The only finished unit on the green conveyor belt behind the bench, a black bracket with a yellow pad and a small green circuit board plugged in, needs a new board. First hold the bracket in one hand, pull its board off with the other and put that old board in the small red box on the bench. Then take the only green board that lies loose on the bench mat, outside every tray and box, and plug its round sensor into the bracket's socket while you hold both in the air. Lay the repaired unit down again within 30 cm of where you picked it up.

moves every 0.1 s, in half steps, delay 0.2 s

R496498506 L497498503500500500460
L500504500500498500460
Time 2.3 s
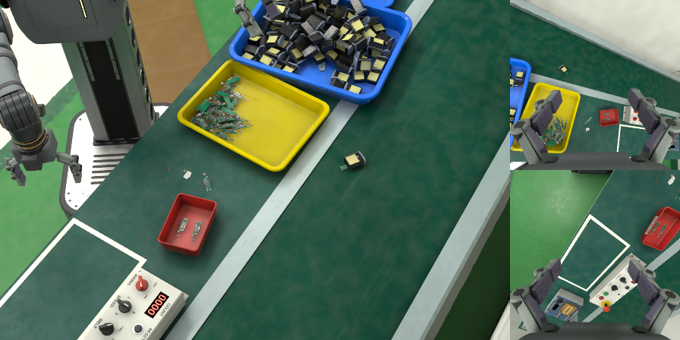C555 R372829477500600500600500502106e338788549 L489781535546573450468461414106e480778633

L505514498502496499460
L517538490505492498460
R497500503 L528562483510486498462
L540590476512480497500
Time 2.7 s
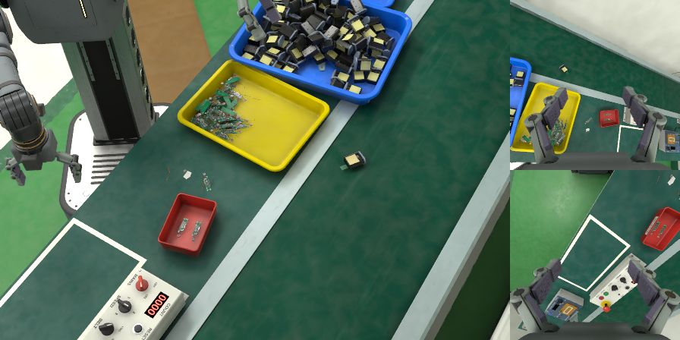C555 R372828477500600500600500502106e338788549 L490783535547574451469462413078e482780631

L550608469514474496500
L553622467515472495500e534618410
L557628470515470495500e522614418
Re501494502 L554632474515472495500e511574447
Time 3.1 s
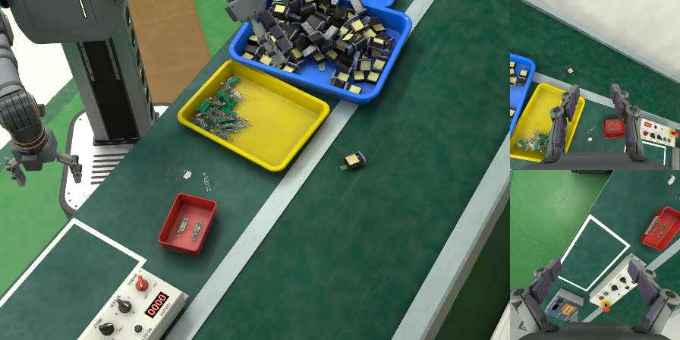C555 R372829476500600500600500502106e338789549 L498800530553576463480469407054e488795619

Re501492502 L554632478514472496500
Re502490504 L556632484513472494500e501558473
L558632487510474493500e496608456
L558636487510474493500
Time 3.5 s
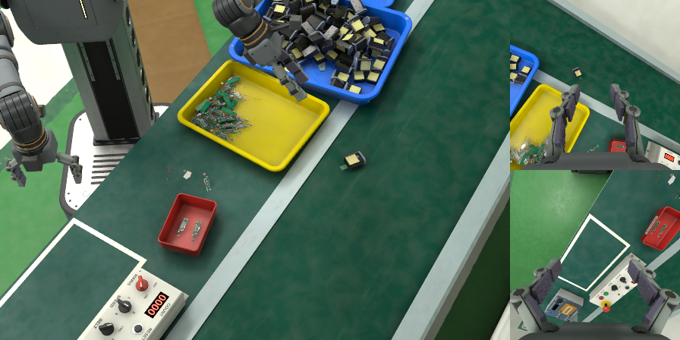C555 R372829476500600500600500502106e338789549 L507821525560577478494477403054e490807611

L554638489508474494500
L551638491510474493500
L546634495512472492500
L540628495515468493500
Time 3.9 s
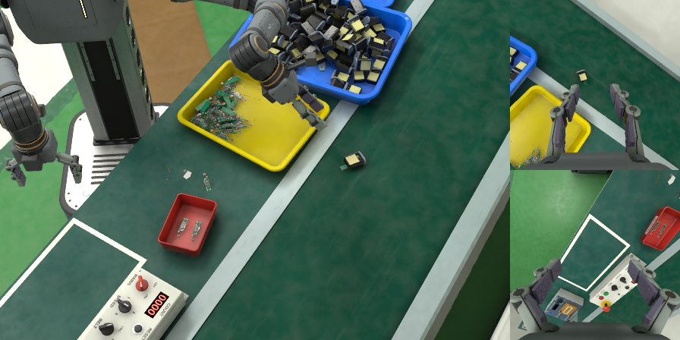C555 R373829476500600500600500502106e338789549 L517844522564576491508482402054e487829603

L531624497517466494500
L523612497520466496500
L513596501523468497500
L505572502520474496500
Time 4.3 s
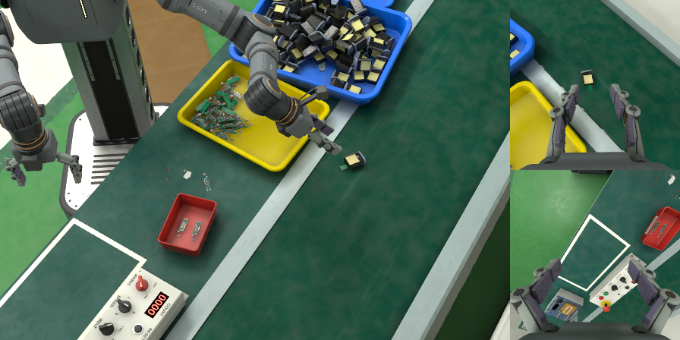C555 R372829476500600500600500502106e338790548 L523865521565575510526491404054e475849591

L500548504514480498500
L497526503508488499500
L497508503504494498500
L499500503
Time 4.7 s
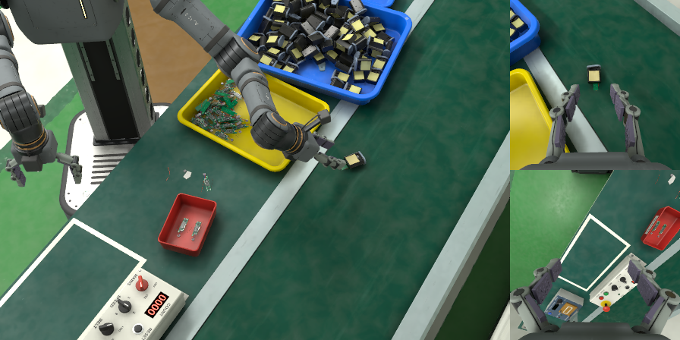C555 R372829476500600500600500502106e338790548 L524875521563573526538500408054e467854582

hold
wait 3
L497496503
L496494506
Re500494504
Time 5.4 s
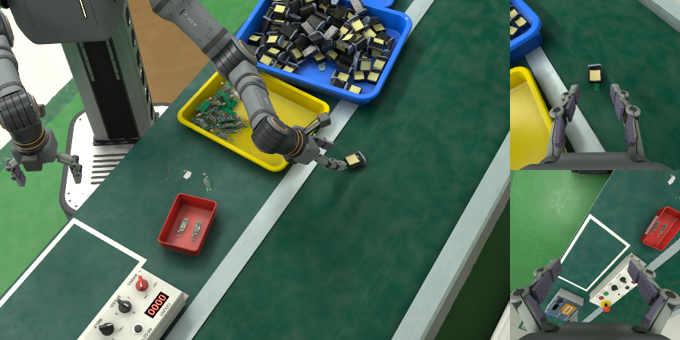C555 R372829476500600500600500502106e338790548 L524875521564572527539500408054e466854582

hold
hold
hold
hold
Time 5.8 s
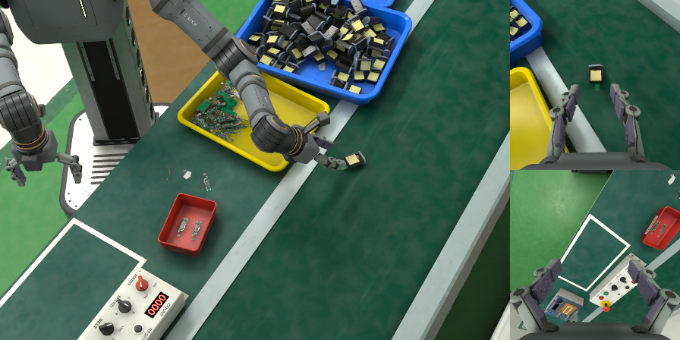C555 R372829476500600500600500502106e338788549 L524875521564572527539500408054e466854582

L503502503
L510510507
L522524510
L530534513
L535540515
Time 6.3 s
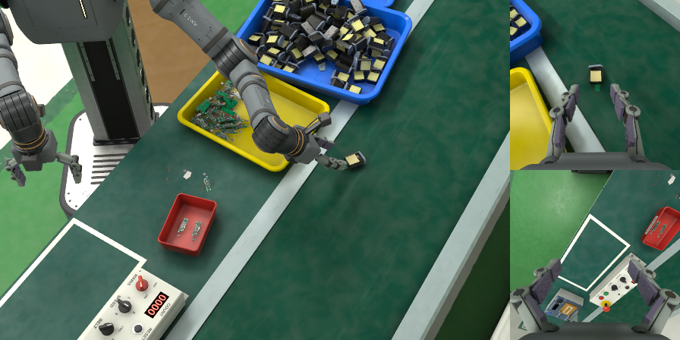C555 R372829476500600500600500502106e338789549 L525877522564572527539500408054e467854583

L533538516
L526532515
L521524513
L516518511
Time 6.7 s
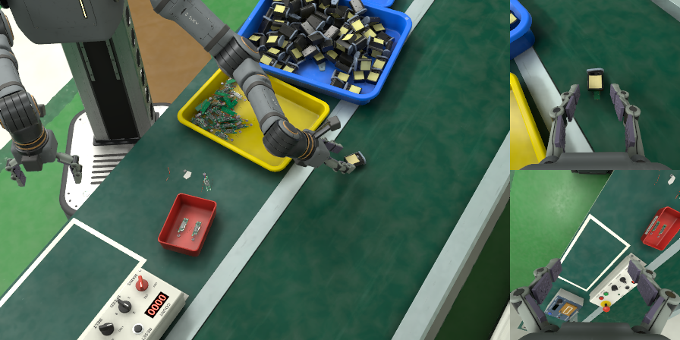C555 R372829476500600500600500502106e338789549 L531884524564572527539500408054e468854585

L512512508
hold
hold
hold
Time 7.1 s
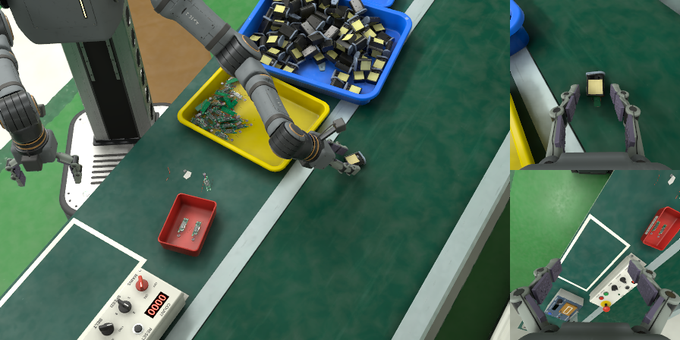C555 R372829476500600500600500502106e338789549 L534887525564572527539500408054e468854586

L497496503500500500460
L497496503500500500460
L499496503500500500460
L498498501500500500460
L498498501500500500460
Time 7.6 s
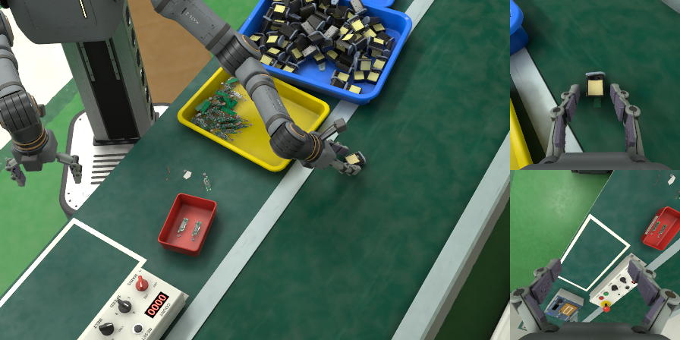C555 R372829476500600500600500502106e338789549 L534887525564572527539500408047e468854586

hold
hold
hold
hold
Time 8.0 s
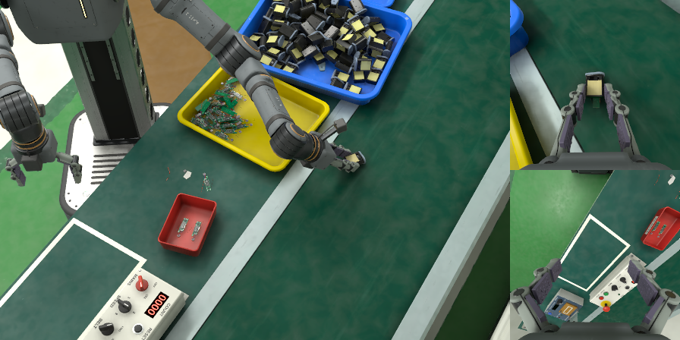C555 R372829476500600500600500502106e338789549 L534887525564572527539500408031e468854586

hold
R496496506e502494504 L497494503
R496488506e501482502 L497486503e499488498
R496474506e501470502 L499472503e499474498
R497458508e500460500 L499454503e498458496
R494442507e501458497 L499440503e498448496
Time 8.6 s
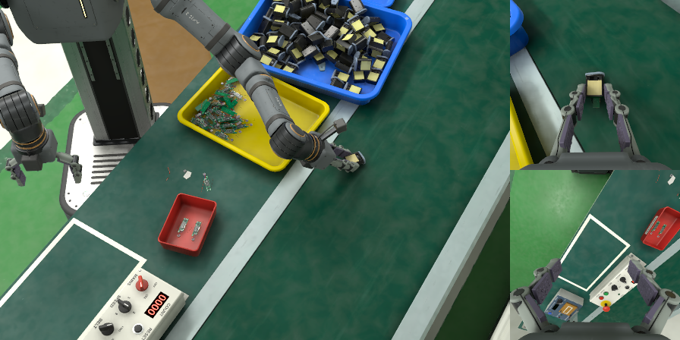C555 R372828476500600500600500502106e338787549 L534886525564572527539500408031e468853586

R496430506e500460496 L497428503e500440496
R496430506e500456496 L497428503e500438496
R496434506e501452497 L499430503e500438496
R496438506e500444500 L499436503e498440495
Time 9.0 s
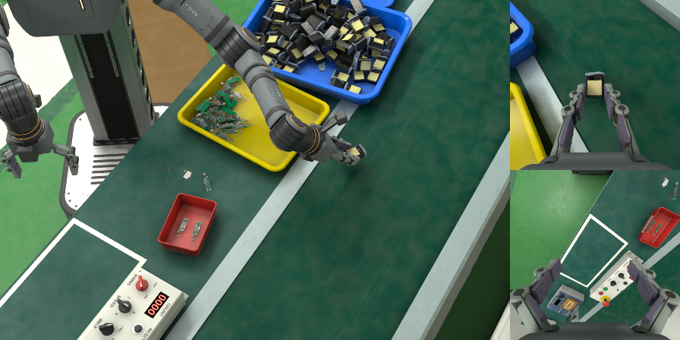C555 R372818476500600500600500502106e338779548 L534876525564572527539500408031e469843586

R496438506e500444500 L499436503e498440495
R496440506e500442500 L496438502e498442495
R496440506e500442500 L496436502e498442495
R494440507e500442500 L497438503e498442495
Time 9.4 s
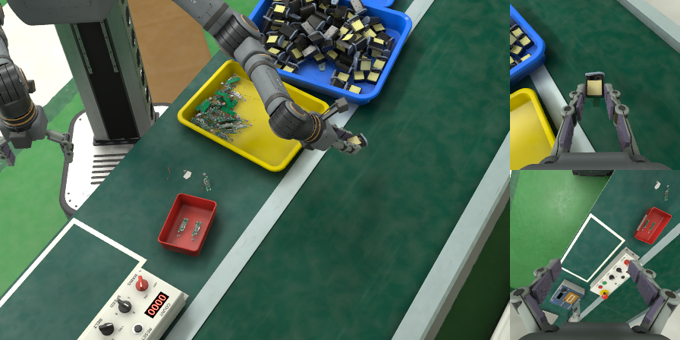C555 R373808476500600500600500502106e338769548 L534866525563572527539500408031e469833586

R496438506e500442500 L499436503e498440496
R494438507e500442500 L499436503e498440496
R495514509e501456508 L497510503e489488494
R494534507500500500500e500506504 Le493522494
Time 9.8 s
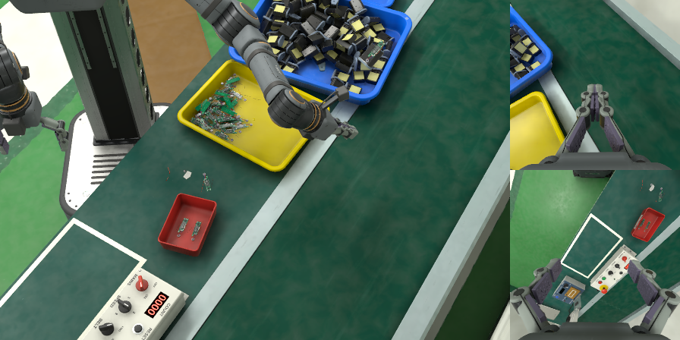C555 R372798476500600500600500502106e338759548 L534856525564572527539500408000e469823586

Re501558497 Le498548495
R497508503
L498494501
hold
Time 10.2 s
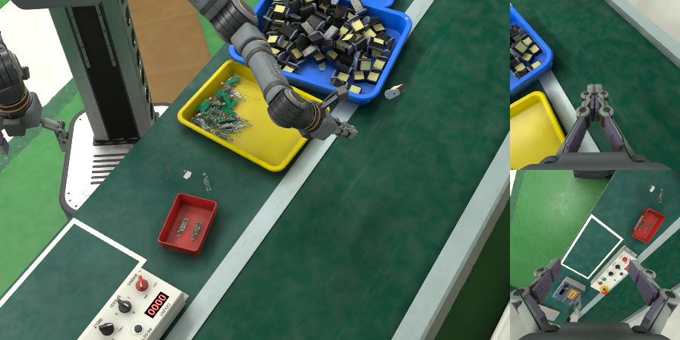C555 R373801476500600500600500502106e338763549 L534859525564572527539500408000e469827586

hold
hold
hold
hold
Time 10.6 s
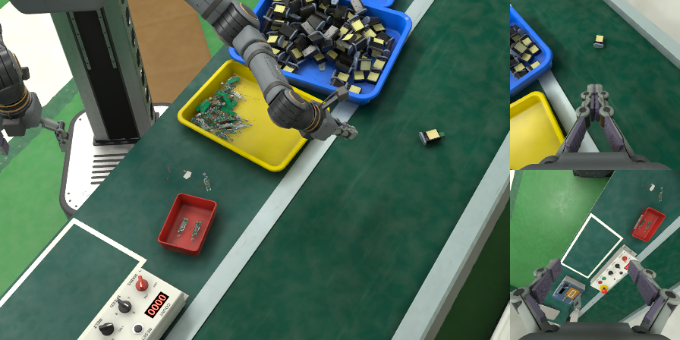C555 R372801477500600500600500502106e338764548 L533859525564572527539500408000e469827586

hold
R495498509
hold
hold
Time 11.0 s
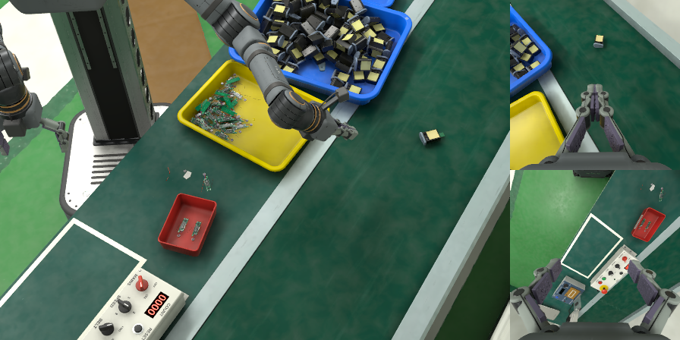C555 R372801476500600500600500502106e338764548 L533859525564572527539500408000e469828586

L507492506499500498540
L517484510501502497540
L538468516500504496540
L555456521502506495540
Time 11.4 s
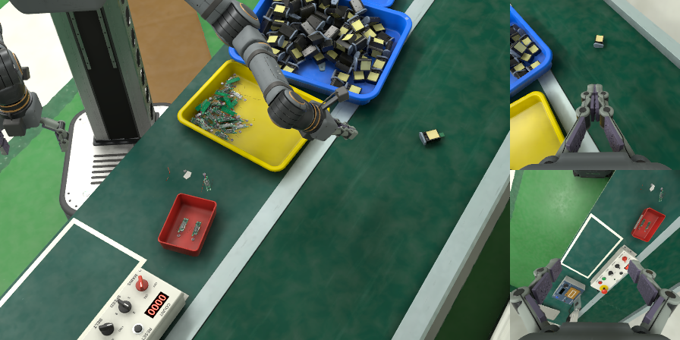C555 R372801476500600500600500502106e338764548 L534859525564572527539500408000e469827586

L574440528501508493538
L585432532503510492500
L593426537502510490500
L596426538502510490500
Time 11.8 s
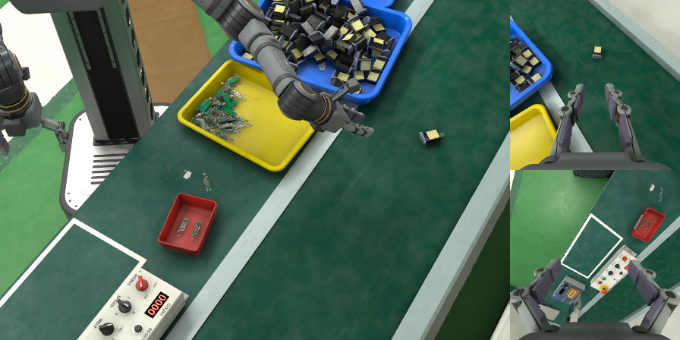C555 R373801476500600500600500502106e338764548 L544852528567570526536500407050e474822589

L596424538502510490500
L593424537502510490500
L584428537502510490500
L575436535500510491500
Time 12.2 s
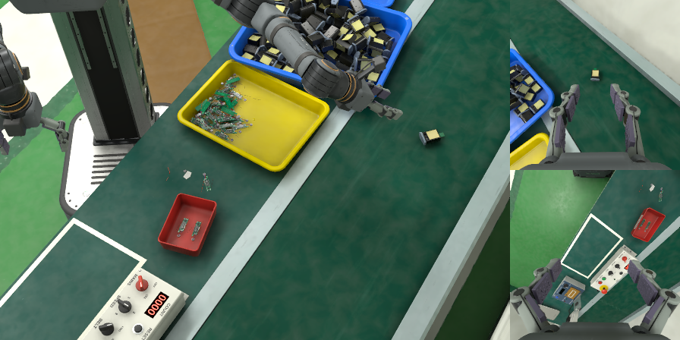C555 R373801476500600500600500502106e338764548 L560840534571566523530500405054e480814592

L556450528501508493500
L538464520499506494500
L518480512
hold
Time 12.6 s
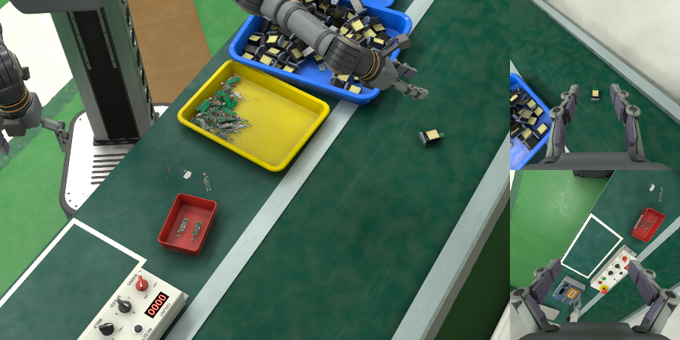C555 R373801477500600500600500502106e338764548 L572831539575563520526500403054e483808594

hold
hold
hold
hold
hold
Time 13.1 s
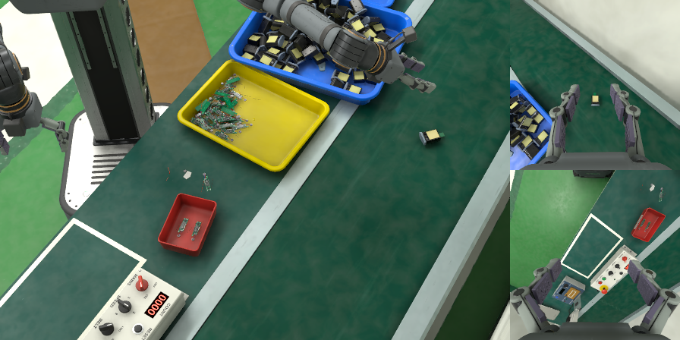C555 R372801476500600500600500502106e338764548 L574829540576562519525499403054e483808594

L495498504
hold
hold
L495496504
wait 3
R494506507e501502502 L497502503e497510493
R494516507e501512502 L497514503e497520493
R494530507e501528502 L497528503e497534493
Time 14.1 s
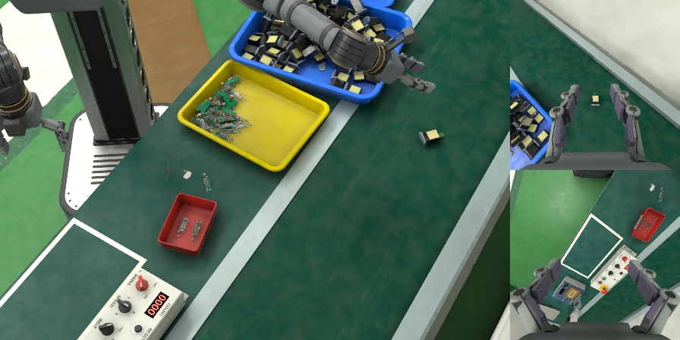C555 R372801476500600500600500502106e338764548 L574830540576562519525499403054e483808595

R497542508e500544500 L497542503e498546495
R497556508e501548502 L497554503e498556495
R497564508e501550502 L495562504e496562495
R495566509e501554502 L495562504e498564495
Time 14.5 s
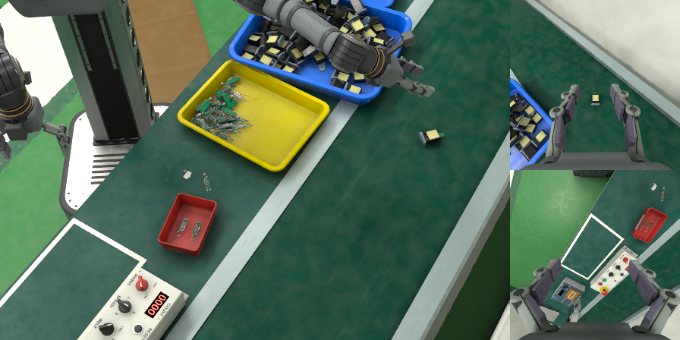C555 R372806476500600500600500502106e338770548 L574835540576562519525499403054e483814595

R496562506e500558500 L495560504e498564495
R494560507e502562499 L498556505e497562493
R494560507e500562500 L497558503e497562493
R494560507e501564497 L497558503e497562493
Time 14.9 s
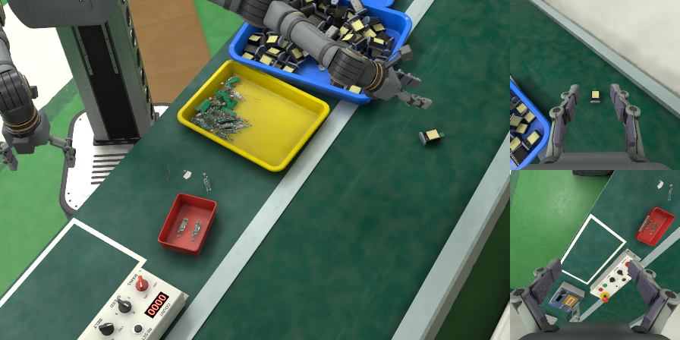C555 R373817476500600500600500502106e338778549 L573846540576562519525499403054e483824595

R497558508e501566497 L497556503e497562493
R497560508e502564499 L497558503e498562495
R497558508e501566497 L497556503e498562495
R494558507e501566497 L497556503e498562495
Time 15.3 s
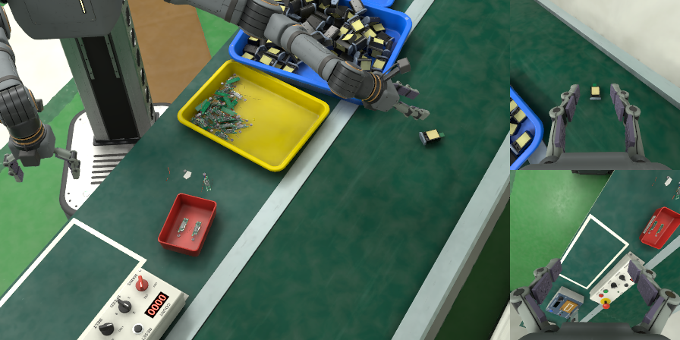C555 R372827476500600500600500502106e338788549 L573856540576562519525499403054e483834595

R494558507e501568497 L497554503e498562495
R494560507e501564497 L497558503e498562495
R496560506e501566497 L497558503e498562495
R496558506e501566497 L497556503e498560495
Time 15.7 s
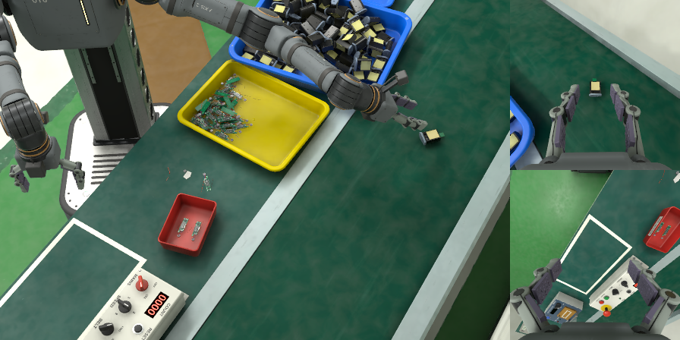C555 R372837477500600500600500502106e338798549 L574866540576562519525499403054e483844595

R496550506e500572496 L497548503e497558493
R496538506e500568496 L497536503e499550492
R496524506e500548496 L497520503e499536492
hold
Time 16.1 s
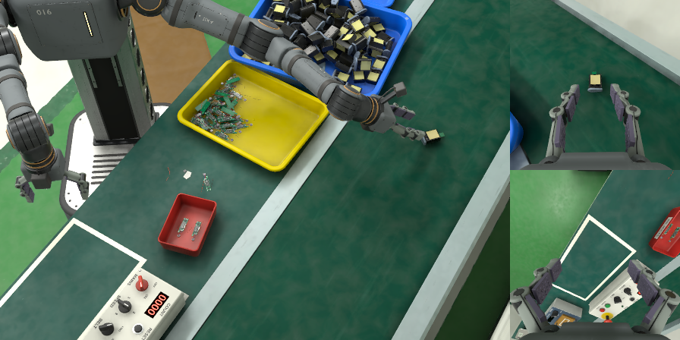C555 R372846477500600500600500502106e338808549 L574875540576562519525499403054e483854595

hold
hold
R496500506
hold
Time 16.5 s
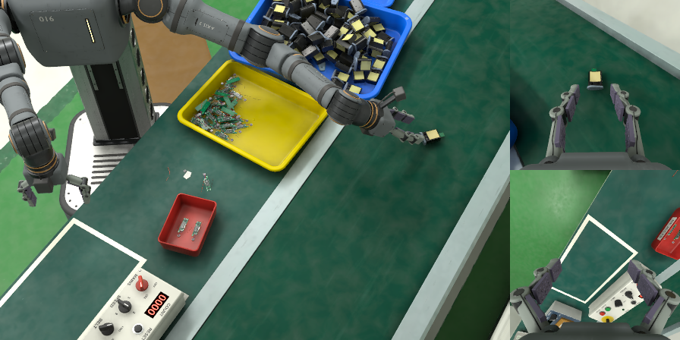C555 R372848477500600500600500502106e338811548 L574877540576562519525499403054e483855595

hold
L502502505
L511510506
L524522509
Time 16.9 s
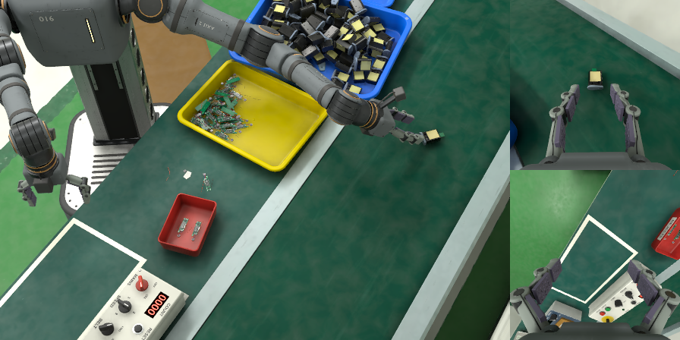C555 R372848477500600500600500502106e338811548 L574877540576562519525499403054e483855595

L535530511502500499500
L541534513
L539532513
L534528511
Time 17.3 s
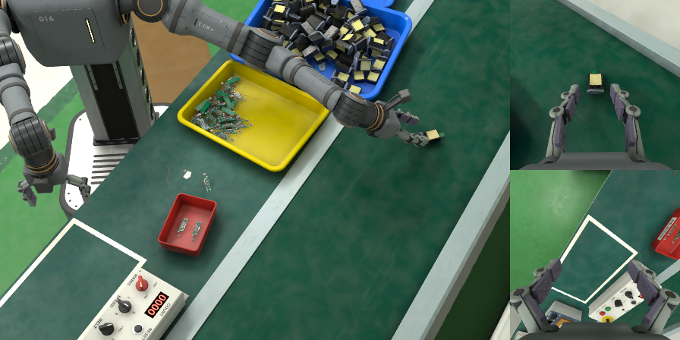C555 R372848477500600500600500502106e338811548 L579882541576562520525500403054e482856591

L526522510
L518516507
L511508506
hold
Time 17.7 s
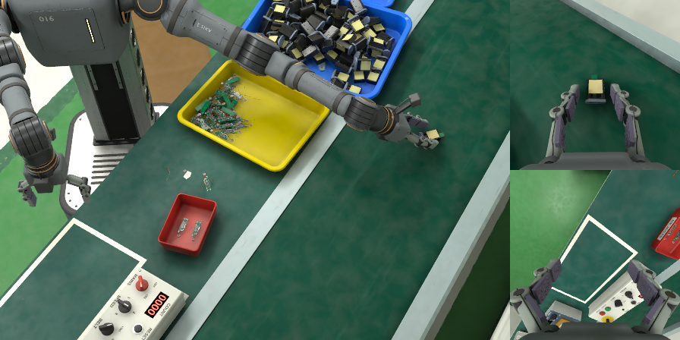C555 R372848477500600500600500502106e338811548 L585886543576562520525500403054e480854586

L499500503
hold
L497498503500500500475
hold
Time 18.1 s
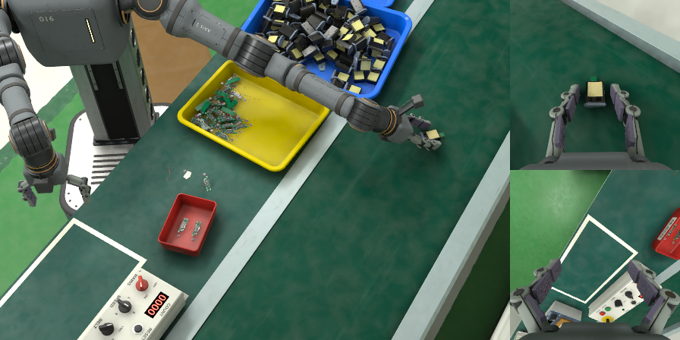C555 R372848477500600500600500502106e338811548 L585887543576562519525500403054e480854585

hold
L495496504
hold
hold
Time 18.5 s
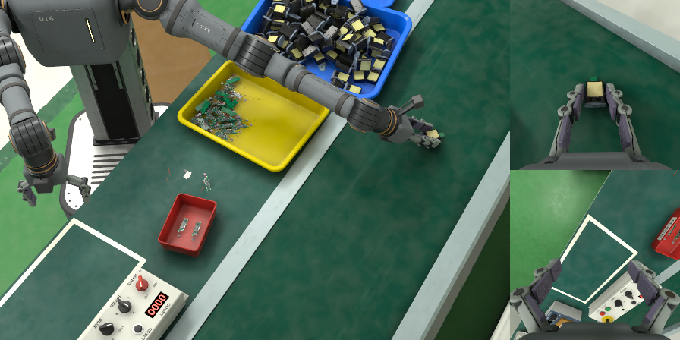C555 R372848477500600500600500502106e338811548 L586887543576562520525500403032e480854584

hold
L497496503500500500496
hold
hold
hold
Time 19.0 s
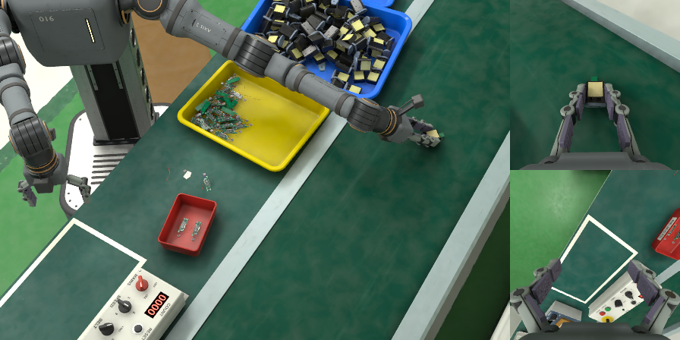C555 R372848477500600500600500502106e338811548 L586887543576562520525500403032e480853584

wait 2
R496496506 L495492504
R496486506e500486500 L495482504e500488500
R496470506e500470500 L495466504e500472500
R496450506e500454500 L495448504e499454498
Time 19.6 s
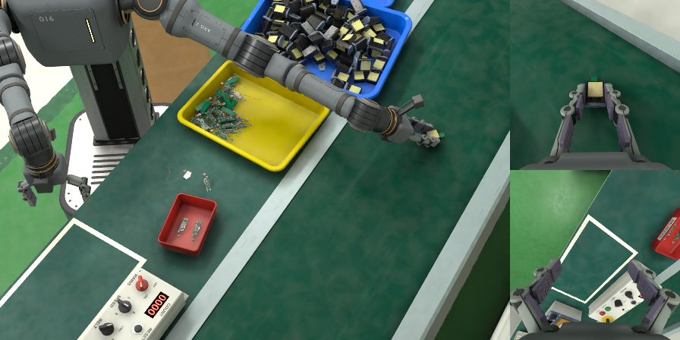C555 R372848477500600500600500502106e338811548 L586887543576562520525500403032e480853584

R496436506e500448500 L495434504e498442496
R496428506e500444500 L495426504e500438496
R496430506e500442500 L497428503e498438496
R496434506e500442500 L497432503e498438496
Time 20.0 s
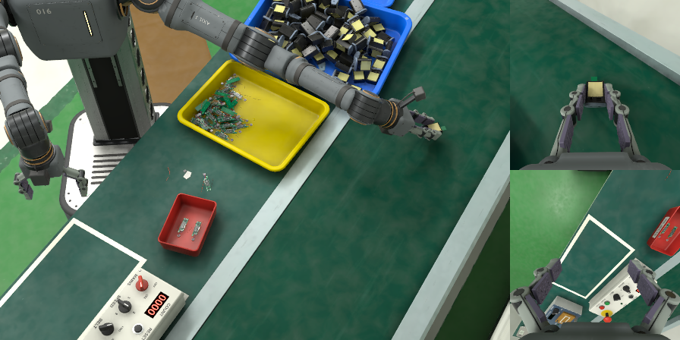C555 R372839477500600499600500502106e338803548 L586877543576562520525500403032e480845585

R496440506e500442500 L497438503e498440495
R496440506e500442500 L495438502e498440495
R496442506e500442500 L495438502e498440495
R496444506e500442500 L495440502e498442495
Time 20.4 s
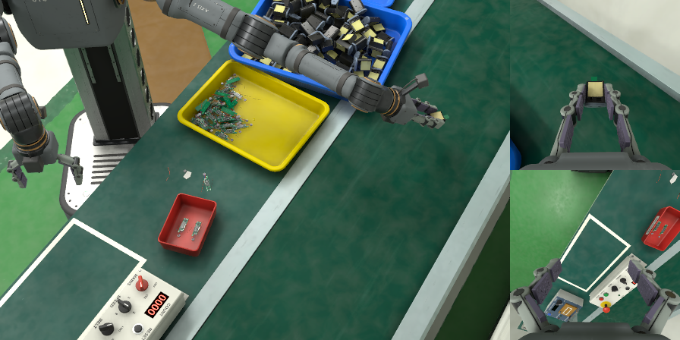C555 R372828477500600500600500502106e338793548 L586867543576562519525500403032e480835585

R496452506e500442500 L495450504e498444495
R496468506e500458500 L497466503e498460495
hold
hold
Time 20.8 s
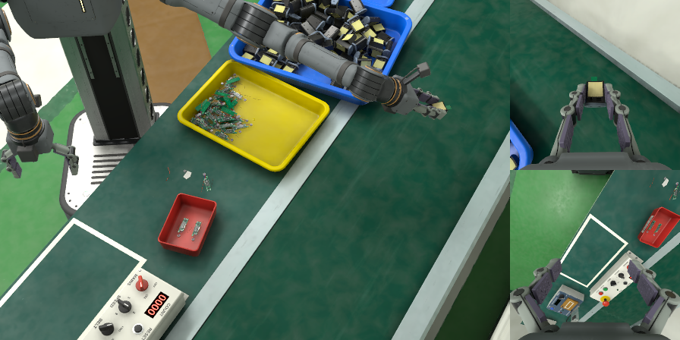C555 R372820477500600500600500502106e338783548 L585859543576562519525500403032e480826585

hold
L495494504
hold
hold
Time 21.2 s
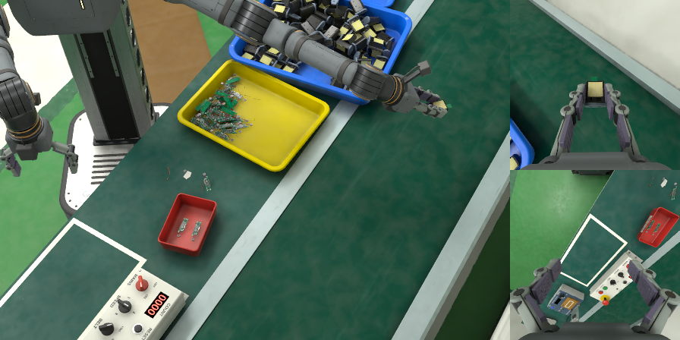C555 R373820477500600500600500502106e338782548 L586858543576562519525500403032e480825585

L487500501
L474508496
L453520488500502500500
L433530482
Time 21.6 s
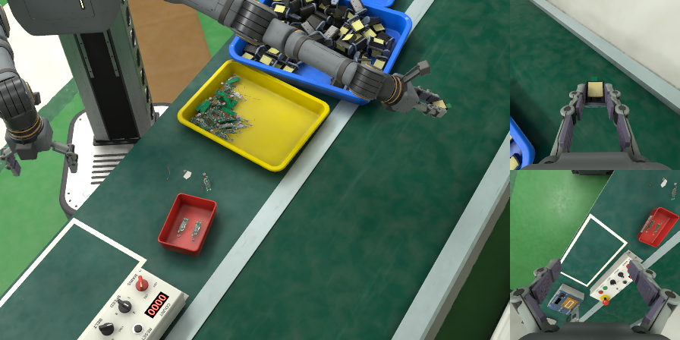C555 R372820477500600500600500502106e338782548 L584859542576562520525500403032e480826586

L411542476498504501500
L395550470
L387556467499504503500
L384558466
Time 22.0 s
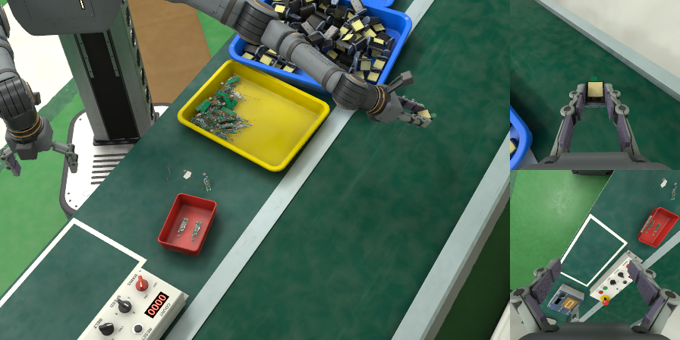C555 R372820477500600500600500502106e338782548 L572865538577561518523500403032e480833594

L386560465499502503500
L391560466499502503500
L404560471
L422558478498502501500
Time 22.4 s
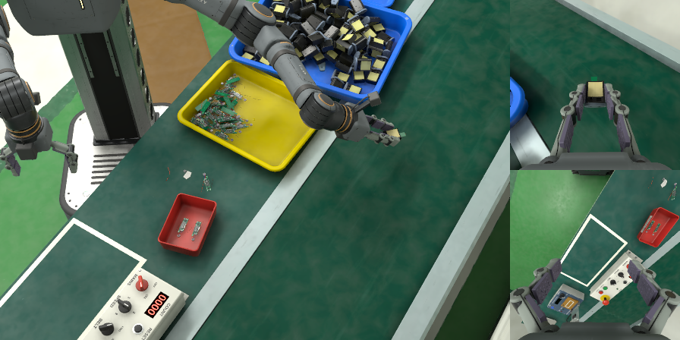C555 R372820477500600500600500502106e338783548 L554875532577562517521500402032e477841597

L446552487
L468542492
L484528498
L493516499500500500516
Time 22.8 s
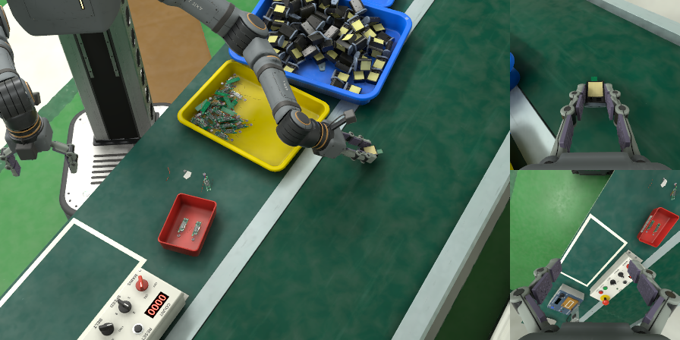C555 R372819477500600500600500502106e338783548 L544884528577562516520499402032e472848597

L496506502
hold
hold
L499496503499500503500
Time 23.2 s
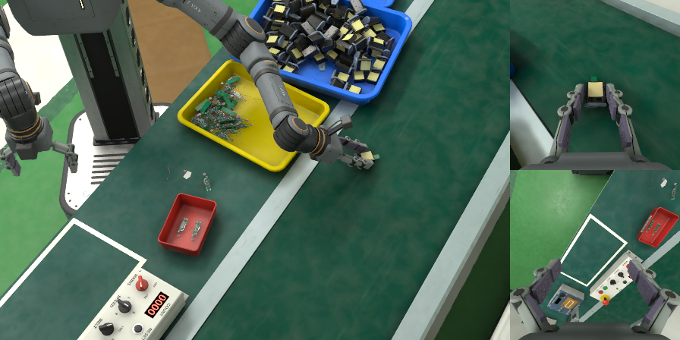C555 R372819477500600500600500502106e338783548 L543887528577562516520499402048e471849596

L499494503498500505500
L501494502499500512500
L503490503496500519500
L506488504493500529500
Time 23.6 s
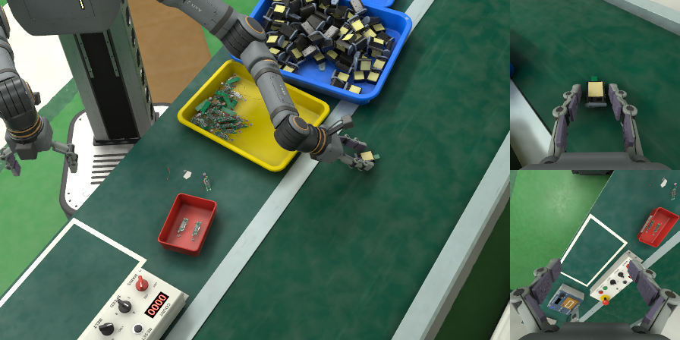C555 R372820477500600500600500502106e338783548 L543887528575564515520499402048e472848596

L509486505492500536500
L509488505492502541500
L508488503491502543500
L508490503491502543500
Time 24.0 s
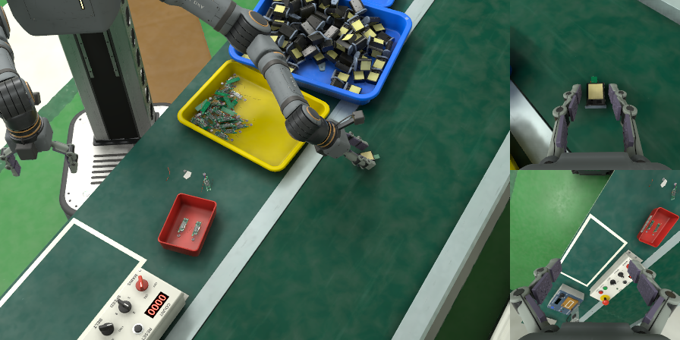C555 R372819477500600500600500502106e338783548 L545886528562578513520500402048e476842596

L508488503491500543500
L509490505491500543500
L509490505492500541500
L506492504491500539500
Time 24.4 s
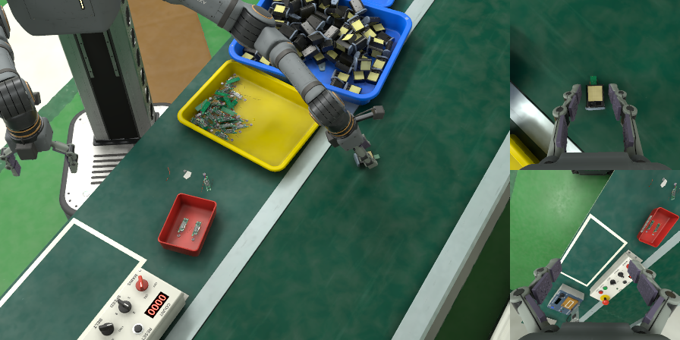C555 R372819477500600500600500502106e338783548 L546884529541591508520500402048e478836592

L502492504492500532500
L499494503495500522500
L497494503497500512500
hold
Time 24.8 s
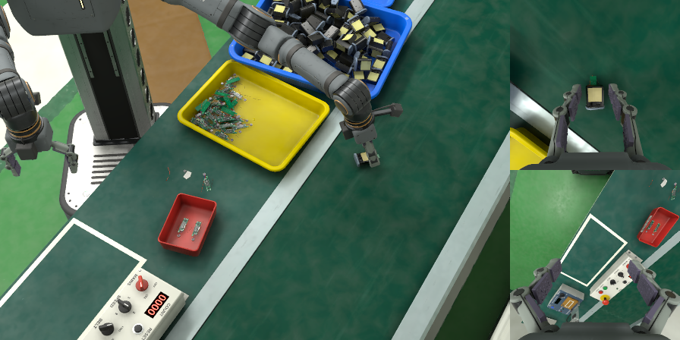C555 R373820477500600500600500502106e338783548 L548884529522598504520500402048e478830585

hold
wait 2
L497502503
L495508504
L496514506
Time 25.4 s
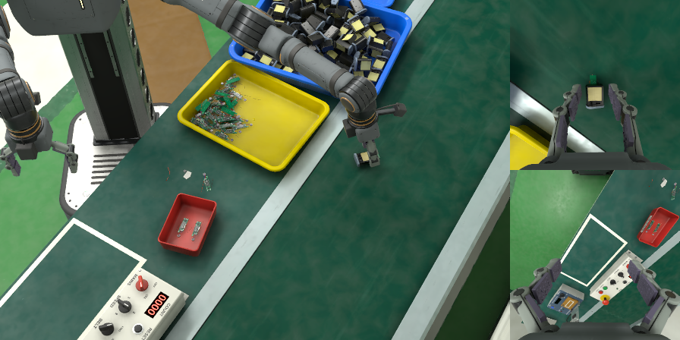C555 R372819477500600500600500502106e338783548 L548884529519598503520499402048e478829584

L496514506502500499500
L496510506
hold
hold
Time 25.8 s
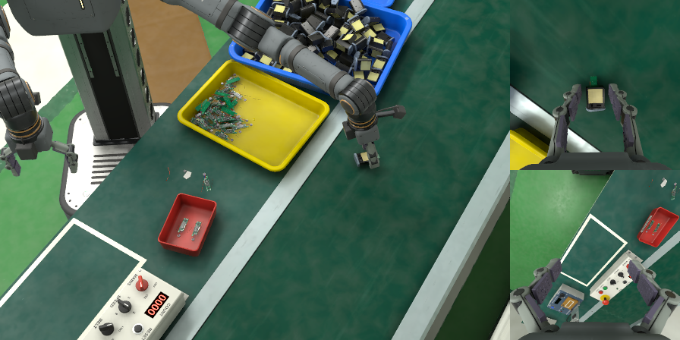C555 R373819477500600500600500502106e338783548 L548886529519598504520500402048e478829583

L496496502500500500460
L497496503500500500460
L496496502500500500460
L495496504499500498460
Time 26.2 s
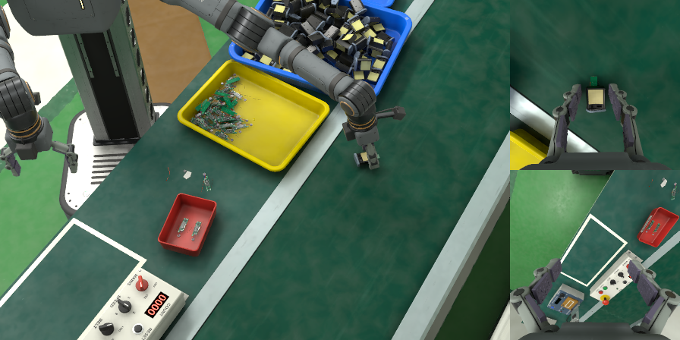C555 R372819477500600500600500502106e338783548 L548887529519598504520500402042e477829583

L495498504499500498468
hold
hold
hold
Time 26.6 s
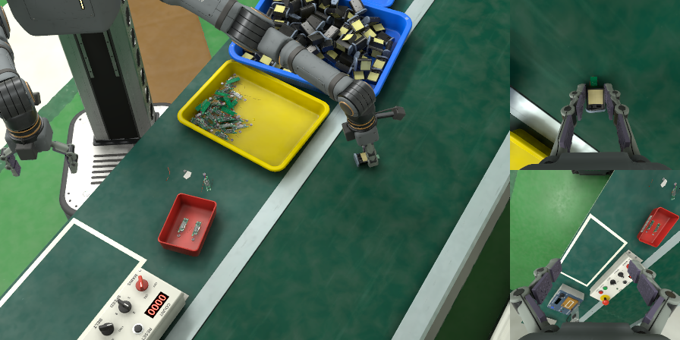C555 R372819477500600500600500502106e338783548 L548887529520598504520500402031e478830584

hold
L497496503500500500500
R496492506e500490500 L497490503e497488493
R496478506e500476500 L497478503e497476493
R496460506e500460500 L495460504e498460495
R494446507e500450500 L495442504e498446495
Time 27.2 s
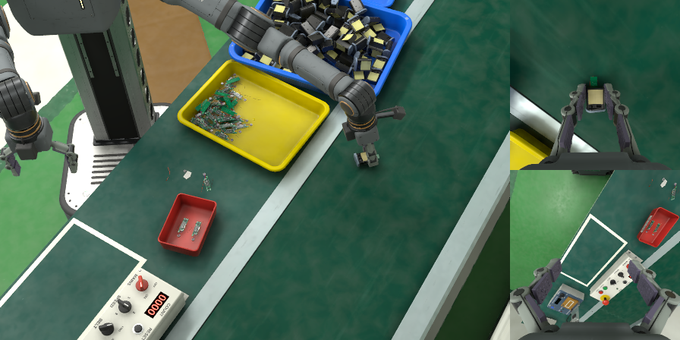C555 R373819476500600500600500502106e338781548 L548886529520598504520500402031e477828583

R494432507e500444500 L495428504e500438496
R494426507e500442500 L495420504e500434496
R496430506e500442500 L495428504e499436494
R496436506e500442500 L497432503e499436494
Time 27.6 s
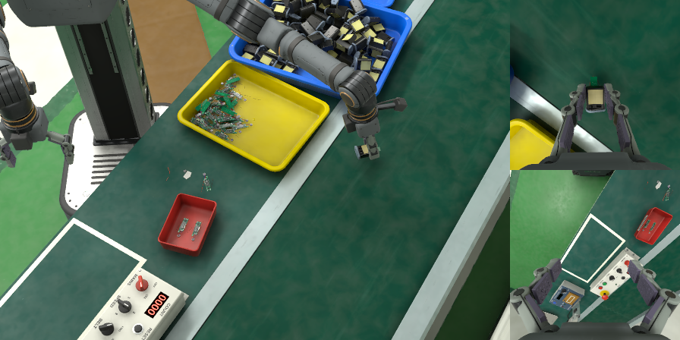C555 R372808477500600500600500502106e338772548 L548876529520598504520500402031e478819584

R496440506e500442500 L497438503e497438493
R496438506e500442500 L497434503e497438493
R496438506e500442500 L495436504e497438493
R496438506e500442500 L495436504e497438493
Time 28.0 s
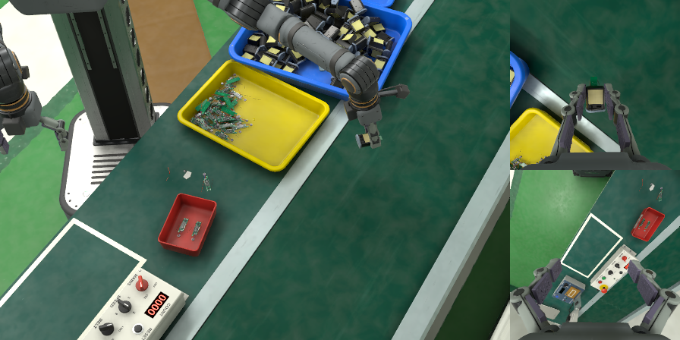C555 R372798476500600499600500502106e338762548 L548865529520598504520500402031e478809584

R494444507e500442500 L495442504e497440493
R496454506e500444500 L495452504e495442489
R496470506e499460503 L495468504
Re501482502
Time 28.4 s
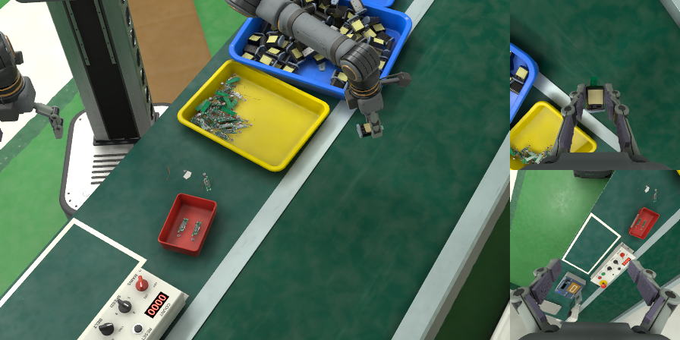C555 R372788476500600500600500502106e338752548 L548856529520598504520500402031e478799584

hold
R495498509
hold
hold
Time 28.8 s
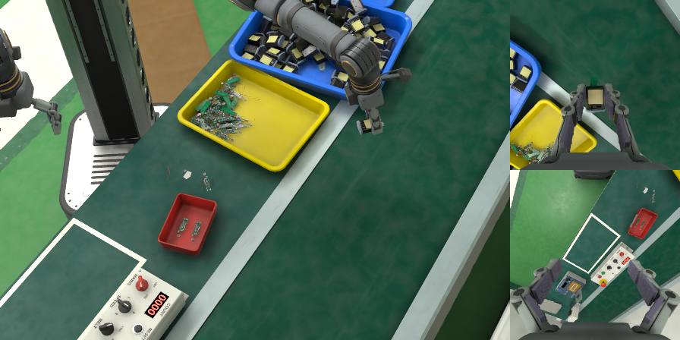C555 R373787476500600500600500502106e338750548 L548854529520598504520500402031e477797584

hold
R494502507498500496460e499514494 L487496499
R495508502499500494460e498526490 L473498493501500502500
R497520499501500488460e493536484 L447500480502502504500
R498532495504498485500e488542483 L424502468502502505500
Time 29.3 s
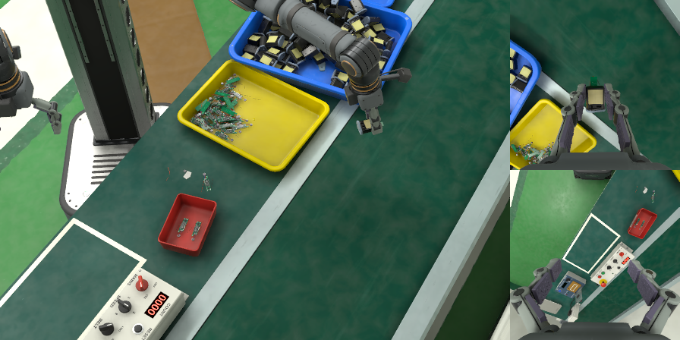C555 R373787476501600500600499502106e338751548 L547854529520598504520500402031e478798584

R499546494506498480460 L401506459503502507500
R499556494506498475460 L385506453503504507500
R503562497507498471463 L374506449502504510500
R504566500507498471500 L372506450501504508500
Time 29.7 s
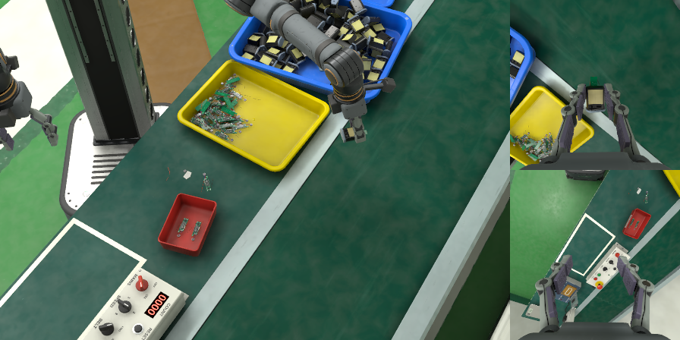C555 R373794474511599503599489503064e336760545 L533855522517598506519502402031e475803585

R506568504505498472500 L371508450500504509500
R507568506505498472500 L370506453500504509500
R506566508502500471500 L368506454499504507500
R504564509502500471500 L369504456499504507500
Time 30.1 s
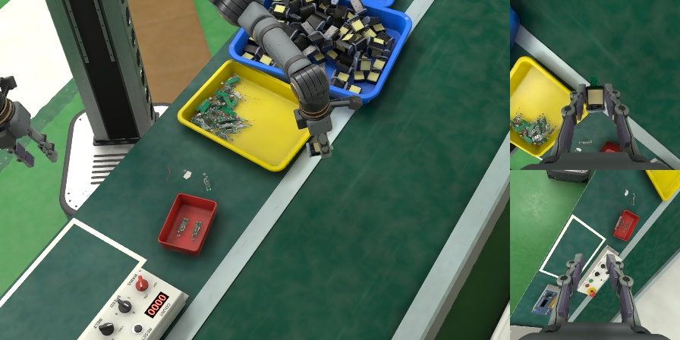C555 R375805474527596507596473504040e333776543 L512857513513599506516504401031e470810583

R500566511502500471500 L367506456497504508500
R501564513502500471500 L368506458497504508500
R502564514500500471500 L368506458496504506500
R502564514500500470500 L368504460496504506500
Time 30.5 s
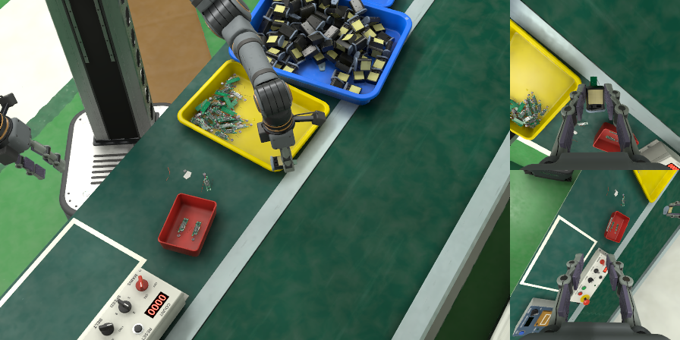C555 R375816475542590508590457503040e331790545 L491858505510599504514503401031e462816580

R501564517498500470500 L367504461496504506500
R501564517498502470500 L367504461494504507500
R500564520499502472500 L367504461494504507500
R500564520499502472500 L367502463494504507500
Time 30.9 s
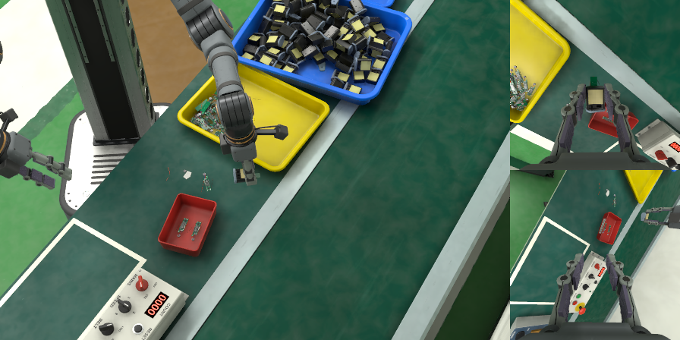C555 R376827477557582508582443503040e328803549 L470860498507600502511501401031e451822575

R500562520498502470500 L367502463494504507500
R500562520498502470500 L366502465496504506500
R500562520498504470500 L365500468496504506500
R501560522498504470500 L364496471496504506500
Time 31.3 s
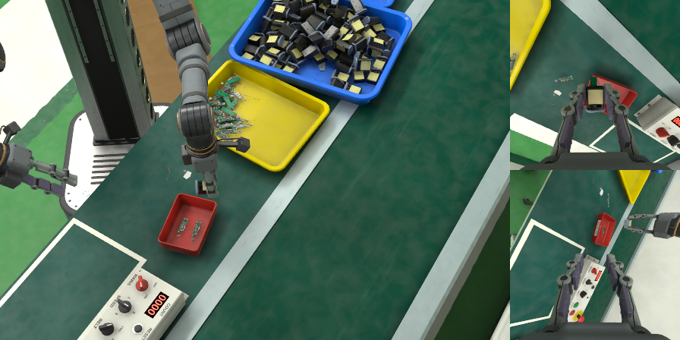C555 R376838479569572506572430503040e324814555 L448861492503600499509499400031e437826570

R499556522498504475500 L363492473498504505500
R498550521498504477500 L363490478498504505500
R498536516498502481500 L362486480501504506500
R499526512499502487500 L366484483501504506500
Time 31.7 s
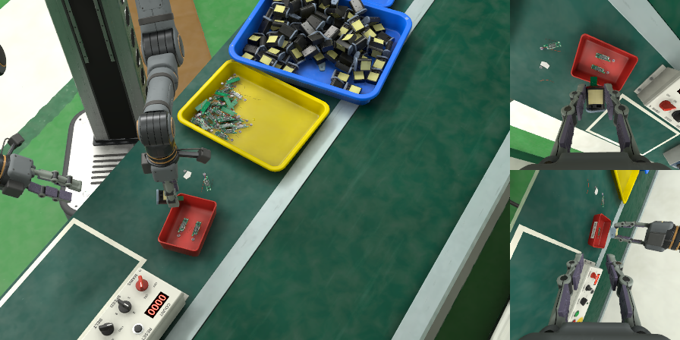C555 R377847482580560504560420502040e321822561 L426860486501600498507498400031e422826566

R499512507 L374484488502504505500
L391482492
L415486496502502504500
L443488499502502504500
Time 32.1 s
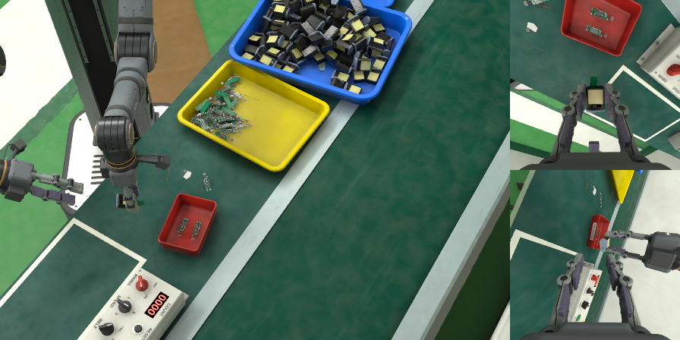C555 R376851483583556503556417502040e320824563 L405858484498600499505499400031e408823563

L468492501
hold
hold
hold
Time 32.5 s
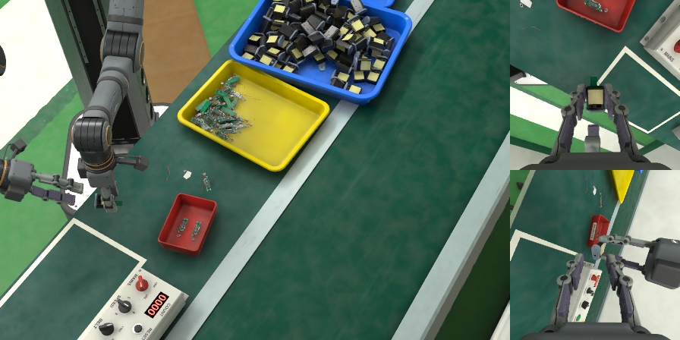C555 R376851484583556503556417502040e320824563 L397857483496600500504500400031e404821562

hold
hold
R500496504 L503498501
L504500500
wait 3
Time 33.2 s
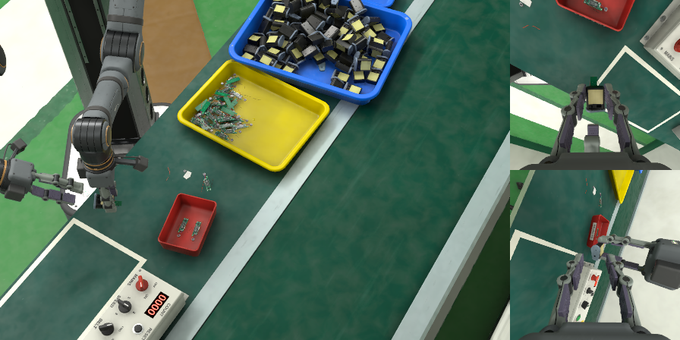C555 R377851484583556503556417502040e320825563 L398857483496600500504500400031e404821562

hold
R503500503
R512504501
R522510501
R533516501
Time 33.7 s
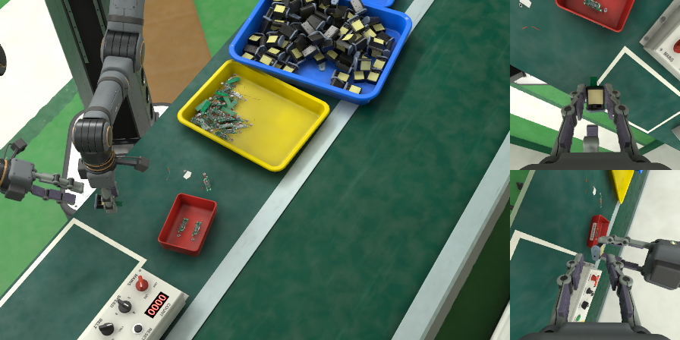C555 R377851484583556503556417502040e321825563 L398857483496600500504500400031e404821562

R536520502
R536520502498500501500
R531516501
R525514502
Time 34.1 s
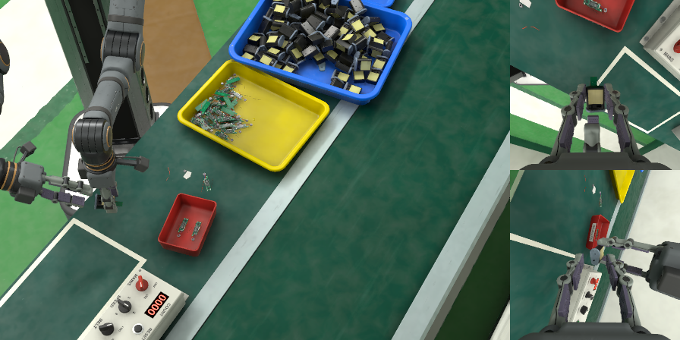C555 R383854483583556503556417502040e323823563 L398857483496600500504500400031e404821562

R519510503
R512506503
hold
hold
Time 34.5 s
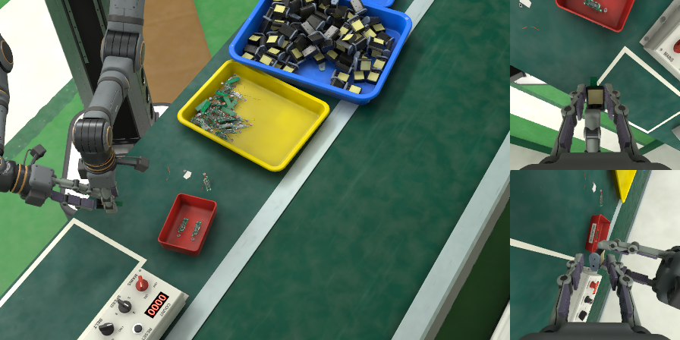C555 R386857483583556503556417503040e325822563 L398857483496600500504500400031e404821562

hold
R499498503500500500460
hold
hold
hold
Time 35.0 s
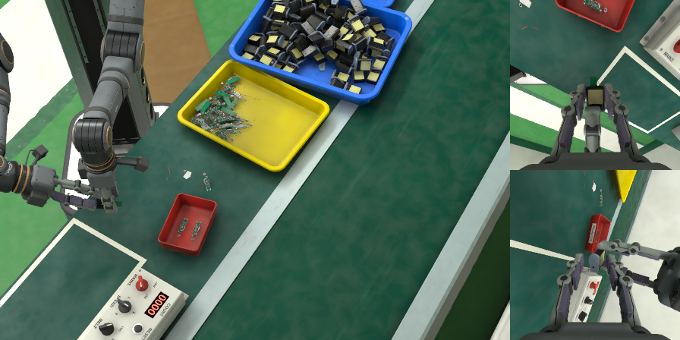C555 R387857483583556503556417503035e325822562 L398857483496600500504500400031e404821562

R499496503
hold
L499498503499500498511
hold
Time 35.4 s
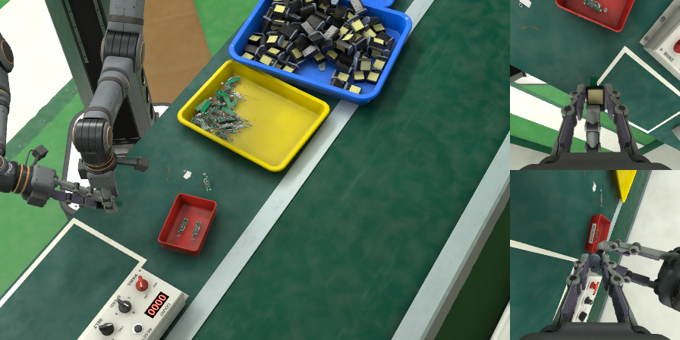C555 R387857483583556503556417503020e325822562 L398857483496600500504500400031e404821562

R499498503500500500500
hold
hold
hold
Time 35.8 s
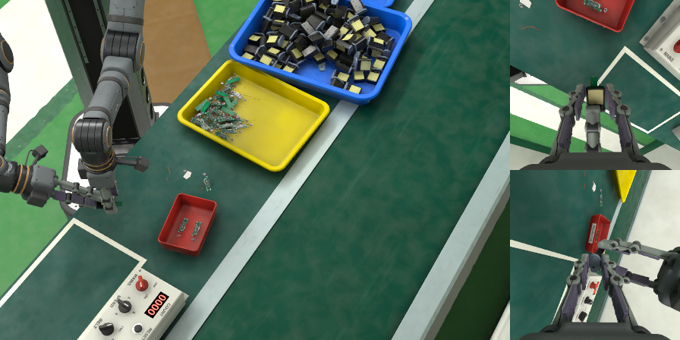C555 R387857483583556503556417503020e325822562 L398857483497600500504500400042e404821562

L502498504501500502500
L503500503501500506500
L508502503500500515500
L512506503498500525500
L518510505497500532500
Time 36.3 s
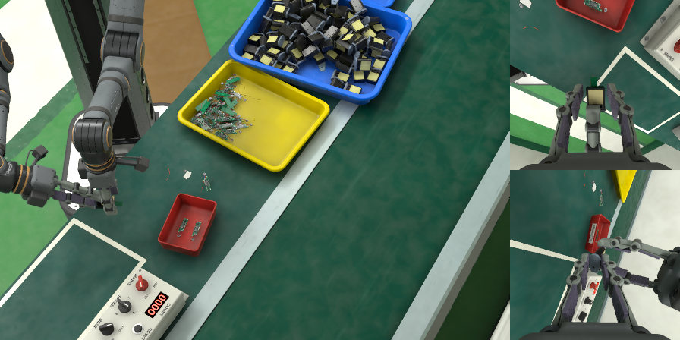C555 R387857483583556503556417503020e325822562 L398857483495600500504500400042e405821562

L522512505497500537500
L522512505498500540500
L521512504498500540500
L521512504498500540500
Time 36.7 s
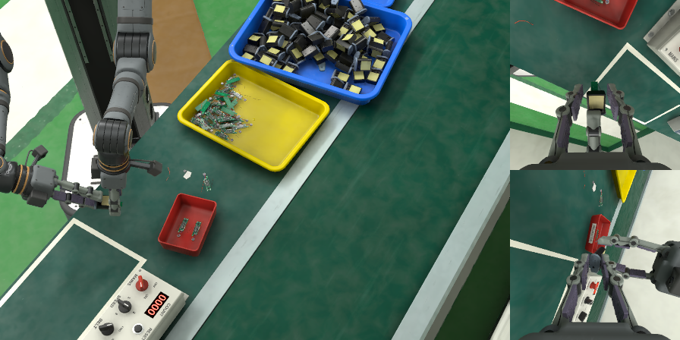C555 R387857483583556503556417503020e325822562 L401859483478597499504500400042e415824563

L521512504498500540500
L519508504498500536500
L515504504499500527500
L508500503498498516500
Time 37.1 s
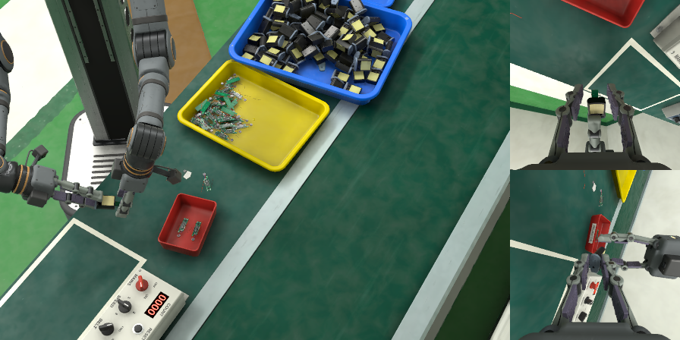C555 R387857483583556503556417503020e325822562 L405862483456590498504500400042e425825565

hold
L499498503499500503500
hold
L499498503498500501465
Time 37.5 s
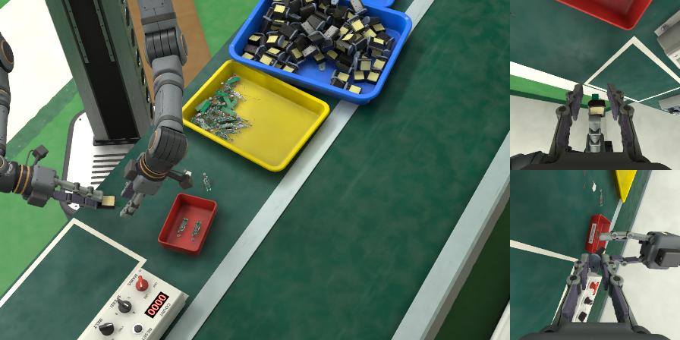C555 R387857483583556503556417503020e325822562 L406862484448585497505500400042e428825566

hold
hold
L499498503500500500500
hold
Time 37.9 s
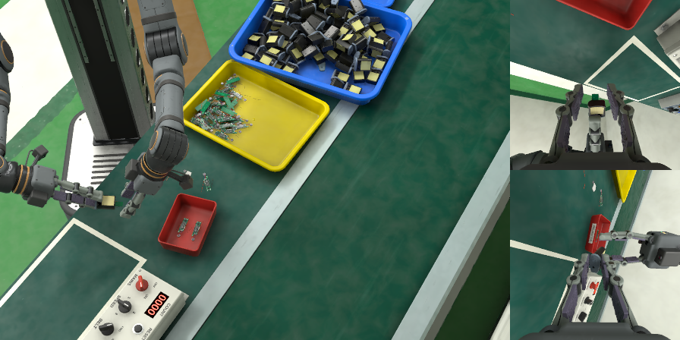C555 R387857483583556503556417503020e325822562 L406862484447585497504499400039e428825566

hold
hold
hold
L499498503500500500496
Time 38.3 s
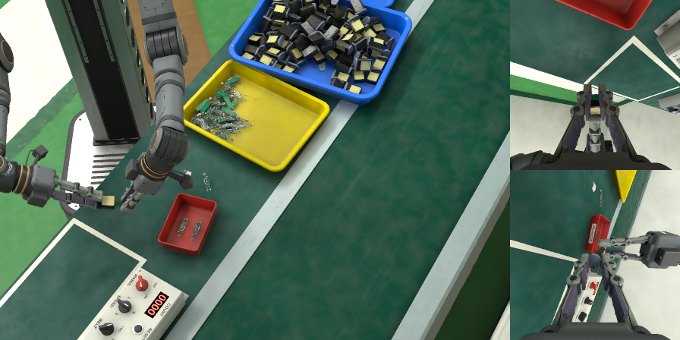C555 R387857483583556503556417503020e325822562 L406862484447585497504499400011e428825566

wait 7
L496498502
hold
hold
L497500503
L495502504
L495508504
L495512502
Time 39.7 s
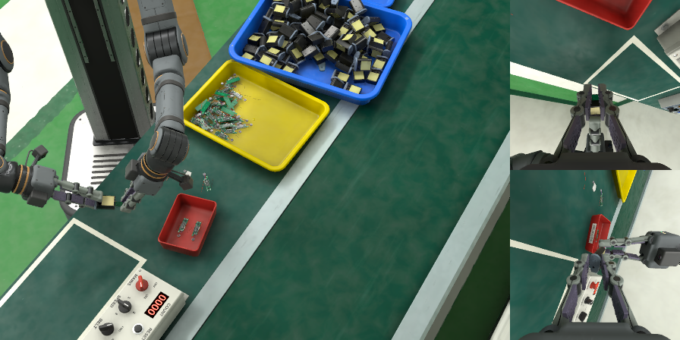C555 R387857483583556503556417503020e325822562 L406862484447585497504499400011e428825566

L496520502
L503522501
L516526502
L530526504499498498500
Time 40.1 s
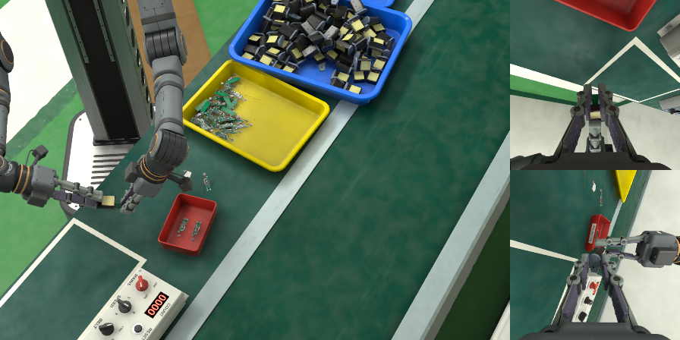C555 R387857483583556503556417503020e325822562 L406865484447585497504499400011e428825566

L545524504501494497500
R499496503502502499500 L553518505504488494500
R499496503515510500500 L554514504508478492500
R499496503533524501500 L545508504509470490500
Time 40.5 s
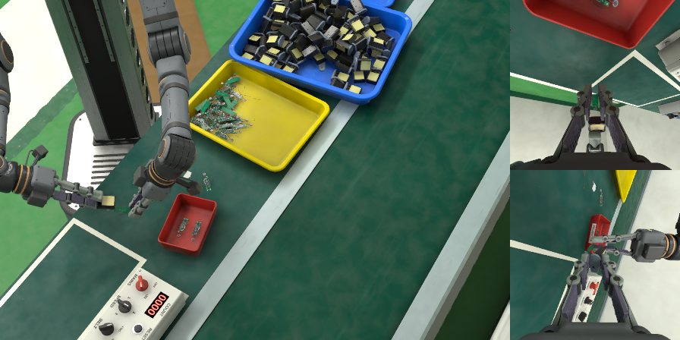C555 R387857483583556503556417503020e325822562 L412870484448585496507500400011e431825567

R497498503560540502500 L541504504510464487500
R497498503581556501500 L535500504511460484500
R497498503595564502500 L533500505511456484500
R499498503599568502500 L531500506512456484500
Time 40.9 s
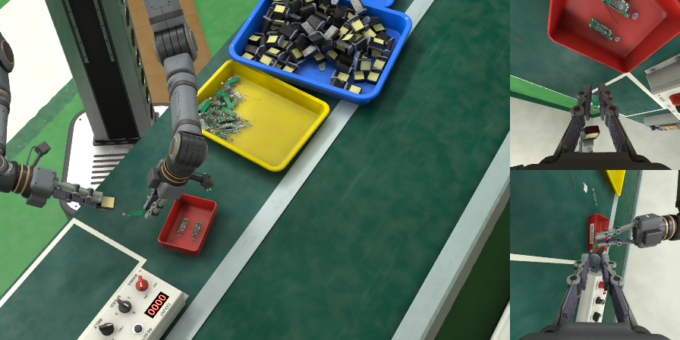C555 R387857483583556503554422470020e325822562 L420871484455589492525504403011e434826570

R499498503602568503500 L531500506513456485500
R499498503602570503500 L531500506513456485500
R497496503602570503500 L531498506511454484500
R497496503602570503500 L530500508511454484500
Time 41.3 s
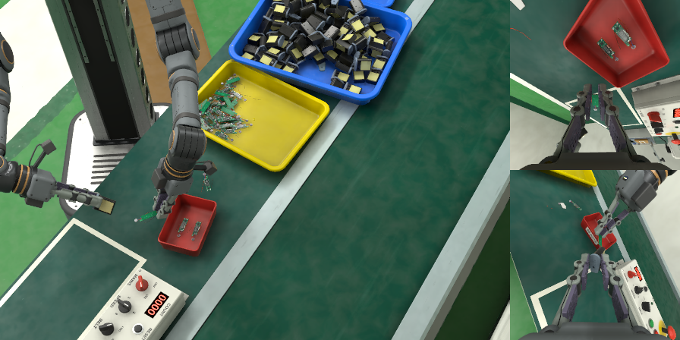C555 R387857483583556503532457416020e325822562 L425872485465593489549508413011e434828572

R497496503602570503500 L530498508511456484500
R499498503602570503500 L531500510511456484500
R499498503602570503500 L530498508511456484500
R499498503602570503500 L530500508511456484500
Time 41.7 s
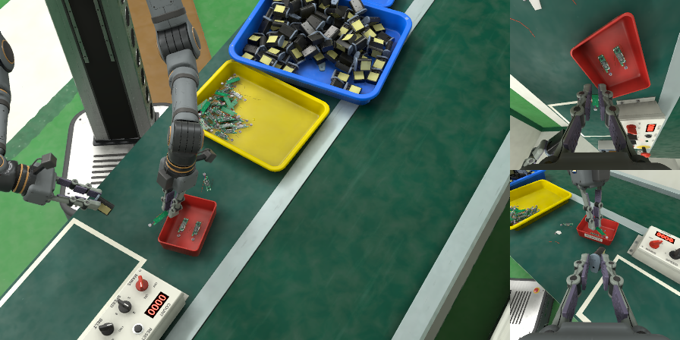C555 R387857483583556502494512401020e325823563 L430872486476596487570508429011e434829574

R497498503602570503500 L530498508509456485500
R497498503599568502500 L531500510509456485500
R499498503586558501500 L529498511510458487500
R499498503568546500500 L525498511508464488500
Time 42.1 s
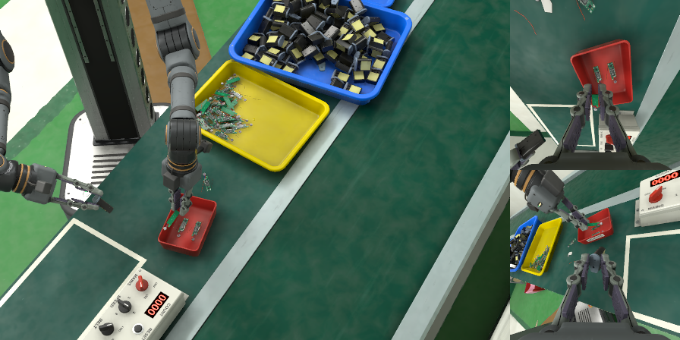C555 R387857483582557502459562433020e326823563 L436872487488598488586504450011e434830574

R498498501542528501500 L518498507507472490500
L511498506503480492500
L506498504
hold
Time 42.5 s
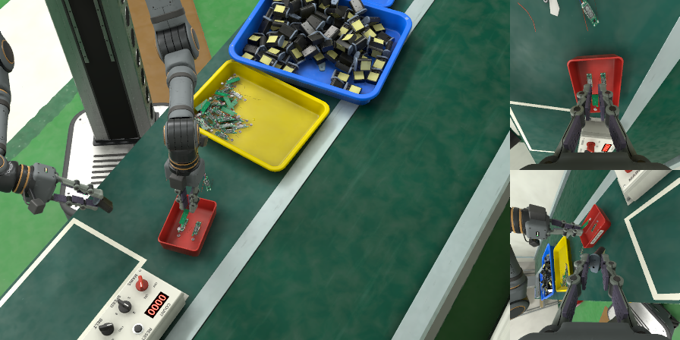C555 R387857483582556503448578464020e325822562 L439872488496599490594501466011e433830574

R497496503500500500500
hold
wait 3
L496506502
L496516502
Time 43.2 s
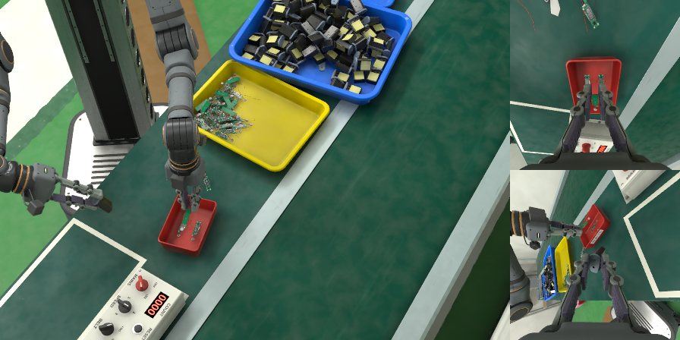C555 R387857483582557503448578465020e325822562 L440872488497599490595500468011e433830574

L496534502
L496548502
L496554502
L496548502500498500500
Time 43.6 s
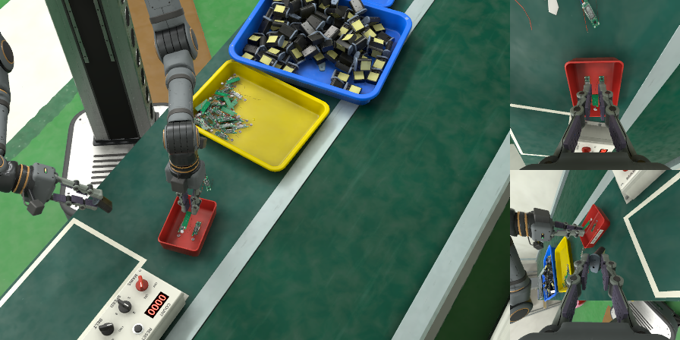C555 R387857483582557503448578465020e325822562 L440877488497599491595500468011e433830574

L496534502
L498520501500500500514
hold
hold
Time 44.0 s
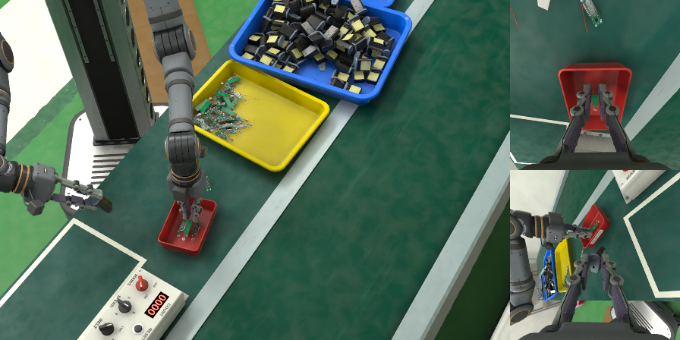C555 R387857483582557503448578465020e325822562 L439884488497600491595500469011e432831574

hold
hold
hold
hold
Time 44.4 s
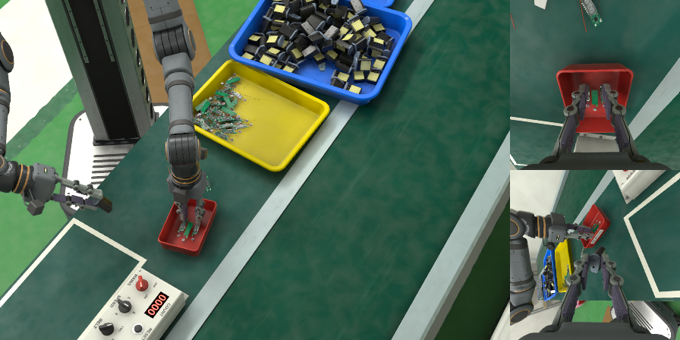C555 R387857483582557503448578465020e325822562 L439885488497600491595500468025e432831574

hold
L499490503
L499478503
L499460507500498500500
L501446513502498499512
L508442532504494498500
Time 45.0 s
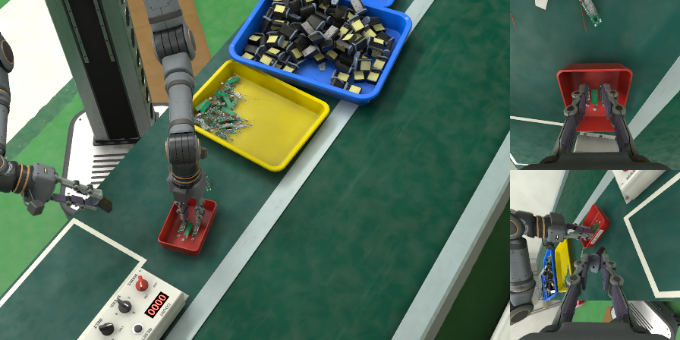C555 R387857483582557503448578465020e325822562 L439883488497600491595500468025e432831574

L515450553505492498500
L524468583508486499500
L530488607510482498500
L532500615513482499500
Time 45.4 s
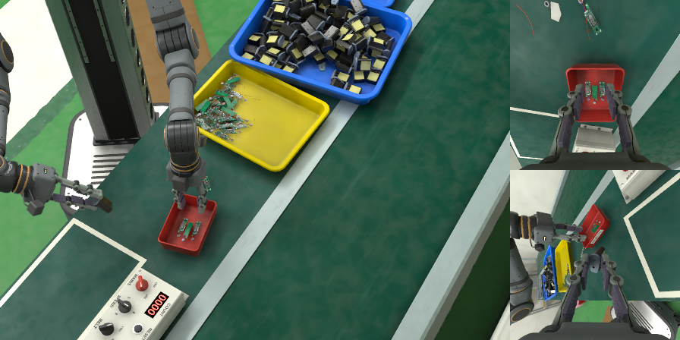C555 R387857483582557503448578465020e325822562 L441875493498600492596500472037e435833579

L529506610513482499500
R499498503 L523506586510486498500
L516506561508490499500
L507502534
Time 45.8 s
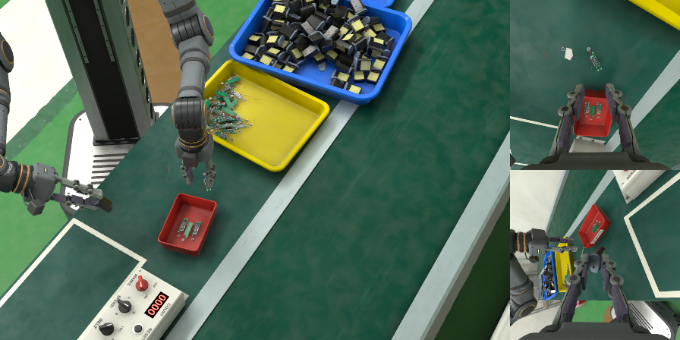C555 R387857483582557503448578465020e325822562 L446874511499600498598500482037e444835593

hold
hold
L500498504502500499500
hold
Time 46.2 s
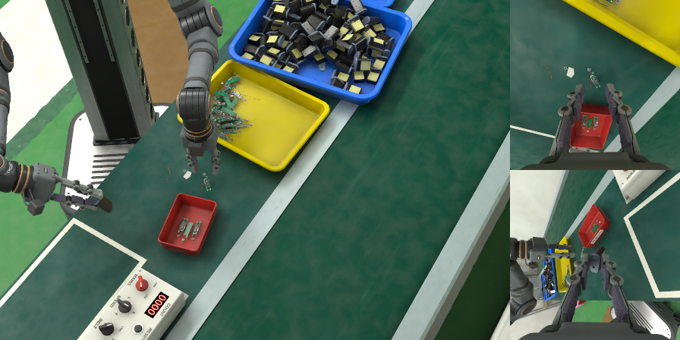C555 R387857483582557503448578465020e325822562 L447875516500600500599500485037e446835596

hold
L499506503
L498516501
L499532503
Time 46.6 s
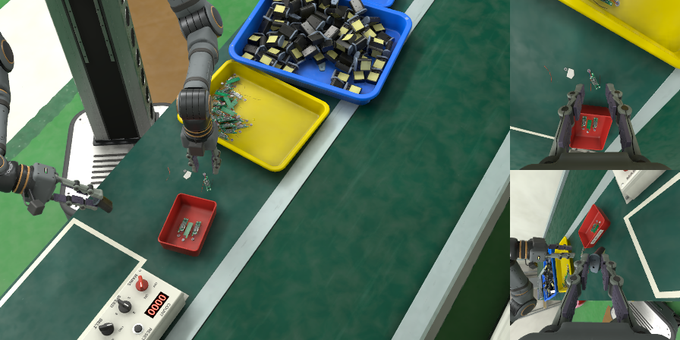C555 R387857483582557503448578465020e325822562 L448875516500600501599500485037e446835596

L499542503
L499548503
L496546502
L498536501
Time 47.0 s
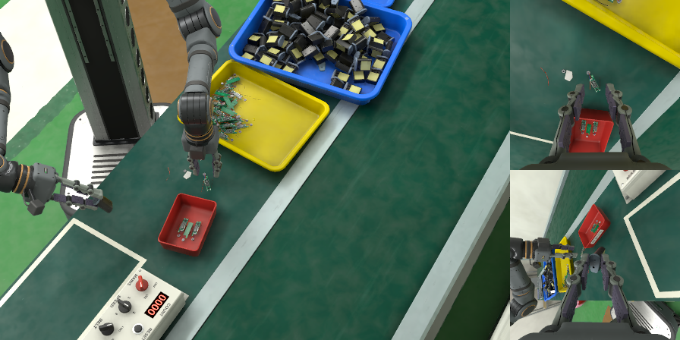C555 R387857483582557503448578465020e325822562 L448881516500600501599500485037e445837597

L498528501
L499518503
L498510501
L498504501
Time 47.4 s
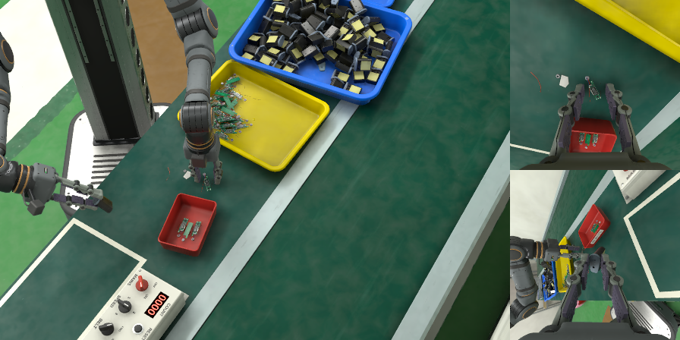C555 R387857483582557503448578465020e325822562 L448887516500600501599500485037e443837597

hold
hold
hold
L498502501500500500490
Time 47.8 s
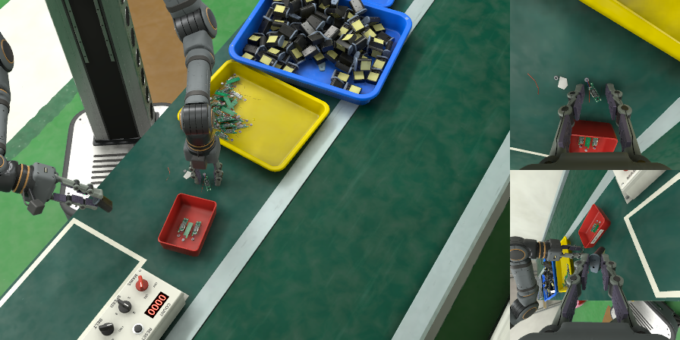C555 R387857484582557503448578465020e325822562 L448888516500600501599500485037e443837597

L499502503500500500490
L499502503500500500490
L499502503500500500484
hold
hold
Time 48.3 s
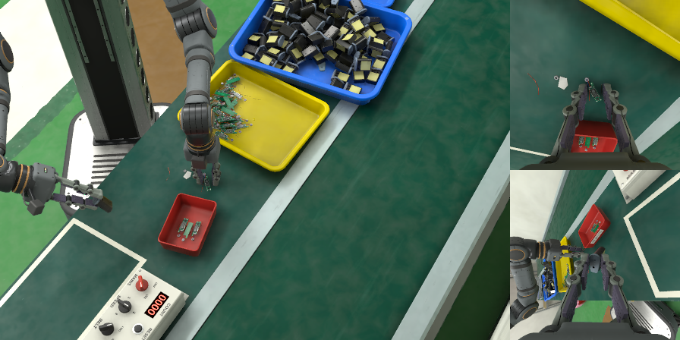C555 R387857483582557503448578465020e325822562 L448888516500600500599500485027e443837597

hold
hold
hold
L499502503500500500494
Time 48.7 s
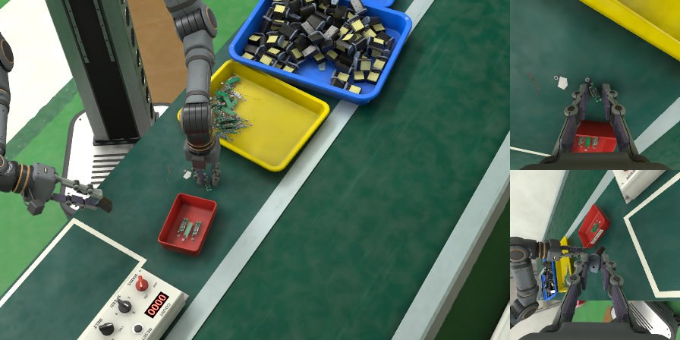C555 R387857483582557503448578465020e325822562 L448888516500600500599500485023e443837597

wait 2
R498498501502502499500 L499498503
R498498501503502497500 L499494503
R498498501508504492500 L499480503
R498498501510504489500 L496464502
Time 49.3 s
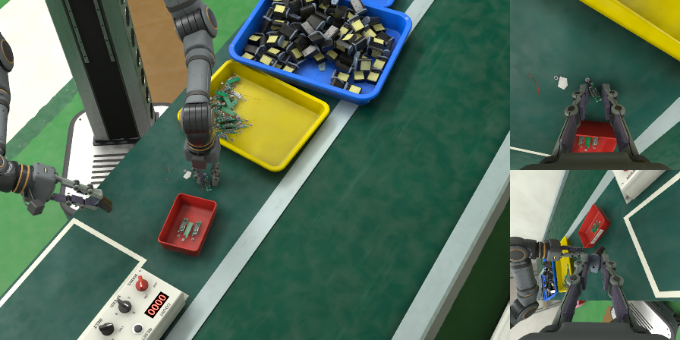C555 R387857483582556503448578465020e325822562 L448888516500600500599500485023e443837597

R498500501513506485500 L495446498501498502500
R499500498515508485500 L491436495501494502500
R499502498516510482500 L484436489502486505500
R499500498518510481500 L477444482502476510500
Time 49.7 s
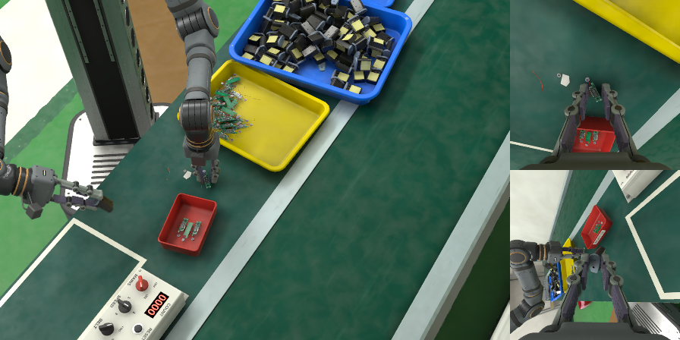C555 R387857483586551504452583471020e324821561 L447882516500600500599500485023e444837596

R499500498518508481500 L466458473504468514500
R499498498518508481500 L461470467505462515500
R499500498519508483500 L456476465506458517500
R499500498519508483500 L455480463506456517500
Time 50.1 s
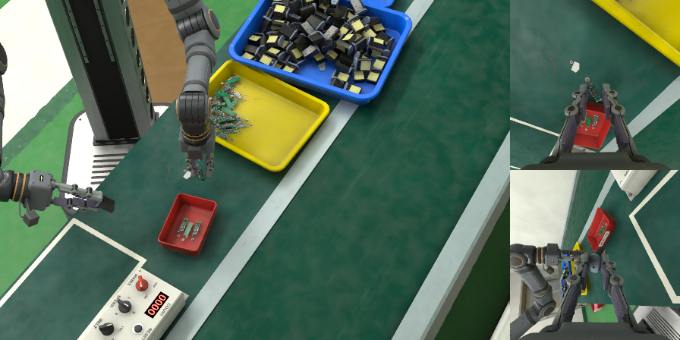C555 R387858482591542504460590482020e322820559 L444874513494600501600506499023e443835590

R499500498517508484500 L455480463506456517500
R497498499513508485500 L455478463506456517500
R498500501510506489500 L453476464506456519500
R499498503508504492500 L453476464508456518500
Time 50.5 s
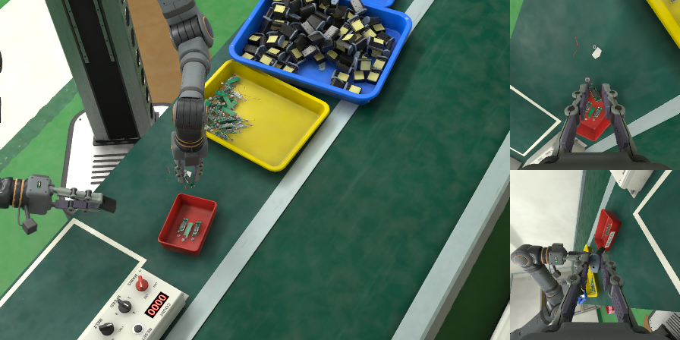C555 R387858481595532504468595494020e320818557 L437871506484599502596515523023e440833584

L453474464510458517500
L452472462509458516500
R497496503 L451470465511458515500
L450470466511456515500
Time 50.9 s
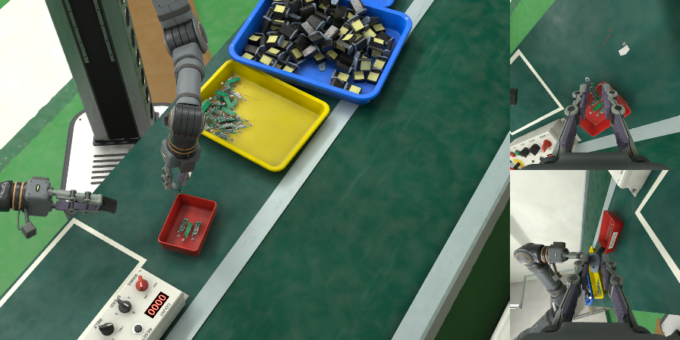C555 R388859481596528503472596498020e320817556 L429867500473596502585523547023e437831577

L450468467514458516500
L451466465514458516500
L451464465515458515500
L450464467515458515500
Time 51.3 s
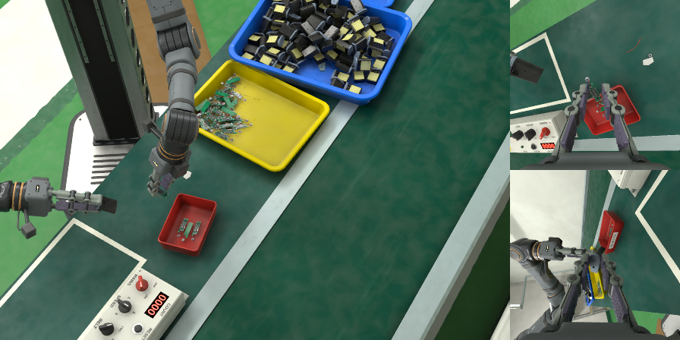C555 R387858481596528503472596499020e320817556 L421863494465594501569525568023e433828571

L450464467515458515500
L451466469515460515500
L450472472515464513500
L450480476513470510500
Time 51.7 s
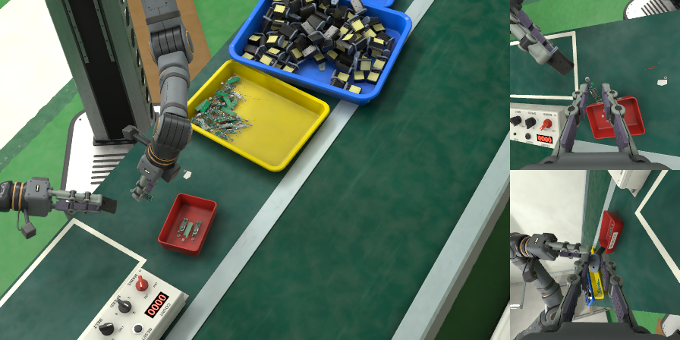C555 R387858481596528503472596499020e320818556 L414857488457590500549523584023e430825566

L453492484508478508500
L458500490504486505500
L468506497
L478506501
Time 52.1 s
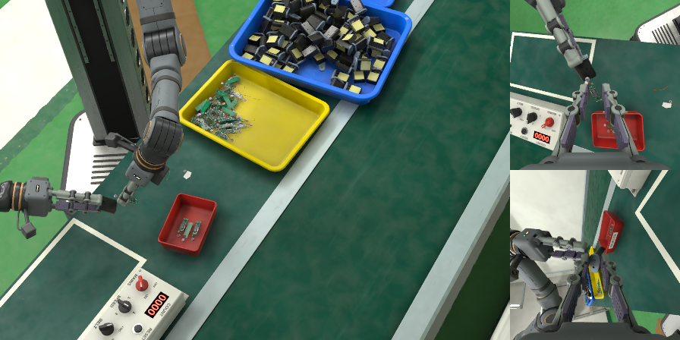C555 R387858481596528503472596499020e320818556 L406855484452588499533519593023e426823564

L487502501
hold
hold
L499498503
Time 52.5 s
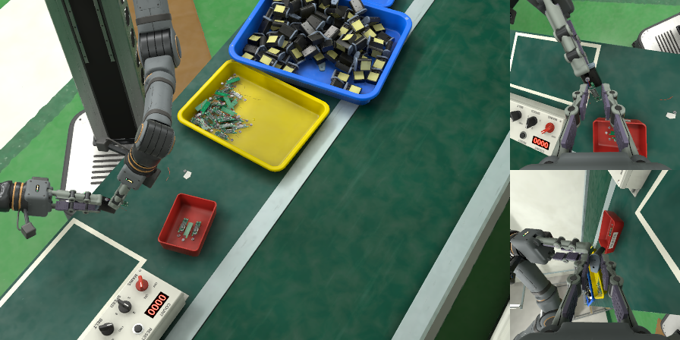C555 R387858481596528503472596498020e320818556 L402856483451587499531519593023e424823564

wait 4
R498496505
hold
hold
hold
L496500502
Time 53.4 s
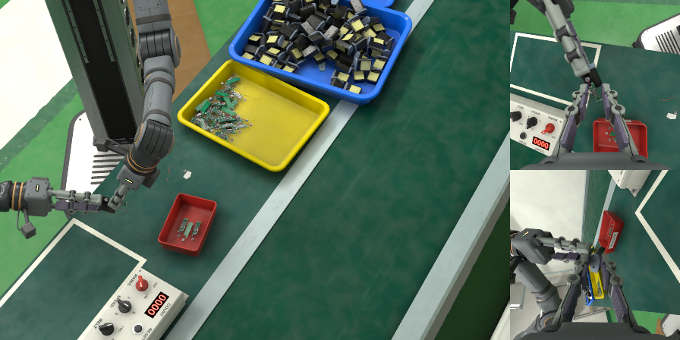C555 R387858481596528503472596498020e320818557 L402856483451587498531519593023e424824564

L494502501500502500500
L489504500
L487506499497504499500
R498496505 L487506501
L490508502
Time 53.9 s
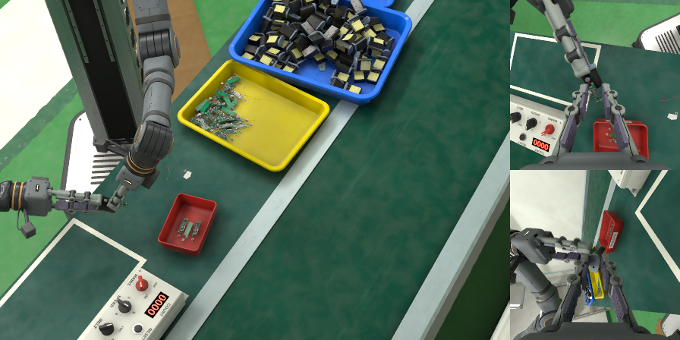C555 R387858481596528503472596498020e320818557 L401857483451587499532519593023e424823563

L493506503
hold
hold
hold
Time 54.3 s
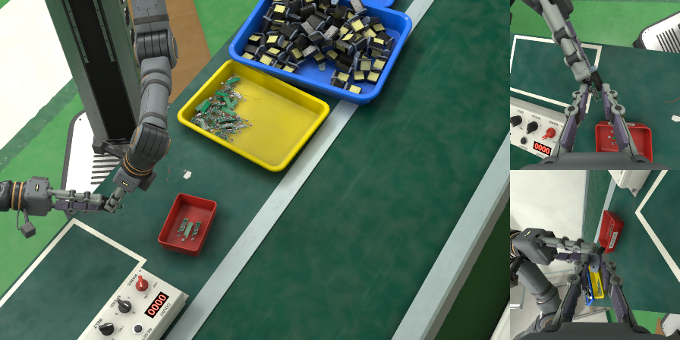C555 R387858481596528503472596498020e320818557 L400858483451587499533520592023e423824564

L496500502502500499510
L497500503502500499508
hold
L497500503500500500500
hold
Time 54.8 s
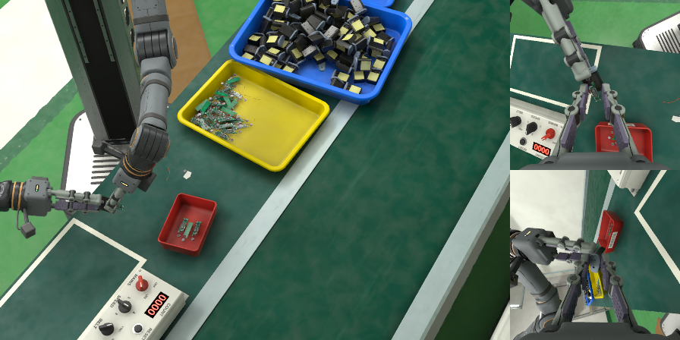C555 R387859481596528503472596499020e320818557 L400858483451587499533519593026e422824563

hold
L499498503
L501496502
L503492503
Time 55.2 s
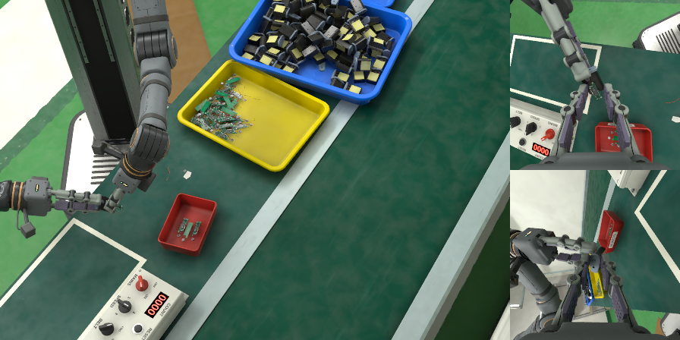C555 R387858481596528503472596499020e320818557 L400858483451587499533519593031e422824563

L507486501500498500500
L507482501503492501500
L502480499505486502500
L497484499510480502476
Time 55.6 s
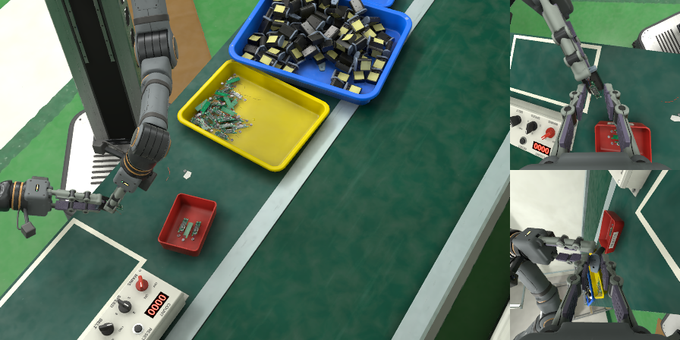C555 R387858481596528503472596498020e320818557 L401857483451587499532519593031e423823563

L490486498510474502500
L488488499512472501500
L487492499510476502500
L488496499507482501500
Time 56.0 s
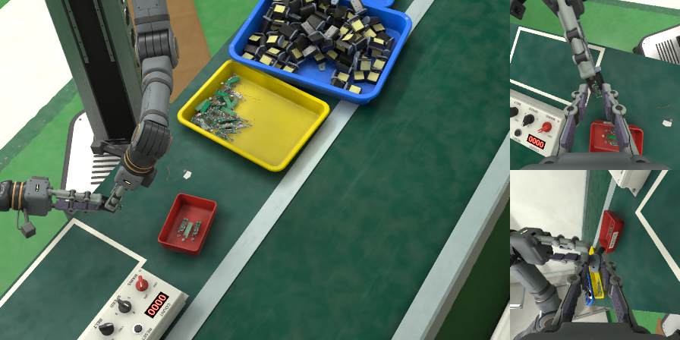C555 R387858481596528503472596498020e320818557 L400855482450587497519514597014e423823563

L489502500504488500500
L489506500
L490510502
L490510502
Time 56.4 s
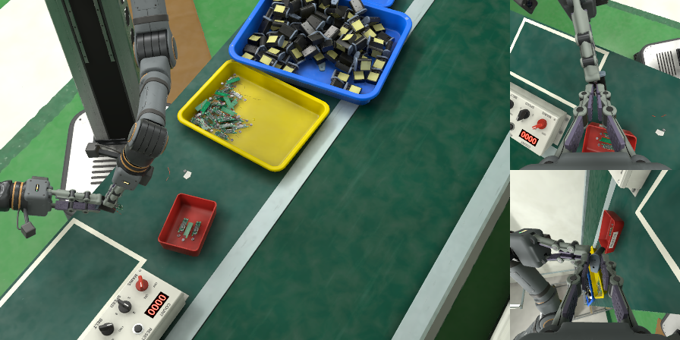C555 R387858481596528503472596498020e320818557 L398855482450587496510511599005e422824564

L492508501
L493504503
L495504502
hold
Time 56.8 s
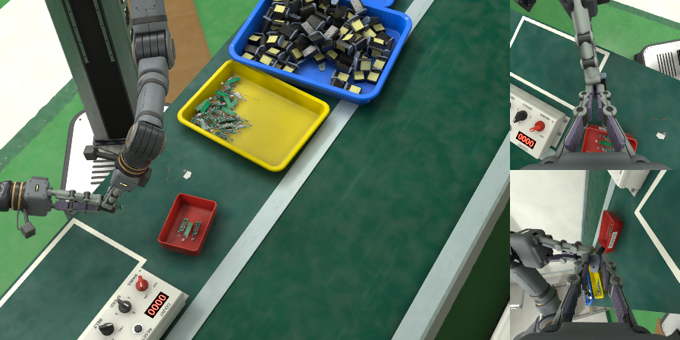C555 R387859481596529503471596498020e320818557 L397856481450587496510510599005e421824564

hold
hold
L493506503
L488512503
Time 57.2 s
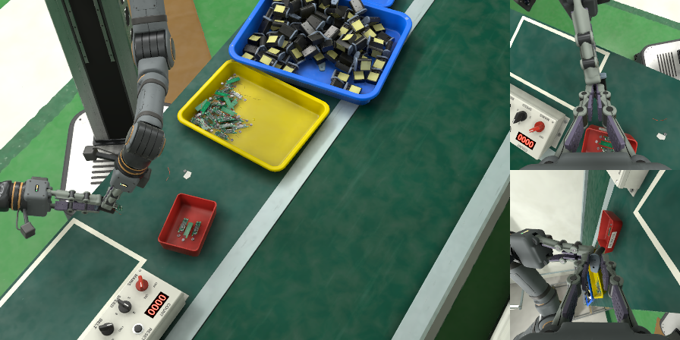C555 R387859481596529503471596499020e320818557 L397856481450587496510511599005e421824564

L479520503
L475530502
L469536503
L467540504
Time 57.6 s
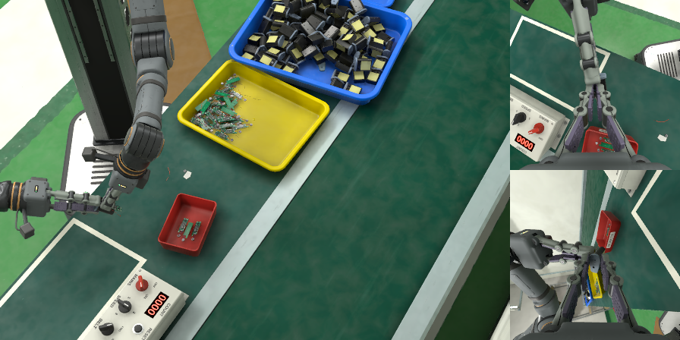C555 R386860481595531502470595499020e319818557 L396858481450587496510511599004e420824564

L467540504
L469536505
L476530504
L483520506
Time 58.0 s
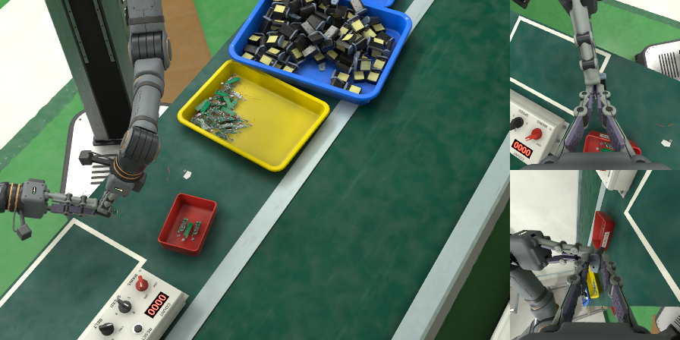C555 R384862481594533502467594499020e318819557 L394860481450587496511511599004e419825564

L496504506
L507490506
L513482505
L513482505
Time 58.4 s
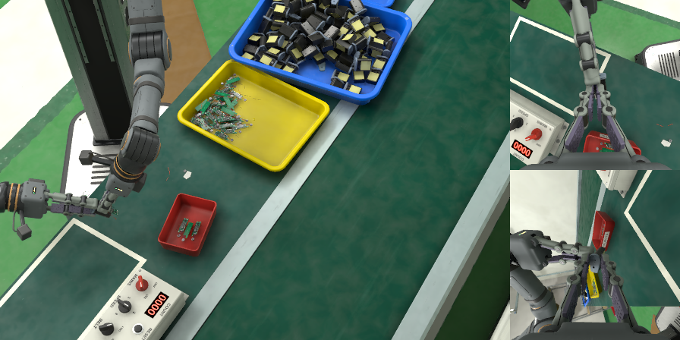C555 R385861481595532502468595499020e319819557 L395859481450587496511511599004e420824564

hold
L502494504
hold
hold
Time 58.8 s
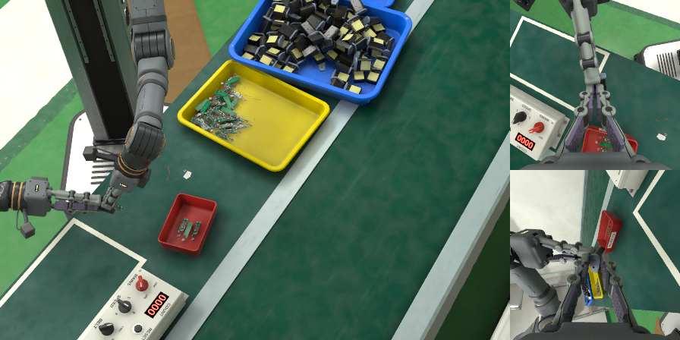C555 R387859481596529503471596498020e320818557 L397857481450587496510510599002e421824564

hold
hold
L495506502
L488512503
L481522502
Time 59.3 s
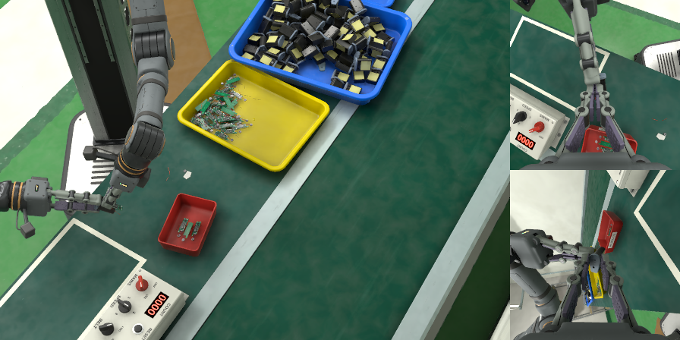C555 R387859481596529503471596498020e320818557 L397856482450587496510510599001e421824564

L475530502
L469536503
L464542503
L462546504
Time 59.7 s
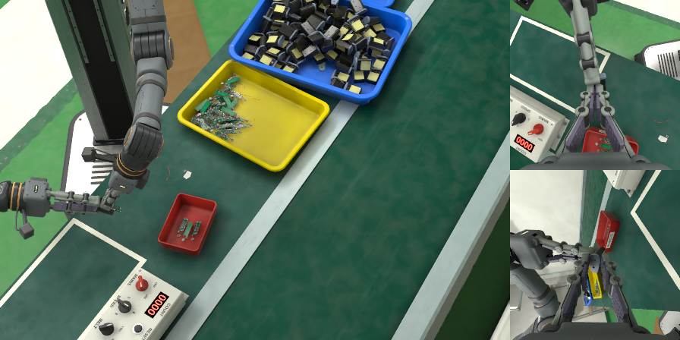C555 R385860481595531502469595499020e319819557 L395858481450587496510511599001e420824564

L462546504
L471534504
L483520506
L499502507
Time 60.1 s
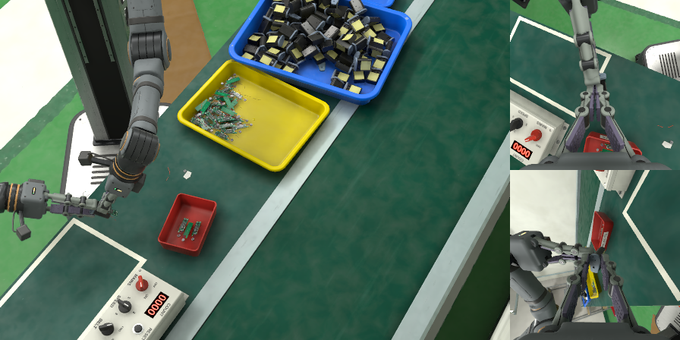C555 R383863481594534502466594499020e318819557 L393861481450587496511511599001e418825564

L511486506
L516482506
L513482505
L508488503500500500500
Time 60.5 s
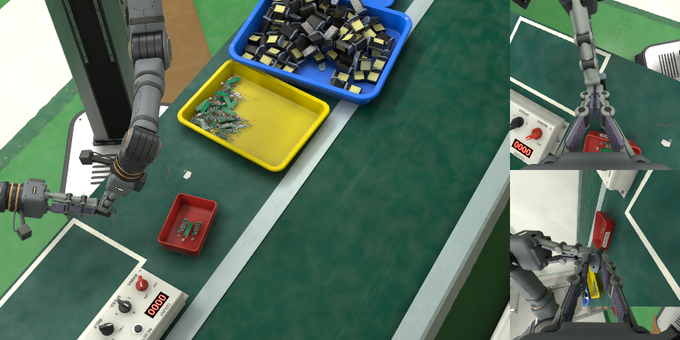C555 R385860481595531502469595499020e319819557 L395859481450586496510511599001e420824564

hold
hold
hold
L500496504504494500500
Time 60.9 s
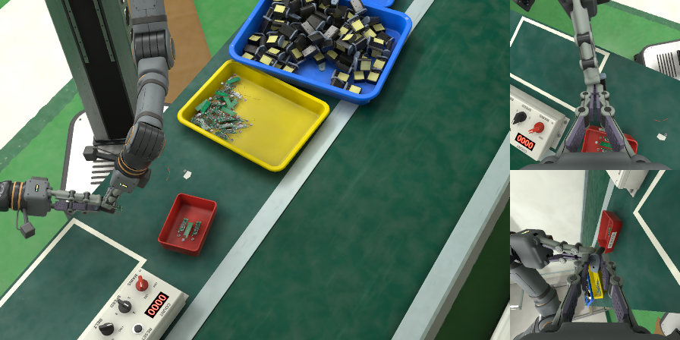C555 R387859481596529503471596498020e320818557 L397857481450586496510510599000e421824564

L502494504509488500500
L504492505511484500500
L502494504511484500500
L497500503
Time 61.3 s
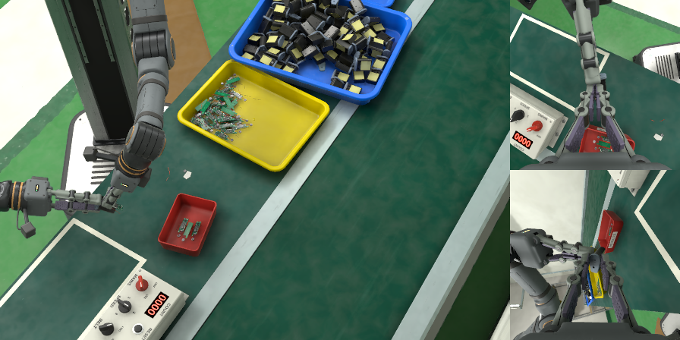C555 R387858481596528503472596498020e320818557 L397856482450586497506507600005e421824563

L491508504504494500500
L484518503
L477526502
L470532502
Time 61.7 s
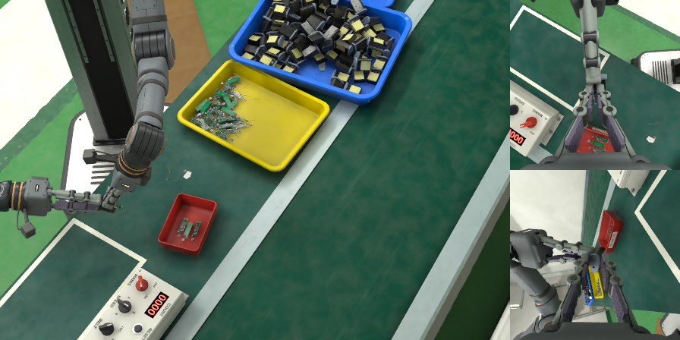C555 R387859481596529503471596499020e319818557 L397857482450587497501503600005e421824563

L469538503
L467538504
L469538505
L471534504
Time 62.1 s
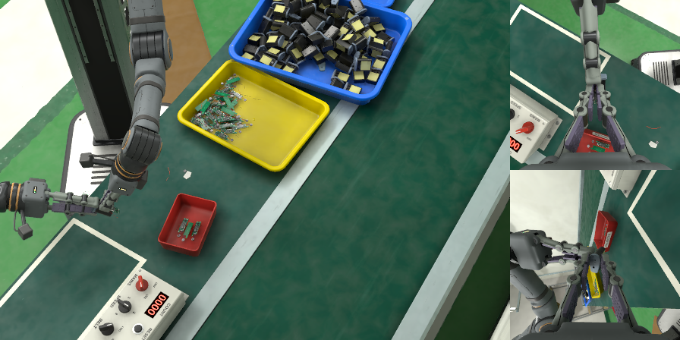C555 R384861481595532502468595499020e319819557 L395860481450587498501503600004e419824563

hold
hold
L478526505
hold
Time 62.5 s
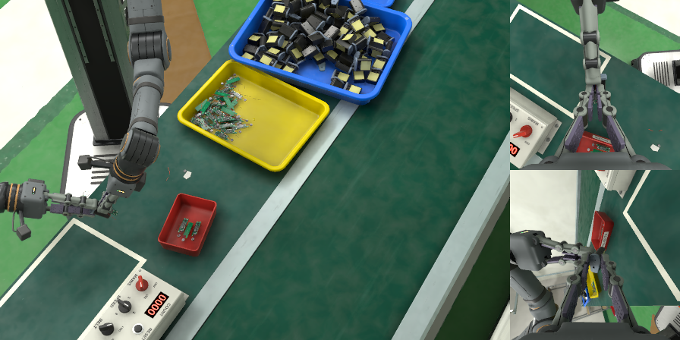C555 R384862481594534502466594499020e318819557 L394860481450587498501503600004e419824563

hold
L485520505
L490512507
L501498506
L507488506
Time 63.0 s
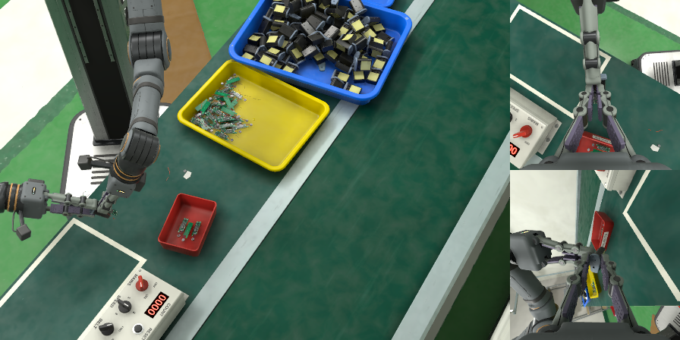C555 R384862481594533502467594499020e319819557 L394860481450587498501503600005e419824563

L511484504
L509486505
L506490504
hold
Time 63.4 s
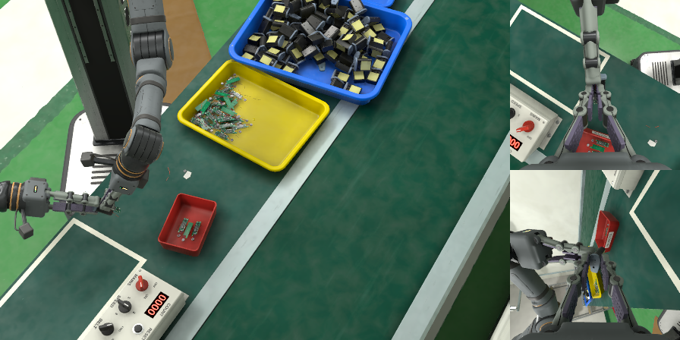C555 R386859481595530503470595498020e319818557 L396857482450587498501503600004e421823563

hold
hold
L499498503500502500528
L503496503498502501500
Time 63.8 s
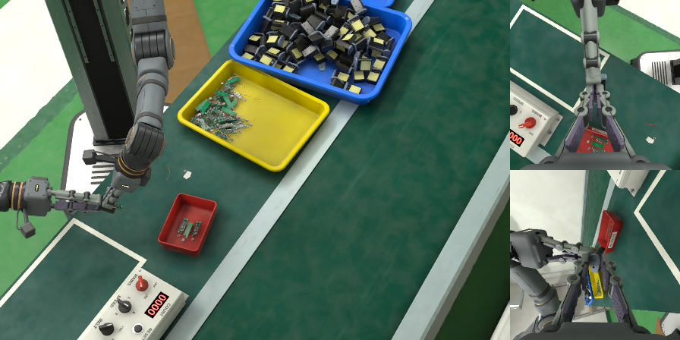C555 R387859481596529503471596498020e320818557 L397856482450587498501503600002e421824563

L512496501495508502500
L520500500490516507500
L528508499483526510500
L533514496480532513500
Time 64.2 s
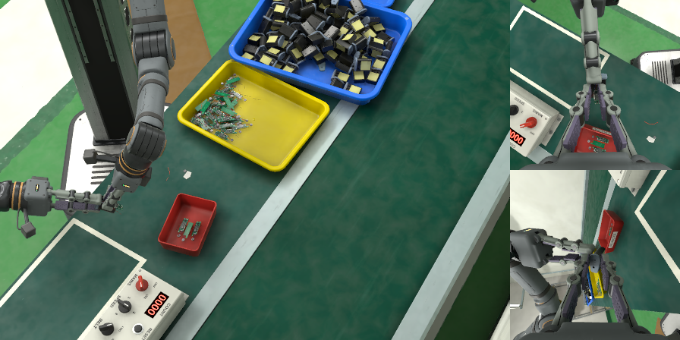C555 R387858481596528503472596498020e320818557 L398856482449586497503505600026e423823563

L533518496476534515500
L531520497476534515500
L525518498479528512500
L517512499484522507500
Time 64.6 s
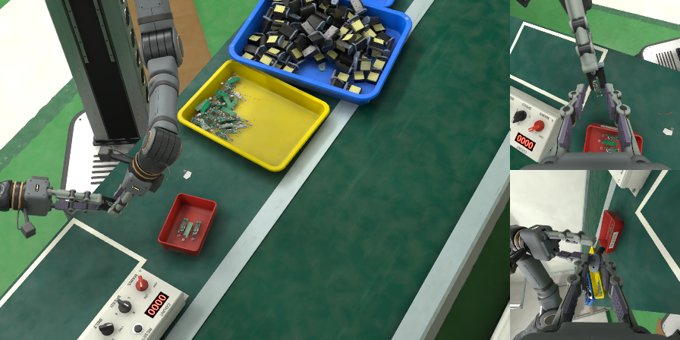C555 R387858481596528503472596498019e320818557 L403859481443582498520516597034e428822563

L509506500491512504500
hold
hold
hold
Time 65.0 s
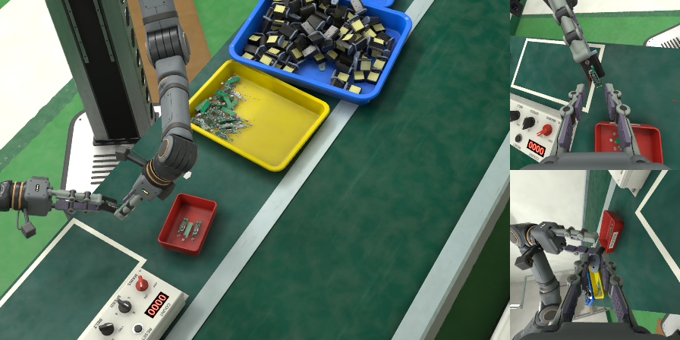C555 R387858481596528503472596498019e320818557 L406861480438579498530526592034e430821563

L497500503
L493504503
L489508505
L486510504
hold
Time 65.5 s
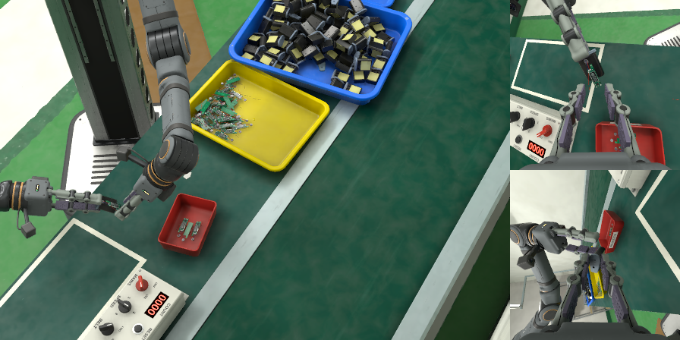C555 R387858481596528503472596498019e320818557 L406862480438579498530526592034e430821563

hold
hold
L499498503500500500489
hold
hold
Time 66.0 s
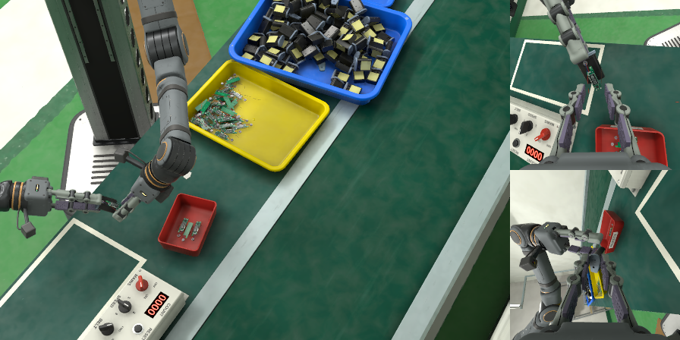C555 R387858481596528503472596498019e320818557 L405863480438579498530526592034e429822563

hold
hold
hold
hold
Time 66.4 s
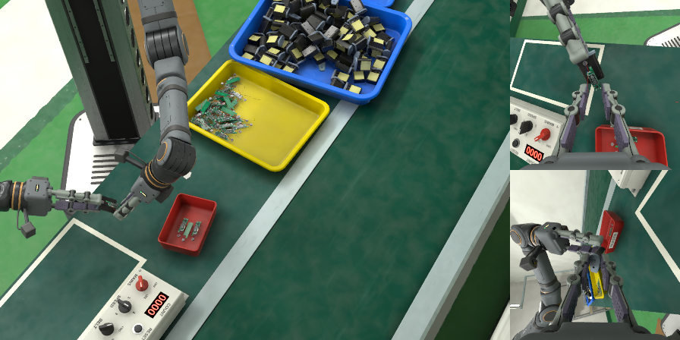C555 R387858481596528503472596498019e320818557 L405863480438579498530526592024e429822563

hold
L499496503
hold
hold
hold
L499498503500500500509
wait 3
L499496503500500500519
L502494504
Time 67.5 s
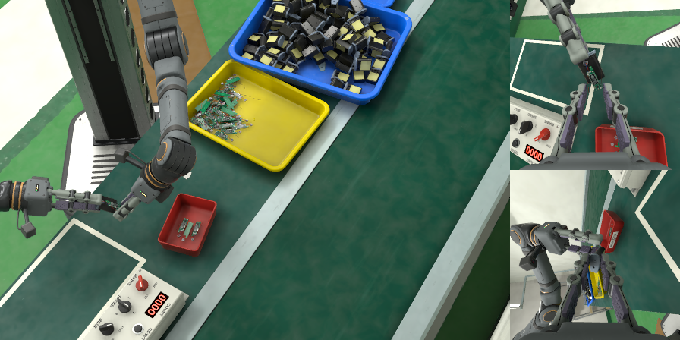C555 R387858481596528503472596499019e320818557 L405863480438579498530526592033e429821563

L503490503
L506484504502498505500
L504480505506494513500
L498480505512490523500
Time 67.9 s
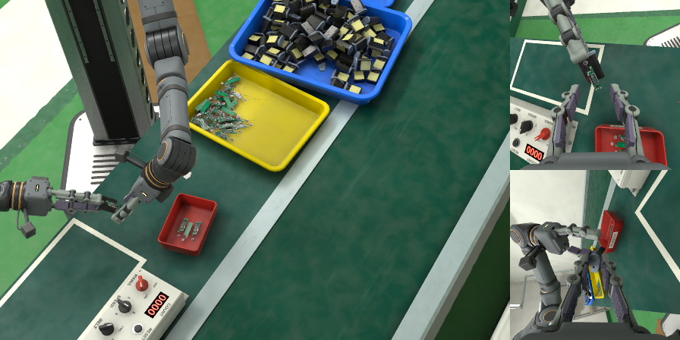C555 R387858481596528503472596498019e320818557 L405863480438579498530526592052e430821563

L490482507517488529500
L485484507520484535500
L484486507522484539500
L484486509522482540500
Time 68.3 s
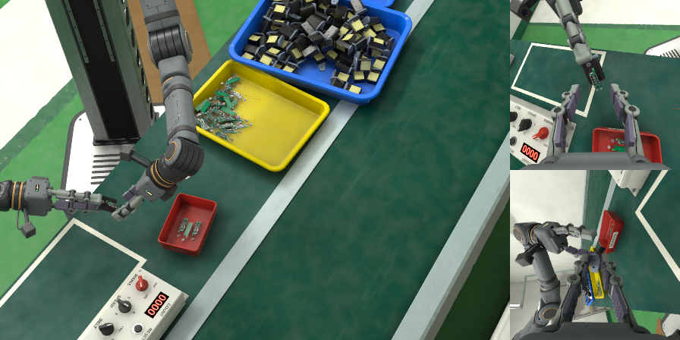C555 R387858481596528503472596498019e320818557 L405860481429570500522522595052e432819562

L482484508522482540500
L484484507523482538500
L484484507523484538500
L482486508521484537500
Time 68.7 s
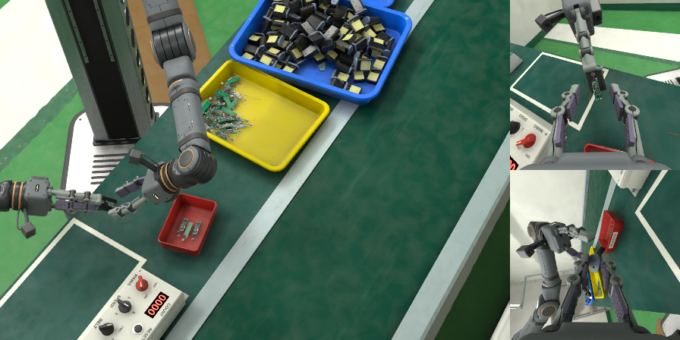C555 R387858481596528503472596498019e320818557 L402858482415553500508513599052e434819562

L479488507519486533500
L476494506513488525500
L471498504509492516500
L469502503504496509500
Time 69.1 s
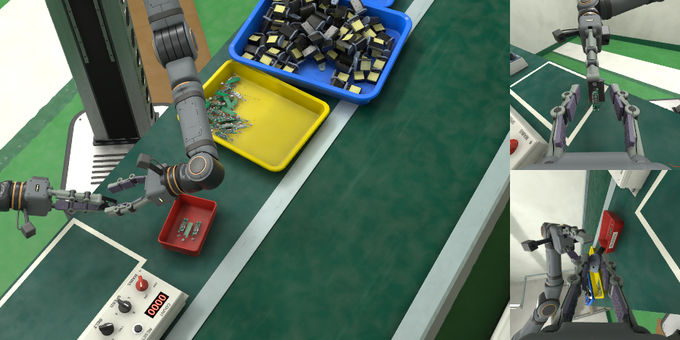C555 R387858481596528503472596499019e320818557 L399856482406535497498502600052e434819562

L469504503
L473504503
L479504503
hold
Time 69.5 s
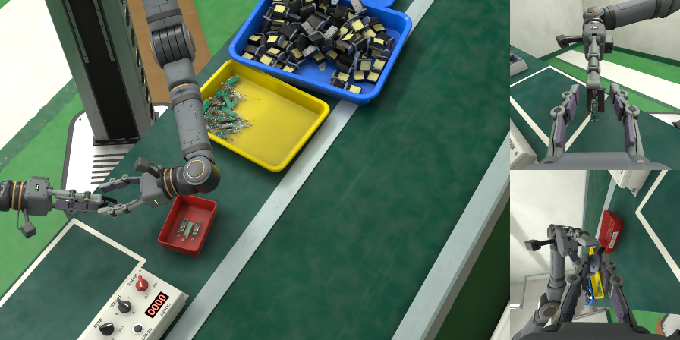C555 R387858481596528503472596498019e320818557 L395857482404529496495499600052e432820562

hold
hold
L500496504500500500460
L500496504500500500460
L500496504500500500460
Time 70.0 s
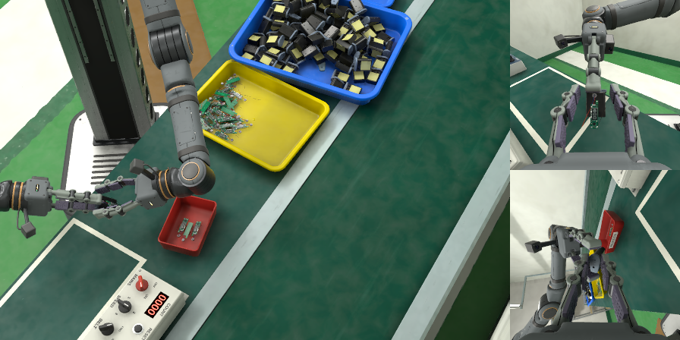C555 R387858481596528503472596498019e320818557 L393858482404529496495499600052e432820562

L497496503500500500460
L497496503500500500463
hold
hold
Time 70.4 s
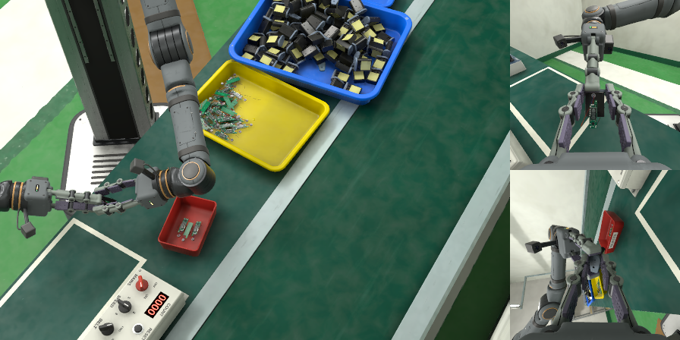C555 R387858481596528503472596498019e320818557 L393858482404529496496499600036e432820562

hold
R500498504500500500526
hold
hold
R498496505 L499498503
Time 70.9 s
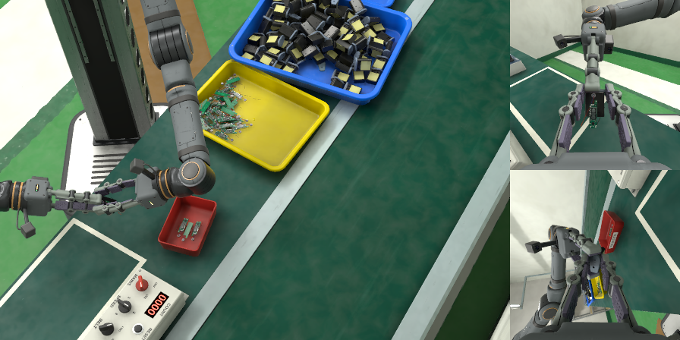C555 R387858481596528503472596499021e320818557 L393858482404529496496498600035e432820562

hold
hold
R495496504
R493494503
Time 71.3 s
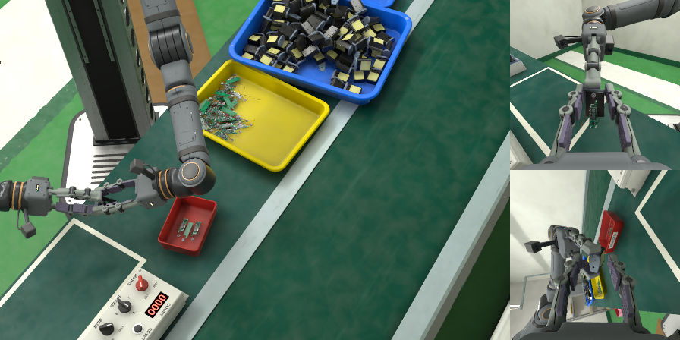C555 R387858481596528503472596499046e320818557 L393858482404529496496499600035e432820562

R484492503 L504498505499498498500
R476490504 L516500506501496497500
R465488505 L540502511505490496500
R458486504 L567506514506484495500
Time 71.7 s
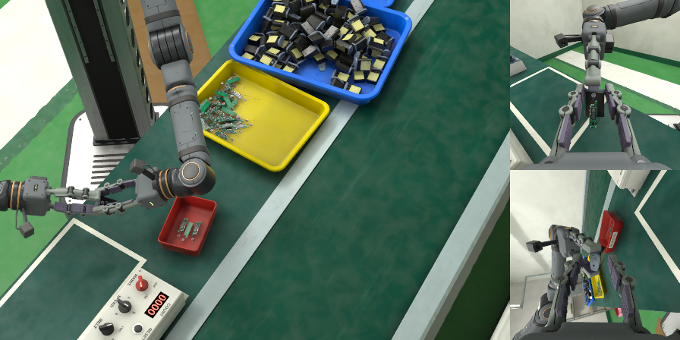C555 R385858481596528503472596499046e319819558 L394858482405530495495499600035e432821563

R455484502 L596510519509476491500
R457486502499498498500 L620516523511470491500
R465488500 L635516527512466488500
R474490501 L640518529512466488500
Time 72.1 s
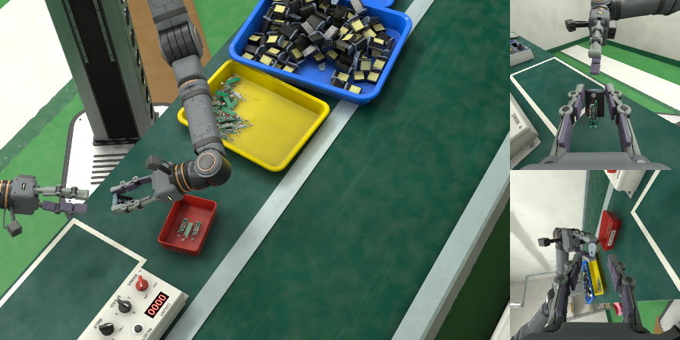C555 R379856481596528503472596499046e316821559 L408860484407534486483494598035e440824570

R484492503 L643516530513464485500
L643516530513464485500
L644514532513462485500
L642514533513462485500
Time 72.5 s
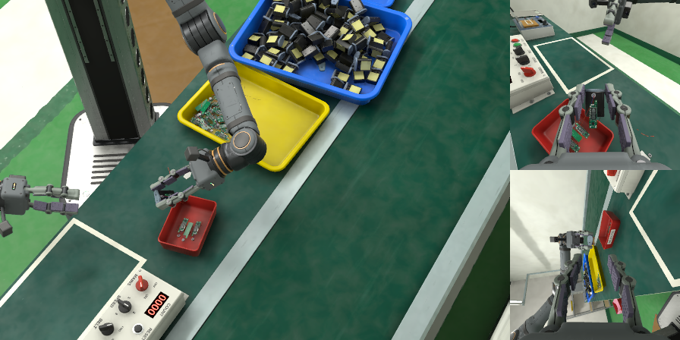C555 R375855481596528503472596498046e314821558 L431863489414543471463489592035e453826582

L642514533513462485500
L642514533513462485500
L643514535512460484500
L643514537512460484500
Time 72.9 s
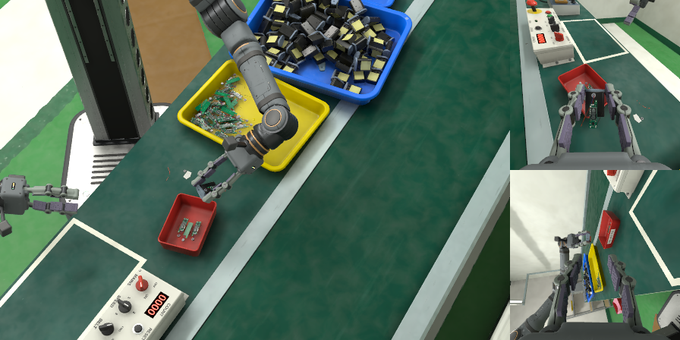C555 R375855481596528503473596498046e314821558 L455866494426552457443486581035e464822592

L642512539514458483500
L642512539514458483500
L642512539514458483500
L643510541512458482500
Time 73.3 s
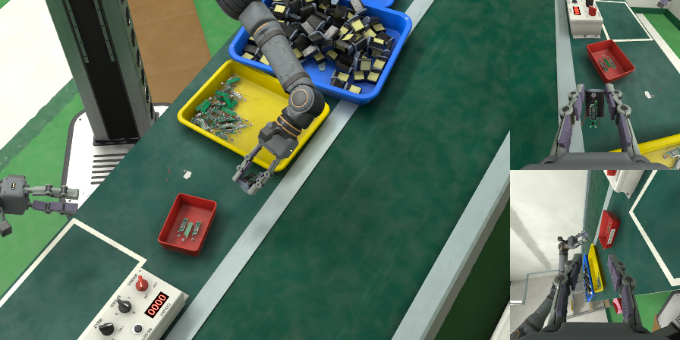C555 R375855481596528503473596498046e314821558 L479868500442562446425486565035e473815601

L642510544512458482500
L642508544512456482500
L639510546512456482500
L631514544512458482500
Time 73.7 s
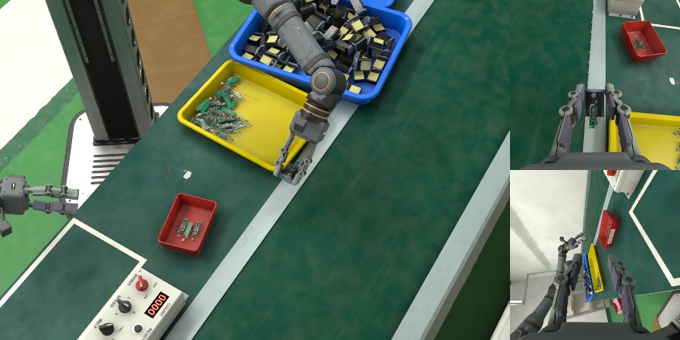C555 R375855481596528503473596498046e314821558 L503870507462570440411490544035e479809606

L615524541510462483500
L592538535507470486500
L563550524504478489500
L535562515
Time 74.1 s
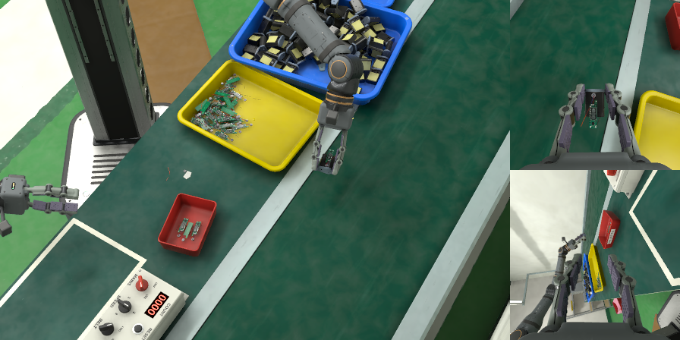C555 R375855481596528503472596498046e314821558 L523874514483576438403497523035e480806607

L512562508
L499554503501498497500
L492540501
L492524501
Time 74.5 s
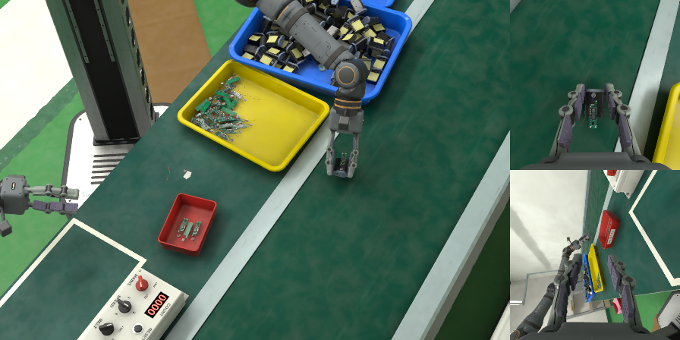C555 R375855481596528503472596498046e314821558 L529884515488577437402499518035e477810600

hold
L496502502
hold
hold
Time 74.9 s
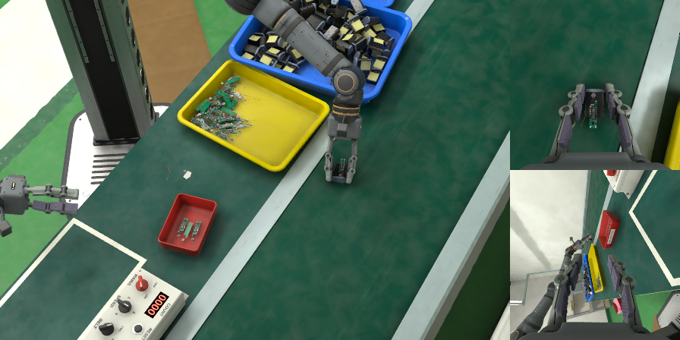C555 R375855481596528503472596498046e314821558 L528887515489577438402500518035e475811597

hold
hold
L496498502500500500521
hold
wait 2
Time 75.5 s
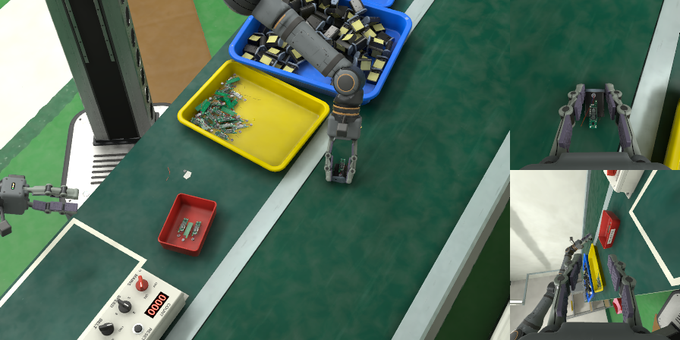C555 R375855481596528503473596498046e314821558 L528887515488577438402500518035e475811596

hold
hold
L496492506
L498490510
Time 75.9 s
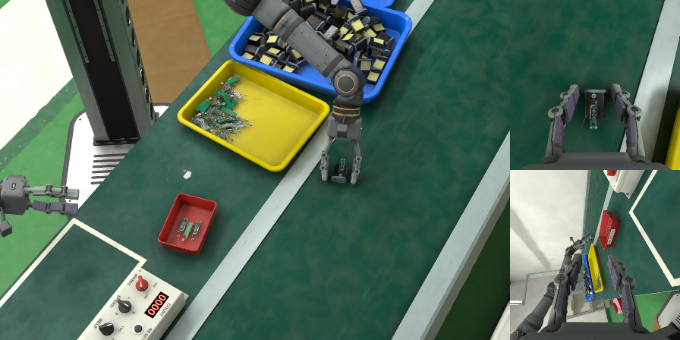C555 R375855481596528503472596498046e314821558 L528888515488577438402499518056e475811596

L500480515
L503468521
L502450523
L500436524
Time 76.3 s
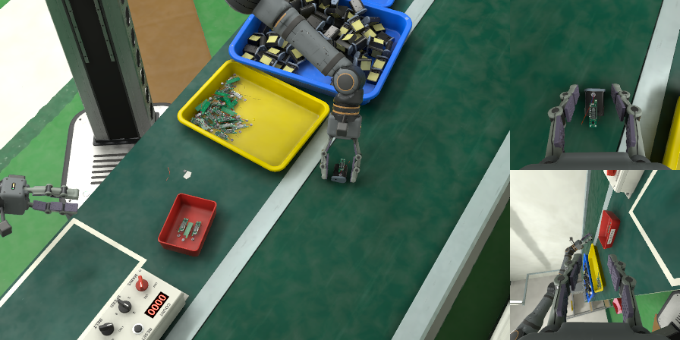C555 R375855481596528503472596498046e314821558 L528886516488577438402500518056e476811600

L499424522
L498418521
L498424516
L497440512
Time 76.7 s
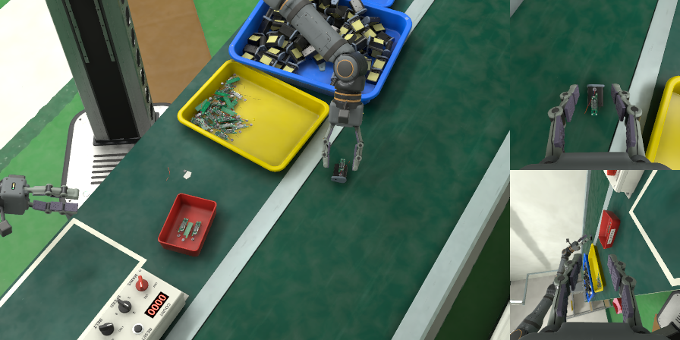C555 R375855481596528503473596498046e314821558 L529876520489577438402500517056e483803611

L495460509
hold
hold
hold
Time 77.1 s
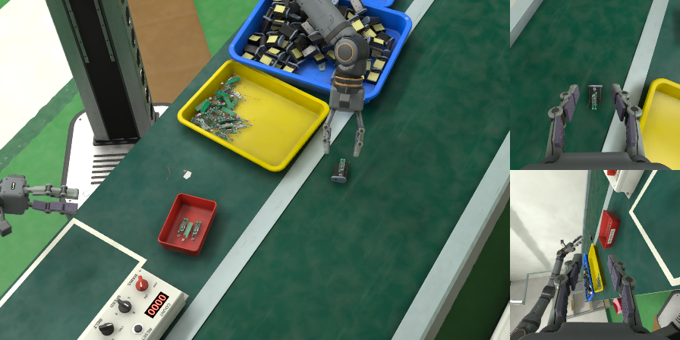C555 R375855481596528503473596498046e313821558 L529868521489577438402500518056e486794615

hold
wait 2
L496494506
hold
hold
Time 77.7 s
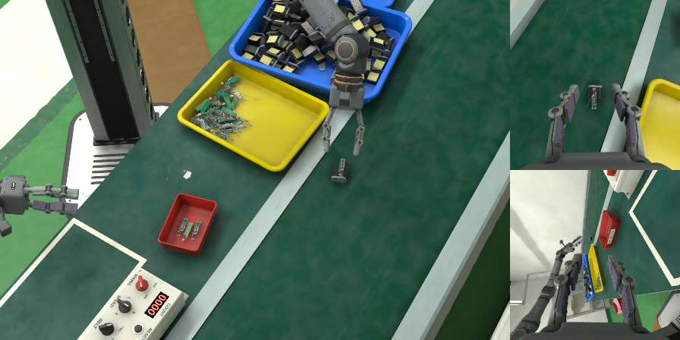C555 R375855481596528503472596498046e314821558 L529867521488577438402499518056e486793615

hold
hold
hold
hold
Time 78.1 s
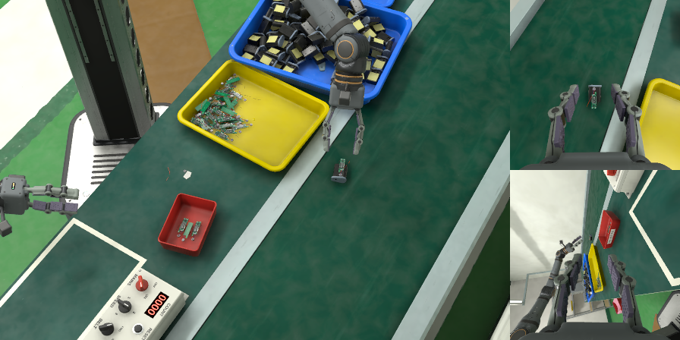C555 R375855481596528503472596498046e314821558 L529867521488577438402500518056e487793615

hold
hold
hold
hold
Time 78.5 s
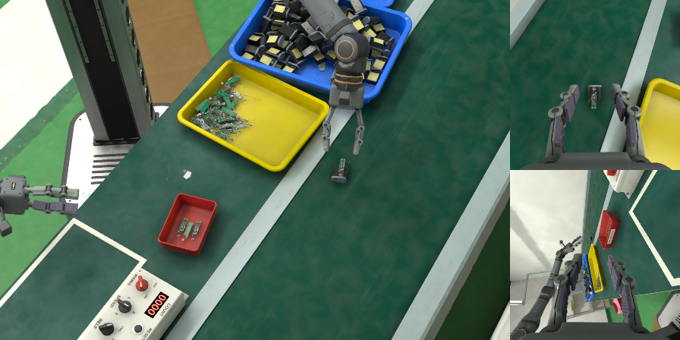C555 R375855481596528503472596498046e314821558 L529867521488577438402499518056e487793615

hold
hold
hold
hold
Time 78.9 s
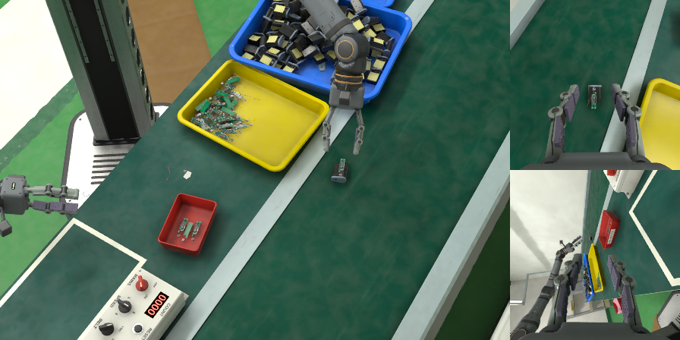C555 R375855481596528503472596498046e314821558 L529867521488577438402499518056e487793615

done
